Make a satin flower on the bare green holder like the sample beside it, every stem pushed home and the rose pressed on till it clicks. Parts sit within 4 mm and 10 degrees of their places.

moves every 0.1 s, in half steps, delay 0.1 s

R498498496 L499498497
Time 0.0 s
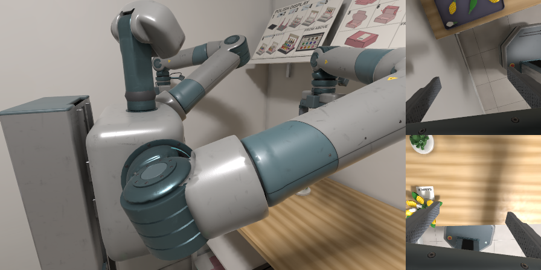C517 R590565420500600500529500404128e588510336 L456564514500600500529500404128e531487477

L499496497
L502486494502498497500
R499498497 L507468490504496493500
L513444484508492488500
L518420476511490483500
L520398465512486477500e473428428
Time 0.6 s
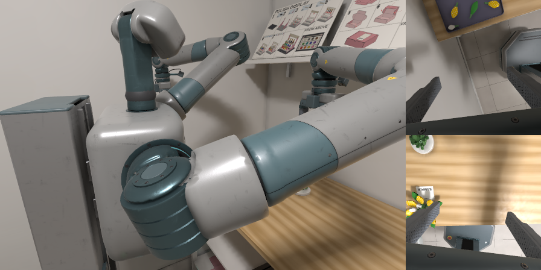C517 R590565420500600500529500404128e588510336 L458558513504600502532501405128e530485475

L520380451516482472500e461414410
L514368438517478466500e450406396
L507360423518476461500e440406387
L498358411516474458500e430408381
L490362398515474455500
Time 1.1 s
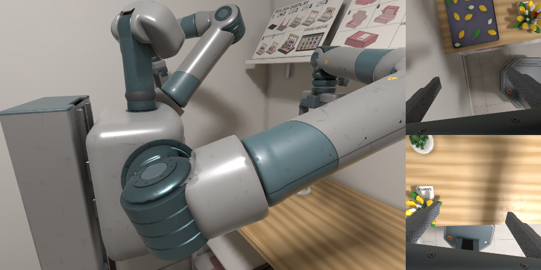C517 R590565420500600500529500404128e588510336 L461534503523596516545504411128e522467457

L482370388513474454500
L475384384512476453500
L471400386509478453500e416450386
L471420393507480457500e422460397
L471438405505482463500
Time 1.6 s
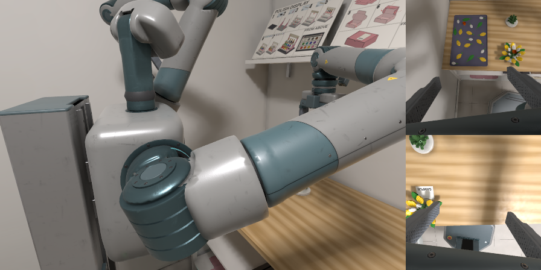C517 R590565420500600500529500404128e588510336 L457510481548582531560495420128e505452433

L475454422503486469500
L480468442502490478500
L490480465500496486500
hold
L497496493499500497500
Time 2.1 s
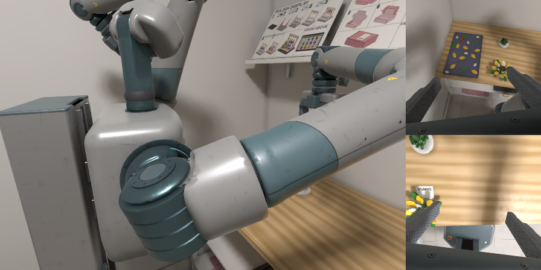C517 R590565420500600500529500404128e588510336 L454502468559572537565486425128e494448418

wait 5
L496500500
hold
hold
L497498498
hold
hold
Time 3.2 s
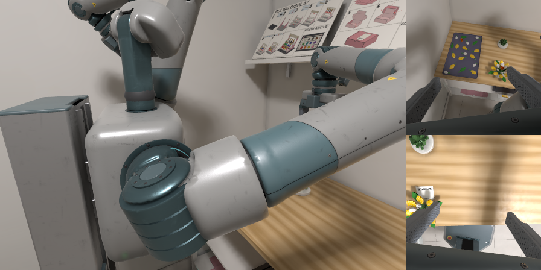C517 R590565420500600500529500404128e588510336 L453502468559571537565485425128e493447418

R493518481502516501460
R489540462502536501460
R484568437503566502460
R479584422505588503460 L498498496
R477594414504604505460
R476596413506612506483e513532399
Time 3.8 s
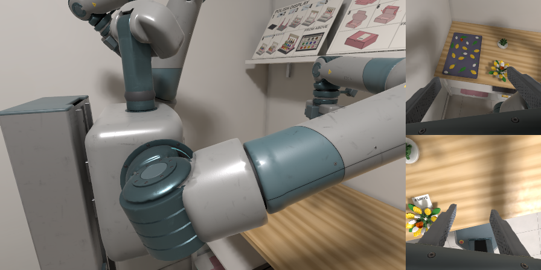C517 R589574412500600502501502400050e591514327 L453502468559571537565485425128e493447418

R476594413505616508500e508530400
R475594414503614509500e504532405
R475590417503608509500e502538408
R478586424503596509500e499538416
R482570436502576508500
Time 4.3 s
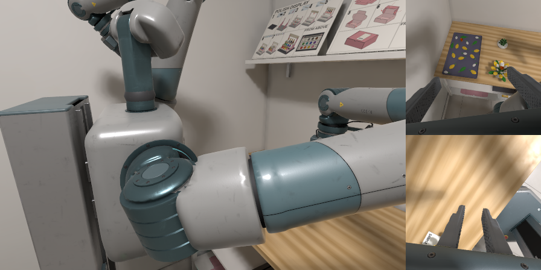C517 R584594395498600506430503428033e593520307 L453501467559571537565485425128e493447418

R485554450501554506500
R489532469501532503500
hold
R496504495
hold
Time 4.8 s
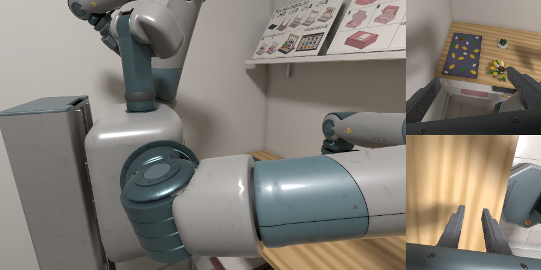C517 R582604385497600508409501459033e592525296 L453501467559571537565485425128e493448418

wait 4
R497496501
hold
hold
Le508500513
Le513500535
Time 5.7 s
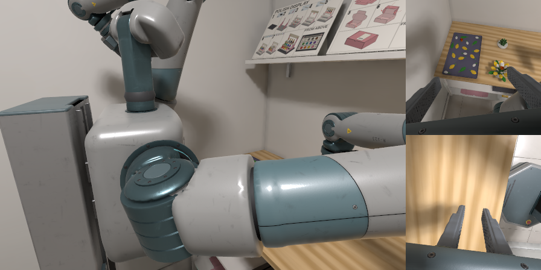C517 R582604385497600508408500460033e592525296 L453501467559571537565485425128e493448418

Le520500558
Le519502560
hold
hold
hold
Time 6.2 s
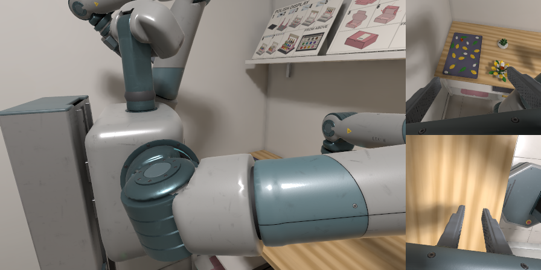C517 R582604385497600508408500460033e592525296 L453502467559571537565485425128e495447426

hold
B500501502
B501503509
B503507519
B505511531
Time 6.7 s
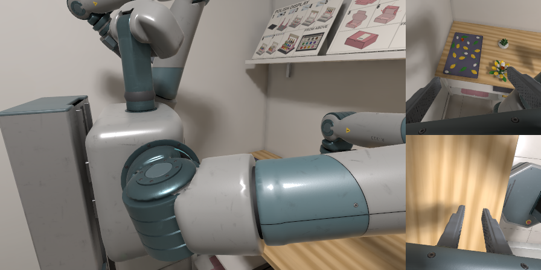C517 R581604388497600509409501458033e593525298 L452501467559571538566485426128e495447427

B507515542
B508518552
B509522560
B510524567
B511526574
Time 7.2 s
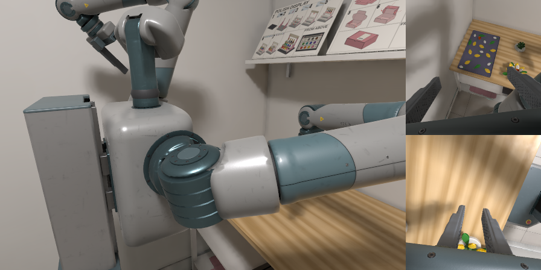C517 R577604419495600508418500443033e603525329 L436501475551571548578485439128e486447442

B511528579
B512530582
B512530584
B512530584
B511530583
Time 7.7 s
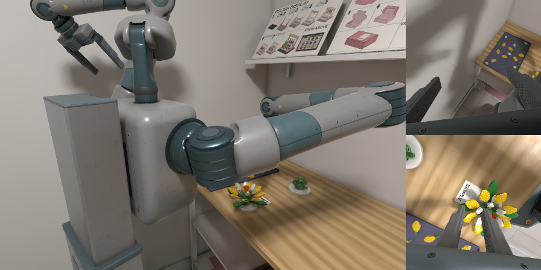C517 R558604468493600506437500422033e609525387 L406501482536571560592485463128e465447463

R497498498500500500500 B511529579
B511527575
B510524569
B509522562
B508519553
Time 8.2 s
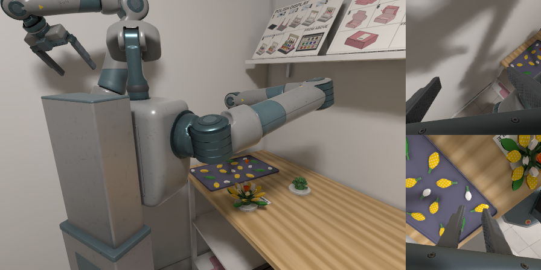C517 R527604507492600503460500408033e598525445 L378502480518571568598485489128e439447477

B507515543
B505511533
B503507522
B502504510
hold
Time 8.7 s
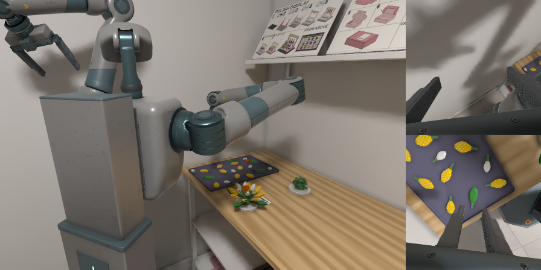C517 R510604522492600502472500404033e586525472 L365502476510571569599485502128e424447482

hold
R501498498
hold
hold
R498520499
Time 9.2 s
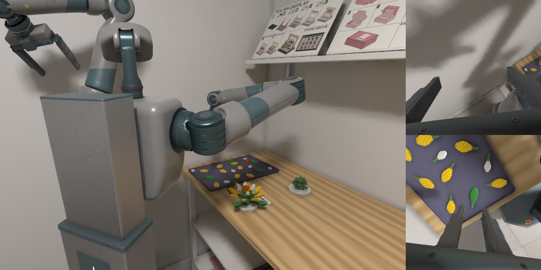C517 R511604522491600503472500404033e586525473 L366501476509571570599485502128e424447482

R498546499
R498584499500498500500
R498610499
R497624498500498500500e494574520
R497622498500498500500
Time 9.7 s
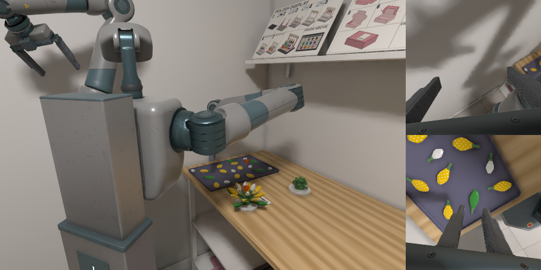C517 R510618522491600502473500404033e586532475 L365501476510571569599485502128e424447482

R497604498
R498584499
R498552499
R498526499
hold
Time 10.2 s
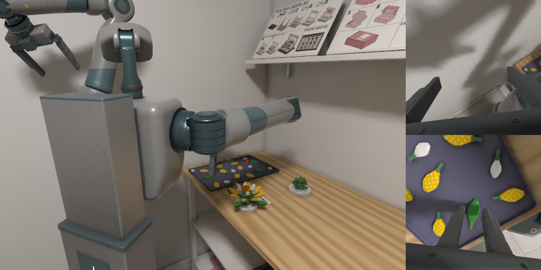C517 R510636522491600502474500404033e585544477 L365501476510571569599485502128e424447482

hold
hold
R505492492500498500500
R511486486
R514490483
R513500484
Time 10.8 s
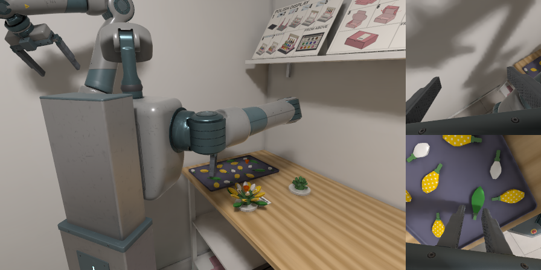C517 R511636522491600502474500403033e585545477 L365502476510571569599485502128e424447482

hold
hold
R499500497
hold
hold
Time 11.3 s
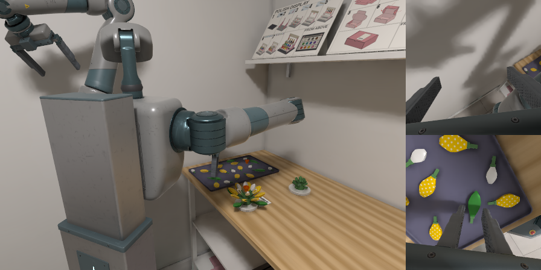C517 R513636519491600502475500403033e587545475 L365501476510571569599485502128e424447482

R499504497500500500467
R499510497
R499514497
R498514499
R498512499501500498500
R500512500
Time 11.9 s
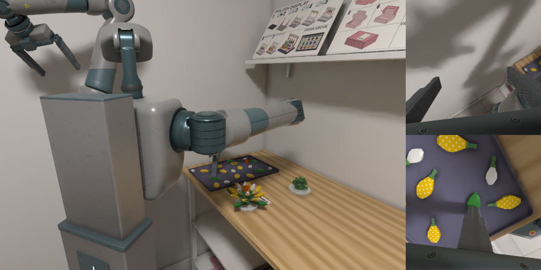C517 R513638519491600502475500403000e587546475 L365501476510571569599485502128e424447482

R500510500
hold
R502502504
R506502509
R508502513
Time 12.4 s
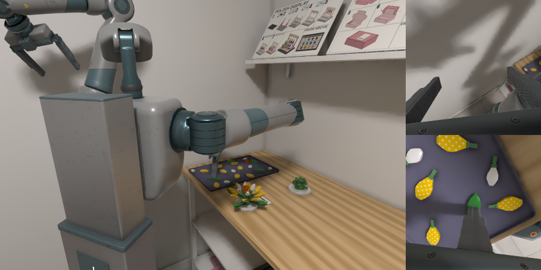C517 R513640519492600502475500403000e587547475 L365501476510571570599485502128e424447482

R509502515
R507500512
R505498508
R502494501
R501490498500500500533
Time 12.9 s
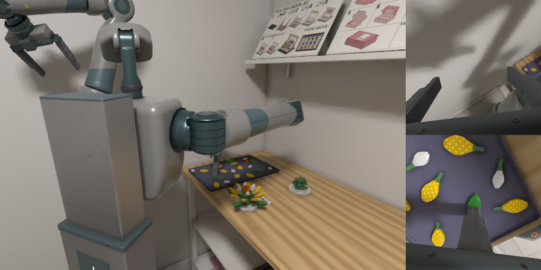C517 R514640522492600502475500403000e587547475 L365502476510571569599485502128e424447482

R509490494e504488493
R518492490
R526496489
R526498489
R520498491
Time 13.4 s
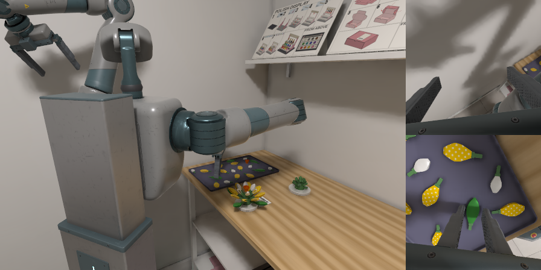C517 R517639521492600502475500403033e588546473 L365501476510571570599485502128e424447482

hold
hold
R499498497
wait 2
R500498500
R501500503
R501508503
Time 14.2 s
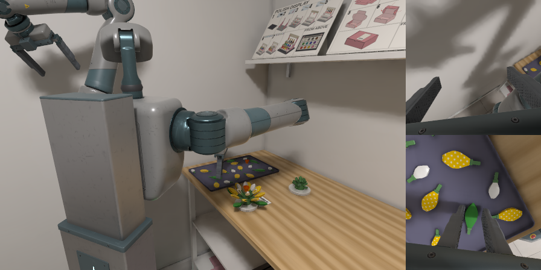C517 R519639520492600502475500403033e590546471 L365501476510571569599485502128e424447482

R499514502
R498516499
R498514499
hold
hold
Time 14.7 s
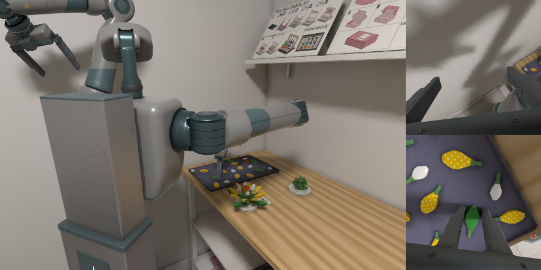C517 R519641520492600502474500403033e590547471 L365501476510571569599485502128e424447482

hold
R498498499500500500497
hold
R498498499500500500497
hold
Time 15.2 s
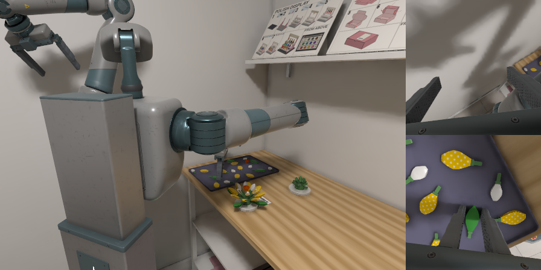C517 R519642520492600502474500403030e590548471 L365501476510571569599485502128e424447482

R498500499502500501497
hold
R499500497500500500497
hold
hold
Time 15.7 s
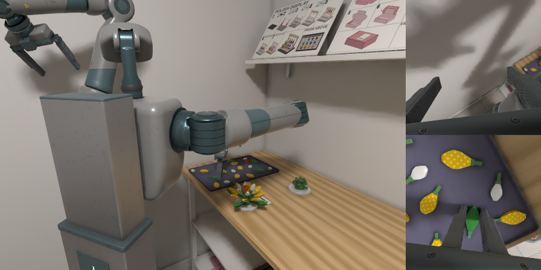C517 R519642520491600502475500403025e590548471 L365501476510571570599485502128e424447482

hold
R502476497
R512452493501502498500
R535422482499506497500
R564408468498512496500e536440440
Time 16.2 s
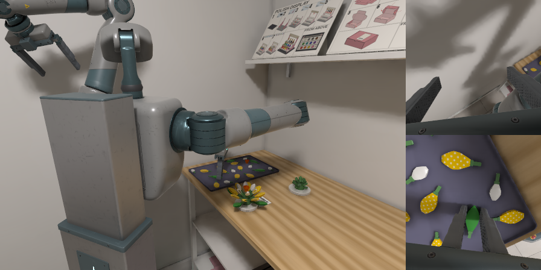C517 R520639520492600502474500403025e590546470 L366502476510571569599485502128e424447482

R598412452493516496500e554440409
R626426438493520496500e560454386
R641444429492522495500e561470373
R649460425493524493500e555482367
R653472425492526490500e548488367
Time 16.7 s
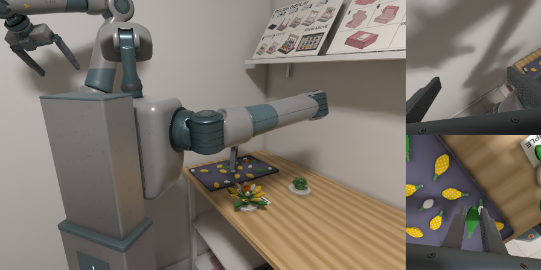C517 R539624511494600500464498407025e600536452 L365502476510571570599485502128e423447482

R654480424492526490500e540494369
R654486424492528490500
R654488424492528490500
R654492424493528488500
R656494425493526488500
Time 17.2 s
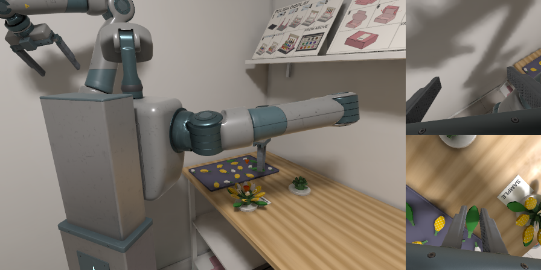C517 R571620496499600496447496415025e609535425 L366501476510571570599485502128e424448482

R656498425493526488500e508510400
R656502425493526488500
R654506424495526490500
R653510425496524488500
R649518428495522490500
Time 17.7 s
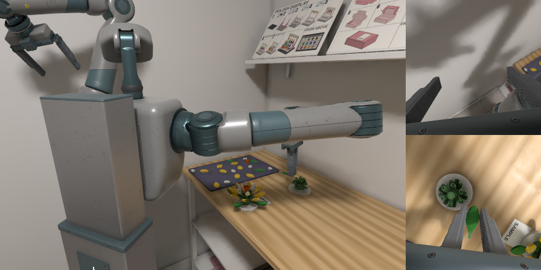C517 R602620482505600491432497426025e611539404 L366501476510571570599485502128e423448482

R639528433495520490500
R609544449497516491500
R572558470e500512493
R529556495499506494500e501506513
R499540513e503500525
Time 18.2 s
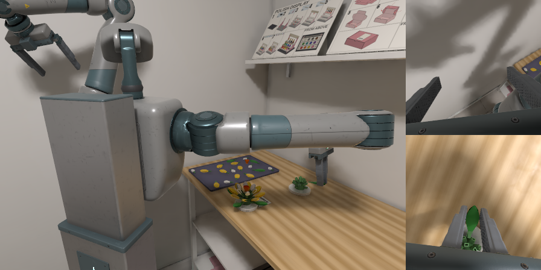C517 R628627469508599488423499436025e610543395 L366501476509571570599485502128e423448482

R489522517
R489508510501500498500
hold
R497498501
hold
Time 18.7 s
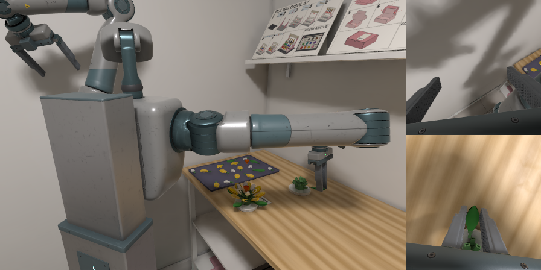C517 R628632471510599488422500437025e611543398 L366501476510571569599485502128e423447482

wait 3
R497496501
hold
hold
R499482494
R500474486
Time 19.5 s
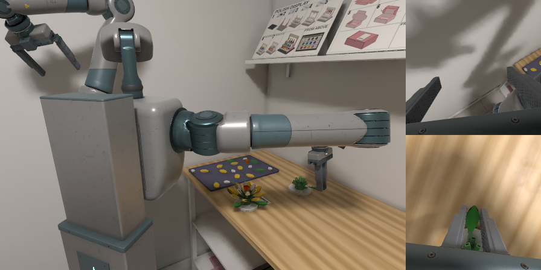C517 R628632471510599488422500437025e611543398 L366501476509571570599485502128e423447482

R503482473500502500500
R501500465500504500500
R495512478
R488512497
R487508508
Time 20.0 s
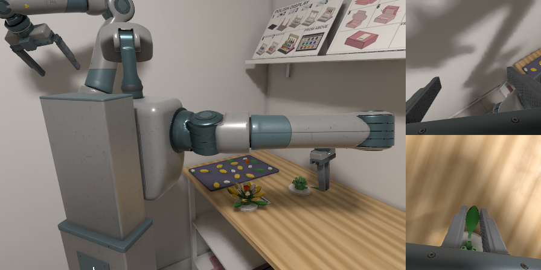C517 R629631467509599488422500438025e610543394 L366501476510571570599485502128e423447482

hold
hold
hold
hold
hold
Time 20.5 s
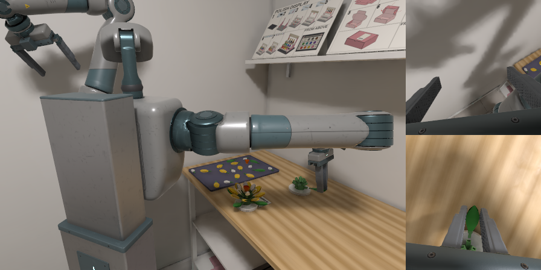C517 R627632468509599488421500438025e610544395 L366501476510571569599485502128e423447482

hold
R494496501
R493496503
R492498505
R491500506
R490500508
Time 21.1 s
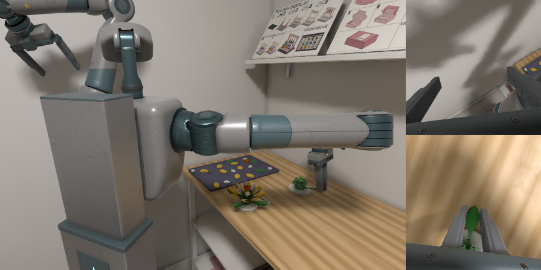C517 R627632469509599488421500438025e610544395 L366501476509571570599485502128e423447482

R489500510
R489500510
R488502511500502500500
R499496497500500500500
hold
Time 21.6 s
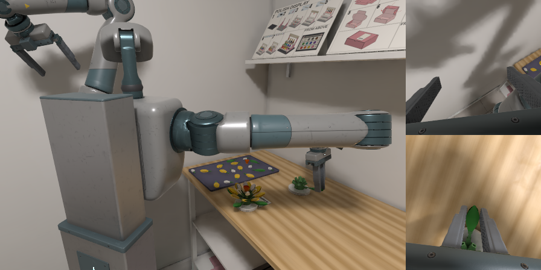C517 R626633470510599488421500438025e611543397 L366501476509571570599485502128e423447482

hold
hold
hold
hold
R498498499498502499500
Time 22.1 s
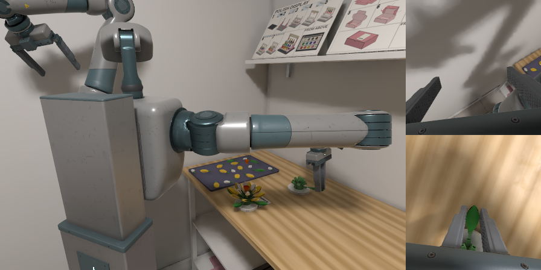C517 R626632470509599488421500438025e610544397 L366501476509571570599485502128e423447482

R497496501495502497500
R497496501494500494500
R496496502
hold
R496498502498500499500
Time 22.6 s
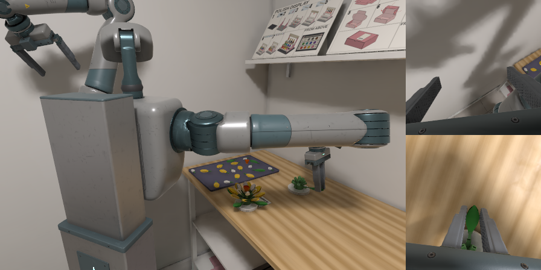C517 R626632470512598485421500438025e611543398 L366501476509571570599485502128e423447482

R493498503
R491500506
R489500510
R489502510
R488500511
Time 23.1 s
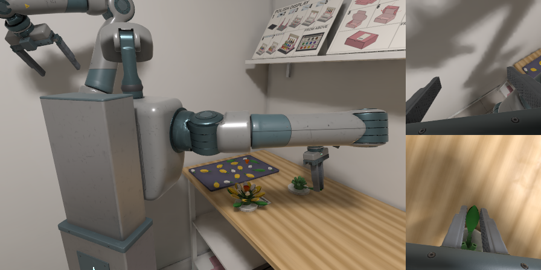C517 R625633471512598484421500439025e611543400 L366501476509571570599485502128e423447482

R488502511
hold
hold
R496498502
hold
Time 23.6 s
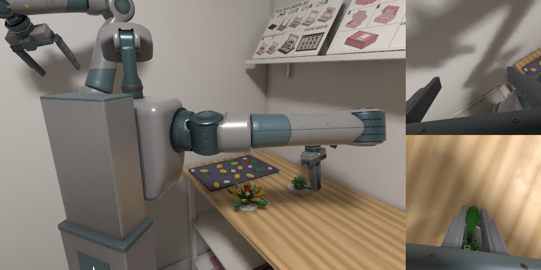C517 R623633473512598484421500439025e611543402 L366501476509571569599485502128e423447482

hold
hold
R498496499500500500505
hold
hold
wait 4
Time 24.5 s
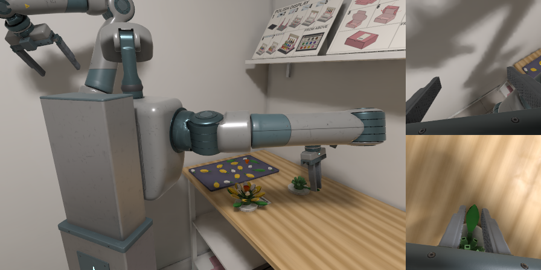C517 R623633473512598484421500439030e611543402 L366501476509571570599485502128e423447482

hold
hold
R497498498
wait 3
R498474499
R497452505
R484432532
R466430564502500501503
R450440596
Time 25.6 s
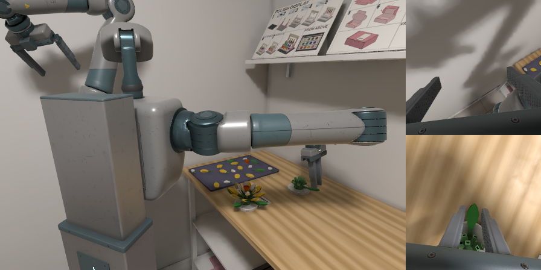C517 R623628474512598485421500439030e611542402 L366501476509571570599485502128e423447482

R440456614503498502500e494472608
R437470623e488470621
R434480627503498502500
R433486628
R433490628505498503500
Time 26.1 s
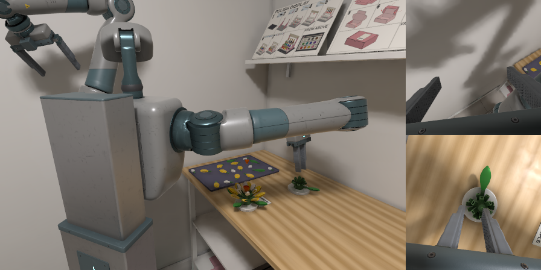C517 R612620496511598486422500438033e609536422 L366501476509571569599485502128e423447482

R432494630
R433498628505498503500
R432500630
R432504627505498503500
R433506628
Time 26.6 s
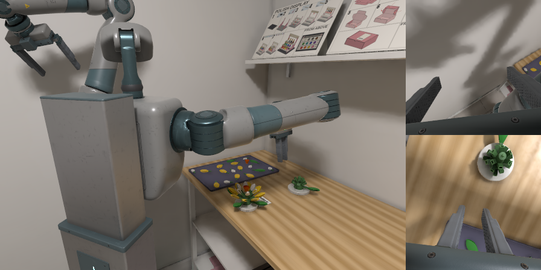C517 R599619522509599488422499437033e603536447 L366501476509571570599485502128e423447482

R433508628506498502500e434508617
R434514627
R434518627506498502500
R436528625
R436538621
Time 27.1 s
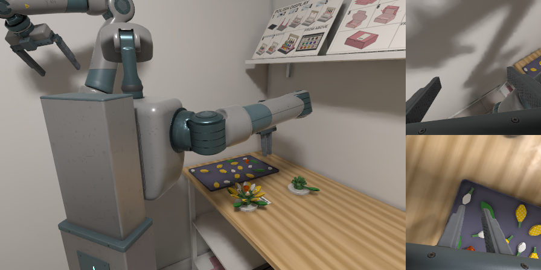C517 R586621548507599490423499436033e589538471 L366501476509571570599485502128e424447482

R442550612504498500500
R449558598
R461560575504500500500
R473554552
R486538529
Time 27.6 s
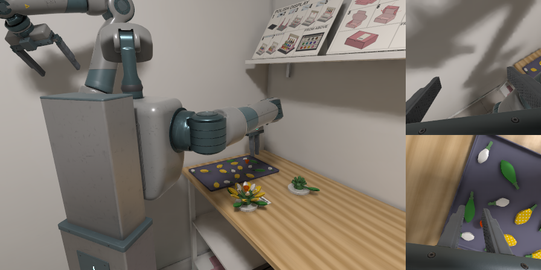C517 R575631570506600492423499436033e569548492 L365502476510571569599485502128e423447482

R492520512
hold
hold
hold
hold
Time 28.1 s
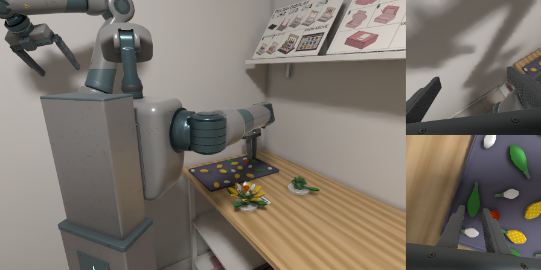C517 R573636574506600493423500436033e564552495 L365501476510571569599485502128e423447482

hold
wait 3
R499500497500498500497
R501504498
R501510498
R499512497
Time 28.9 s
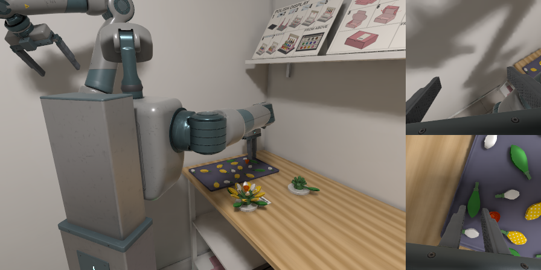C517 R574637574506600493424500435030e564552495 L365501476510571569599485502128e423447482

R499510497
R499508497
R499508497
R499510497
R499512497
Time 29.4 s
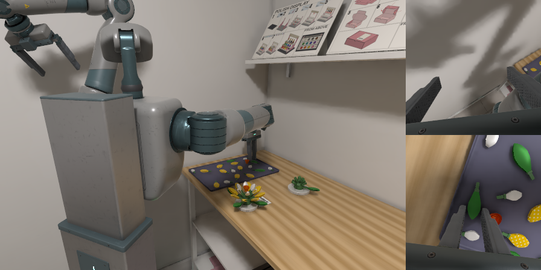C517 R574639574506600493424500435030e564554496 L365501476510571569599485502128e423447482

R499512497
hold
R497504498
hold
hold
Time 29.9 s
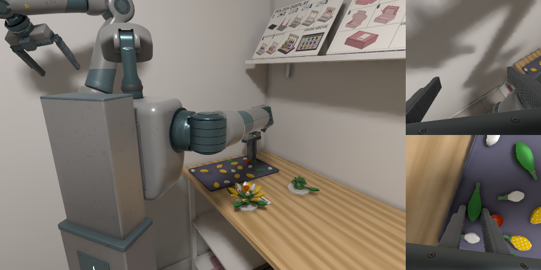C517 R574642574506600493424500435030e563555496 L365501476510571569599485502128e423447482

R499498497
hold
R499498497500500500497
hold
R499498497500500500497
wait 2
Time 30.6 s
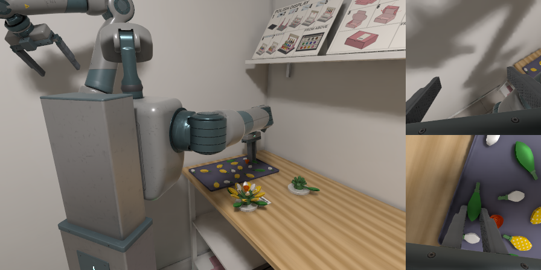C517 R574642574506600493424500435026e563556496 L365501476510571569599485502128e423447482

hold
R498474496
R499448494502500501500
R501410491503502502500
R504386483505502503500
R505368474507502504500
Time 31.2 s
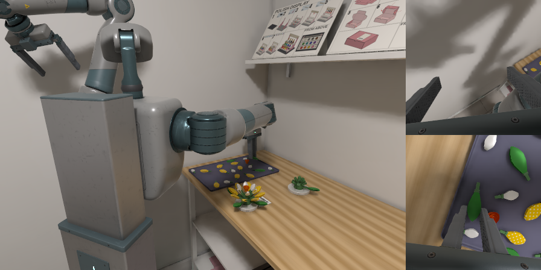C517 R574634574505600494424500436025e566552494 L365502476510571569599485502128e423447482

R511364462507500504500
R514368445506500506500
R521378428506500506500
R525396409507502507500e583434401
R532416392507502507500
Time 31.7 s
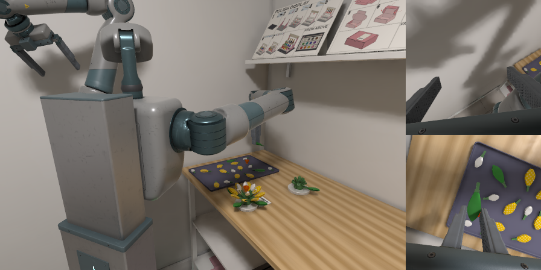C517 R577608565502600499423501436025e579536482 L365502476510571569599485502128e423447482

R536440378507502507500
R537460369506500509500
R539480366506500509500
R540496364505502508500
R539516366506502506500
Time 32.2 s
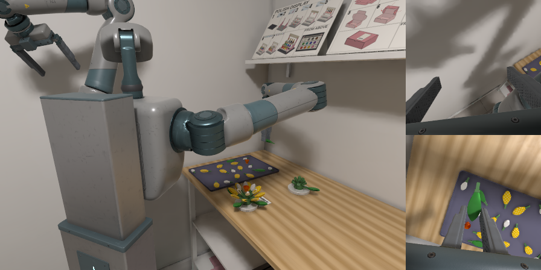C517 R584598540498600505423501437025e597528456 L366501476510571569599485502128e423447482

R537534369506502506500
R533562383506500506500
R528584399506500506500
R520606425506500506500e521548420
R515620448506500506500
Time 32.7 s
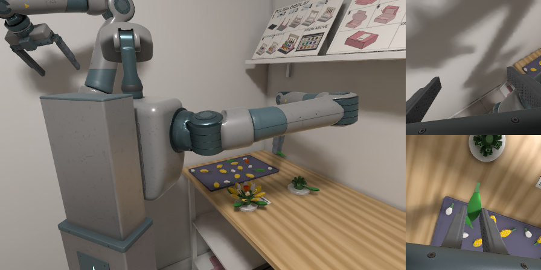C517 R592608517494599510422501437025e608535428 L366501476509571570599485502128e423447482

R509618468504500505500
R510608478
R510580480
R514554478502502501500
R510526480
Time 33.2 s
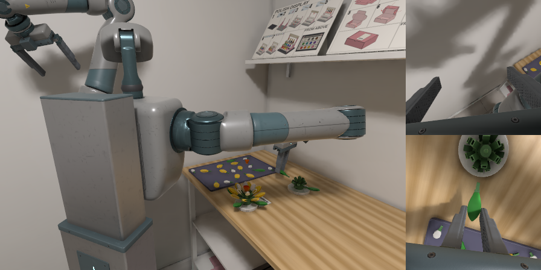C517 R595630510491599511422500437025e610544421 L366501476510571569599485502128e423447482

R506510487
hold
hold
hold
hold
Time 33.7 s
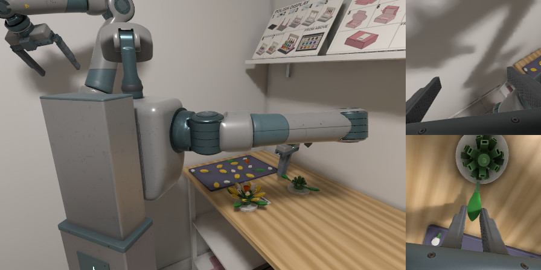C517 R596632508491599512422500438025e610546418 L366501476509571570599485502128e423447482

hold
hold
R496496500
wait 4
R498498499
R499500497
hold
R500500496
R500498496
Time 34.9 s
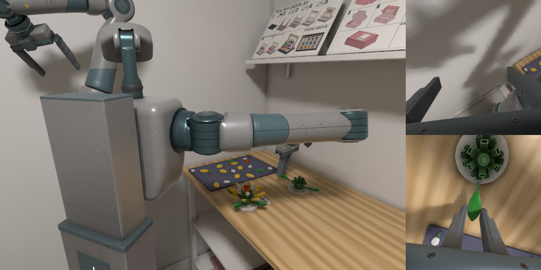C517 R596632508491599512422500438025e610546418 L366501476509571570599485502128e423447482

R502498494
R503498492
R505500492
R508500488
R508502488
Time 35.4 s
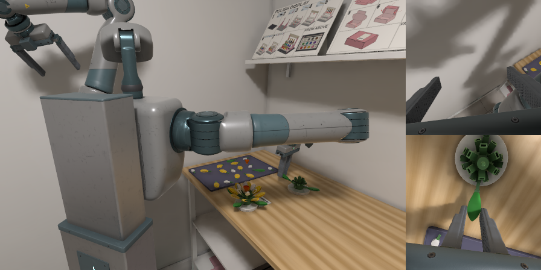C517 R597633507491599512422500438025e611546417 L366501476509571570599485502128e423447482

R507502485
R505500489
R504500491
R500498496
hold
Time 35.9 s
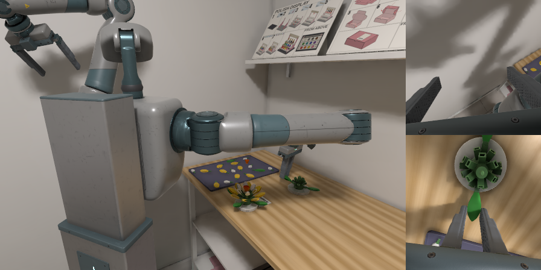C517 R598634505491599512422500438025e611546415 L366501476509571570599485502128e423447482

hold
R498498499500498500505
hold
hold
hold
hold
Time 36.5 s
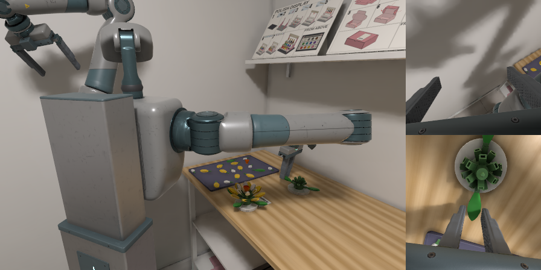C517 R599634505490599512422500437030e611546415 L366501476509571570599485502128e423447482

hold
R494476506
R486458517499496497500
R472458551498476496500e493482562
R454478585497452493503e485484607
R439506616495426492500e472492649
R433526628495412492500
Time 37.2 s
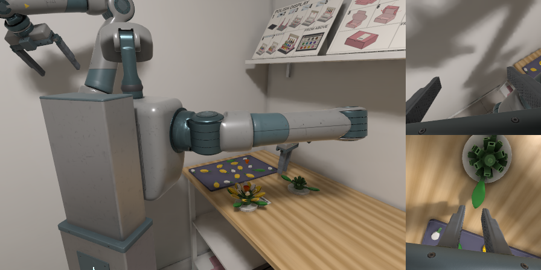C517 R595629511491599510429501430033e610544422 L366501476509571570599485502128e423447482

R436532625495412492500
R442528612496422495500
R453524591499442497500
R464520567499462497500
R477516540501480498500
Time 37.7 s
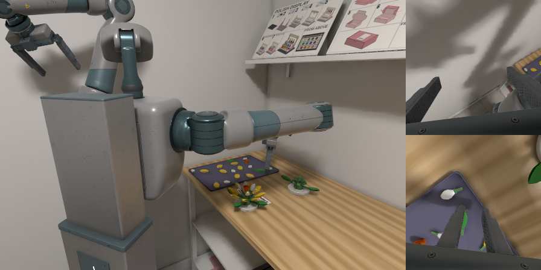C517 R585634533491600502473500404033e601546452 L366501476510571569599485502128e424447482

hold
hold
hold
hold
hold
R498506499
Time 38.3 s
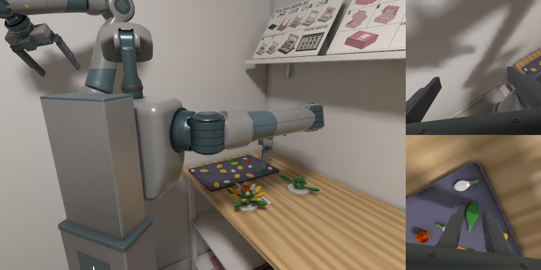C517 R581636540492600501486500401033e598548458 L366501476509571570599485502128e423447482

R498514499
R498522499
R498524499
R498520499
R497512501
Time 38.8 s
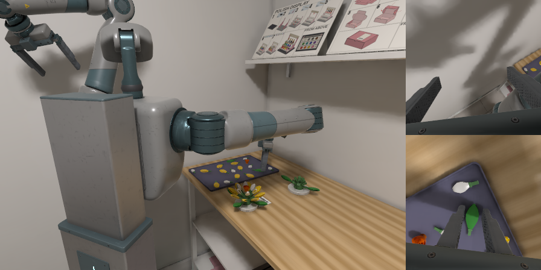C517 R581640540491600501486500401033e598550458 L366501476509571570599485502128e423447482

R498506499
hold
hold
R498498499500500500497
hold
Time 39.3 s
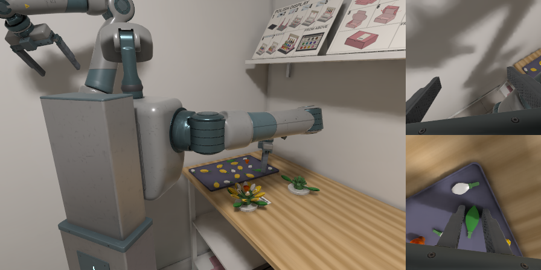C517 R581642540492600501485500401033e598551458 L366501476509571570599485502128e423447482

R498498499500500500497
hold
R498498499500500500497
hold
R497498498500500500497
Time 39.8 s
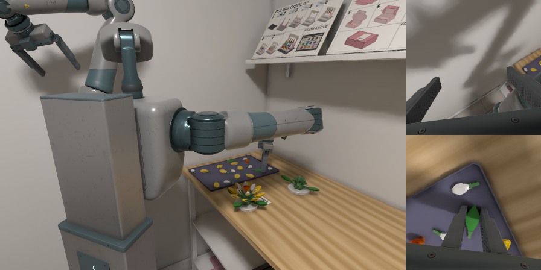C517 R581642540491600501485500401026e598551458 L366501476509571570599485502128e423447482

hold
hold
R498498499
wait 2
R510484492501498498500
R526470481501492498500
R558460462504480493500
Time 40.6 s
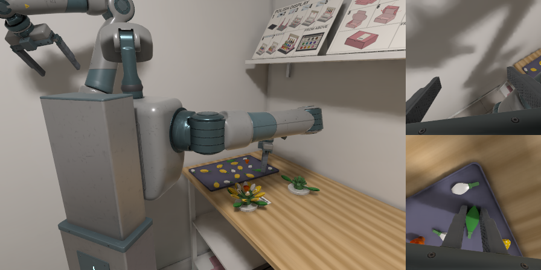C517 R581642540491600501486500401025e598551458 L366501476509571570599485502128e424447482

R586460444507464490500
R612464427508448484500e539476414
R627468418508436481500e537478407
R636472412505428477500e534478400
R636474412505426477500
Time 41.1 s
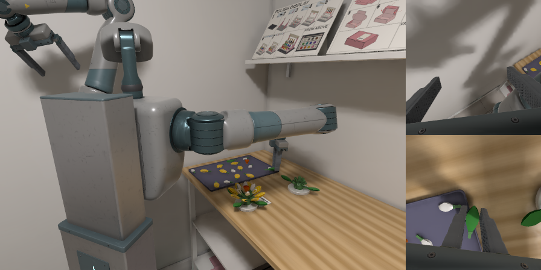C517 R599635530498600504511505401025e604546444 L366501476509571570599485502128e423447482

R633478412502430478500
R625482417502438478500
R608488425500452481500
R586494434499466487500
R548502445
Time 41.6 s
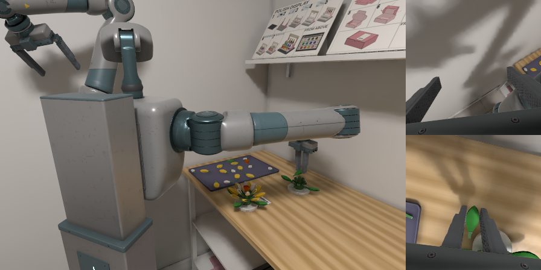C517 R625631513510599509555502416025e610545424 L366501476509571570599485502128e423447482

R514508457
R494508472499498497500
hold
hold
hold
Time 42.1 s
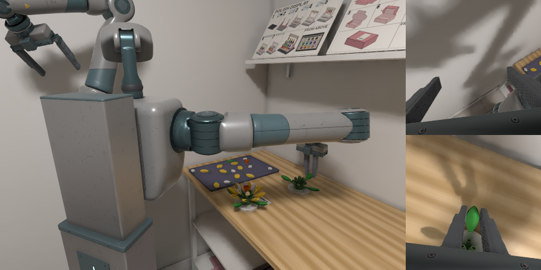C517 R631632505512599509562500421025e611546416 L366501476509571570599485502128e423447482

hold
hold
R495498497
R493498496
R492498495
R492498495
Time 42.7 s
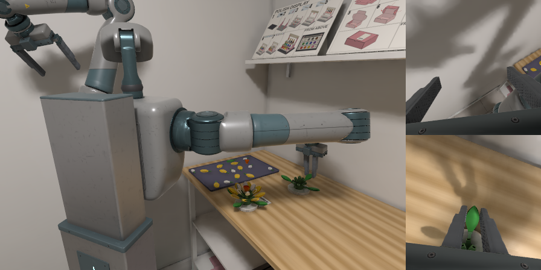C517 R630632504512599509561500421025e611546416 L366501476509571570599485502128e423447482

R490500493
R488500492
R487502491
R486500489
R486500489
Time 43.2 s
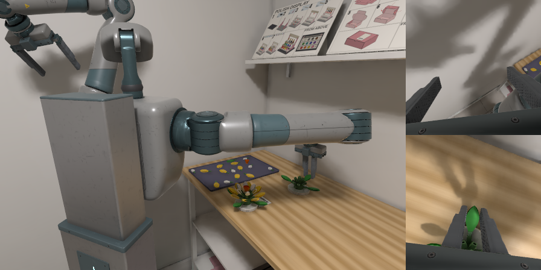C517 R629633503512599509562500421025e611546415 L366501476509571570599485502128e423447482

R488500490
hold
hold
hold
R497498498500500500505
hold
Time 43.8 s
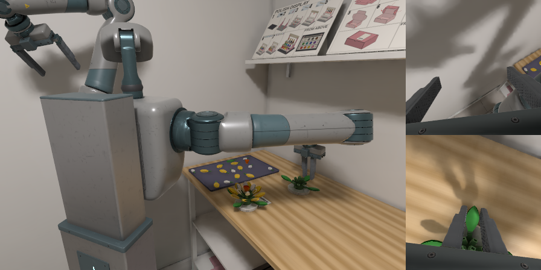C517 R627633502512599509561500421025e611546413 L366501476509571570599485502128e423447482

hold
R497496501
hold
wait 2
R494476506
R487456516e499482513
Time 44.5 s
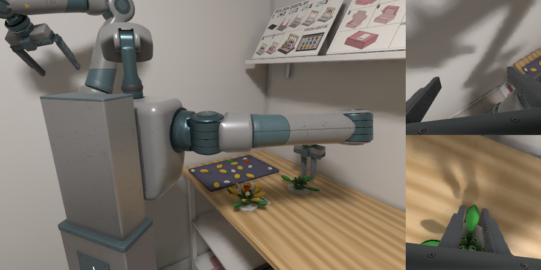C517 R627633502512599509561500421030e611546413 L366501476509571570599485502128e423447482

R458454542501502498500e497478538
R427470565501502498503e494484565
R401488586501504498500e489492586
R391500594502504497500e484496602
R388504596502506497500e479496606
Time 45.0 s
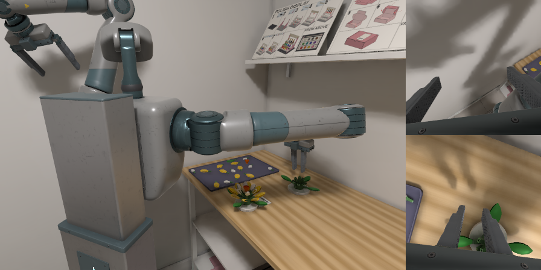C517 R616628513513599510560500420033e610543421 L366501476509571570599485502128e423447482

R386508595502506497500e473496611
R385506597502506497500
R385506597502506497500
R385508597502508497500
R386508598504508498500
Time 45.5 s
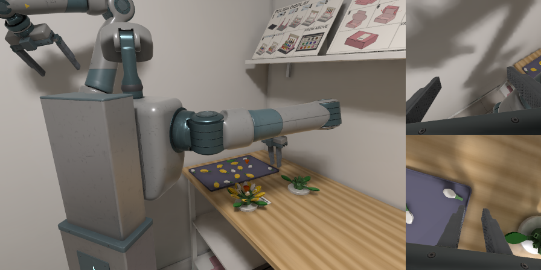C517 R593630532516598510557499418033e605542443 L366501476509571570599485502128e423447482

R386508598504508498500
R385508597504506498500
R385508597502506497500e425506616
R385506597502506497500
R386506598502506497500
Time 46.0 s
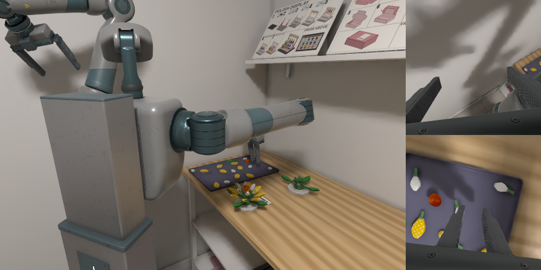C517 R571632552519598511552499415033e593544467 L366501476509571570599485502128e424447482

R386504598504506498500
R390506593504504498500
R397508586504504498500
R414512570
R434514555
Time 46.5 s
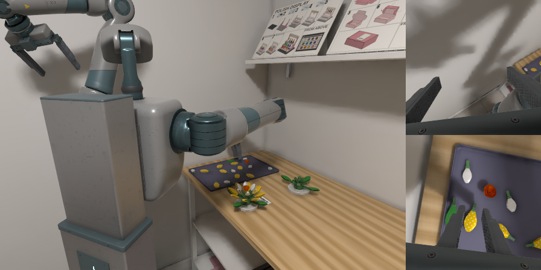C517 R549634571521597511549499413033e574547488 L365501476509571569599485502128e424448482

R459510533503502499500
R480506516
hold
hold
hold
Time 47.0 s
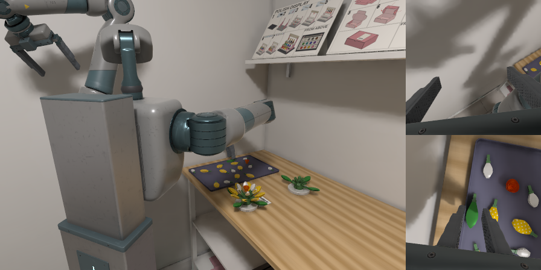C517 R542636577521597512548500412033e565549495 L365502476510571569599485502128e423448482

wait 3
R501498498
hold
hold
R501504498500500500497
R500510500
R498514499
R498514499500500500497
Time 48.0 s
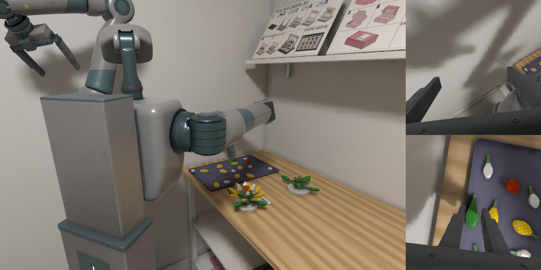C517 R543637577521597512548500412030e565550495 L365502476510571569599485502128e423448482

R498512499
R500510500500500500497
R500508500
R499506497500500500497
R495502492
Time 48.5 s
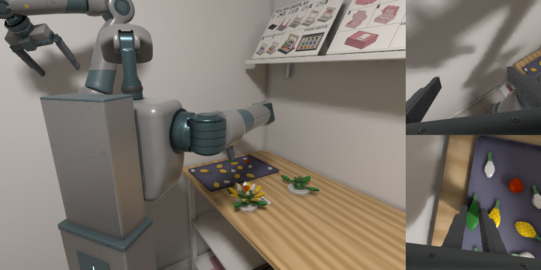C517 R543639577521597512548500412021e564551495 L365502476510571569599485502128e423448482

R493502486500500500497
R490502482
R488502478500500500497
R488502478
R488502478500500500497
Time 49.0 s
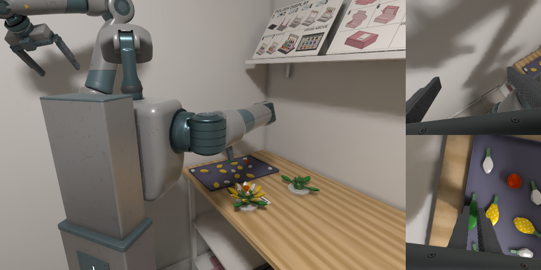C517 R541639575521597512548500412015e565551495 L365502476510571569599485502128e424448482

R488502478
R488502478500500500497
R488502478
R489502481498500499497
R491500485
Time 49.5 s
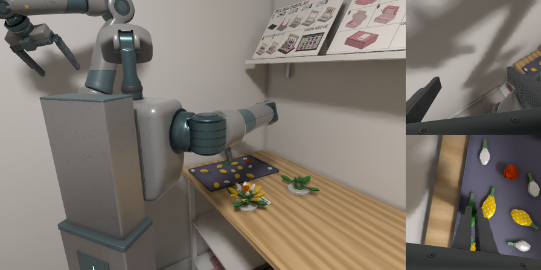C517 R539639571521597512548500412000e567551493 L365502476510571569599485502128e424448482

R494496491
R497492493499500502500
R498488496499500502533
R490490493496500509500
R482494491492500516500
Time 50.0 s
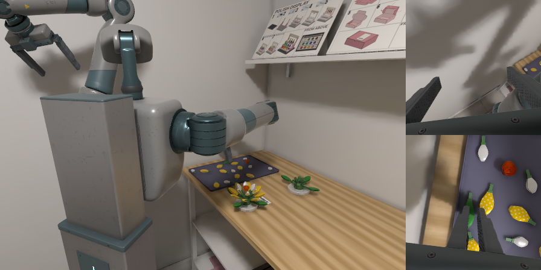C517 R538639570521597511548500412031e568550493 L365502476510571569599485502128e424448482

R475500486489500521500
R475500486488500523500
R480500490
hold
R495500497498500503500
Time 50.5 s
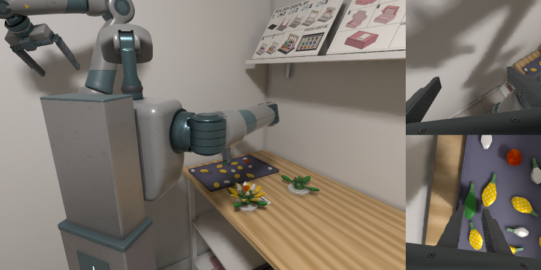C517 R534638568509600505548500412033e569552492 L365501476510571569599485502128e423448482

hold
R499498497
hold
hold
R507498507500500500497
R514498516500498500500
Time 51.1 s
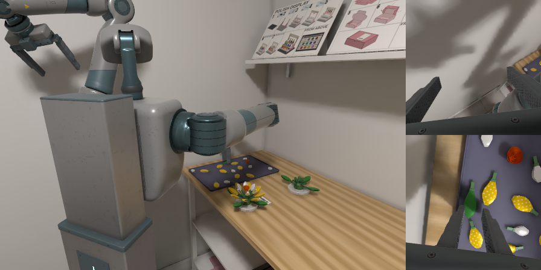C517 R534639568508600504548500412033e569552492 L365502476510571569599485502128e423448482

R519498522
R519500522500496500497
R514502516
R508506510503498499497
R503506502
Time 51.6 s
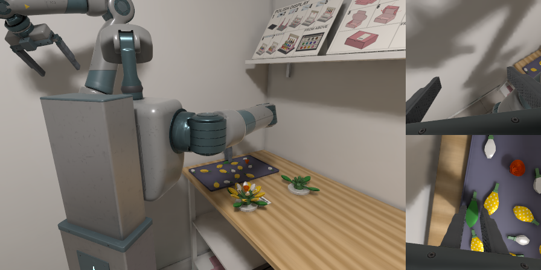C517 R537639572507600504550499413024e567553494 L365502476510571569599485502128e423448482

R501506498501500498497
R505502489
R508500484500500500497
R508498484
R505496489500500500497
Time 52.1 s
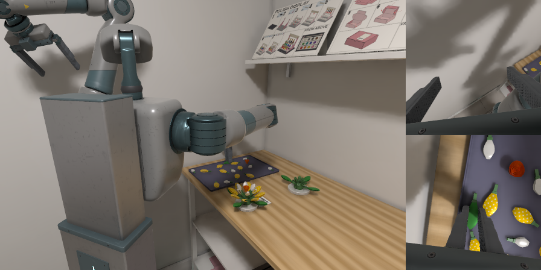C517 R538640571508600505550500413018e568553493 L365502476510571569599485502128e423448482

R502492494
R498488496500500500518
R490488493
R480492490
R474496485
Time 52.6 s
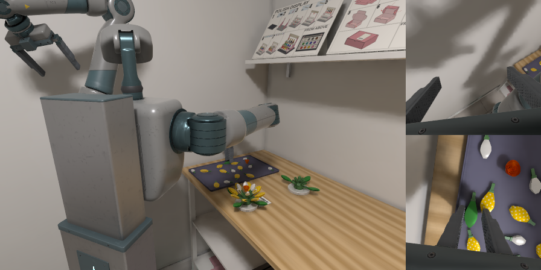C517 R538639570508600505550500413033e569553492 L365502476510571569599485502128e423448482

R471498486
R477498488
R485498493
hold
hold
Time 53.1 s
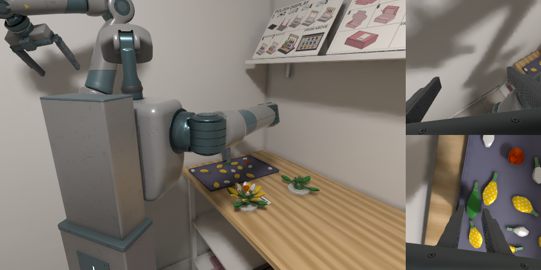C517 R533638568508600505550500413033e569552492 L365502476510571569599485502128e423448482

hold
R498500499
R497502501
R497508501
R500516500
R500516500
R501514498
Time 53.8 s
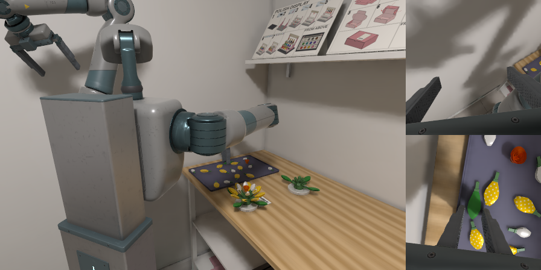C517 R533640568507600504550500413033e568553493 L365502476510571569599485502128e423448482

R498506499
hold
hold
R499498497500498500497
hold
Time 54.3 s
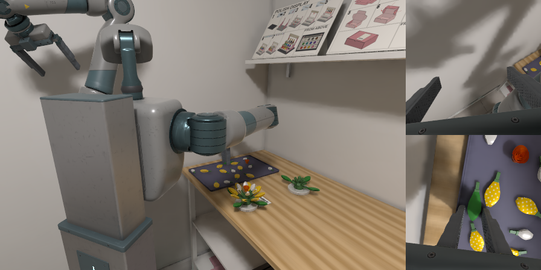C517 R533642568508600505550500413033e568554493 L365502476510571569599485502128e423448482

R499498497500500500497
hold
R498498499500500500497
hold
hold
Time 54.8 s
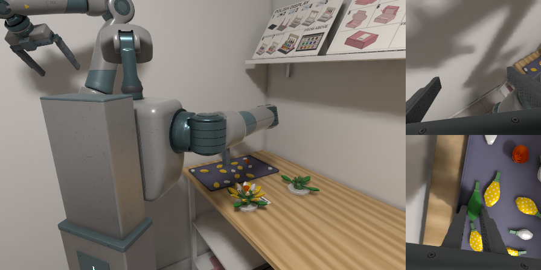C517 R533642568507600504551500414025e568554493 L365502476510571569599485502128e423448482

hold
R506482487
R515468474e521472485
R531462444499498502500e552468460
R547466416498498503500 Le504496505
R559478391494498506500
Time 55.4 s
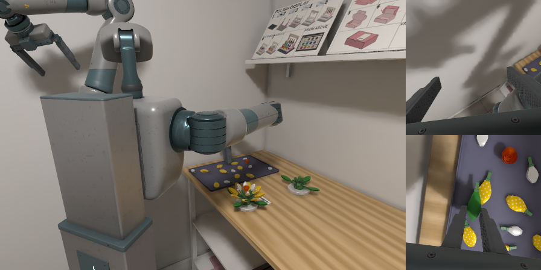C517 R536638563507600505551500414025e571551490 L365502476510571569599485502128e423447482

R566480380495496508500
R568486377493496507500
R567490374493496507500
R566488376493496507500
R566490376492496509500
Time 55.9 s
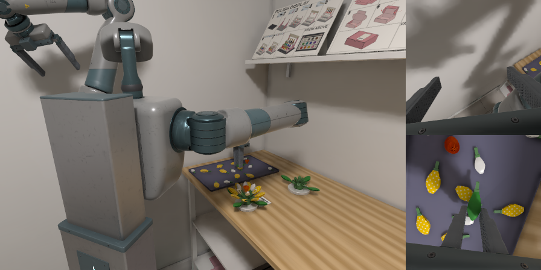C517 R549635540503600501553500415025e590547471 L366501476510571570599485502128e424447482

R568488377492494509500
R568490377492494509500
R566490376493494510500
R566490376495496508500
R566490376495496508500
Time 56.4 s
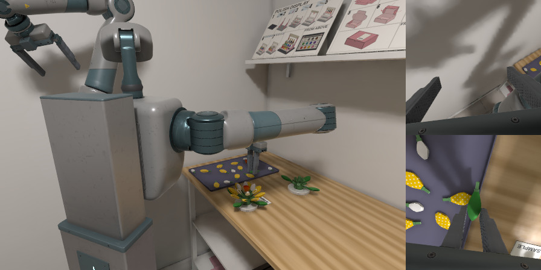C517 R563633515496600497556500417025e603547447 L366501476510571569599485502128e424447482

R566490376493496507500
R566492376493494507500
R566492376493494507500
R565492378493496507500e512496372 Le501502503
R563492381496496507500e505496375
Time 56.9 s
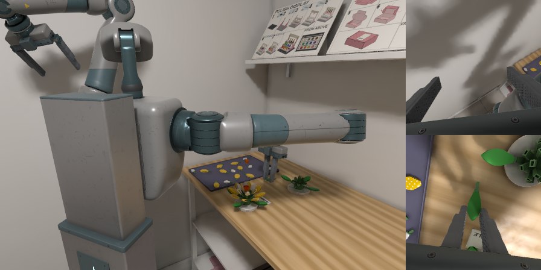C517 R577632491491599493559500419025e610547420 L366501476509571570599485502128e424447482

R560494393496498507500
R555498414
R547504449496498502500
R538508486
R524506504
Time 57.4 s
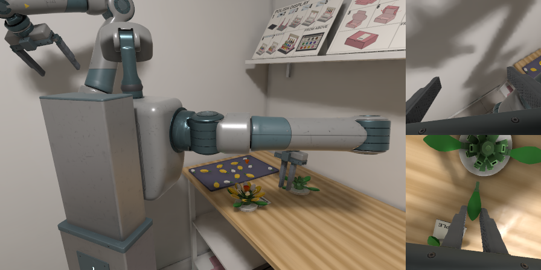C517 R589632473487599491560501420025e611547398 L366501476509571570599485502128e423447482

R512504508
hold
hold
hold
hold
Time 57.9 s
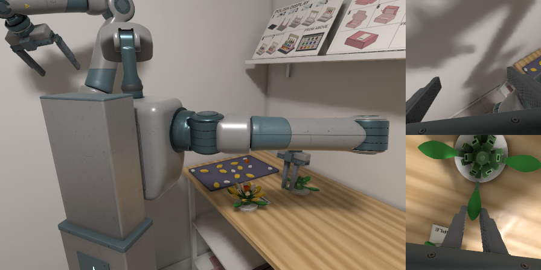C517 R591633474487599490561500421025e611547398 L366501476510571570599485502128e423447482

hold
hold
R496496500
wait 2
R497498501
R497498501
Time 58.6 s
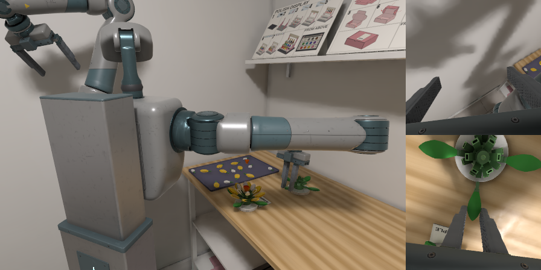C517 R591632474487599490561500421025e611547399 L366501476509571570599485502128e424447482

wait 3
R499498502
R502498504501500498500
R504500505
R504500505
R506500506
R507500507
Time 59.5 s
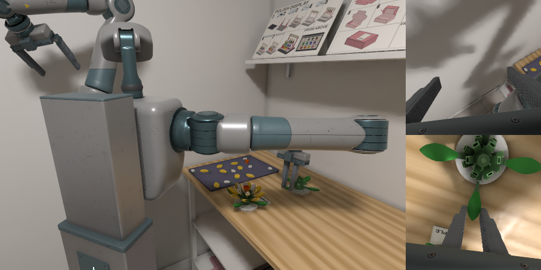C517 R592633475488599490561500421025e611547399 L366501476509571570599485502128e424447482

R510500507
R511500509
R511502509
R509500508
R505500503
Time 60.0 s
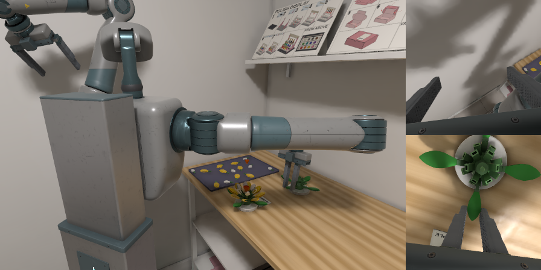C517 R594633477488599490561500421025e611548401 L366501476509571570599485502128e424447482

hold
hold
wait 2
R498498499500500500505
hold
hold
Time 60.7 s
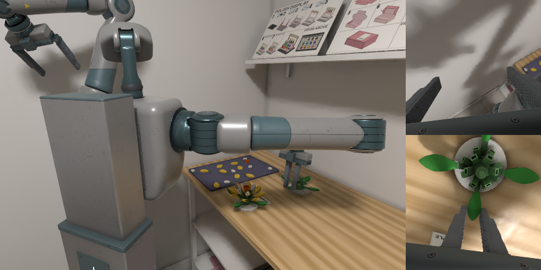C517 R595634477488599491561500421031e611548401 L366501476509571570599485502128e423447482

hold
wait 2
R492474505
R483456515501502498500
R466454549503504495500
R448472583505506489505e501484584 Le502502501
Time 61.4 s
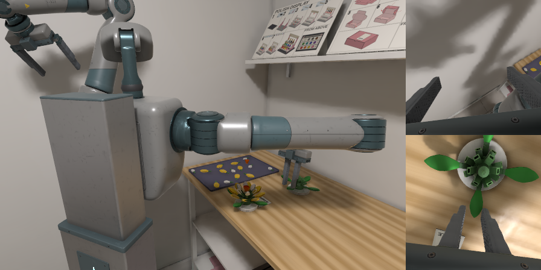C517 R594630478488599491560500420030e611547402 L366501476509571570599485502128e424447482

R433492614505508484500
R429502628508508481500
R427506631510510480500
R427508631511510479500
R425508630513512480500e465498646
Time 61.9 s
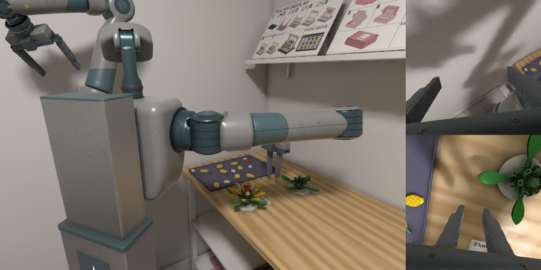C517 R581629501499600496556497417035e610545423 L366501476509571569599485502128e424447482

R424508632513512480500e456498648
R426508633514512478500e447498644 Le502504504
R426510633514512478500e440504644
R427510631514510478500e430506641 Le502508504
R427508631516510479500
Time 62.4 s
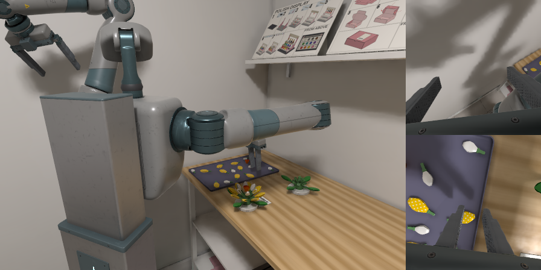C517 R567631528514599503548496412035e601545452 L366501476509571570599485502128e424447482

R427508631516510479500
R427506631515510481500
R430506626514510483500
R433508618511508486500
R445512600510506488500
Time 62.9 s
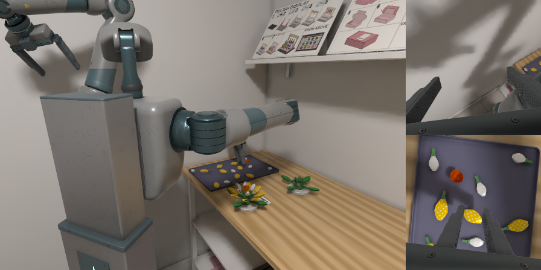C517 R553633554527596510541498409035e584547478 L365501476509571569599485502128e424447482

R455514576
R475512546
hold
R497500505503500499500
hold
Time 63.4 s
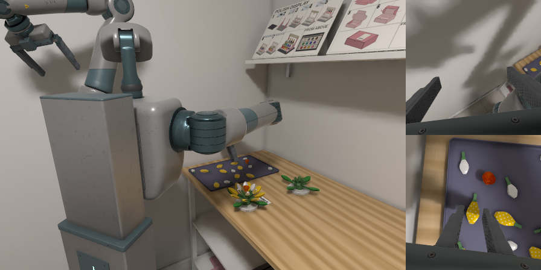C517 R546636567531594513539499408035e571550491 L365502476510571569599485502128e423447482

hold
hold
R501506498
R501514498
R501522498
R499524497
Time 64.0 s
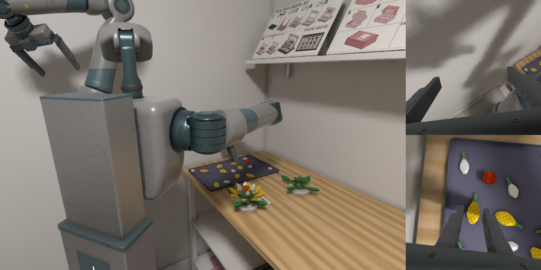C517 R546637567531594513539500408035e571550491 L365502476510571569599485502128e423447482

R499520497
R499514497
R498508499
hold
hold
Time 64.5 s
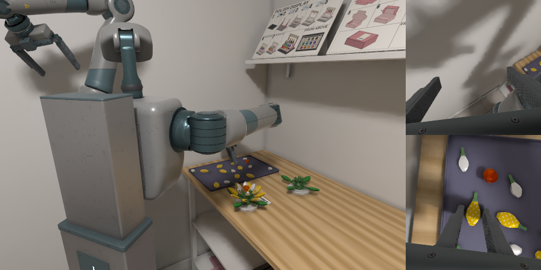C517 R546641567532594513539500408035e571553491 L365502476510571569599485502128e423447482

hold
R499498497500498500497
hold
R499498497500500500497
hold
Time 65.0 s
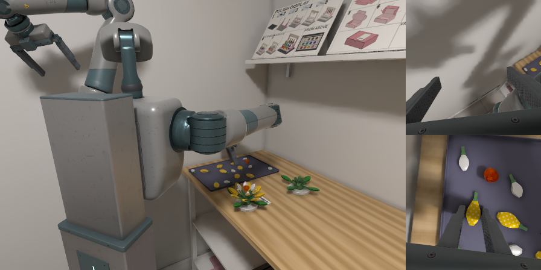C517 R546641567531594514540500408029e571553491 L365502476510571569599485502128e423447482

R498498499500500500497
hold
R498498499500500500497
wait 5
R502498497
hold
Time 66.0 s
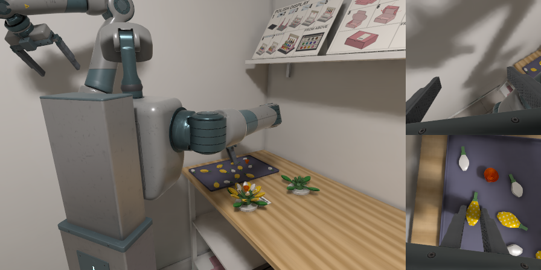C517 R546641567531594513539500408027e570553491 L365502476510571569599485502128e423447482

hold
hold
hold
R504478493502504501500
R513458484505510503500
R539442461511528509500
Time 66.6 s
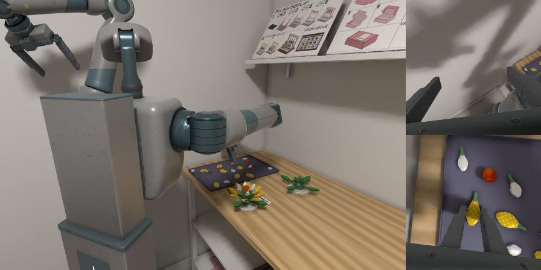C517 R546640566531594513538500408027e571553490 L365502476510571569599485502128e423447482

R566442435515548517500
R591450411520568525500
R604460398523582531500e614488369
R611470391522592536500 Le503504507
R612474389521598537500
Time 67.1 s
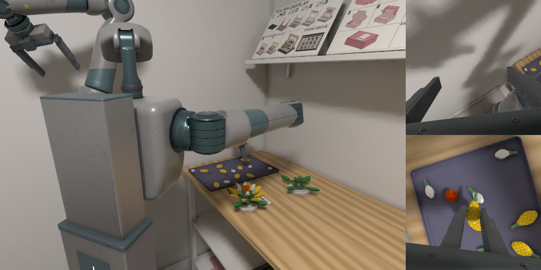C517 R561630552523596515499515401027e587548475 L365502476510571569599485502128e423447482

R611476391518600538500
R608480392515602539500
R611482391513602539500
R611482391509600537500
R611482391506594535500
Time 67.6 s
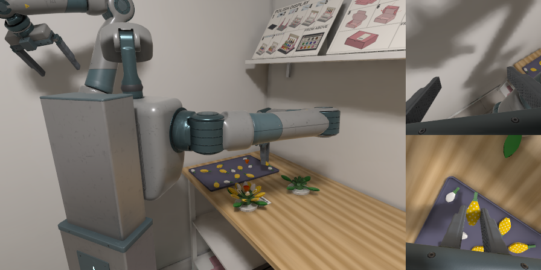C517 R584626531507598516432516429027e605549443 L366501476510571570599485502128e423447482

R605484394503584533500
R593488405501566524500
R577494419500546519500
R551506436499526509500
R529514452
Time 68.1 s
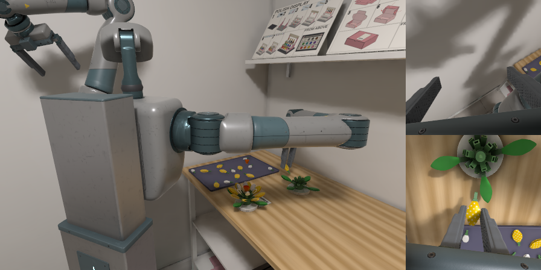C517 R604624511496598517404501471027e611550417 L366501476509571570599485502128e423447482

R511512472
R503506485
hold
hold
hold
hold
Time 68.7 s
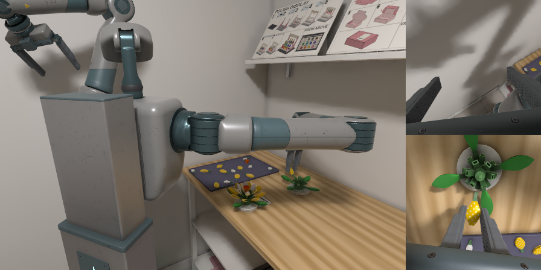C517 R606626506496598517403500474027e611551411 L366501476509571569599485502128e423447482

R498500496
R499500494
R497502493
R498500492
R499502490
R500504488
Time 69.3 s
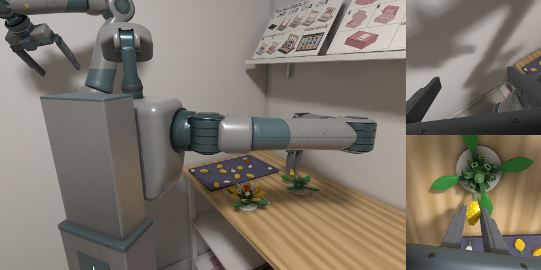C517 R606627505496598517403500474027e611551410 L366501476509571570599485502128e423447482

R500504488
R501506487
R501504487
R501504487
R500502488
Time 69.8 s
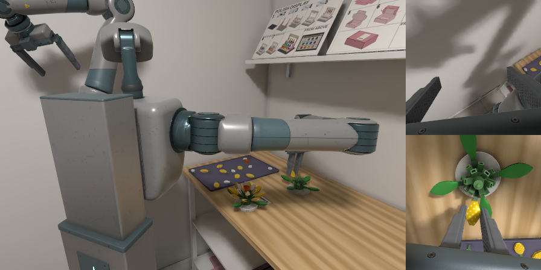C517 R607628503496598517403500474027e611551408 L366501476509571570599485502128e423447482

hold
hold
R499498497499500502505
hold
hold
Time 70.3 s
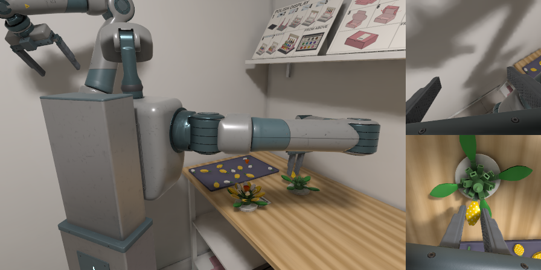C517 R607629502495598517404500474032e611551406 L366501476509571569599485502128e423447482

hold
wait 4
R496498500
hold
hold
R497496501
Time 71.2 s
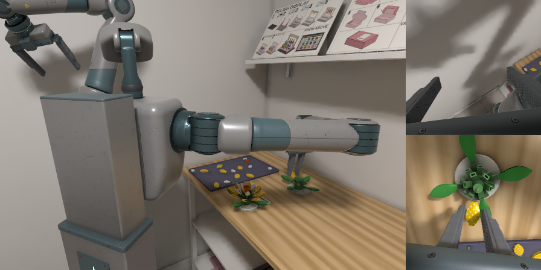C517 R607629502495598517403499474032e611551407 L366501476509571570599485502128e423447482

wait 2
R492476505
R480458513501496498500e501480513
R444460531503486502500e500486526
R408480546507474504503e499496542
R380508556507464507500e497510556
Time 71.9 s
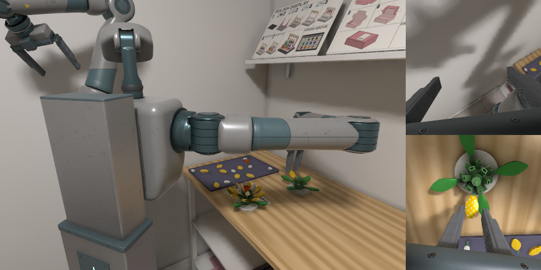C517 R606625504495598517404500473032e611549408 L366501476509571570599485502128e423447482

R371528559512456508500e495520563
R368538560513454509500e494524561
R370540561515452510500
R374536559515456507500
R380530556515460507500
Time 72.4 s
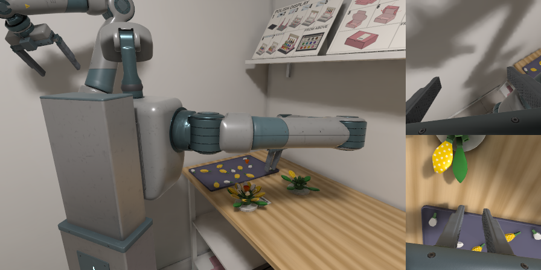C517 R580629516484596521416498446035e610553420 L366501476509571569599485502128e423447482

R399528546511470505500
R422526535509480504500
R451518521
hold
hold
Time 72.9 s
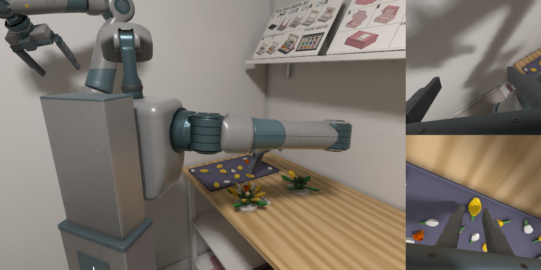C517 R562635525477594524428500430035e608558431 L366501476510571569599485502128e423447482

hold
R498498499
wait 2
R498506499
R498514499500498500500
R498522499
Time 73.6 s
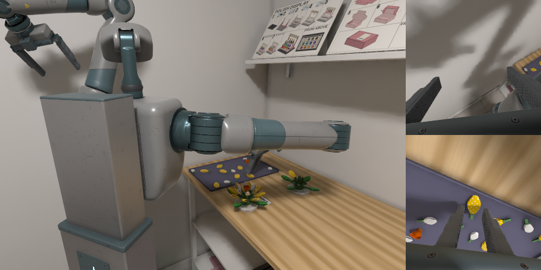C517 R561636526476594525429500430035e608558431 L366501476509571570599485502128e423447482

R498524499
R498520499
R498514499
hold
hold
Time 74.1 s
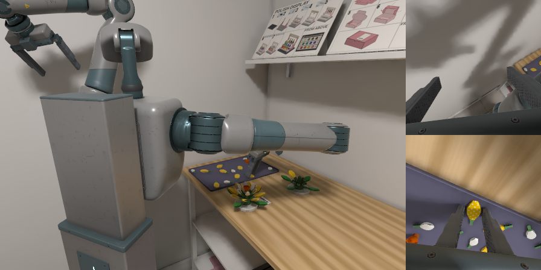C517 R561640526476594524430500429035e607560432 L366501476509571570599485502128e423447482

R498500499
R497500501500500500497
hold
R497498501500500500497
hold
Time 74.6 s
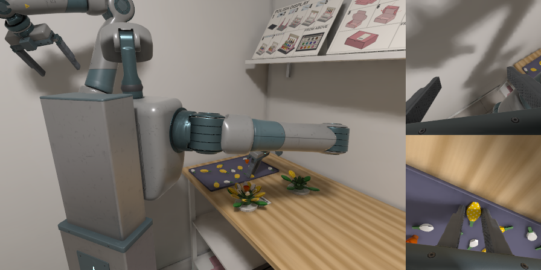C517 R561641526476594524430500429032e607561432 L366501476509571570599485502128e423447482

R498498499500500500497
hold
hold
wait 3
R504476491498502499500e503482495
R512452482497504498500
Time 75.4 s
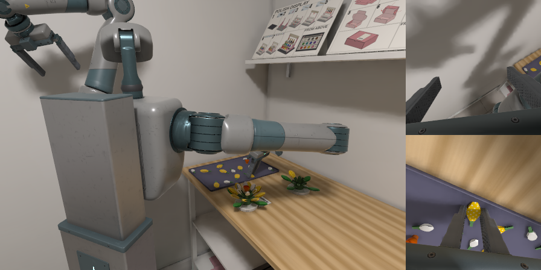C517 R561641526476594524430500429027e607561432 L366501476509571570599485502128e423447482

R530424465491510496500
R548410448483514494500
R568410428477520492500
R583420413473524490500
R593438401473528487500
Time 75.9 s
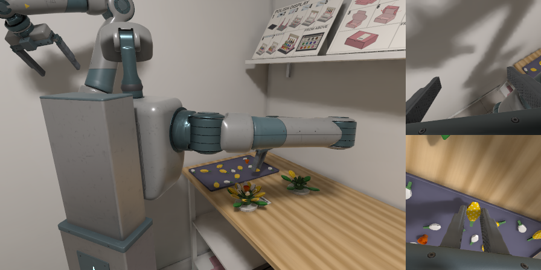C517 R568628519480596519425497434027e609553426 L366501476509571570599485502128e423447482

R599454395471530486500
R602468390470532483500e508474441
R605480389470532483500e505480444
R606488388471530482500e502486442
R606496388471530482500e500492441
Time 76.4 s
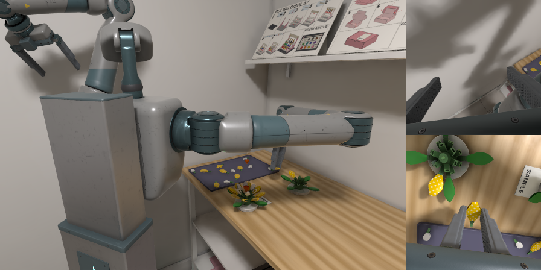C517 R588619498491600503412494452027e611547413 L366501476509571570599485502128e423447482

R605502389474528481500e498498441
R601510392477526480500e498500444
R593520405482522484500e499504450
R577528421487516487500
R550532456
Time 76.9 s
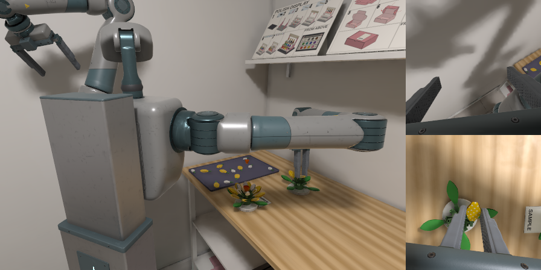C517 R609620477502599487404498471027e611546401 L366501476509571570599485502128e423447482

R525530487
R508522505
hold
hold
R497498501
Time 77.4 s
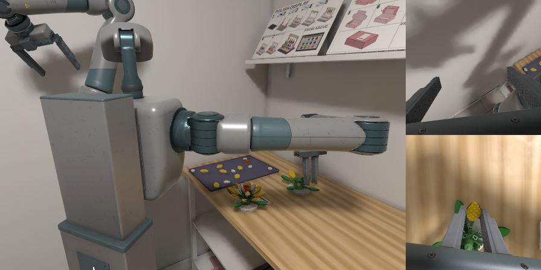C517 R616626472505599484403501474027e611548399 L366501476509571569599485502128e423447482

hold
hold
hold
R496498502
R495498504
R494500506
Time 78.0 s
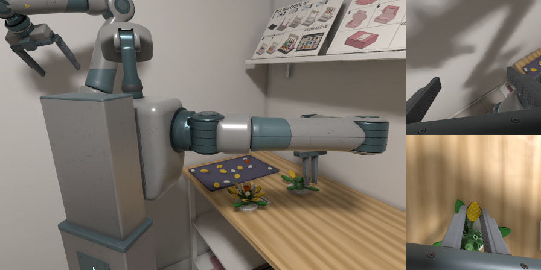C517 R616626472505599484403501474027e611548399 L366501476509571570599485502128e423447482

R496502507
R495504508
R493504510
R493504510
R495504511
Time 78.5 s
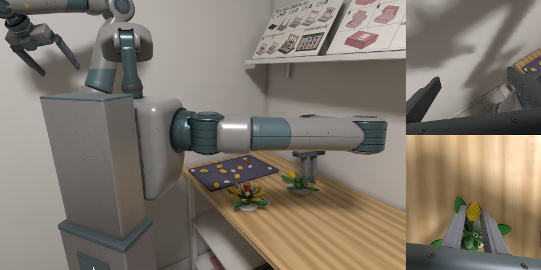C517 R615627474505599484403501474027e611548401 L366501476509571570599485502128e423447482

R495504511
R495504511
hold
hold
hold
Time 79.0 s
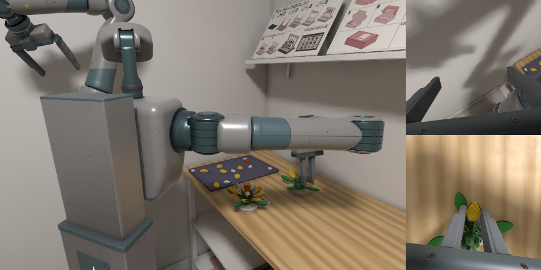C517 R614629476505599484403501474027e611549403 L366501476509571570599485502128e423447482

R497498501500500500505
hold
hold
hold
R495476497
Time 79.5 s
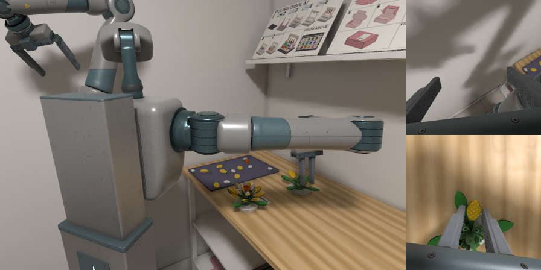C517 R614629477505599484403501474032e611549404 L366501476509571570599485502128e423447482

R484458502500498500500
R451456521502492501500
R414470544501482503503
R379490565502474504500e500494577
R362504577502468504500
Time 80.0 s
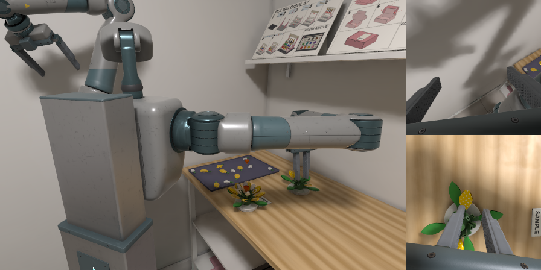C517 R606623480505599485405500469035e611547406 L366501476509571570599485502128e423447482

R354512582502464504500
R351514582502460504500
R351514582504458505500
R351514582504456505500e473508626
R353514583504456505500e465506632
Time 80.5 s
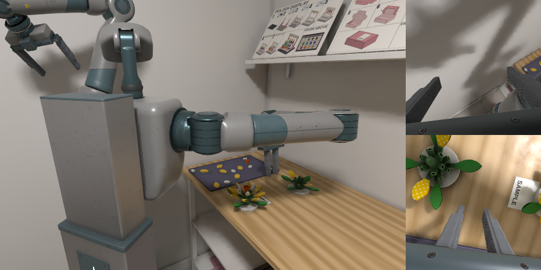C517 R578626497507599488416499445035e609548427 L366501476509571569599485502128e423447482

R352516581504454505500
R351516582504454505500
R351516582503454502500
R351516582503454502500
R351516582503456502500
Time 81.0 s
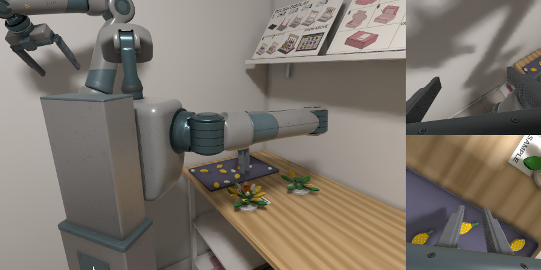C517 R548629514508599492438498422035e600550454 L366501476509571569599485502128e424448482

R353514583503456502500e412510629
R353514583503458502500
R354512582503460502500
R356512578503462502500
R367512573503466502500
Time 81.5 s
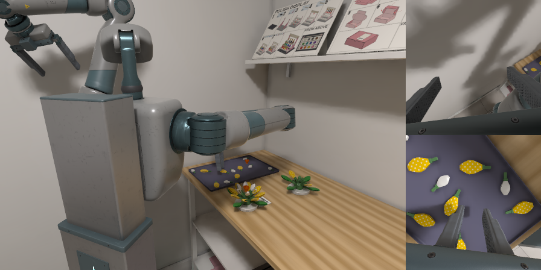C517 R519633531508600495464499407035e582553480 L365501476509571569599485502128e424448482

R382512564503472499500
R407516552503480499500
R430516538503486499500
R457514522
R479506510
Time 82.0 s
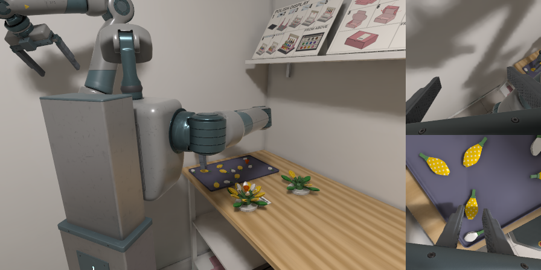C517 R498636543509600498480500402035e563556496 L365502476510571569599485502128e423448482

hold
hold
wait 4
R502500497
hold
hold
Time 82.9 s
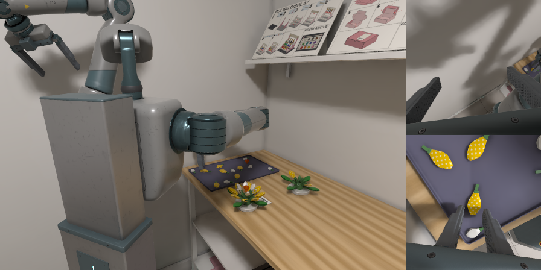C517 R497637543509600498480500402035e560557498 L365502476510571569599485502128e423448482

hold
hold
R501506498
R501512498
R501520498
R498524499
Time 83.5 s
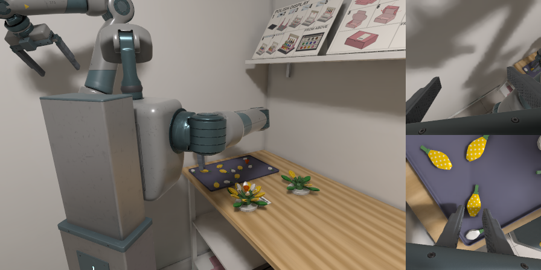C517 R497638543509600498480500402035e561558497 L365502476510571569599485502128e423448482

R498520499
R498514499
R501506498
hold
R501500498
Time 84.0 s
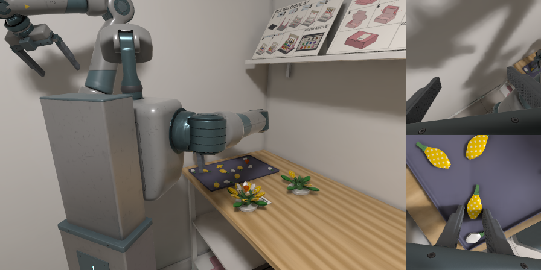C517 R497642543509600498480500402035e560560497 L365502476510571569599485502128e423448482

R499500497500500500497
hold
R499498497500500500497
hold
R500498500500500500497
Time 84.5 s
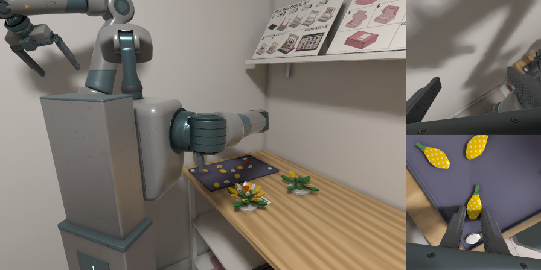C517 R497642543509600498480500402029e560560497 L365502476510571569599485502128e423448482

hold
R500498500500500500497
R499498497
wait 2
R514484490
R527470480501498503500
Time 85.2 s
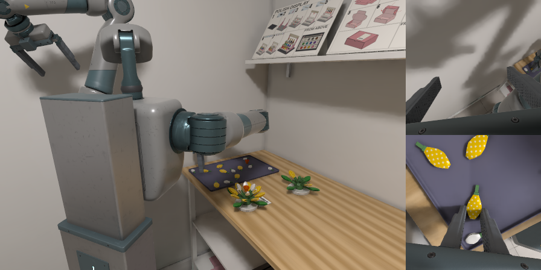C517 R497642543509600498480500402027e560560497 L365502476510571569599485502128e423448482

R557462460498494506500
R579464444497490512500
R600470431496488514500
R608472425496486517500e617484393
R609474423497484519500
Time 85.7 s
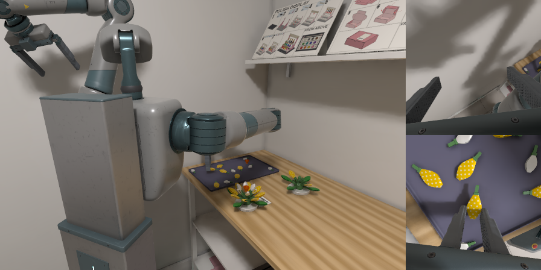C517 R508636536504600497485498401027e573557488 L365502476510571569599485502128e423448482

R609476423496484521500
R611478421496482521500
R609478423496482521500
R609476423497482519500
R609476423498482522500
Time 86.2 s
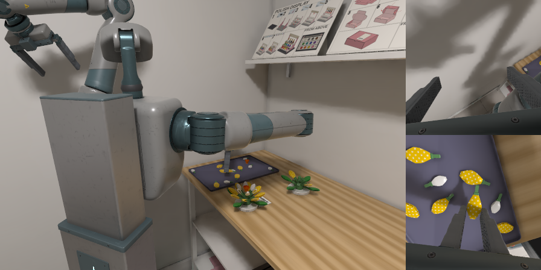C517 R531631521490599495497495400027e595555463 L365501476510571570599485502128e423447482

R609476423498482522500e557488368
R609476423498482522500
R609478423500482522500
R609478423500482522500
R609478423501482520500
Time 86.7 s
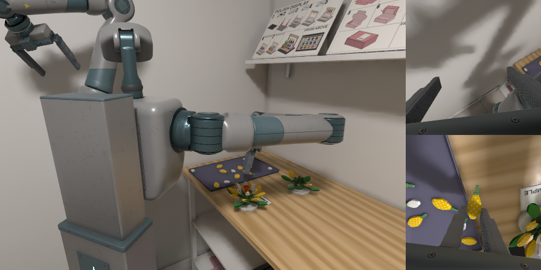C517 R551627507477597492509494401027e607554435 L366501476510571570599485502128e423447482

R609478423501484520500
R609480423501484517500
R608482425501486517500
R600490434501488513500
R590498446501492510500
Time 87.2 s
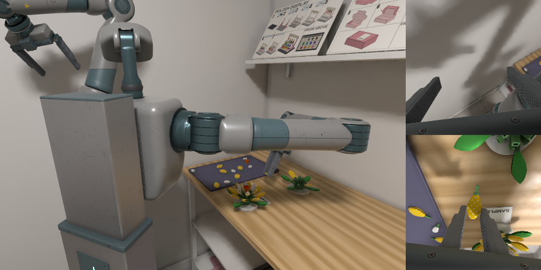C517 R574624492464593490521498402027e611553413 L366501476510571570599485502128e423447482

R571508465e501496477
R551514483
R529512495
hold
R503502499
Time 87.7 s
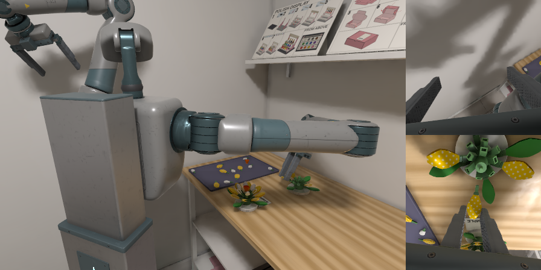C517 R590625484459591489525500403027e611553407 L366501476509571570599485502128e423447482

hold
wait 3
R496496500
hold
hold
R497498501
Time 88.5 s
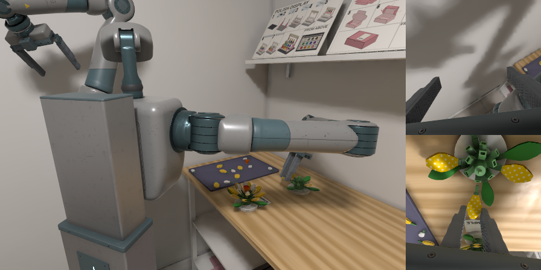C517 R591625484460591489526499403027e611553407 L366501476509571570599485502128e423447482

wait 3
R500498500
R502500501
R503500502
R506502502
R506502502
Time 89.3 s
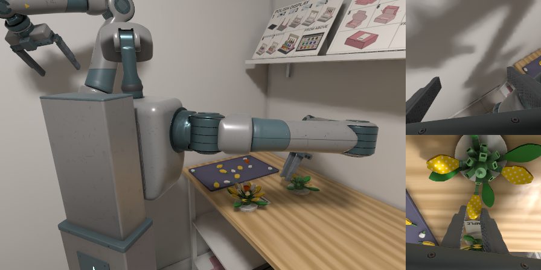C517 R591626484460591489525499403027e611553408 L366501476509571570599485502128e423447482

R509504501
R511504502
R511506502
R511506502
R508504503
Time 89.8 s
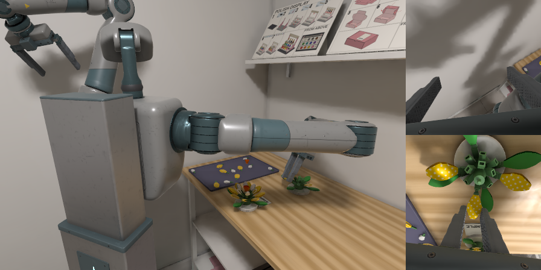C517 R594627485460591489525499403027e611553409 L366501476509571570599485502128e423447482

R506502502
hold
hold
hold
hold
R498498499500500500505
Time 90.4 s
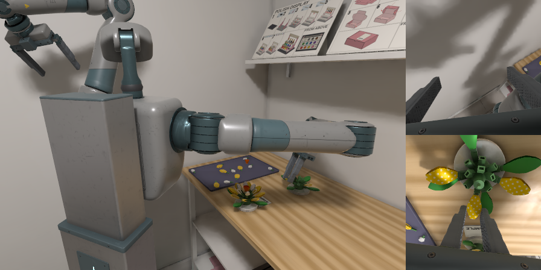C517 R595628485459591489526499403027e611554409 L366501476510571570599485502128e423447482

hold
hold
hold
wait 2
R488476500501498498500
R475458503504496498500
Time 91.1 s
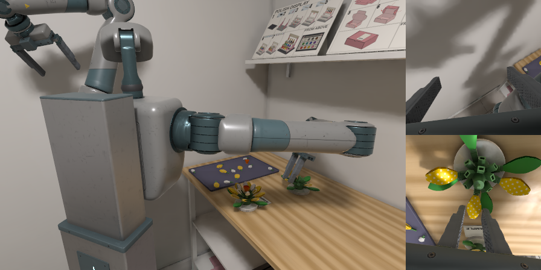C517 R595628485459591489526499403032e611554409 L366501476509571570599485502128e423447482

R435458512512480496500
R396476521522464493503
R363500531529444488500
R346516536534432484500e498508539
R340526537536422481500e496508562
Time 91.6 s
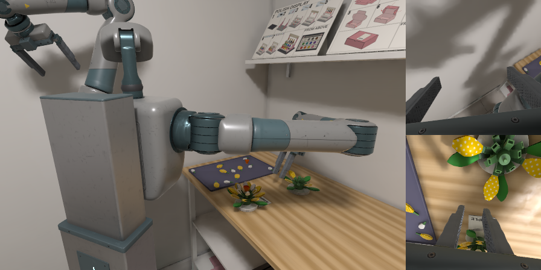C517 R585623487463593491537505407035e611553410 L366501476509571570599485502128e423447482

R337528538536418478500
R337530538534414477500
R337530538532412476500
R337530538528414475500e465526646
R340526537524418475500e448526664
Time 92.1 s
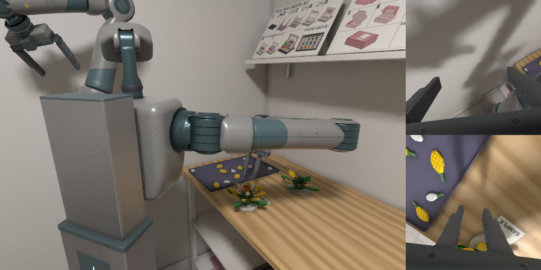C517 R550629496483599499585514449035e609556427 L366501476509571570599485502128e423447482

R350522534518426476500e436524668
R363518531514438478500e428524658
R389520524510454485500e434518627
R416520519507470490500e446516594
R450516511e465514554
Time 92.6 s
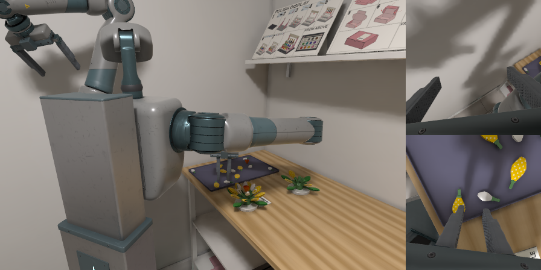C517 R521634503498600507600502497035e597561459 L365502476509571569599485502128e424447482

hold
hold
hold
hold
hold
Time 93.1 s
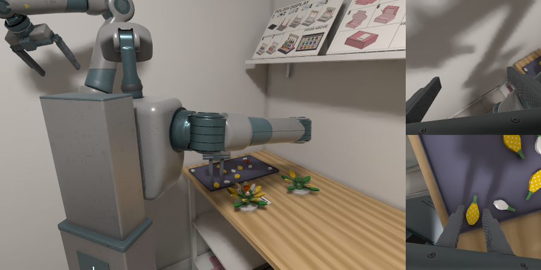C517 R515636504500600508600500504035e592562465 L366501476510571570599485502128e423447482

R498504499500500500497
R498508499
R498512499501498498497
R498512499
R498512499500500500497
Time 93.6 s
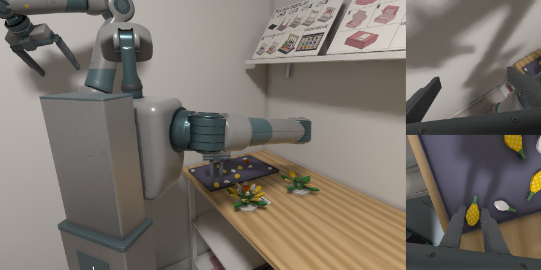C517 R515638504500600508600500504029e592563465 L365501476510571570599485502128e423447482

R498512499500500500500
R500510500500500500497
hold
R498502506500500500497
R498502511
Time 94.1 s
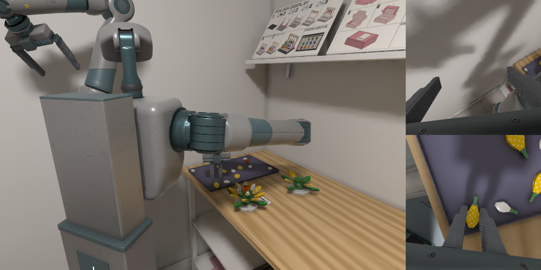C517 R515640504500600509600500504020e592564465 L365501476510571570599485502128e423447482

R496502517502500501497
R496500517
R497498512502500501497
R497496508
R498492503500500500497
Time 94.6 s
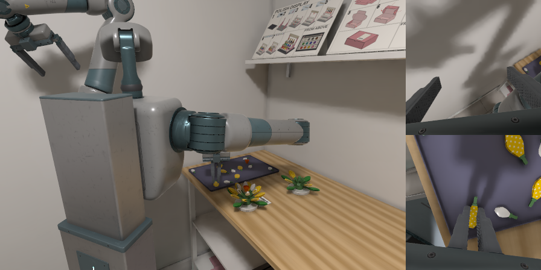C517 R514640507499600509600500505014e591564466 L365502476510571570599485502128e424447482

R498488499501500498521
R500490486
R500494474
R501498465
R501498465
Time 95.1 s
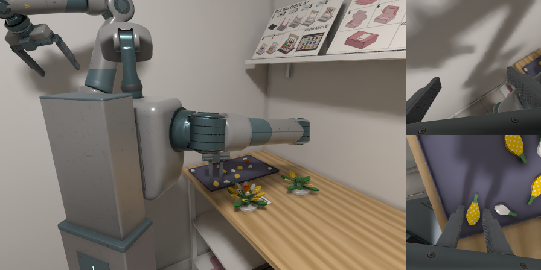C517 R514639505500600509600500504035e592564466 L365501476510571569599485502128e423447482

R499498473
R498498484
hold
hold
hold
hold
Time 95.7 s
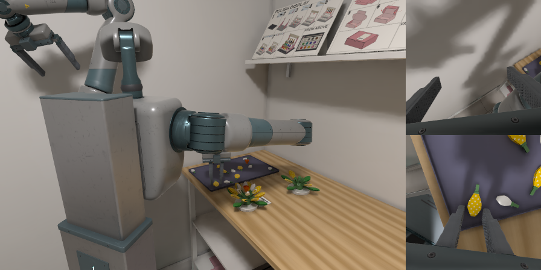C517 R515639501500600509600500505035e593564464 L365501476510571569599485502128e424447482

R500498500
R500500500
R500508500
R500516500
R498518499
R498514499
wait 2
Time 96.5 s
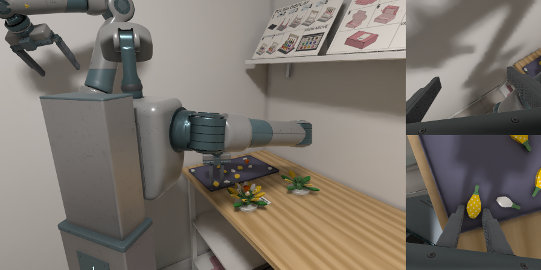C517 R515641501500600509600500504035e593566464 L366501476510571569599485502128e423447482

R498500499
R498500499500500500497
hold
R498500499500500500497
hold
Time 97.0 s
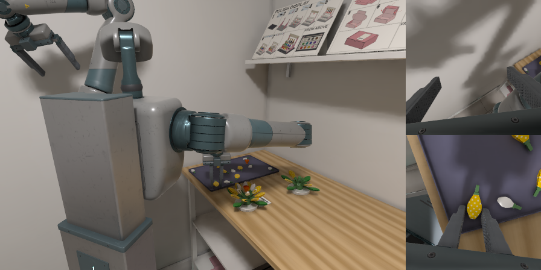C517 R515642501500600509600500504032e593566464 L365501476510571570599485502128e423447482

R498498499500500500497
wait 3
R501476498497502501500
R508450495
R524418489493508503500
R544402481490512505500
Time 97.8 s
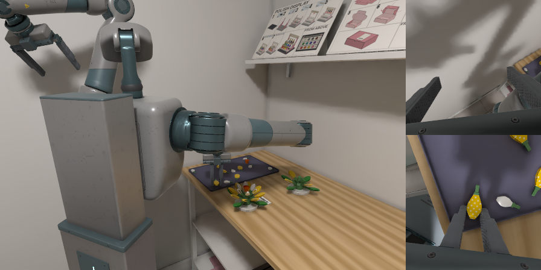C517 R515639501499600508600500504027e593565464 L366501476510571569599485502128e423447482

R571404467486518507500
R594414458482520510500e556434398
R611434453480522509500
R621450450477524509500
R626466446476524508500
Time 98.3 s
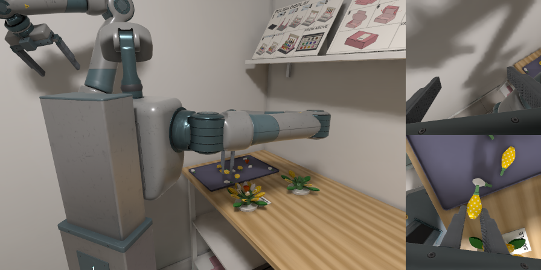C517 R529622496495600499600505492027e602552449 L365501476510571570599485502128e423447482

R629476445476526508500
R630482446475524505500
R630486446475526505500
R630492446475524503500e514492416
R631494445475524503500e510490426
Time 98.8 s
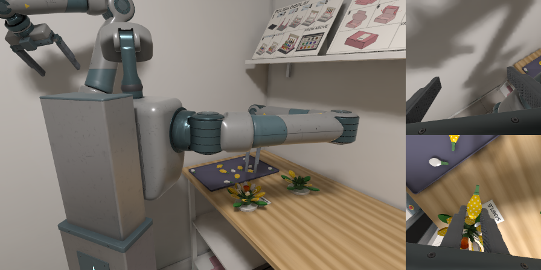C517 R556617485488598484596508474027e609549425 L366501476510571570599485502128e423447482

R631498445476524501500
R631500445476522501500
R629506445477520499500
R625512447478518500500
R608526458482514498500
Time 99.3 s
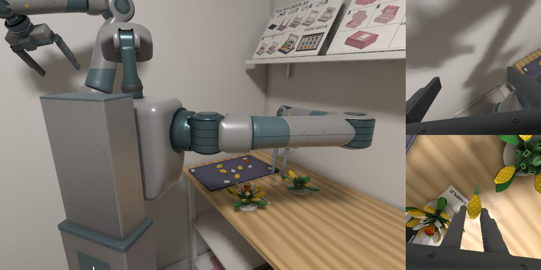C517 R580617475482594472591505459027e611548411 L366501476510571570599485502128e423447482

R587538473487512499500
R558542495
R536538511
R516524515
hold
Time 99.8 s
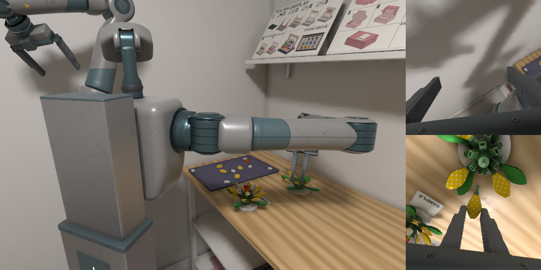C517 R599623470478591464587501450027e611551410 L366501476510571570599485502128e423447482

hold
hold
hold
hold
R499498502
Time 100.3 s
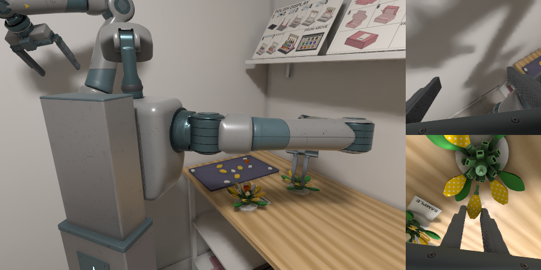C517 R600625471479591464587500451027e611552412 L366501476509571570599485502128e423447482

R501498503
R500500504
R500500504
R501502506
R503502507e500496512
R503504509
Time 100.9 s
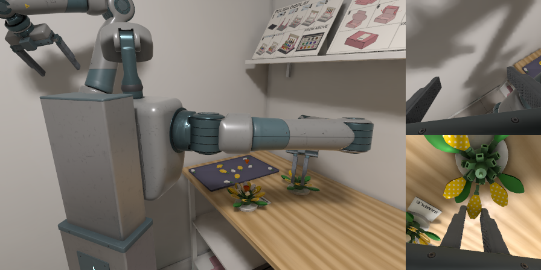C517 R601626472479591464587500451027e611552413 L366501476509571570599485502128e423447482

R503504509
R505506510
R505506510
R503504509
hold
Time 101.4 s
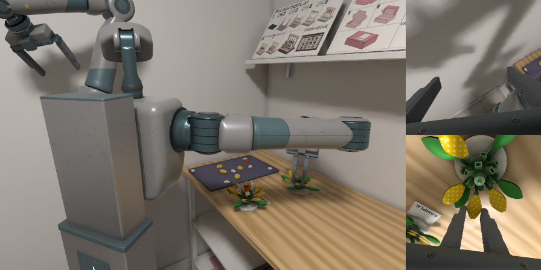C517 R602627474479591464587500451027e611552415 L366501476509571570599485502128e423447482

hold
hold
R498498499500500500505
hold
hold
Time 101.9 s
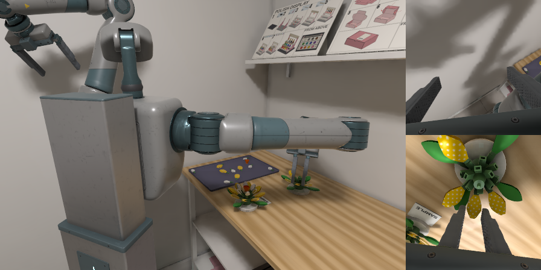C517 R603628475479591464587500451032e610552416 L366501476509571570599485502128e423447482

hold
R490476501
R479456510501500498500
R453456536505500496500
R424472565507502493503
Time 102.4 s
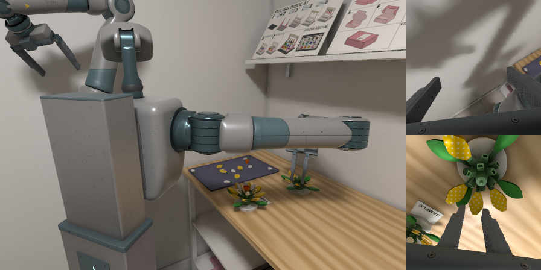C517 R601624476479591464587500450032e611551416 L366501476509571570599485502128e423447482

R402492592511504490500e491496568
R393502602514506490500
R391508606515506488500
R389512605518506488500
R389512605519506489500
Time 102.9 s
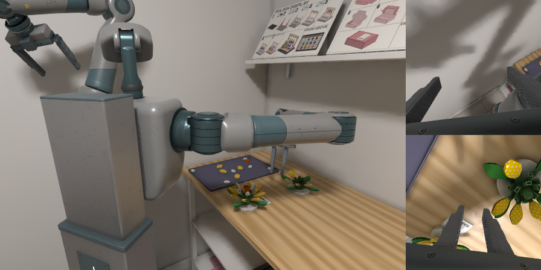C517 R582623494485595472585498448035e609550428 L366501476509571569599485502128e423447482

R388514606520506487500
R388514606519506489500e465502601
R388514606520506487500e461506601
R390514607520506487500e454506604
R391514606520506487500e448512602
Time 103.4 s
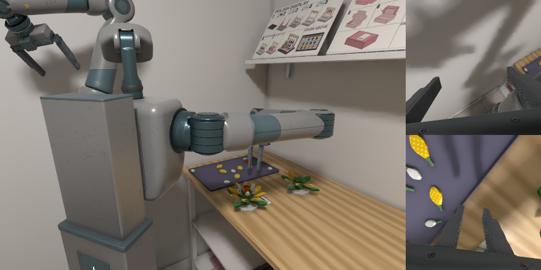C517 R561626516493599484583497444035e603552448 L366501476509571570599485502128e423448482

R390516607521506490500e440510607 Le503500502
R389516605521506490500
R389518605519506489500
R391516606518506490500
R396518602517506492500
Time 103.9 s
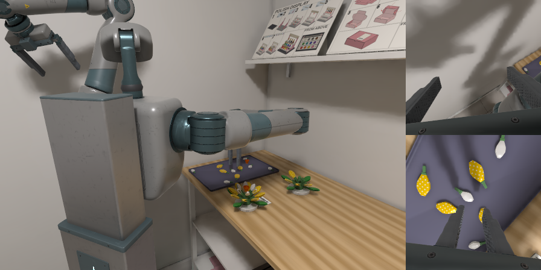C517 R539630537501600498580498441035e591554469 L366501476509571570599485502128e424447482

R403524594516504494500
R419528576513504494500
R437530557
R462522533
R483510515504500498500
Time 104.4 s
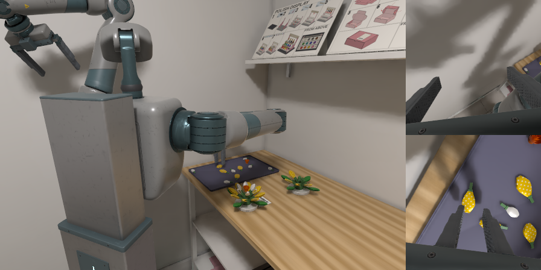C517 R522636554505600505579499438035e575557486 L365502476510571569599485502128e424447482

R495502504
hold
hold
hold
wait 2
R501498498
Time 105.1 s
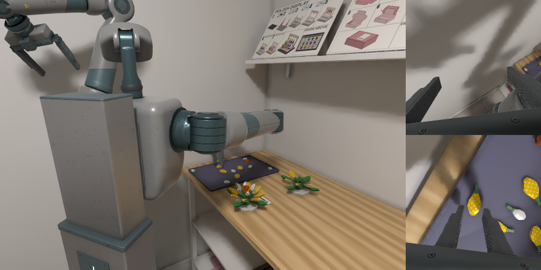C517 R521637555506600507579500438035e573558488 L365502476510571569599485502128e424447482

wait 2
R501506498
R501514498
R501522498
R499524497
R499520497
R499514497
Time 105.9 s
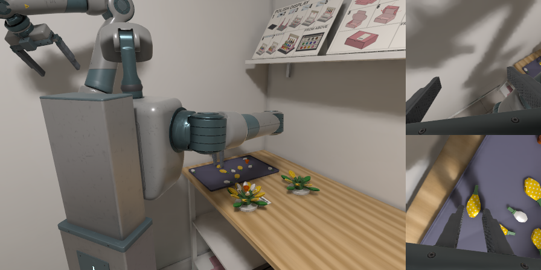C517 R521640555506600507579500438035e573560488 L365502476510571569599485502128e424447482

hold
R498502499
R498500499
R498500499500500500497
hold
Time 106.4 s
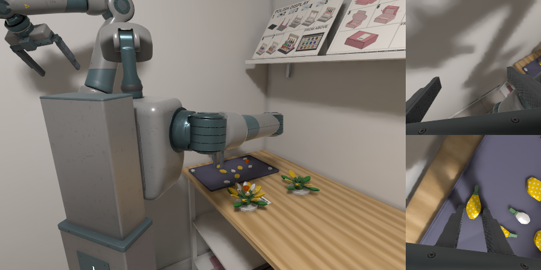C517 R521642555506600507579500438035e573561488 L365502476510571569599485502128e424447482

R498498499500500500497
hold
R499498497500500500497
hold
R501498498500500500497
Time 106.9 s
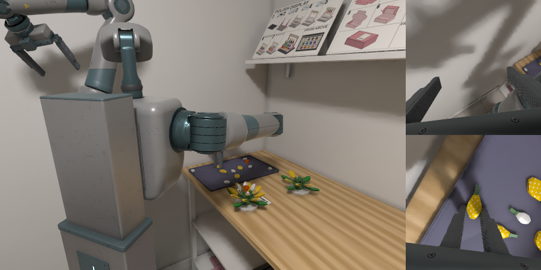C517 R521642555506600507579500438028e573561488 L365502476510571569599485502128e424447482

hold
hold
hold
R508480491502504501500
R522462481502510504500
R552452457503526509500
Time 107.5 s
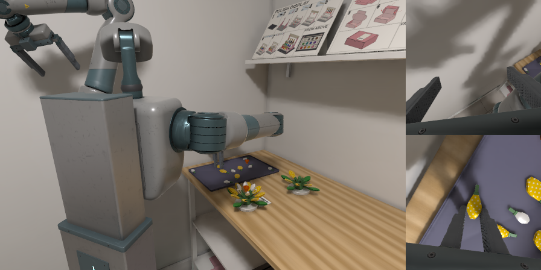C517 R521641555505600507578500438027e573561488 L365502476510571569599485502128e424447482

R581454434505542518500
R608462415505558525500
R621466405505570529500
R625468400503578533500e609496332
R626470398499584535500
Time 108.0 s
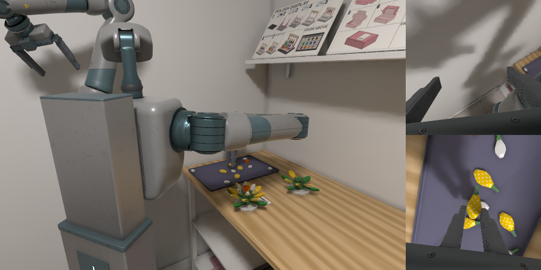C517 R539633541494599511552512415027e591559469 L366501476510571569599485502128e424447482

R626470398497586538500
R626472398494586539500
R626472398491584540500
R626472398487580539500
R624472401485574538500
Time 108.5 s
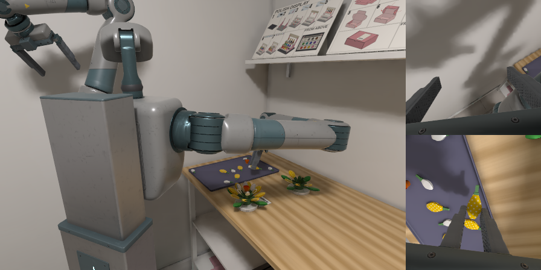C517 R565627521476596516492515401027e607558433 L366501476510571570599485502128e424447482

R619472405485566533500
R608478415487552527500
R592486428490538520500e503480414
R568500446494522513500
R549512465
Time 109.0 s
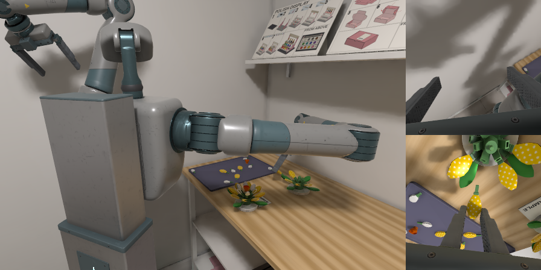C517 R588623503464591520452500412027e611556406 L366501476509571570599485502128e423447482

R527512480
hold
R502502497
hold
hold
hold
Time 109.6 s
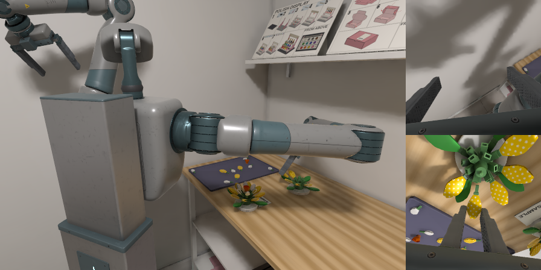C517 R593625500463590521450499414027e611555402 L366501476509571570599485502128e423448482

hold
hold
R496496500
hold
hold
R496496500
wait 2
R498498499
R499500497501500498500
R502500497
R503502495
R504502493
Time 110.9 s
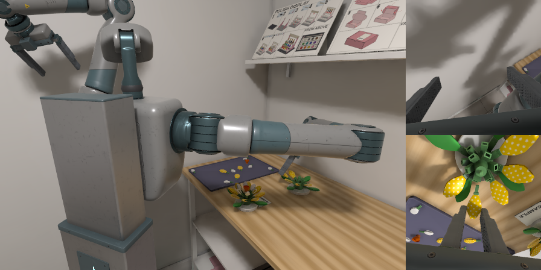C517 R593625500463591521450499413027e611555402 L366501476509571570599485502128e424448482

R506504494
R507504493
R510504492
R510504492
R510506492
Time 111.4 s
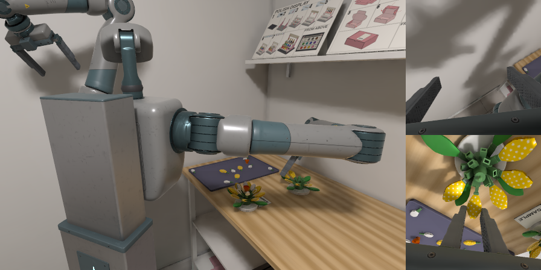C517 R595627499463591521450500413027e611555401 L366501476509571570599485502128e424448482

R507504493
hold
hold
hold
hold
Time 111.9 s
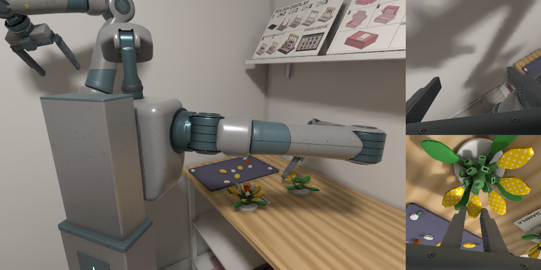C517 R596628498463591521450500413027e610555400 L366501476509571570599485502128e424448482

R498498499500500500505
hold
hold
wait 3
R490476505
R475458513498500499500
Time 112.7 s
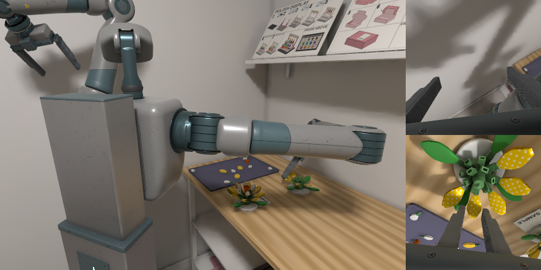C517 R596628498463591521450500414032e610555400 L366501476509571570599485502128e423448482

R446458532494502494500
R415474550490506489503
R391496565486508484500
R381512573486508481500
R378520574484510480500e488506633
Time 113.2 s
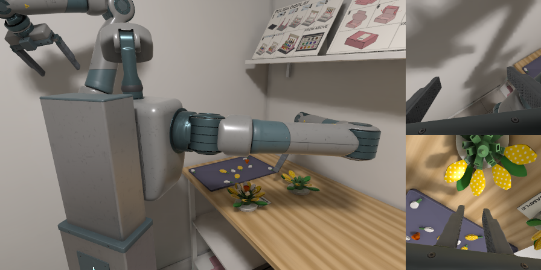C517 R585623504468593518448498415035e611555408 L366501476509571570599485502128e423448482

R378522574484510477500
R379524572484512477500
R379524572484512477500
R379524572485512476500
R379524572485512476500
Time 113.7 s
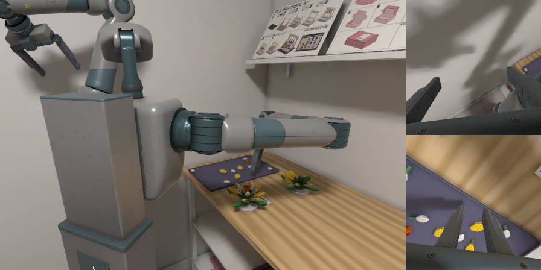C517 R562628519483598508441496419035e607556436 L366501476509571570599485502128e424448482

R379524572485512476500
R381522573486512477500e406504663
R382520571488510478500e399502652
R390518567490510482500e395504637
R405520555493506486500e410506606
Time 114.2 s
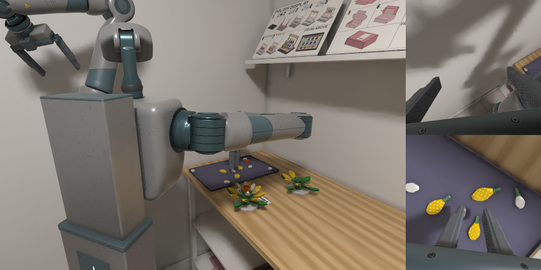C517 R538633534499600498434498425035e590558469 L366501476509571569599485502128e424447482

R428520541495504490500e424510580
R455516526
hold
hold
hold
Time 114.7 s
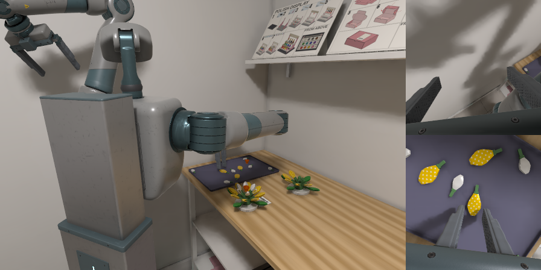C517 R524636543507600494432500427035e576559485 L365502476510571569599485502128e424447482

R499498497
hold
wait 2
R501498498
R502498497
hold
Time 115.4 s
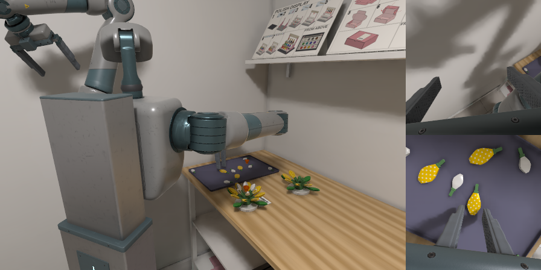C517 R524637543506600494432500427035e577559485 L365502476510571569599485502128e424447482

hold
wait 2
R498506499
R498514499
R498522499
R498524499
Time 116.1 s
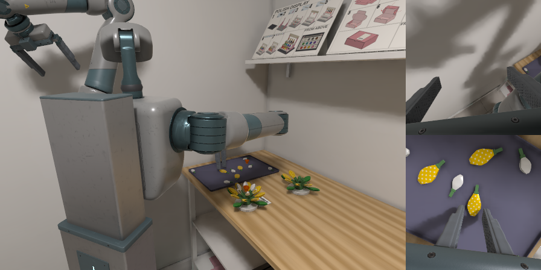C517 R524637542506600494432500427035e577560485 L365501476510571569599485502128e424447482

R499520497
R499514497
hold
hold
R500500500
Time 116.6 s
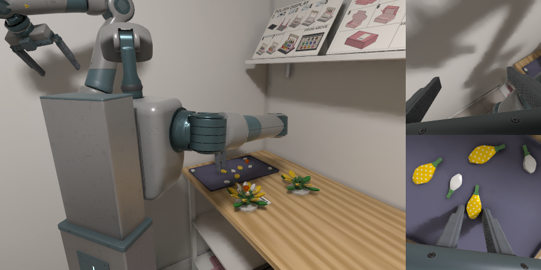C517 R524642542506600494432500427035e576562484 L365501476510571569599485502128e424447482

R500500500500500500497
hold
hold
R499498497500500500497
hold
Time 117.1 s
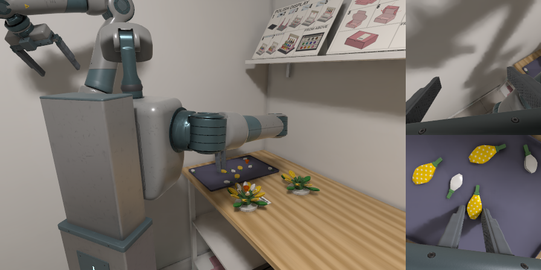C517 R524642543506600494432500427032e576562484 L365502476510571569599485502128e424447482

R499498497500500500497
R498498499
R498498499500500500497
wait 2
R502476497503502499500
R508452495504506498500
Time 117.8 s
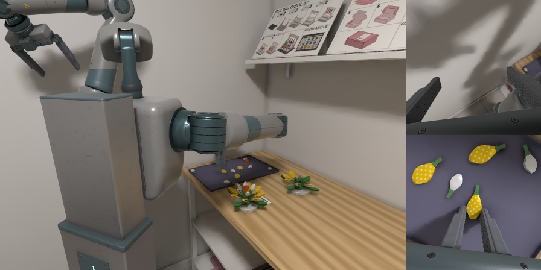C517 R524642542506600494432500427027e576562485 L365502476510571569599485502128e424447482

R528418490507518497500
R552400482512528496500
R588400471518540495500
R617412459520548494500
R639434452522554495500
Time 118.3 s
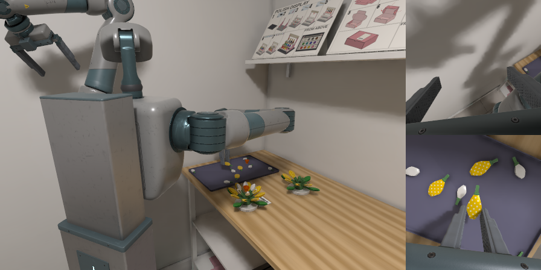C517 R531628540508600499423505436027e583554479 L365502476510571569599485502128e424447482

R650450449524558496500
R655466448525560497500e581484364
R655476448527562499500
R658482448528562501500
R658488448529562502500
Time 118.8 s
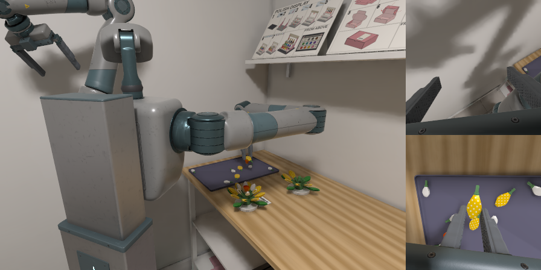C517 R561618531512599512405515473027e601549453 L366502476510571569599485502128e424448482

R658492448530562505500
R658494448530560505500e534504355
R658498448529558507500
R656500446529554507500
R652506449528550509500
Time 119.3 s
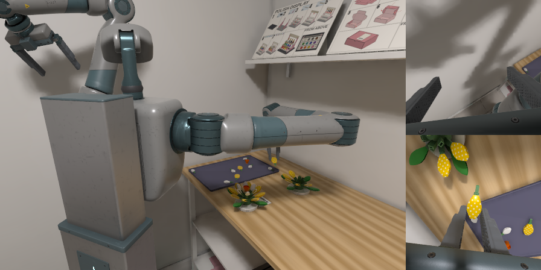C517 R593616521516595526402512518027e610551423 L366501476509571570599485502128e424448482

R641512451526544507500
R616526456520534506500
R583536461514524504500
R542540465508514503500
R512534470
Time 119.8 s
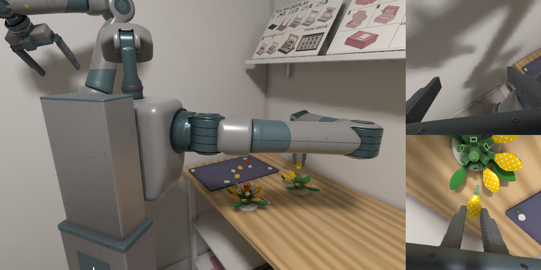C517 R620620511520591536411501546027e611553403 L366501476509571570599485502128e424448482

R495522478
hold
hold
hold
hold
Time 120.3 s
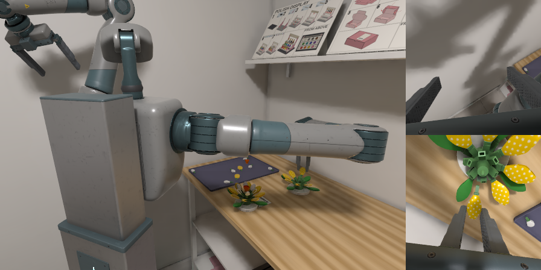C517 R622625507521591536413500549027e610554398 L366501476509571570599485502128e423448482

hold
hold
R496496500
R494496501
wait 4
R497498498
R496498495
R494500494
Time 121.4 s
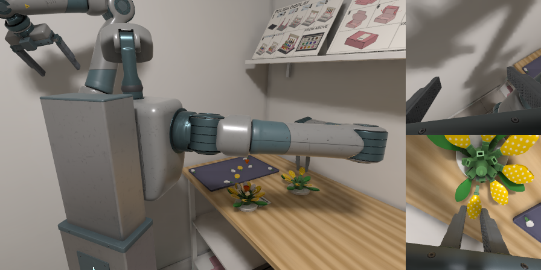C517 R621625508521591536413500549027e611554399 L366501476509571570599485502128e424448482

R494500494
R495502492
R494502491
R493504488
R492504487
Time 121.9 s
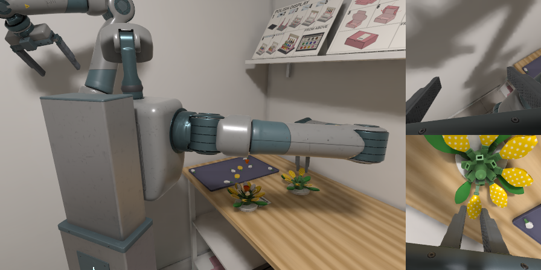C517 R620626506521591536413500549027e610554398 L366501476509571570599485502128e424448482

R492504487
R492504487
R490504489
hold
hold
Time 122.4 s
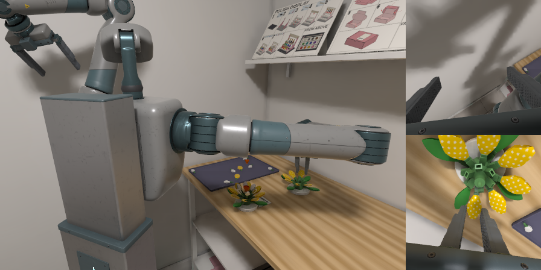C517 R619627504521591536413500549027e610554396 L366501476509571570599485502128e424448482

hold
R498498499502500501505
hold
hold
hold
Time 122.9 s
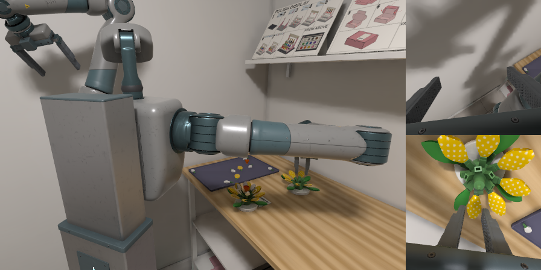C517 R619628504520591537413500549032e610554395 L366501476509571570599485502128e424448482

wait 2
R494476506e502486508
R486458515498500499500e502486518
R457456537491494499500
R424474555484488499503
R398496572478480500500
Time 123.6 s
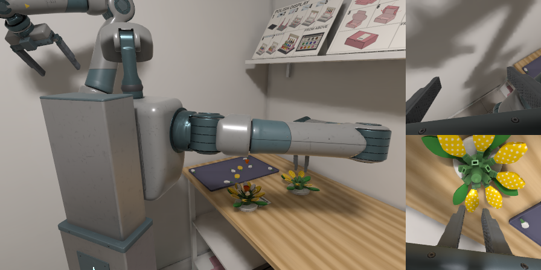C517 R617623506520591536413500548032e610552397 L366501476509571570599485502128e424447482

R387512579476476501500
R385520582472474503500e486510653
R384522580472472503500e478508655
R382524579471470505500e468506660
R382526579471468505500
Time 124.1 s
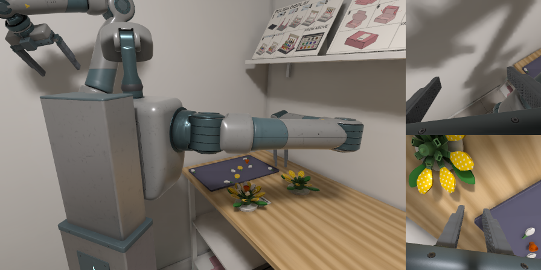C517 R596625521514596523406506534035e609554425 L366501476509571569599485502128e424447482

R383524581471468508500
R383524581471468508500
R383524581473470509500
R384522580475472510500
R388520577477474509500
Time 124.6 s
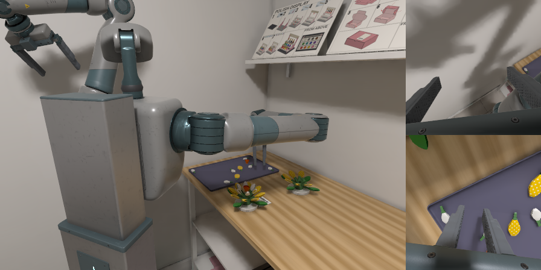C517 R576630536507600507401506513035e599557455 L366501476509571570599485502128e424448482

R394518572480478509500
R411518559486482507500
R432518546492488505500
R458514528496494502500
hold
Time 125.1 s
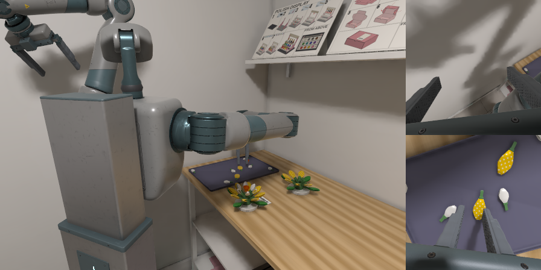C517 R554635552501600492400500495035e583560478 L365502476510571569599485502128e424448482

hold
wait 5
R501498498
hold
hold
R499506497500498500500
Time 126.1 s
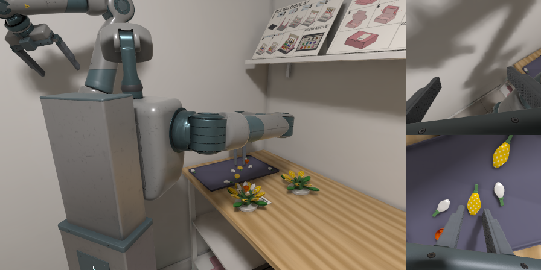C517 R551637554501600491400500494035e581561480 L365501476510571569599485502128e424448482

R499514497
R499522497
R499524497
R499520497
R498514499
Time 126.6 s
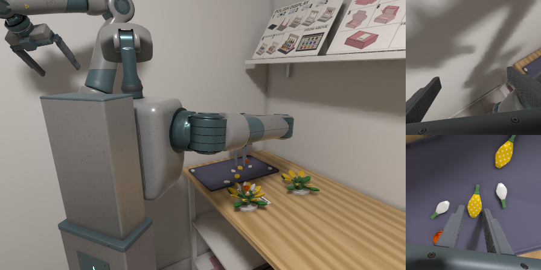C517 R551640553501600491400500494035e581562480 L365501476510571569599485502128e424448482

R498508499
hold
hold
hold
R498498499500498500497
hold
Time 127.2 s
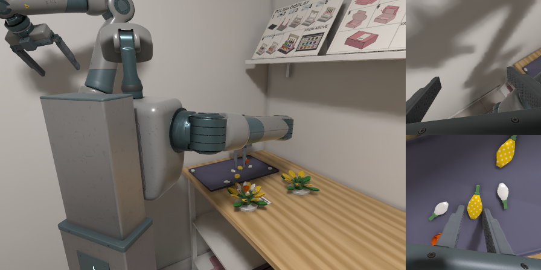C517 R551642553501600491400500494035e580563480 L365501476510571569599485502128e424448482

R498498499500500500497
hold
R498498499500500500497
hold
hold
hold
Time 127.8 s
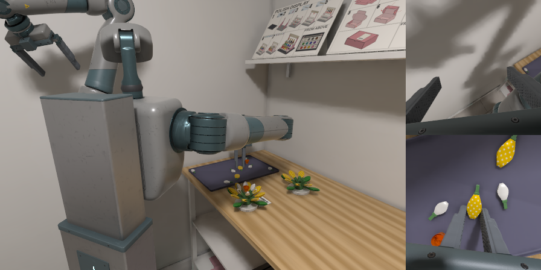C517 R551642553501600491400500493027e580563480 L365501476510571569599485502128e424448482

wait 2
R505476492501504498500
R516452486502508497500
R540420471504520493500
R563404455508532488500e554440447
R590402435509546482500
R611410421511556479500
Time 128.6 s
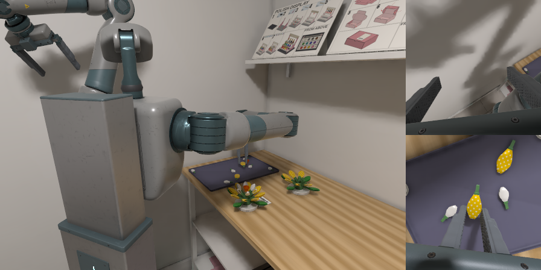C517 R556632550503600493400503502027e585558476 L365502476510571569599485502128e424447482

R625428410514564478500
R636446405517568478500
R641462401521572478500
R642472399524572478500
R642482399526572479500
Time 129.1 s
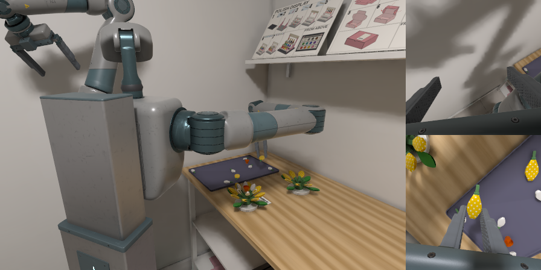C517 R581618533516599500412515544027e600549454 L366501476510571570599485502128e424447482

R642490399527570480500
R642496399529568481500e535502365
R642500399530566484500e528500365
R638506401529560485500
R630514406528554487500
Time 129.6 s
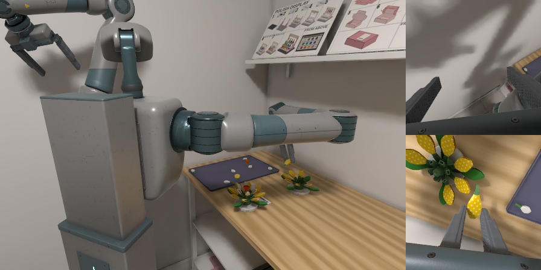C517 R610617513531595507445512583027e609549426 L366501476509571570599485502128e424447482

R611524417522540488500
R586534430515530491500
R547536449
R510534466504508498500
R492522483
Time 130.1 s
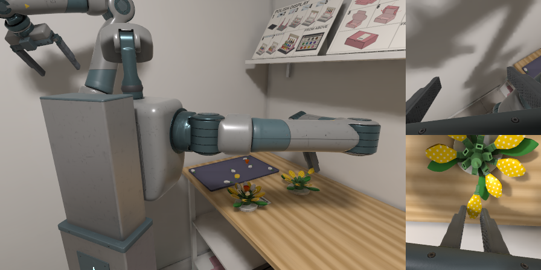C517 R632622497540591511472501596027e611551406 L366501476509571570599485502128e424448482

hold
hold
hold
hold
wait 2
R496496500
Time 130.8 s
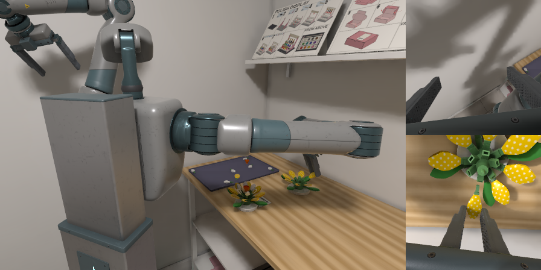C517 R631625495540591511473501596027e611552404 L366501476509571570599485502128e424448482

hold
hold
R497496501
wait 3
R497498498
R494498498
R492500497
R492500497
R491502496
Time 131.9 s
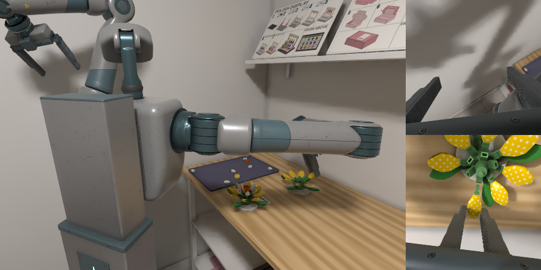C517 R631625495540591511473501596027e611552404 L366501476509571570599485502128e424448482

R489502498
R486504496
R486504496
R484506495
R484506495
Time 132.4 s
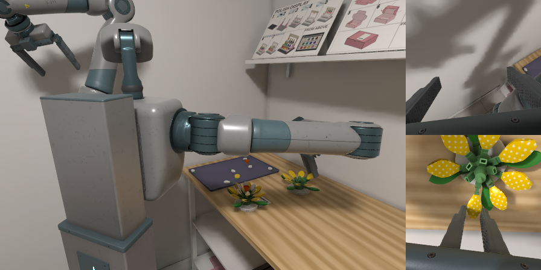C517 R629627494541591511473501596027e611553404 L366501476509571570599485502128e424448482

R486504496
hold
hold
hold
R498498499500500500505
hold
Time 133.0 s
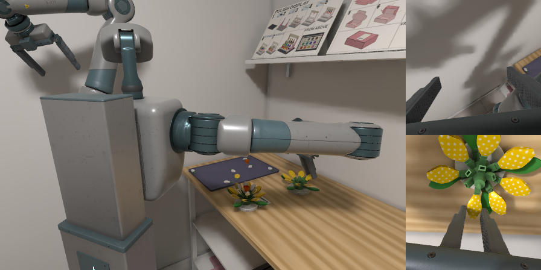C517 R627628494540591511473501596027e611553403 L366501476509571570599485502128e424448482

hold
hold
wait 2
R496476502
R488458507500498500500
R455454521493490503500e501486527
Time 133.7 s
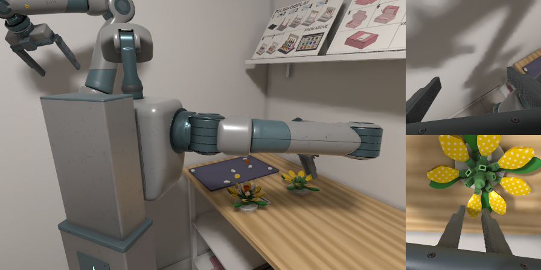C517 R627626494540591511473501596032e611553403 L366501476509571570599485502128e424448482

R415468535486478507503e501488553
R377482549481466511500e498492584
R356494557476456515500e494498601
R347500560474450519500e489498612
R342504560471444522500e484500616
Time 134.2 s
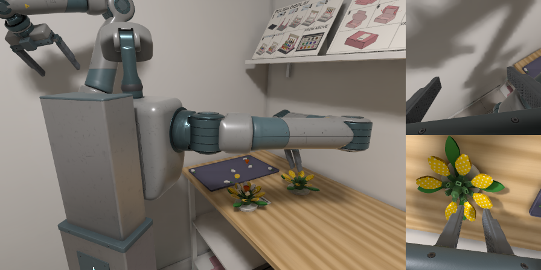C517 R608622502533594508455508589035e611551414 L366501476509571570599485502128e423447482

R342506560473442523500e477500623
R342508560474440526500
R341512561476440525500
R344514561478440526500
R345524559483442527500
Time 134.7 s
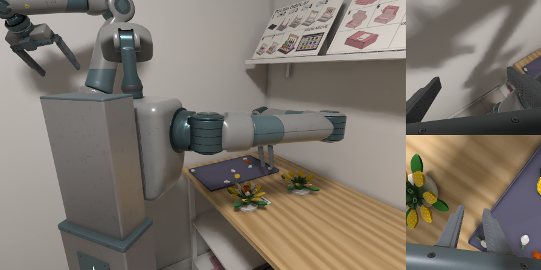C517 R577624515515599499422513561035e606551438 L366501476509571570599485502128e424447482

R351532556485446526500
R367540550489454524500e452526595
R388544544492462519500e455530580
R416546531496472514500
R441546521498482511500
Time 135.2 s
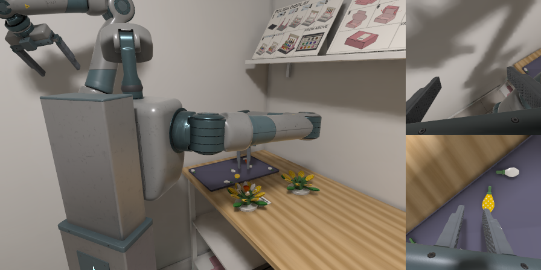C517 R550631525501600492405503530035e597556459 L366501476510571569599485502128e424448482

R465534510498490506500
hold
hold
hold
hold
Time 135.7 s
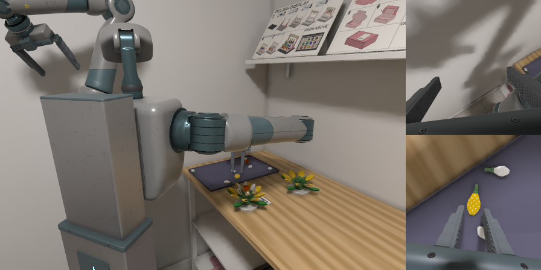C517 R544637528498600491403500524035e594561464 L365501476510571570599485502128e424448482

hold
hold
R501498498
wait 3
R498506499
R499514497
R499522497
R498524499
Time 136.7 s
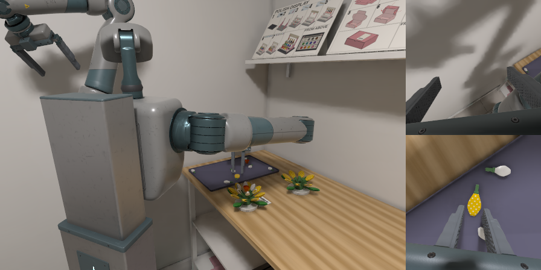C517 R544638527498600491403500524035e594561464 L365501476510571570599485502128e424448482

R498520499
R498514499
R498508499
hold
hold
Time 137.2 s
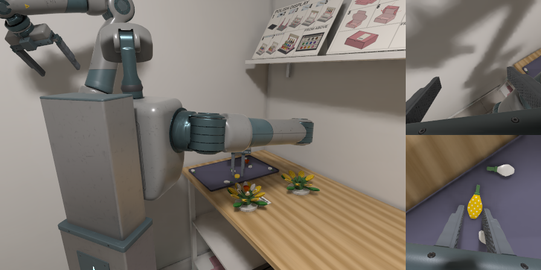C517 R545642527498600491403500524035e593563464 L366501476510571569599485502128e424448482

hold
R498498499501502498497
hold
R498498499500500500497
R498498499500500500500
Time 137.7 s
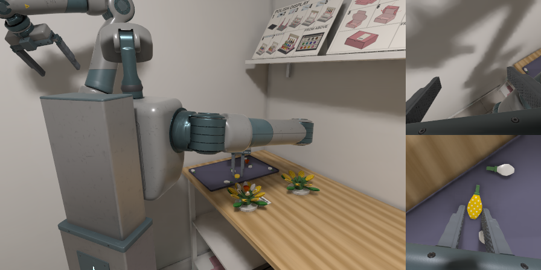C517 R544642527498600492403500525029e593564464 L366501476510571570599485502128e424448482

R498498499500500500497
hold
R498498499500500500497
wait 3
R499476497501502498500
R506452494499508497500
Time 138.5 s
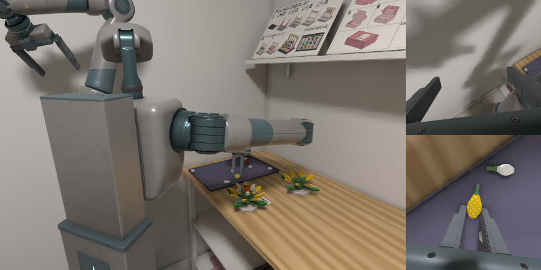C517 R544642527498600491403500525027e593564464 L366501476510571570599485502128e424448482

R520418487500522493500
R541398474498538489500
R570392457496554483500
R597402442497566479500e537434443
R621422428497574475500e543446423 Le501500506
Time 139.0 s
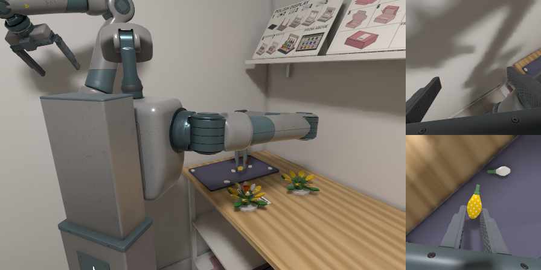C517 R550627524502600491409505541027e596556460 L365501476510571569599485502128e424448482

R633442420499580473500e541456415
R641458415500584471500
R644472414503586469500
R646480414506586468500
R645484415508586465500
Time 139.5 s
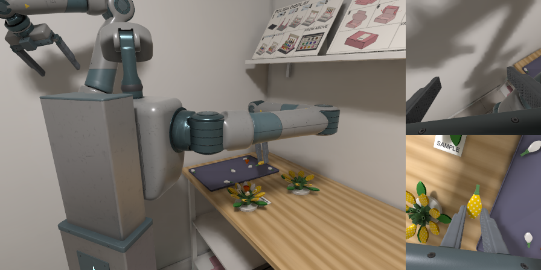C517 R576616509514598487446519582027e605547442 L366501476509571570599485502128e423447482

R645490413510584466500
R644494414513582465500
R645500413515580467500e515500410
R644504414517576466500e512498412
R639510418516568468500
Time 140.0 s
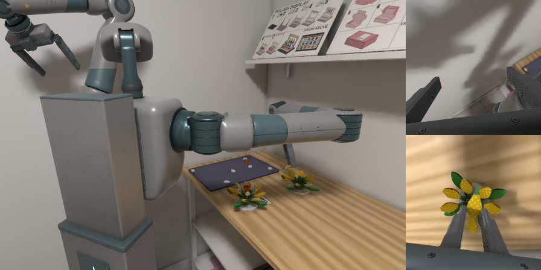C517 R606614492526595482505517598027e610547422 L366501476510571570599485502128e423447482

R627518425516558472500
R597534442512546477500
R563548462508532484500
R523550484505518489500
R494540501
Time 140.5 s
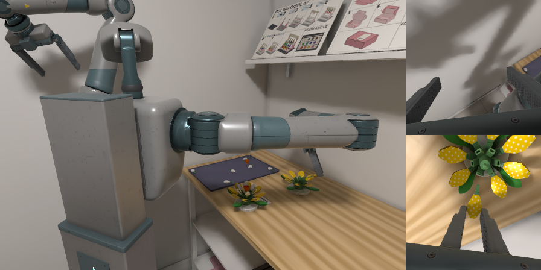C517 R630620479535591479545503589027e611549409 L366501476509571570599485502128e423448482

R484522506
hold
hold
hold
hold
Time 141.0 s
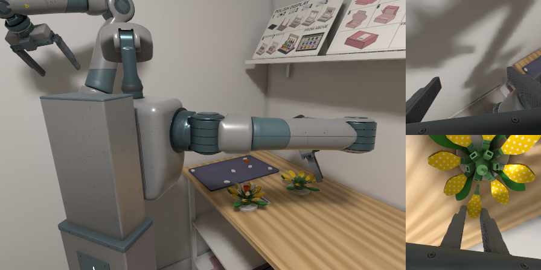C517 R629625479537590479548501587027e611551409 L366501476510571569599485502128e423447482

R497498501
hold
hold
R497496501
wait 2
R496498500
R494498501
R492500502
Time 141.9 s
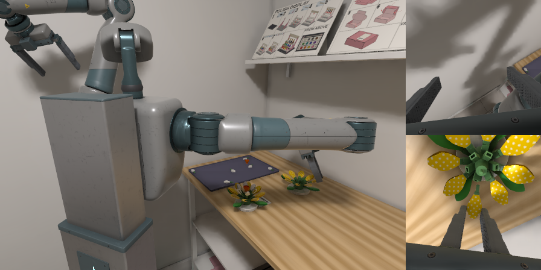C517 R629625479537591479548501588027e611551410 L366501476509571570599485502128e423447482

R492500502
R491502503
R491502503
R488504504
R487504506
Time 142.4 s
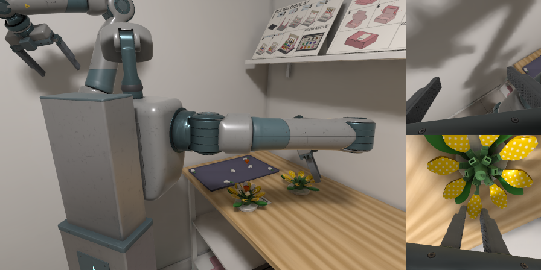C517 R628626480537591479548501588027e611551411 L366501476509571570599485502128e423447482

R484506506
R486506507
R487504506
hold
hold
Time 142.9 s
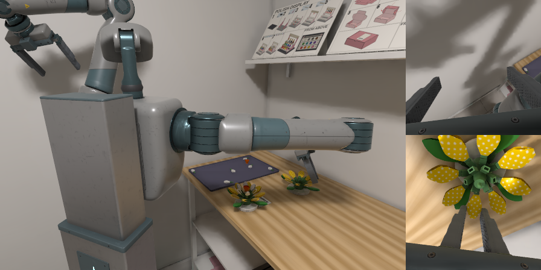C517 R625627481537590479548501588027e611552412 L366501476509571570599485502128e423448482

hold
R496498500500500500505
hold
hold
hold
hold
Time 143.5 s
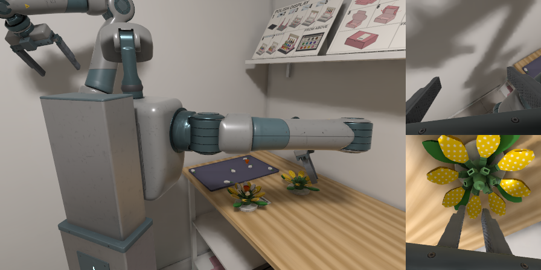C517 R625628481537590479548501588032e611552413 L366501476509571570599485502128e423448482

hold
hold
hold
R499496497
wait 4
R499476502
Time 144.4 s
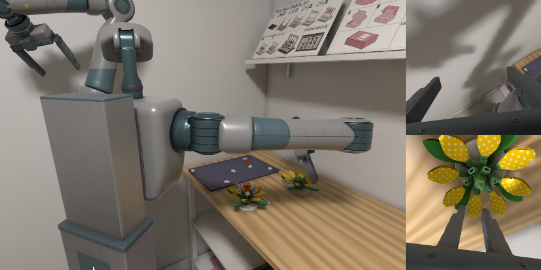C517 R625627481537590479548501588032e611552412 L366501476509571570599485502128e423447482

R495456511500498500500
R476446541502490501500
R454454575503480499497e496482557
R434468605504472500500
R427480620506466499500
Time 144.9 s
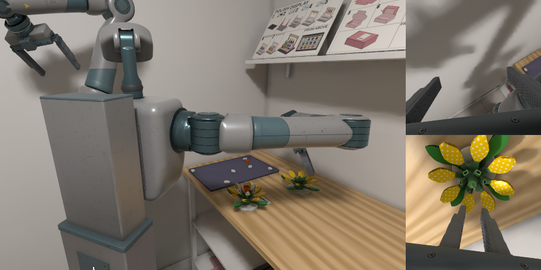C517 R622620488538591482543500590029e611550416 L366501476509571570599485502128e423448482

R423488626506462499500
R422492628507460497500
R422494628505458496500
R422496628506456494497
R422498628504456493500e466502600
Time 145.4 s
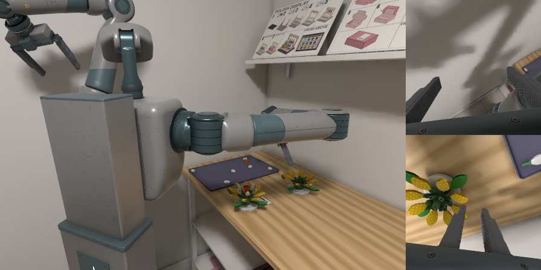C517 R607619514542591496517497598028e607549435 L366501476509571570599485502128e423448482

R422498628505454492500e463496598
R422500628505454489500
R422502628506454487500
R422506628504456486500
R422508628504456486500
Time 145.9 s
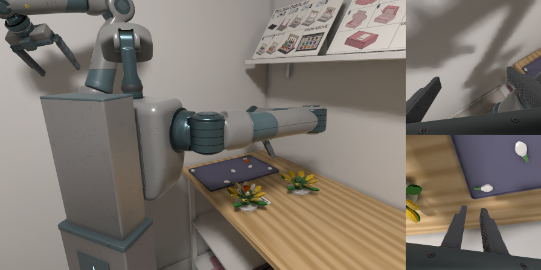C517 R591619540547588512486494599026e600549455 L366501476509571570599485502128e423447482

R422512628504458483500
R423516626504460483500
R422524624502462482500e428512592
R424532620502464482500 Le502502504
R430542612502466482500
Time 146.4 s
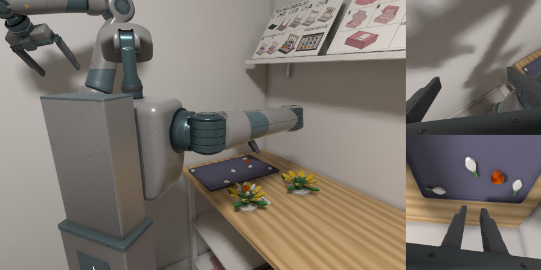C517 R576623565551582527458496591026e587552474 L366502476509571569599485502128e423448482

R439548601503472485500
R453554577503478488500
R467552555503486492500
R482536529
hold
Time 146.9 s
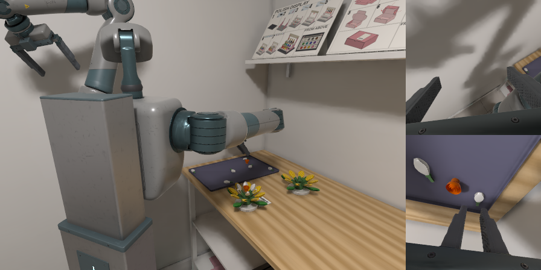C517 R566633583553577536444500583026e573558488 L365502476510571569599485502128e423447482

R496506502
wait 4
R501498498
hold
hold
R501506498500498500500
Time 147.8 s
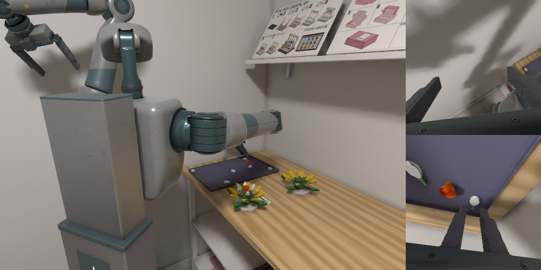C517 R565635584553577537443500582026e571559489 L365502476510571569599485502128e423447482

R501514498
R499522497
R499524497
R499520497
R499514497
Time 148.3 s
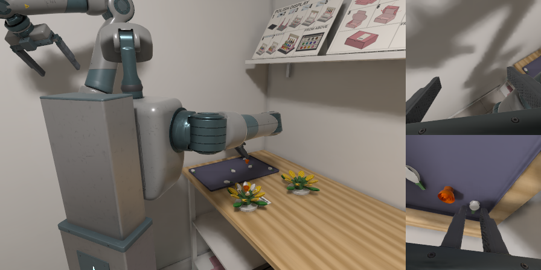C517 R565638584552577537442500582026e571561489 L365501476510571569599485502128e423447482

hold
R498502499
hold
R498500499501500498497
hold
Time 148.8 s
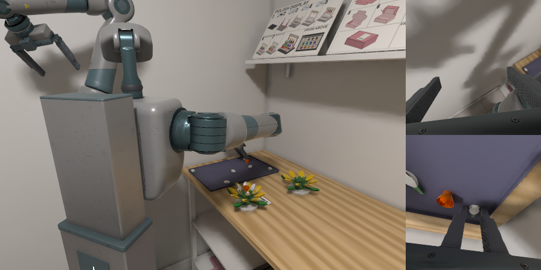C517 R565640584552577537442500582026e571563489 L365501476510571569599485502128e423447482

R499498497500500500497
hold
R501498498500500500497
hold
hold
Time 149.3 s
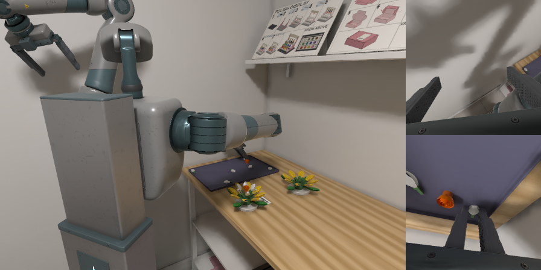C517 R565640584553577537442500582019e571563489 L365501476510571569599485502128e423447482

R498498499
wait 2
R504476491497498501500
R509452479494494498500
R523424453482484498500
R536412426469472497500
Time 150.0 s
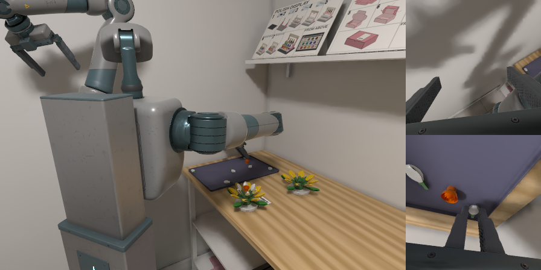C517 R566636583552577537441502581019e572561488 L365502476510571569599485502128e423447482

R553410396457460496500
R564420375448452495500
R573436359443444496500e585418398
R575450351440438497500
R578464346438434500500
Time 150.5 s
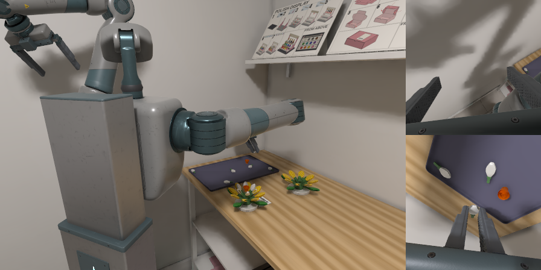C517 R578621561546585527421525555019e587546474 L365502476510571570599485502128e423447482

R579474341438430503500
R580480340438428507500
R580486340440426509500
R580490340442426512500
R579494341445426515500e540488383
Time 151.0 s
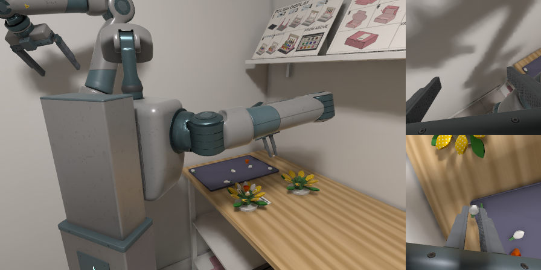C517 R594616530534593509406535498019e602537450 L366501476510571570599485502128e424448482

R579494341450428518500e534490381
R578496343454430520500
R576498346458436521500
R573500354464442519500
R564502372471454515500
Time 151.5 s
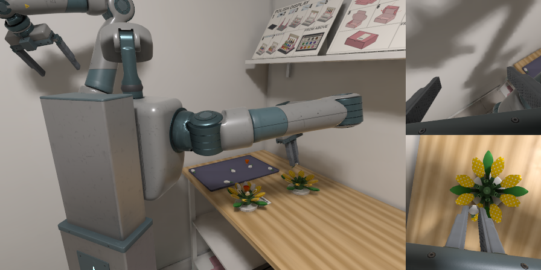C517 R610616499522597492417514446019e609536424 L366501476509571570599485502128e423447482

R551508392480466513500
R529518430
R508526465493490503500
R497522491
hold
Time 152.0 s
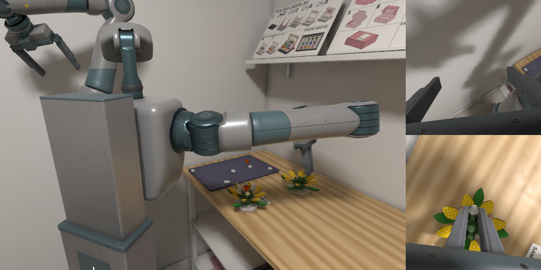C517 R618619482518597484429502430019e611539409 L366501476509571570599485502128e423448482

R497502501
hold
hold
R498498499
R497500501500502500500
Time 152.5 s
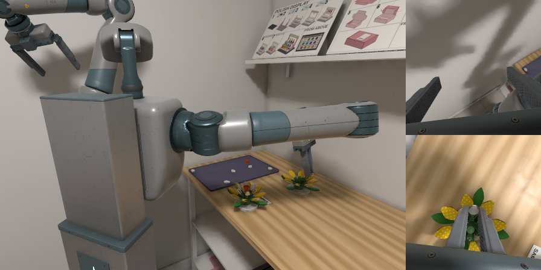C517 R618620482518597484429502430019e611539410 L366501476510571570599485502128e423448482

R496502502
R493504503
R493504503
R493506503
R492508505
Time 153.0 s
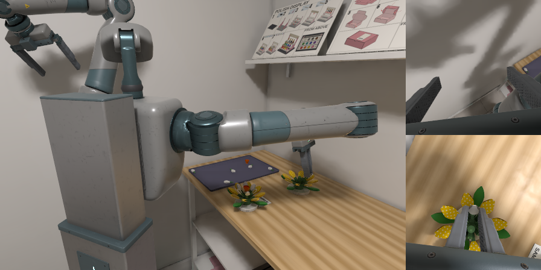C517 R618622483518597484428502430019e611540410 L366501476509571570599485502128e423448482

R492510505
R491510506
R491510506
R492508505
R493504503
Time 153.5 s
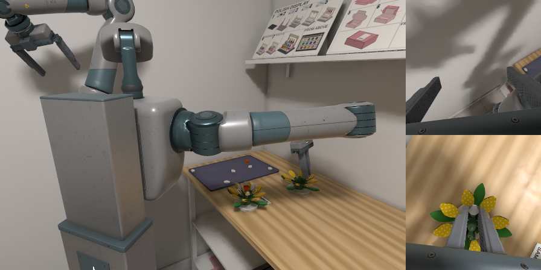C517 R617624484518597484428501430019e611540412 L366501476509571570599485502128e423448482

hold
hold
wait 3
R494498501
hold
hold
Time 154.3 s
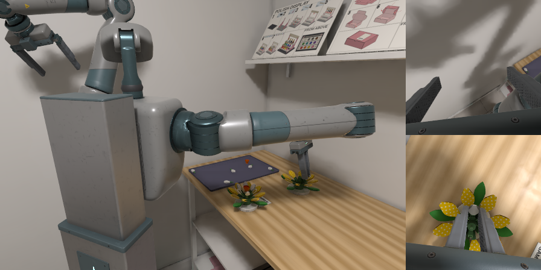C517 R616625484518597484428502430019e611540413 L366501476509571570599485502128e423448482

hold
R496498500
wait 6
R496498500500500500504
hold
hold
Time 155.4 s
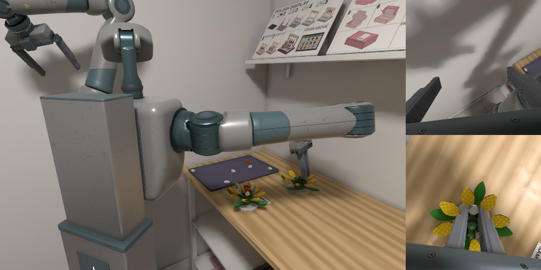C517 R616624484518597484428502430023e611540413 L366501476509571570599485502128e423448482

hold
R499496497
hold
hold
hold
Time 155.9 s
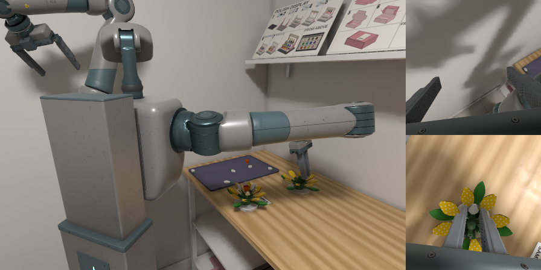C517 R616624484518597484428502430023e611540413 L366501476509571570599485502128e423448482

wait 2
R494476498
R486460500500498500500
R454458508501492498500
R418474520499486497504
R388496530499480494500
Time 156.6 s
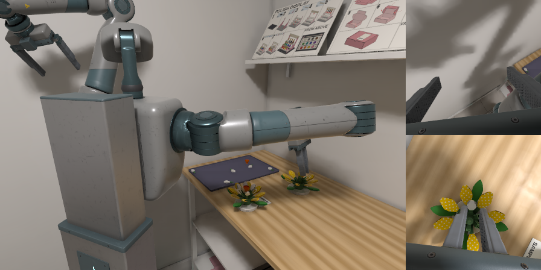C517 R612620485519597484430502429023e611539412 L366501476509571570599485502128e423448482

R375510535497478493500e492492576
R369520537497474493500e487496589
R369524537497474493500e484494599
R367526536497472493500
R368526534495472492500
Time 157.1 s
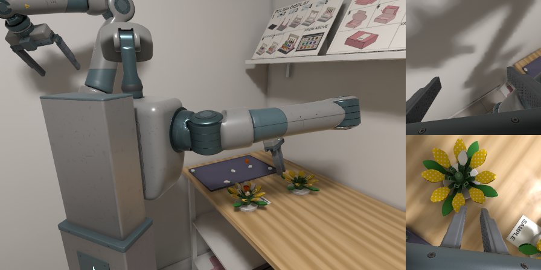C517 R588622492526596486443504418027e609538426 L366501476509571569599485502128e423447482

R367526536494470494500
R369526537494470494500e450508632
R369526537494470494500
R369526537494472491500
R369524537494472491500
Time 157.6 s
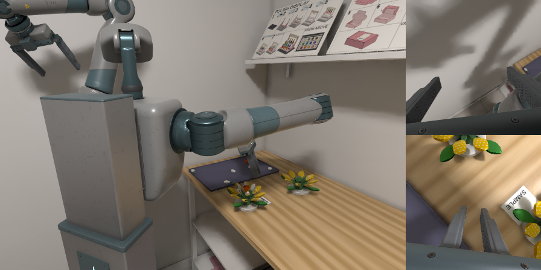C517 R562628500534593489461503408027e601539451 L366502476509571569599485502128e424448482

R369524537493474493500
R373522534494476494500
R382520531496480495500e409520610
R403520525496486495500e420514591
R426520519497490498500e436516566
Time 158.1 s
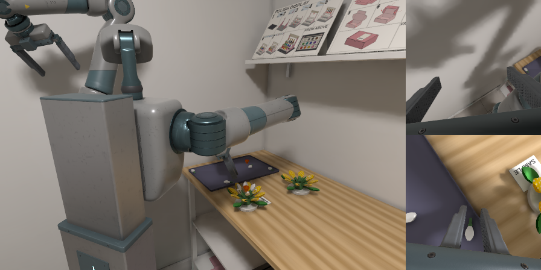C517 R539633506540591491476501403027e584543478 L365501476509571569599485502128e424448482

R453514510
hold
hold
hold
hold
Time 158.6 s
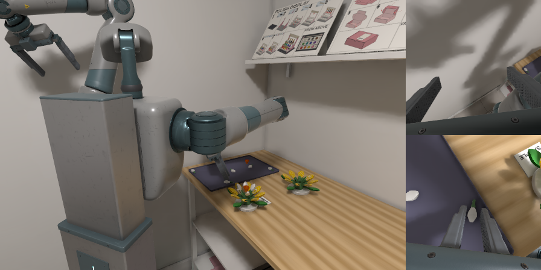C517 R529635509542591491480500402027e575545487 L365501476510571569599485502128e424448482

hold
hold
R500500500
R501500498
hold
hold
R501498498
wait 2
R499506497
R499514497501498498500
R499522497
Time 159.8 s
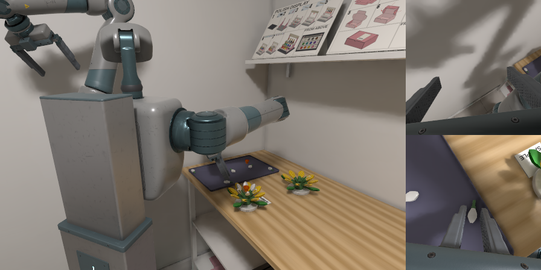C517 R530636509541591491480500402027e576545486 L365501476510571569599485502128e424448482

R498524499
R500520500
R500514500
hold
hold
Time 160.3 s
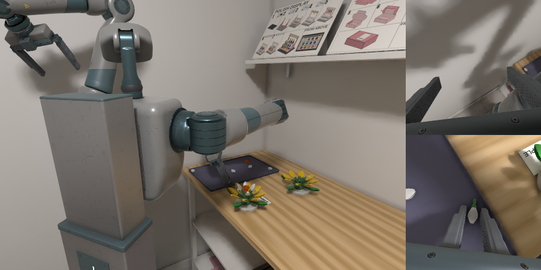C517 R530640509542590492481500402027e575548487 L365502476510571569599485502128e424448482

R498500499
R498500499500500500497
hold
R499500497500500500497
hold
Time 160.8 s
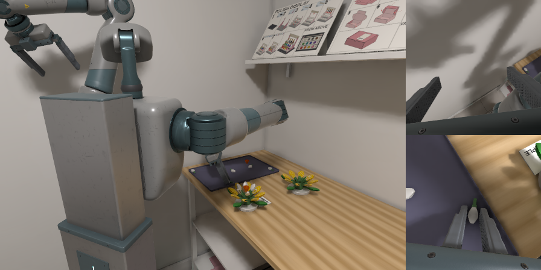C517 R530641509542590492481500402024e575549487 L365502476510571569599485502128e424448482

R499498497500500500497
hold
R500498500500500500497
hold
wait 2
R514482493501500503500
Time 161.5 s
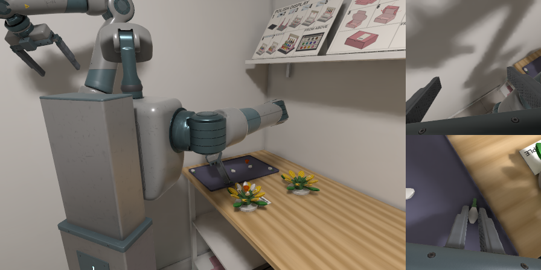C517 R530641509542590492481500402019e575549487 L365502476510571569599485502128e424448482

R536468485499498509500
R571456475496492521500
R602452464493486536500e624452349
R624452456490480548500e639448304
R631450452492478557500e630460277
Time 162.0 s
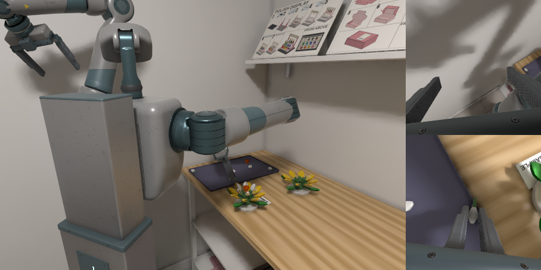C517 R536636507536593492483497401019e587544475 L365502476510571569599485502128e423447482

R634450451493474562500e606482273
R636448452495472566500 Le504504505
R639446452497472567500
R640446450501472568500
R639446452504472564500
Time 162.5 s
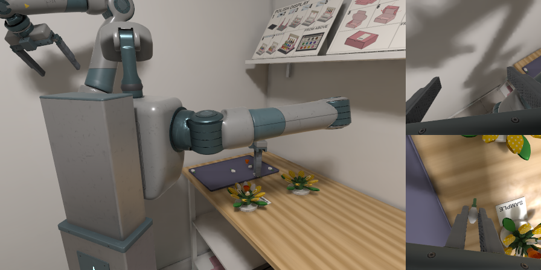C517 R566626497493599488505489401019e608540431 L366502476510571570599485502128e424447482

R638452453507474559500e510518418
R626466456506478549500e504510457
R612484463505484537500e502512482
R585506476503490521500e499512502
R556520487
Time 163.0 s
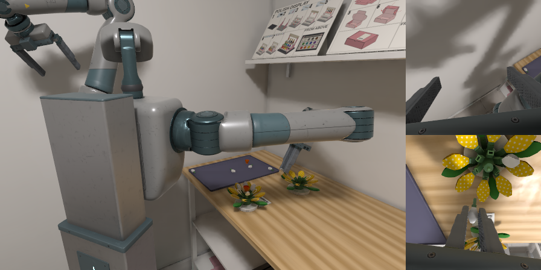C517 R593618488457589487524498403019e611544413 L366501476510571570599485502128e423447482

R529522495
R513512499
hold
hold
hold
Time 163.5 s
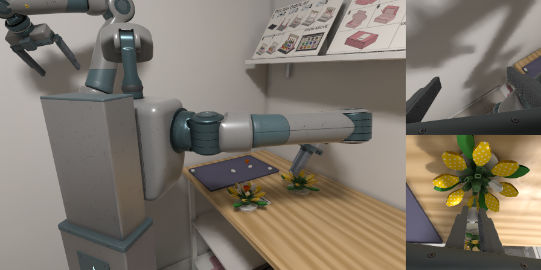C517 R601621486453587487526499403019e611545414 L366501476510571569599485502128e423448482

hold
hold
hold
R494496501
hold
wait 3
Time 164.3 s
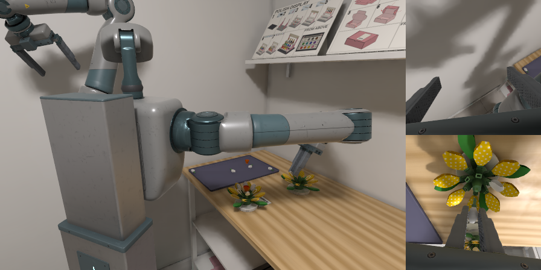C517 R601621487454588487526499403019e611545415 L366501476509571570599485502128e423448482

R498498499
R498500499
R500502500
R500504500
R502504501
R504506500
R506508502
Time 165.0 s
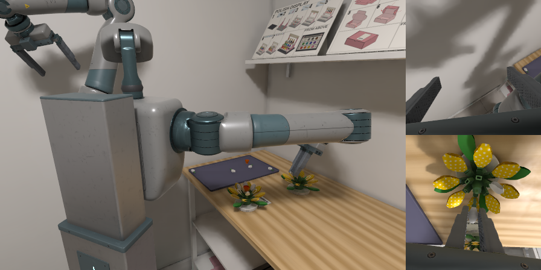C517 R601622487454588487526499403019e611546415 L366501476509571570599485502128e423448482

R506510502
R506510502
R506510502
R506508502
hold
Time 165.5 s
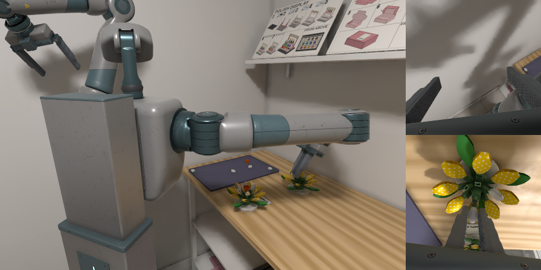C517 R603624487453587487526499403019e611547416 L366501476509571570599485502128e423448482

hold
hold
hold
R498498499500500500505
hold
hold
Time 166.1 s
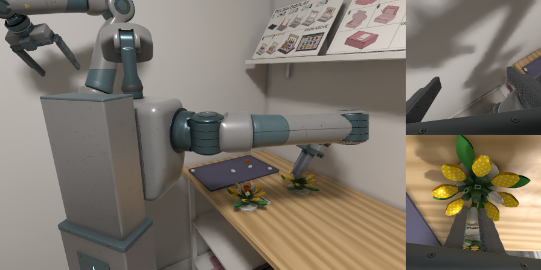C517 R604625488453588487526499403024e611547417 L366501476509571570599485502128e423448482

hold
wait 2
R492476502
R483460511501498498500
R467460540507492493500
R450476573513484487503
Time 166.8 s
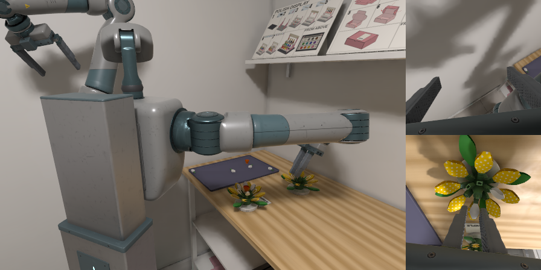C517 R603622488454588487527499404024e611546417 L366501476509571570599485502128e423448482

R437498597519476481500
R432516608521470478500e488492578
R434526610522468476500e485496578
R436530606524466475500e482492579
R438530603524466475500
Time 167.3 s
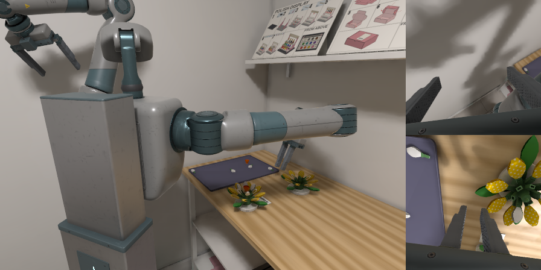C517 R591623508468594491544507410027e609544428 L366501476509571569599485502128e423447482

R439528601522466474500
R437528600520466473500
R436528602518464471500
R435530603518464471500
R436528606516464472500
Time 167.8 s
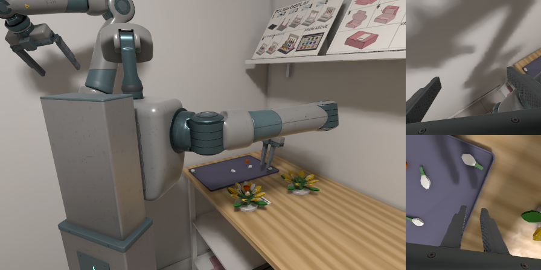C517 R579629528487599499566508425027e604544445 L366501476509571570599485502128e424448482

R436526606515468474500
R439522601511472476500
R449520586508478481500
R458520565506484487500
R475514539
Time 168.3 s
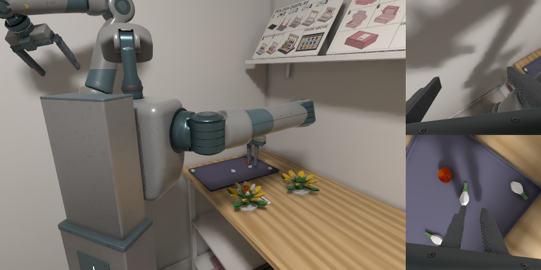C517 R567635549503600506580501440027e594546466 L366501476509571569599485502128e424448482

R486508517e483498522
Re493496510
hold
R498498499
hold
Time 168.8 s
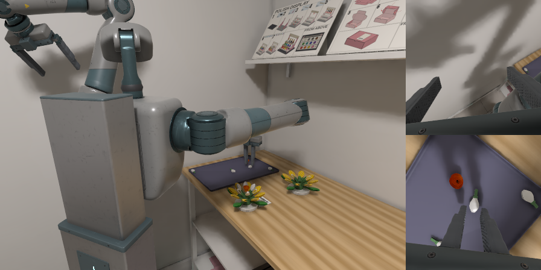C517 R565636552505600507582500442027e590546471 L365501476509571570599485502128e424447482

hold
hold
R501498498
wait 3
R499506497
R499514497
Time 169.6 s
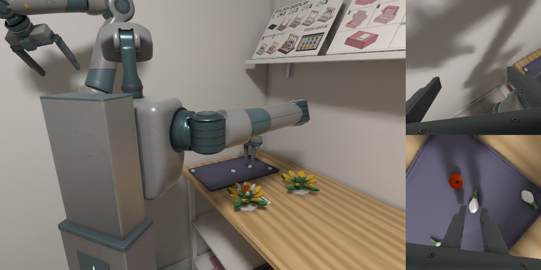C517 R565637552505600507582500442027e590546471 L366501476510571569599485502128e424447482

R499522497
R498524499
R497518501501498498500
R498512499
R498506499
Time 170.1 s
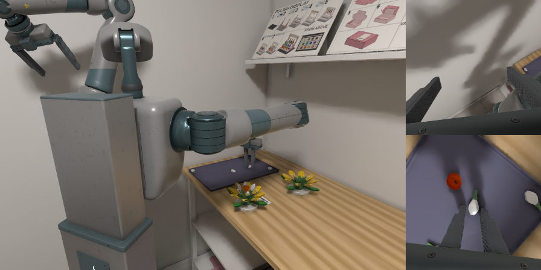C517 R565641552505600507582500443027e590548471 L366501476510571569599485502128e424447482

hold
hold
R498498499500500500497
R498498499
R498498499500500500497
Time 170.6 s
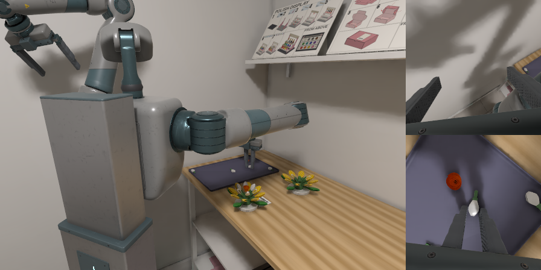C517 R565642552505600508582500443024e590549471 L366501476510571570599485502128e424447482

hold
R498498499500500500497
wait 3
R506482487502506501500
R516468472504514505500
R535452446511536517500
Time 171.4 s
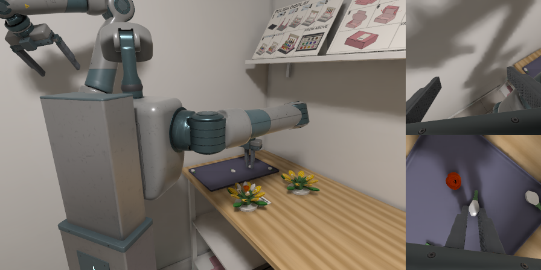C517 R566641552505600508581500442019e590549471 L365502476510571569599485502128e424447482

R547448423518560531500
R558446411519578544500
R557448408520588551500
R555448412516590556500
R552450417511590560500e547508332
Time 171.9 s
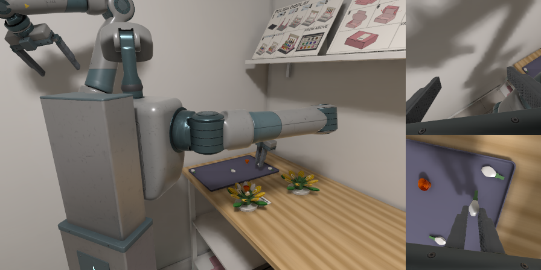C517 R576631537488597521545524414019e604547446 L366501476509571570599485502128e423447482

R551450418508588565500e532510340
R549450420503586569500e521510349
R552448419498584573500e512510353
R554448416494580575500
R558450411489576576500
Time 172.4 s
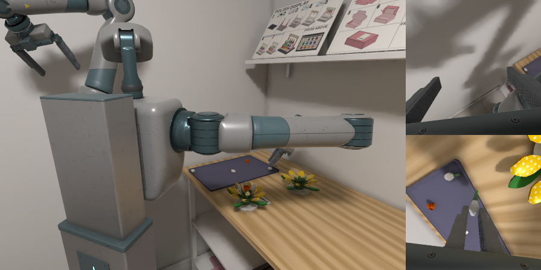C517 R586621520464584539474532409019e611549413 L366501476509571570599485502128e423447482

R560456408487568575500
R559470409486554565500
R553488418491540551500
R541508436495524530500
R530520457497512515500
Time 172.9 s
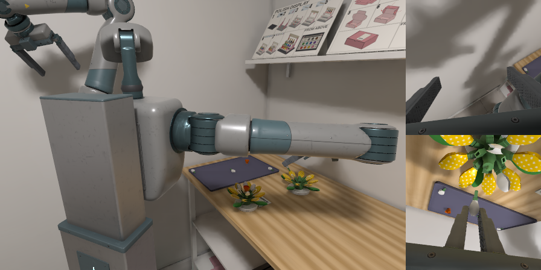C517 R598615504448569551433504426019e610550390 L366501476509571570599485502128e423448482

R514518478
hold
R499502497
hold
hold
R498498499
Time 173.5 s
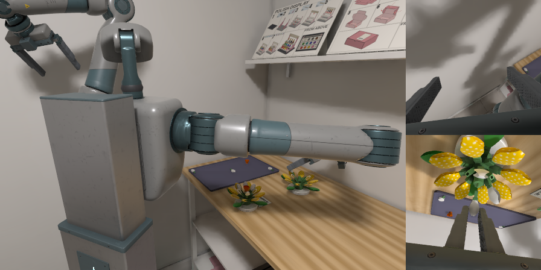C517 R602618499446566553429499430019e609551386 L366501476510571569599485502128e423448482

R499500497
R499502494
R499504494498498499500
R502504494
R502506494
R503508495
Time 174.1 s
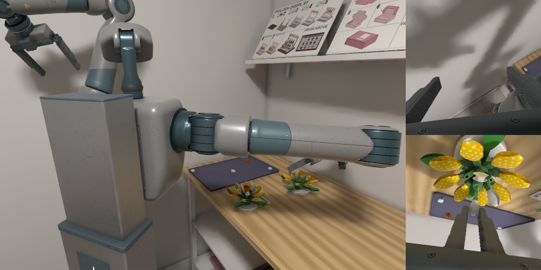C517 R602619498446566553429499429019e609551386 L366501476509571570599485502128e423448482

R504510493
R498498499
R498496499
hold
hold
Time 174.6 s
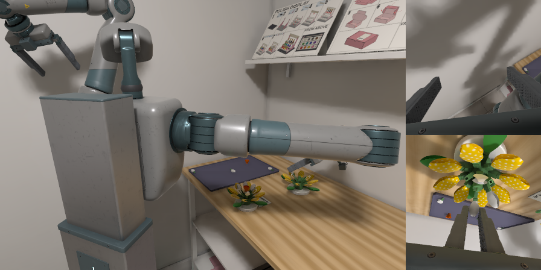C517 R602620498446566552430499429019e609552387 L366501476509571570599485502128e424448482

hold
hold
hold
R497496501
R496494502
R494494501503500502500
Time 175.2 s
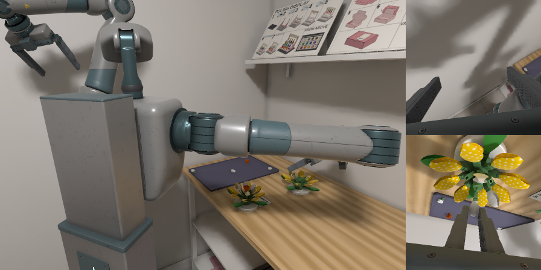C517 R602620498446566552429499429019e609551386 L366501476509571570599485502128e423448482

R494494501507500504500
R497496498508500505500
hold
hold
R498498499
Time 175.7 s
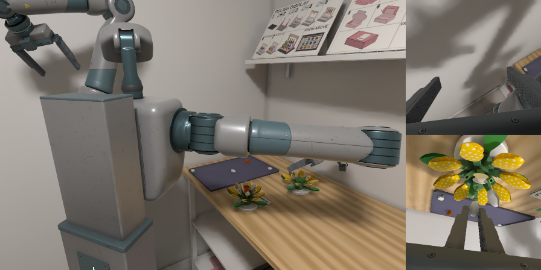C517 R602619498445563555430500429019e609552386 L366501476509571570599485502128e423448482

R499502497
R503506495
R504510493
R504510493
R503510492
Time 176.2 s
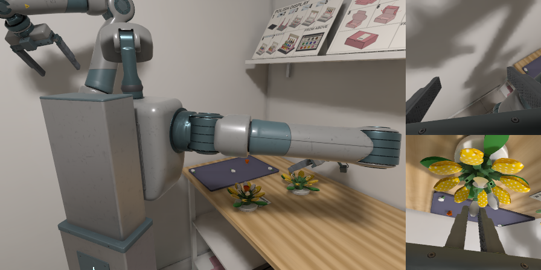C517 R603620497445563555429500429019e609552386 L366501476509571570599485502128e423448482

R503510492
hold
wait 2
R498498499
hold
hold
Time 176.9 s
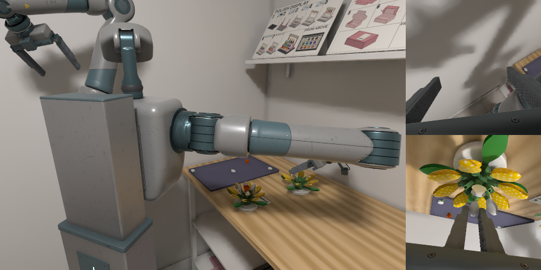C517 R604622496445563555430500429019e609552386 L366501476509571570599485502128e423448482

R498498499500500500504
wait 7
R496496500
hold
hold
hold
R490476505501500498500
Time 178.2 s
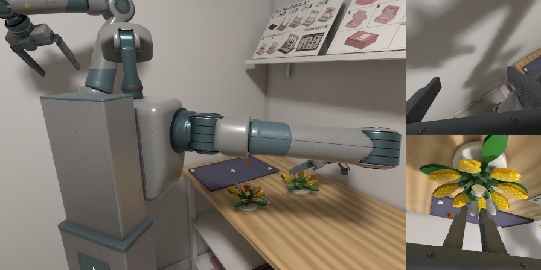C517 R604622496444563555429499429023e609552386 L366501476509571570599485502128e423448482

R480458513504496493500
R453456532521480475500
R428472549537462457504
R411492559553446441500
R409506563560438434500
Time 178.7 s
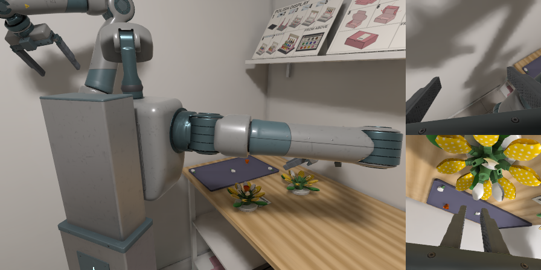C517 R596617502447564556440518422027e609551385 L366501476509571570599485502128e423448482

R414512559560436429500
R417514554560436429500
R420514553558436428500e505508532
R421514551557434427500
R424514551555434426500
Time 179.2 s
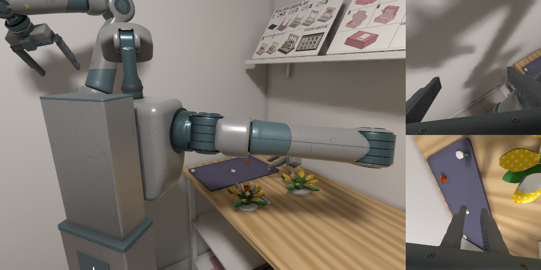C517 R580620513453564560497567426027e609554390 L366501476509571570599485502128e424448482

R424516551553434425500
R425518549553436425500
R425518549552436424500
R425518549550436423500
R423516553548436422500
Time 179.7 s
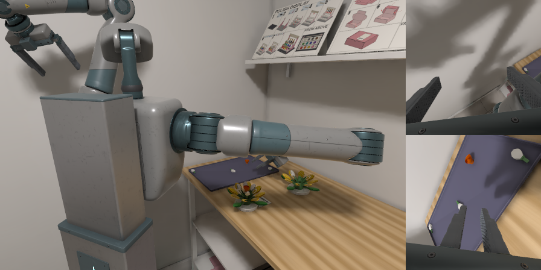C517 R565624524458565564562572468027e610557400 L366501476509571569599485502128e424448482

R420518553547434421500e498518577
R418522557547436421500e495518585
R415526557545436420500e491528587
R415528557542440425500e486534591
R425532549533452438500
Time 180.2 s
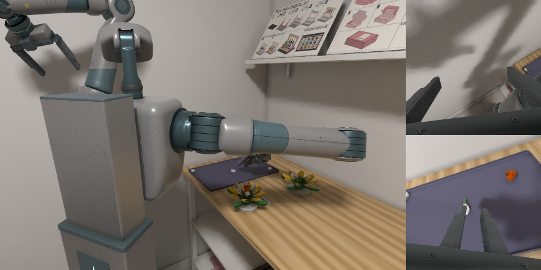C517 R549629535464565567593528522027e610561415 L366501476509571570599485502128e424448482

R441532540524466456500
R463524524515480474500
hold
hold
hold
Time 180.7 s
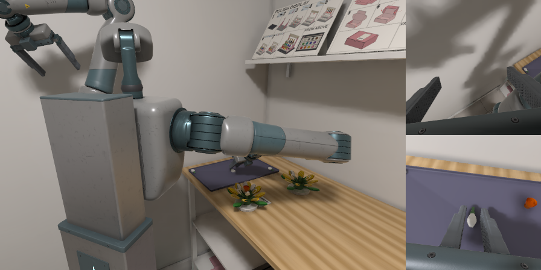C517 R540634541467564569590500543027e607567427 L366501476509571569599485502128e424448482

hold
R497498501
R497502501
R498512499
R498520499
R499526497
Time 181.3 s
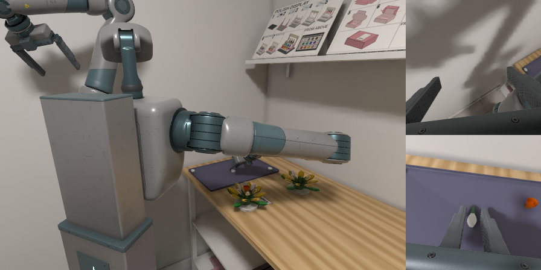C517 R540635542467564569590500543027e607568427 L366501476509571570599485502128e424448482

R498522499
R498516499
R498508499
R498504499
hold
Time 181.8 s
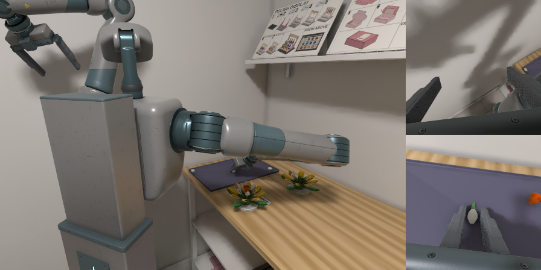C517 R540639542467564569590500543027e606570427 L366501476509571570599485502128e424448482

hold
R497500498498500499497
hold
R497498498500500500497
R497498501500500500500
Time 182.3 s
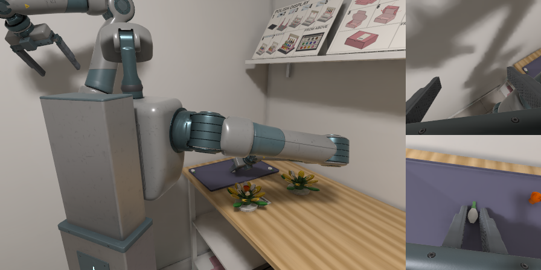C517 R540640541467565569590500543021e606570427 L366501476509571570599485502128e424448482

R498498499500500500497
hold
R498498499500500500497
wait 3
R502476494498500499500
R509452489496502500500
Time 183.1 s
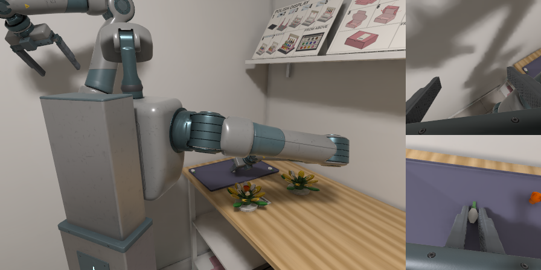C517 R540640542467564569590500543019e606570427 L366501476509571570599485502128e424448482

R525420476486506500500
R539400461475512503500
R560390441465516503500
R574392422456520502500
R591406404450524501500
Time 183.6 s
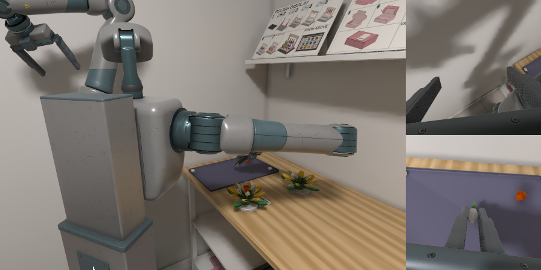C517 R546626537470571563593505537019e609558423 L366501476509571570599485502128e424448482

R602420394447526501500
R613440385443530499500e504444443
R621458380442532498500e501452451
R623472377442534494500
R627484375443536492500
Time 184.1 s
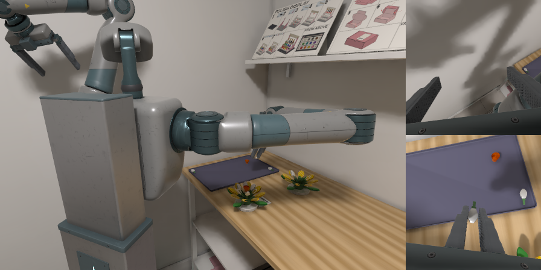C517 R567611516480590539598515515019e611544411 L366501476509571570599485502128e424447482

R627492375445536488500
R628502376447536487500
R622512379452532486500
R615520389459530486500e499500473
R598532408470522488500e499502473
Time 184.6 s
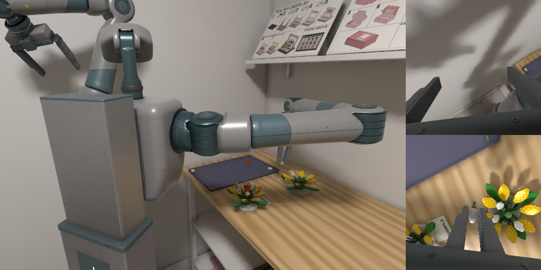C517 R592610492491599508599510487019e611541403 L366501476509571570599485502128e424448482

R578542431478516490500
R551546462
R529542488
R512528503
hold
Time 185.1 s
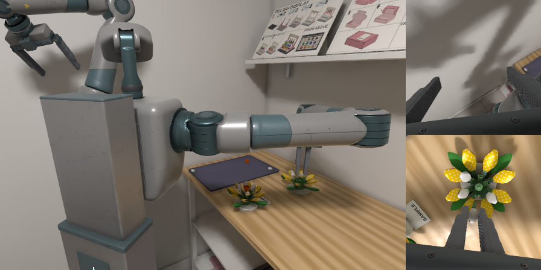C517 R608618479497600494597502475019e611543399 L366501476509571570599485502128e423448482

hold
hold
hold
R498498499
R499500502498502499500
R501502503
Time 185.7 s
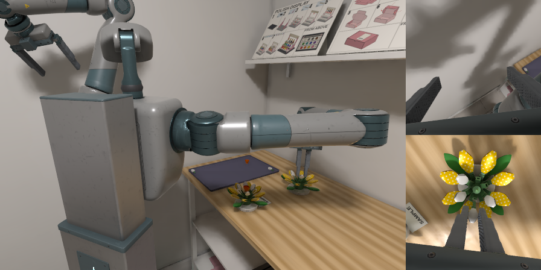C517 R608620480497600494597501475019e611543400 L366501476509571570599485502128e423448482

R500504504
R500506504
R500506504
R500508507
R500508507
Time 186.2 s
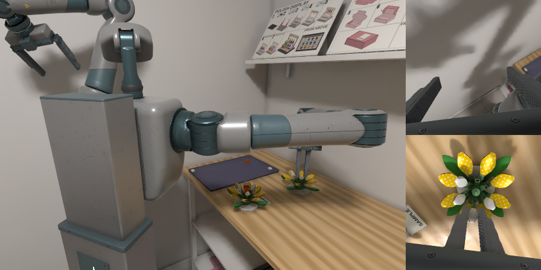C517 R609621481498600493597500475019e611543402 L366501476509571570599485502128e424448482

R499510509
R500510507
R498510506
hold
hold
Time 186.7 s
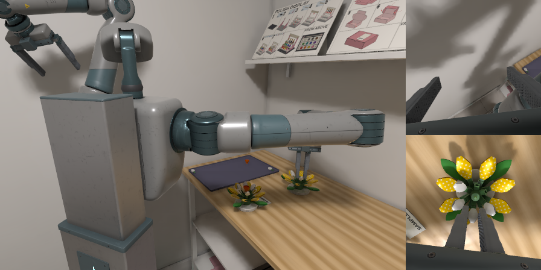C517 R609624483498600493597500475019e611544404 L366501476509571570599485502128e423448482

hold
R498498499501500498504
hold
hold
hold
hold
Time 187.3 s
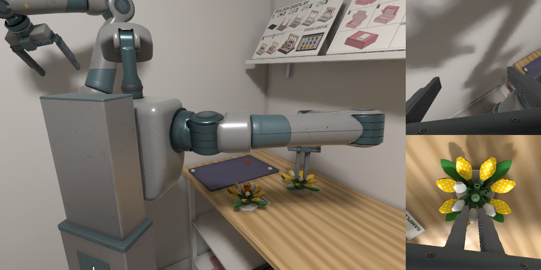C517 R609624483498600493597500475021e611544404 L366501476509571570599485502128e423448482

hold
hold
hold
R491476499
R480458501500498500500
R445458519500494500500
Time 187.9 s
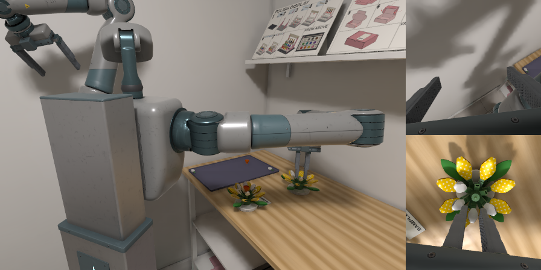C517 R609623483498600493597500475023e611544404 L366501476509571570599485502128e424448482

R406474539500488500504
R372494558500484500500e498490580
R356508568500482500500e495492599
R349516571500480500500e490490615
R346520572500478500500e483494625
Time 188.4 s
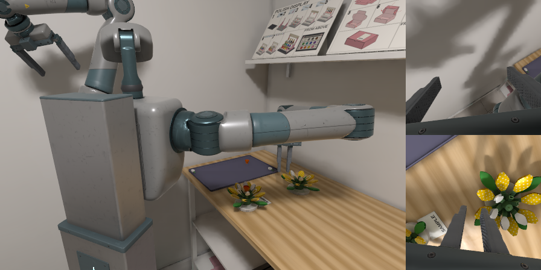C517 R592619491499600493598500482027e611542413 L366501476509571570599485502128e423448482

R344520571500476500500
R344522571499474502500
R344522571499474502500
R344522571499474502500e448508647
R343522572502474501500e439508646
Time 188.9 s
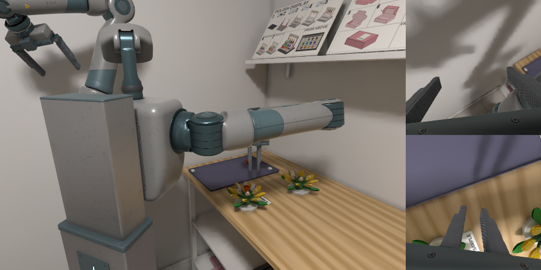C517 R558624507501600492600499500027e606542440 L366501476509571570599485502128e424448482

R343520572502474501500e426508647 Le502498504
R343520572502474501500e416516644
R344522571500474500500e404518640 Le502510504
R346520572500474500500e396520635
R346522572500476500500e386518628
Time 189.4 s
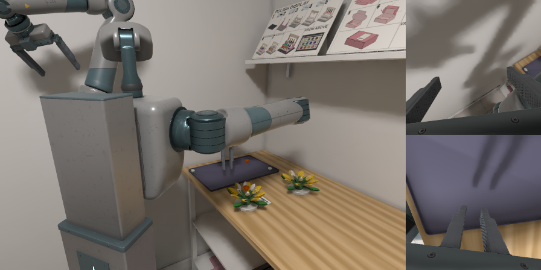C517 R527629522502600492598499518027e590544470 L366501476509571570599485502128e424447482

R347520570499476502500
R348520568499478502500
R360516564502480501500
R375516557502484501500
R400516545502488501500
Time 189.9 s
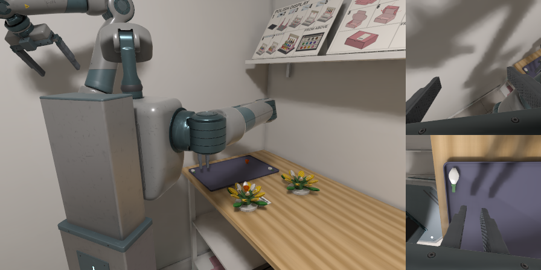C517 R497633536503600491594500534027e566548494 L365502476510571569599485502128e424447482

R423518534
R455514521
hold
hold
hold
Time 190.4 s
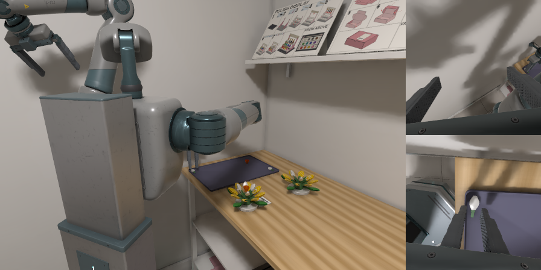C517 R485636541504600491593500537027e553551502 L365502476510571569599485502128e424447482

R499498497
hold
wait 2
R502498497
hold
hold
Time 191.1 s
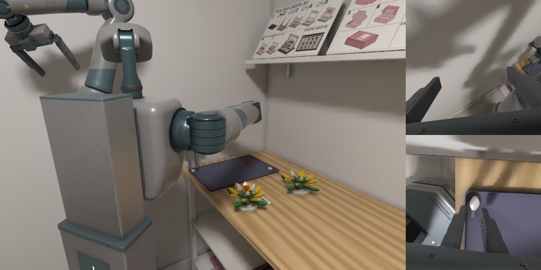C517 R485636541503600492593500537027e553551502 L365502476510571569599485502128e424447482

R501500498
hold
hold
R500504500500498500497
R498508499
R498512499500498500497
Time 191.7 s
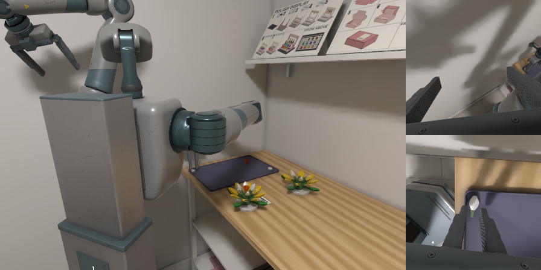C517 R485637542503600492593500538024e553551502 L365502476510571569599485502128e424447482

R498512499
R499512497500500500497
R499512497
R499510497500500500497
R501506498
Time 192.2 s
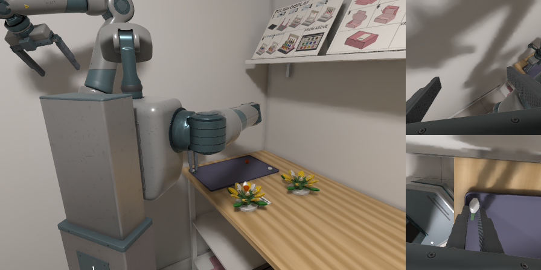C517 R485640541503600491592500538015e552553502 L365502476510571569599485502128e424447482

R507502497502500501497
R513502494
R520502491500500500497
R521502490
R522502488499500497497
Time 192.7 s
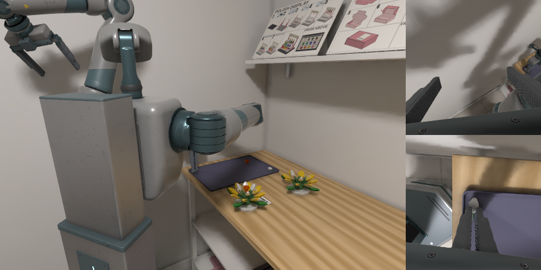C517 R487640541503600492592500538007e554553502 L365502476510571569599485502128e424447482

R522502488
R524502489
R524502489500500500500
R524502489
R521502490
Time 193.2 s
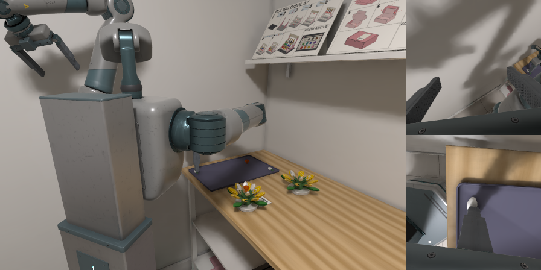C517 R491640539503600492592500538000e557553500 L365502476510571569599485502128e424447482

R517500492
R510498495
R505494496
R501490498498500499527
R495490508
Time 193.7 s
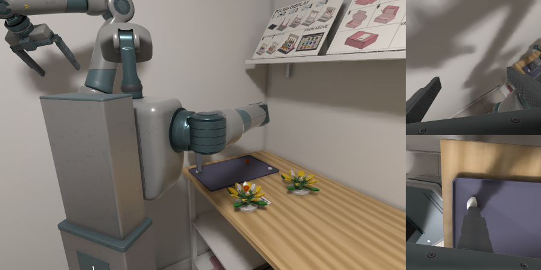C517 R493640538503600492592500538000e560553498 L365502476510571569599485502128e424448482

R488492518500500500500
R485496526
R484498528
R489498521
hold
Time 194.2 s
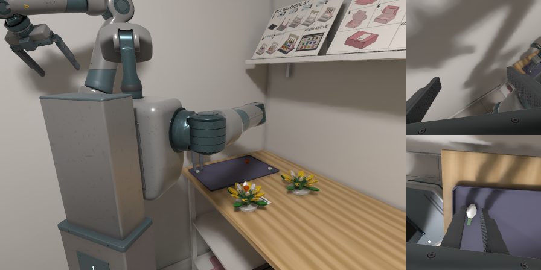C517 R491639542503600492592500538027e557553500 L365502476510571569599485502128e424447482

hold
hold
hold
R498498499500506500500
R497500498500512500500
R495508497e496498502
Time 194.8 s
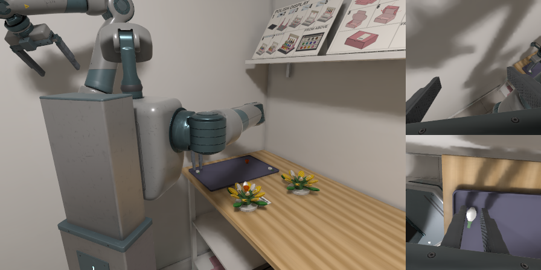C517 R490639544503600492593500538027e555553501 L365502476510571569599485502128e424447482

R497516498e497506501
R498516499
R501512498
R501508498
hold
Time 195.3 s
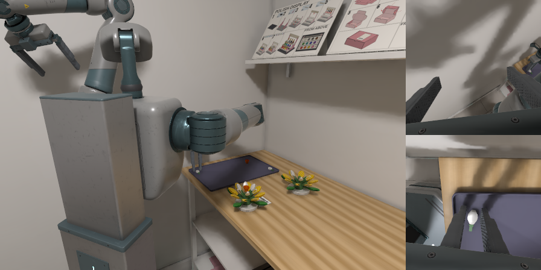C517 R490641544503600491594500533027e555554501 L365502476510571569599485502128e424447482

hold
hold
R499498497501500498497
hold
R499498497500500500497
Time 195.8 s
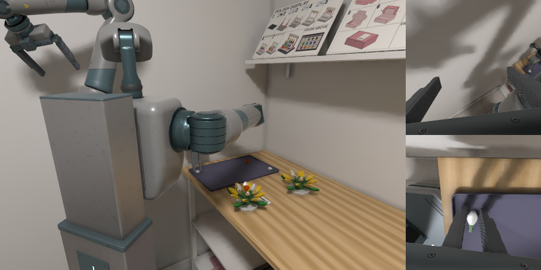C517 R490642544503600492594500533024e555554501 L365502476510571569599485502128e424447482

hold
R501500498500502500497
hold
R499500497500500500497
hold
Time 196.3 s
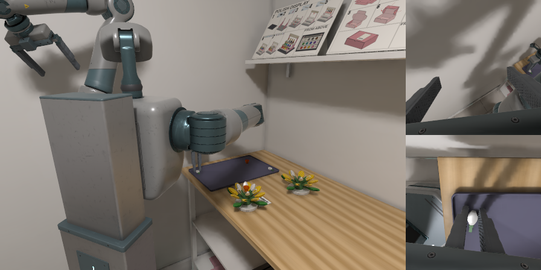C517 R490642544503600492594500533019e555554501 L365502476510571569599485502128e424447482

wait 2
R502476497501502498500
R508452495502506497500
R525416490505514492500
R548394481506524487500
R579388470509534482500
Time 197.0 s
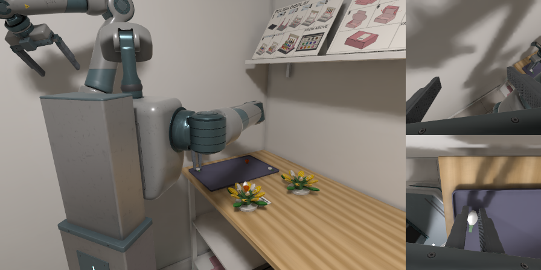C517 R491636543505600492595498531019e556550501 L365502476510571569599485502128e424447482

R605394459511540479500
R631412449514546475500
R644430443516548475500e583428427
R652448441520550473500
R658460440523552472500
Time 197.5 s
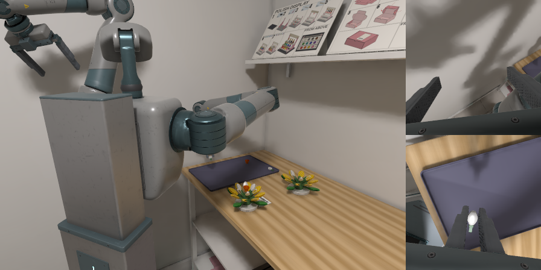C517 R512617536517598498598483503019e569534491 L365502476510571569599485502128e424447482

R659470439525554473500
R662474438526554474500
R662480438529554474500
R662484438532554473500e571492401
R659488439534554474500e570498395
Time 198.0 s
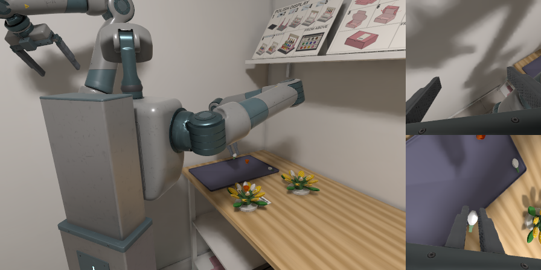C517 R544610524535593506588469463019e587527472 L365501476510571569599485502128e424448482

R661490440537552476500e567506389
R659492439539550477500
R660494437539548477500
R659496439540544478500
R659498439540542478500
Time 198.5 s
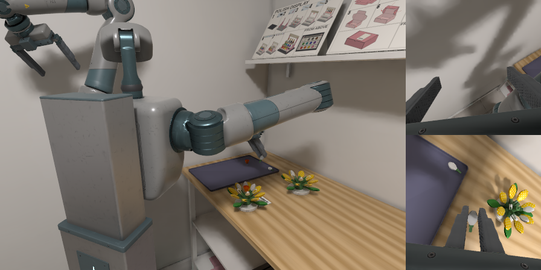C517 R577609512553584512563471428019e601529449 L366501476510571569599485502128e424447482

R659500439541540481500
R656502439540536483500e533538364
R651506440539532485500e525536366
R640510446536528485500
R613522454528522487500
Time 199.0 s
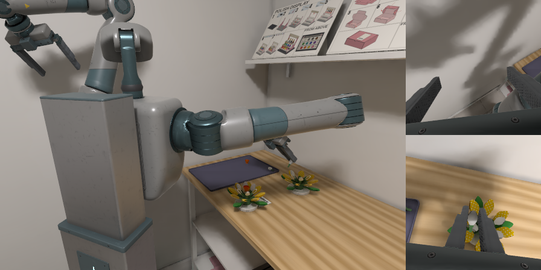C517 R609610500567572518537488408019e610536421 L366501476510571570599485502128e424447482

R581536464520516491500
R537542476
R507540485
R491526492
hold
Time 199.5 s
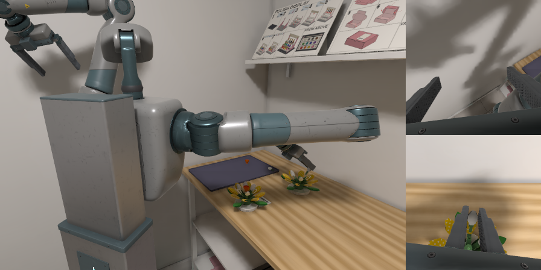C517 R625616493572566519526499404019e611543409 L366501476509571569599485502128e424448482

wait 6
R497496501
hold
hold
R496498500
R496498500501500498500
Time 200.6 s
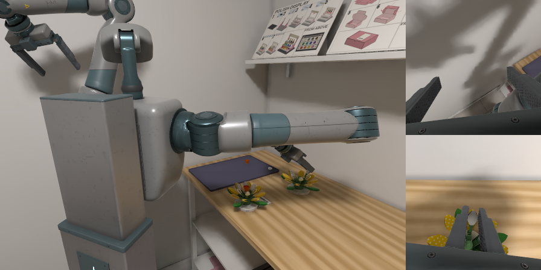C517 R624618493572566520527499404019e611544409 L366501476509571570599485502128e424448482

hold
R496500500
R494500498
R494502498
R492504497
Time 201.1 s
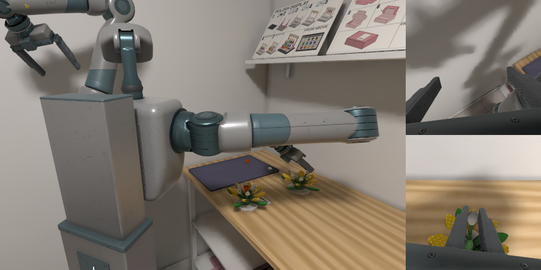C517 R623619493573566520526500404019e611544410 L366501476509571570599485502128e424448482

R492506497
R489508498
R489510498
R488510497
R488510497
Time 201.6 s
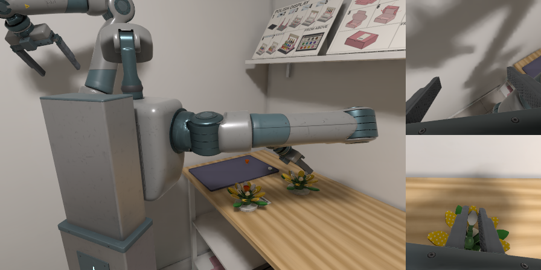C517 R622620493573566520527500404019e611544411 L366501476509571570599485502128e424448482

R489508498
R492504497
hold
hold
R496498500500500500504
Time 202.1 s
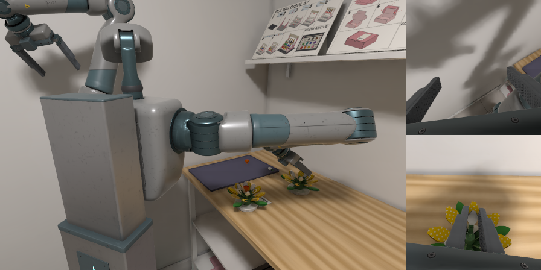C517 R621622492573565520527500404019e611545411 L366501476509571570599485502128e424448482

hold
hold
R498496499
hold
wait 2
R500478504
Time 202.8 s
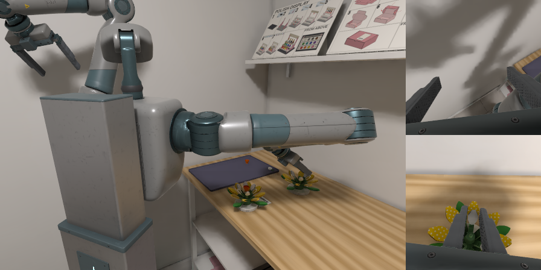C517 R621622492573566520527500404023e611545411 L366501476509571570599485502128e424448482

R497460512502504504500
R483460541512518518500e497474534
R463474571525536535504
R448496595535556549500
R443514603537568557500
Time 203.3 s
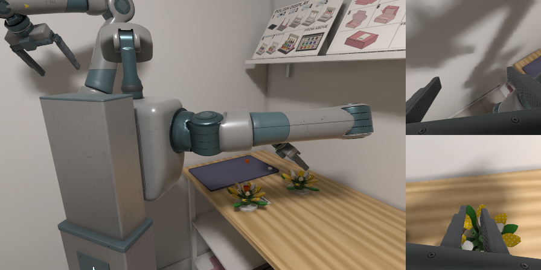C517 R618617499567572517515509402027e611542415 L366501476509571570599485502128e424448482

R442526601536576559500
R445530596531580558500
R446532591526584555500
R446532591521588552500e472520599
R446536591515590550500e467524605
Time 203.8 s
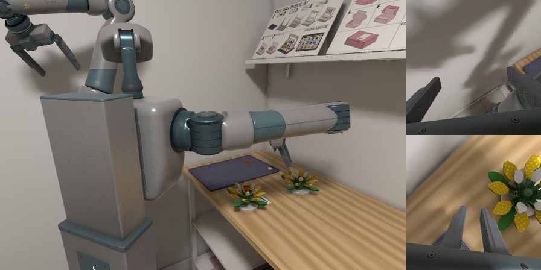C517 R609622517543590507461525411027e607543435 L366501476510571570599485502128e424448482

R445538593510592547500e459528607
R446540591505588544500
R448542588499580538500
R458542573499560528500
R467540555498542518500
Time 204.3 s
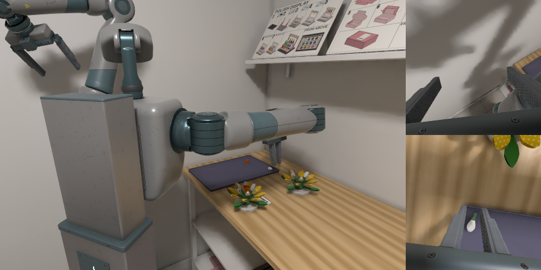C517 R597631538509599493409506459027e599549456 L366501476510571569599485502128e424448482

R479528532499522509500
R490512515
hold
hold
hold
hold
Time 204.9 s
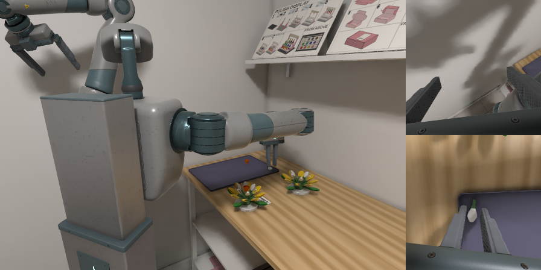C517 R594636543502600492404500471027e594554465 L366501476509571570599485502128e424448482

R498504499501500498497
R498508499
R499512497500500500497
R499512497
R498512499500500500497
R498510499
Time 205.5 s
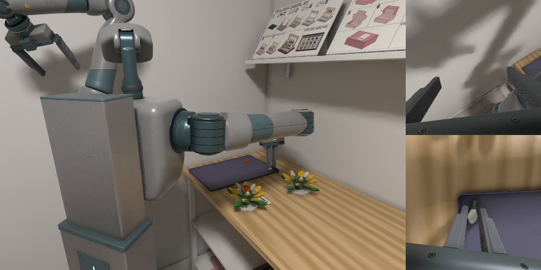C517 R594638543502600492404500471021e594555465 L366501476509571570599485502128e424448482

R498508499501500498497
R497504498
R489502498500500500497
R482500498
R477500499500500500497
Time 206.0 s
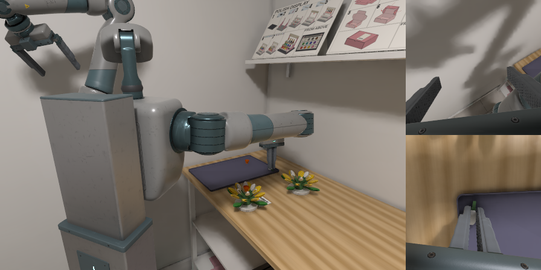C517 R594640543503600492404500471012e594556465 L366501476509571570599485502128e424448482

R476500501
R481498500500500500497
R488496500
R494490498
R496488500500500500527
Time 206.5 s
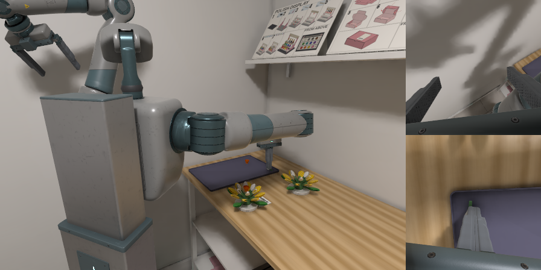C517 R591640543503600492404500472000e593556465 L366501476510571570599485502128e424448482

R496488509
R494492520
R491494528
R490496530
R494498520
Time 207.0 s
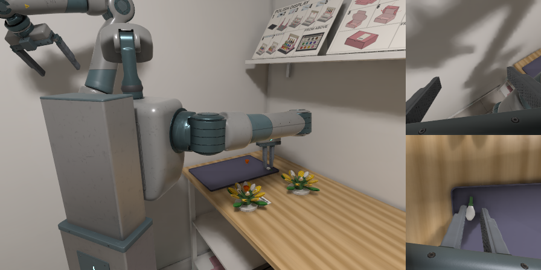C517 R590639546503600492404500472027e592555468 L366501476509571570599485502128e424448482

hold
hold
hold
hold
hold
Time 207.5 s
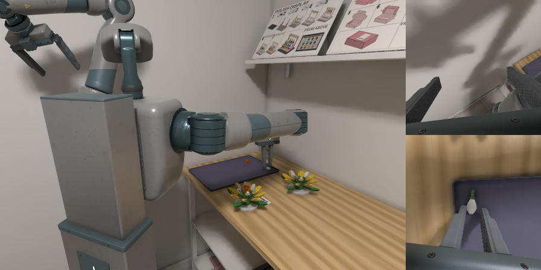C517 R589639548503600492404500472027e590555470 L366501476509571570599485502128e424448482

R502496501500492500500
R505498503500486500500
R505506503
R502514501500492500500
R498516499
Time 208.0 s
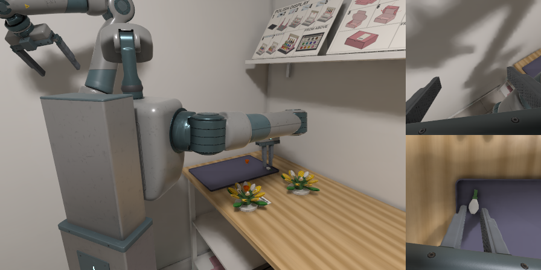C517 R590639549503600492406500466027e590556471 L366501476509571570599485502128e424448482

R498514499
hold
hold
hold
R498498499500500500497
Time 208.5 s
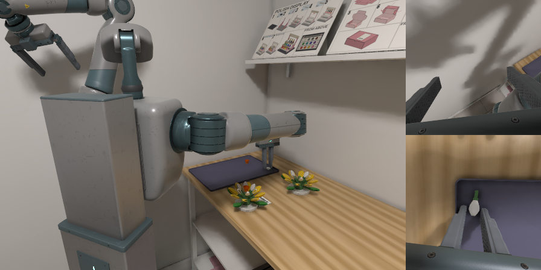C517 R590642549503600492406500465027e589557471 L366501476509571569599485502128e424448482

hold
R498498499500500500497
hold
R497498498500500500497
hold
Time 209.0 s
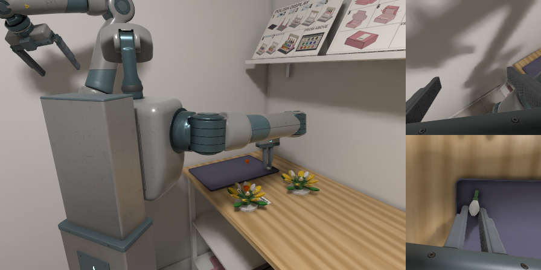C517 R590642549503600492406500466019e589557471 L366501476509571570599485502128e424448482

hold
R498498499
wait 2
R503476492504502498500
R508454481509506497500
R519428463523514494500
R530416443539524492500
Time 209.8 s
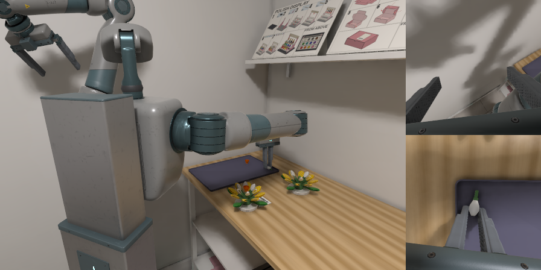C517 R591639548504600493406501466019e591556469 L366501476510571569599485502128e424448482

R540412423555532493500
R546416411565538495500
R551426402572542499500
R553434396576542504500
R556444388578540508500
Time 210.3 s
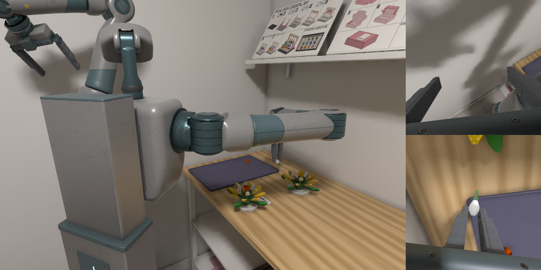C517 R599624534511596527401514490019e608550433 L366501476509571570599485502128e424448482

R559452383579538511500
R558462381572532511500
R550478390557524511500
R537496407538514508500
R519514434
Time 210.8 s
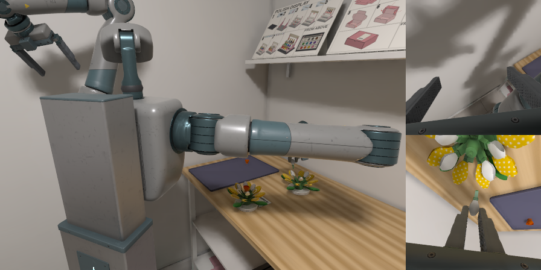C517 R611615511519571567402505522019e608551383 L366501476509571570599485502128e424448482

R506522458508502503500
R500518478
hold
hold
hold
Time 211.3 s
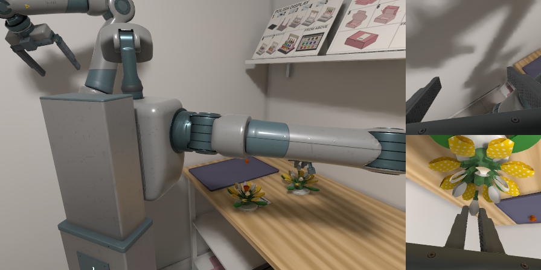C517 R614618502519566573403501524019e605549372 L366501476509571569599485502128e424448482

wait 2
R497500498
hold
R496502495
R497502493
R495506492
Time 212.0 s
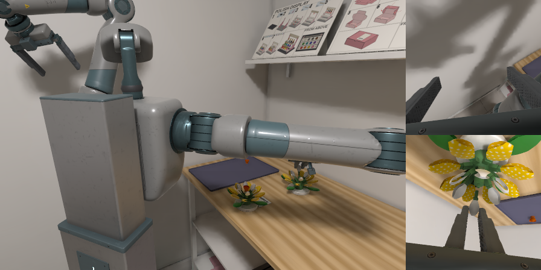C517 R614619502519566573403500525019e605549372 L366501476509571570599485502128e424448482

R495508492
R495510492
R497510491
R495510490
R495510490
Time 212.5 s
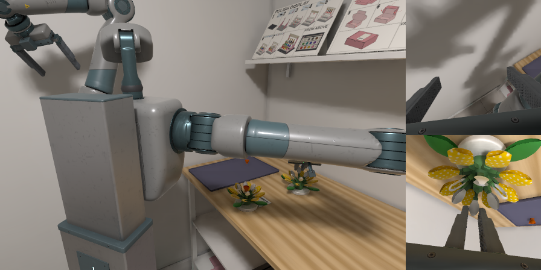C517 R614621501519566573403501525019e605549371 L366501476509571570599485502128e424448482

R494508491
hold
hold
hold
R498498499500500500504
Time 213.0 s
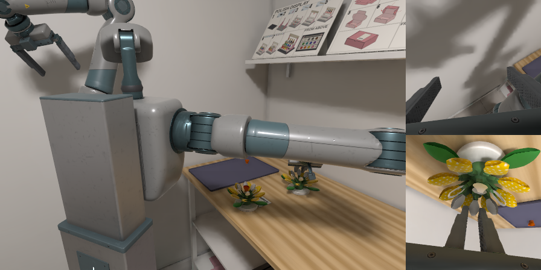C517 R613622499519566573403501525019e605549370 L366501476509571570599485502128e424448482

hold
hold
R498496499
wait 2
R497478505
R492460516
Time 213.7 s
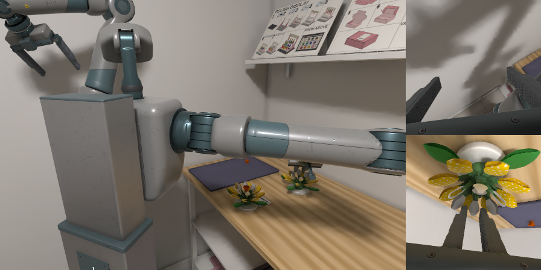C517 R613622499519566573403501525023e605549370 L366501476509571570599485502128e424448482

R472458544492504505500
R450474570483506511513
R433496592476510518500e534520634
R426510602470514521500e533516662
R424520603467516521500e525510678
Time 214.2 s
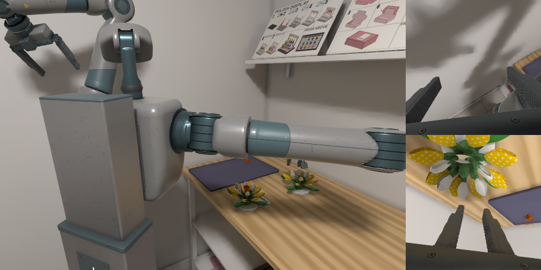C517 R608617509517571568404498527036e608551381 L366501476509571570599485502128e424448482

R422522602464518522500
R424524599464520522500
R425524597463520521500
R426524595464522519500
R426524595462522518500
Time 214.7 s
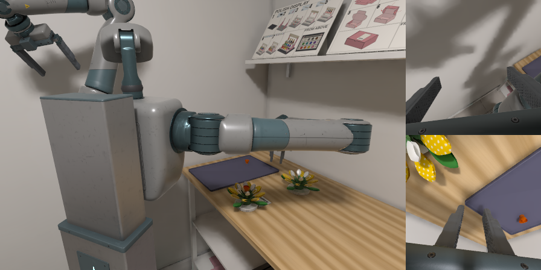C517 R593623529512588547409491541036e610553417 L366501476510571570599485502128e424448482

R425522597463522517500
R424522599463522517500e432498685
R423522600464522515500
R424522599465522513500
R427520598467520510500
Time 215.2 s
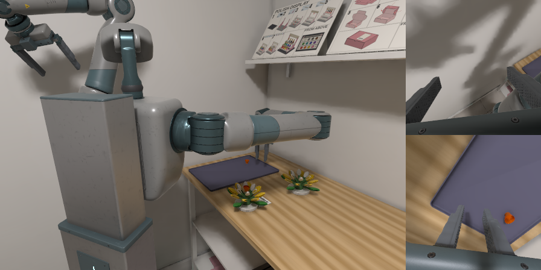C517 R579628549505598521418493556036e600554454 L366501476509571570599485502128e424448482

R431518591471516508500
R441518576480512506500
R456518557486508503500
R472514532
R487506516
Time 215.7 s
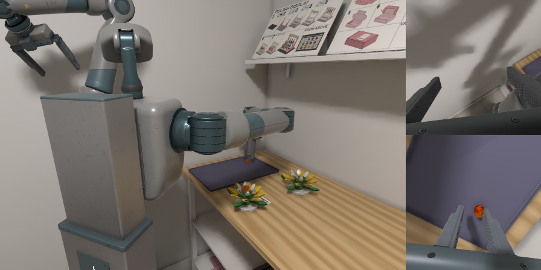C517 R566632567500600501425499566036e580556482 L365502476510571569599485502128e424448482

hold
hold
hold
hold
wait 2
R499498497
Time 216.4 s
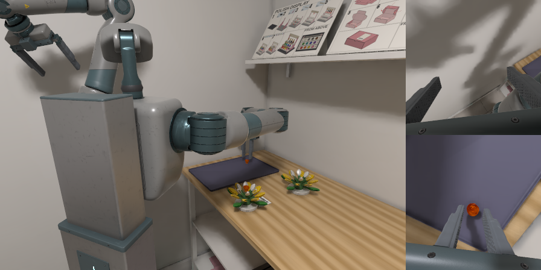C517 R564633569500600500425500566036e577556485 L365501476510571569599485502128e424448482

hold
R501500498
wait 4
R497506498500502500500
R497516498
R497524498
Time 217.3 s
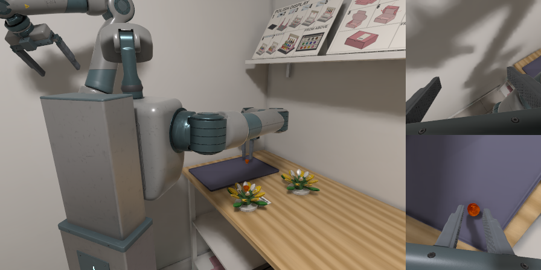C517 R565634569500600500425500566036e577557485 L365501476510571569599485502128e424448482

R498526499
R498520499
R499512497
R499506497
hold
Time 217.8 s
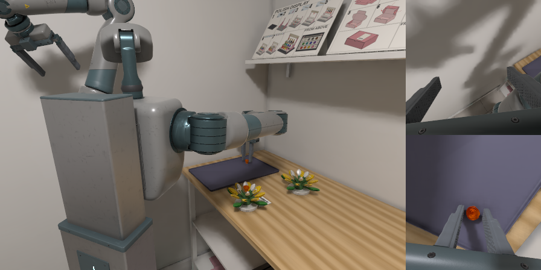C517 R564639569500600500426500567036e576559485 L365501476510571569599485502128e424448482

hold
R498498499500500500497
R498498499
R498498499500500500497
hold
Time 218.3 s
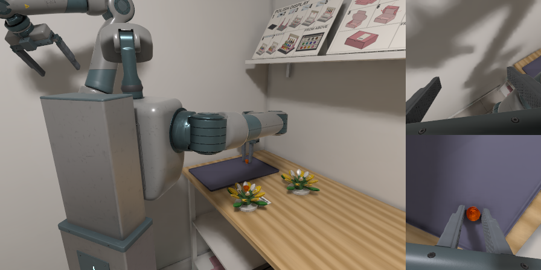C517 R565639569500600500426500567033e576559485 L365501476510571569599485502128e424448482

R499498497500500500497
hold
R499498497500500500497
hold
R498498499500500500497
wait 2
R506484483
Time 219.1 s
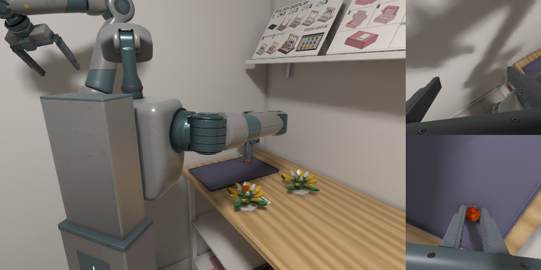C517 R565639569500600500426500567027e576559485 L365501476510571570599485502128e424448482

R518472464
R539462432
R552460405
R564460387500502500500
R568460377
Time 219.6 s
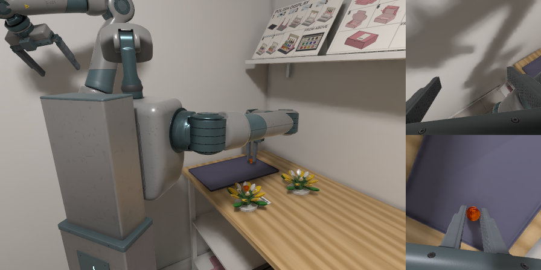C517 R571634558500600500426500567027e584557477 L365502476510571569599485502128e423448482

R569460375500504500500
R569458375499504502500
R569456375
R569454375499504502500
R571454377e548472378
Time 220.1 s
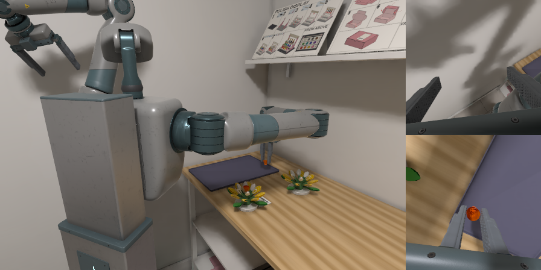C517 R585626534500600501427500568027e601552453 L366501476510571570599485502128e424448482

R569456375
R569456375497504501500
R568456377
R569460375
R569466378498502499500
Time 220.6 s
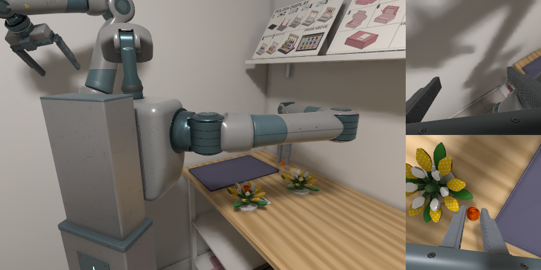C517 R600618509500600500429500570027e609548427 L366501476509571570599485502128e424448482

R562484390
R551504407
R533524438
R516536465
R503528488
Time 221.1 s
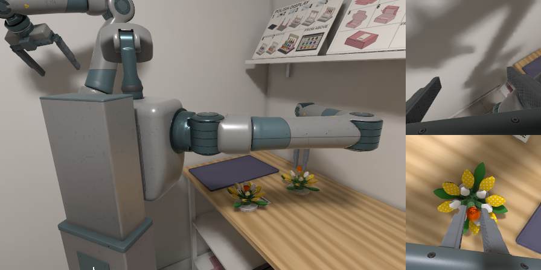C517 R611617490500600500429500571027e611547406 L366501476509571570599485502128e424448482

R499516497500502500500
R498504499
hold
hold
hold
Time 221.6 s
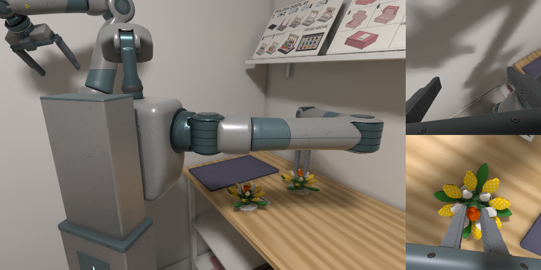C517 R611620489500600500430500571027e611549405 L366501476510571570599485502128e423448482

hold
hold
R496496500
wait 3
R497498501500500500496
hold
R497500501
R497502501
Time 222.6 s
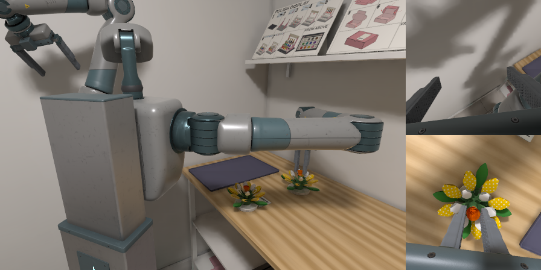C517 R611620489500600500430500571027e611549405 L366501476509571570599485502128e424448482

R497504501
R497506501
R498508499
R497510498
R497510498
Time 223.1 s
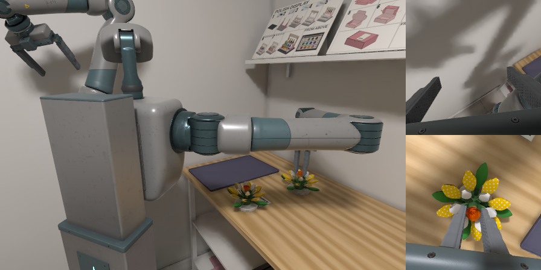C517 R611622490500600500430500571027e611549405 L366501476509571570599485502128e424448482

R497512498
R498510499
R498512499
hold
hold
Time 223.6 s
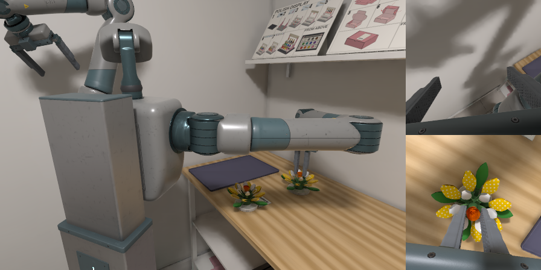C517 R611623490500600500430500571027e611549405 L365502476510571570599485502128e424448482

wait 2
R496504500
R496500500
R496498500
R496496500
hold
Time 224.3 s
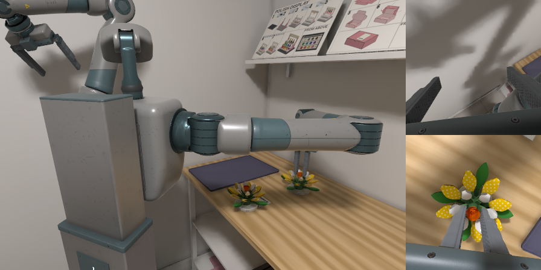C517 R611623490500600500430500571027e611549405 L366501476509571569599485502128e424448482

hold
R496496500500500500510
R497498501500500500505
hold
R498498499
hold
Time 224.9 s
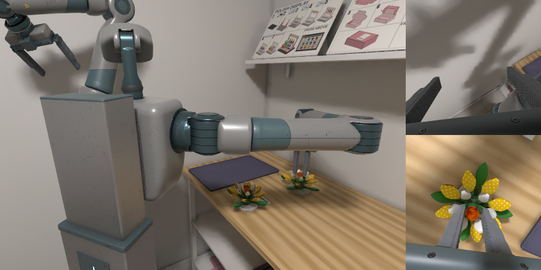C517 R611623490500600500430500571032e611549405 L366501476509571570599485502128e423448482

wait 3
R497472498e502484501
R493444493
R479412481
R460398467500500500538
R444400454
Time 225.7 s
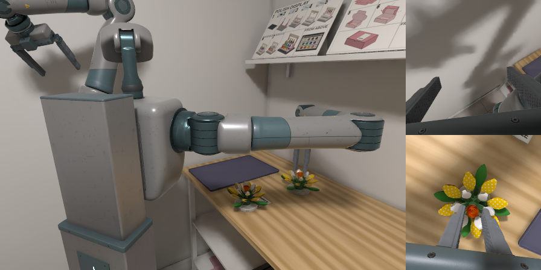C517 R610617489500600500430500571032e611547404 L366501476509571569599485502128e424448482

R437414447
R442436450
R452456460
R469474475
R483486486
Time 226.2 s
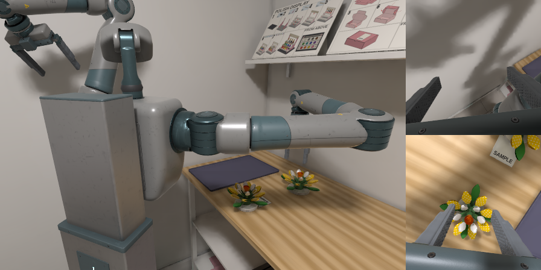C517 R599601480500600500430500571070e610543396 L366501476509571570599485502128e424448482

hold
hold
hold
hold
hold
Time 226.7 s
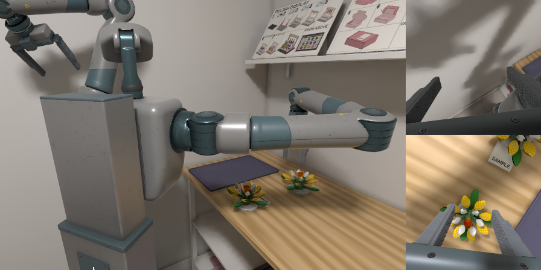C517 R598599478500600500430500571070e610543395 L366501476509571570599485502128e424448482

hold
hold
hold
hold
hold
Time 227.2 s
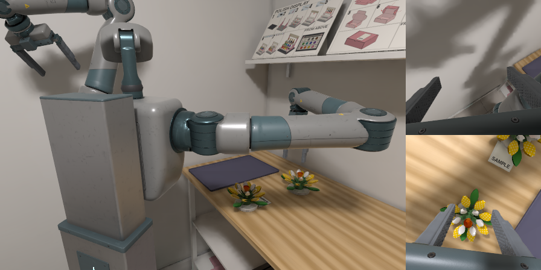C517 R598599478500600500430500571070e610543395 L366501476509571570599485502128e424448482

done
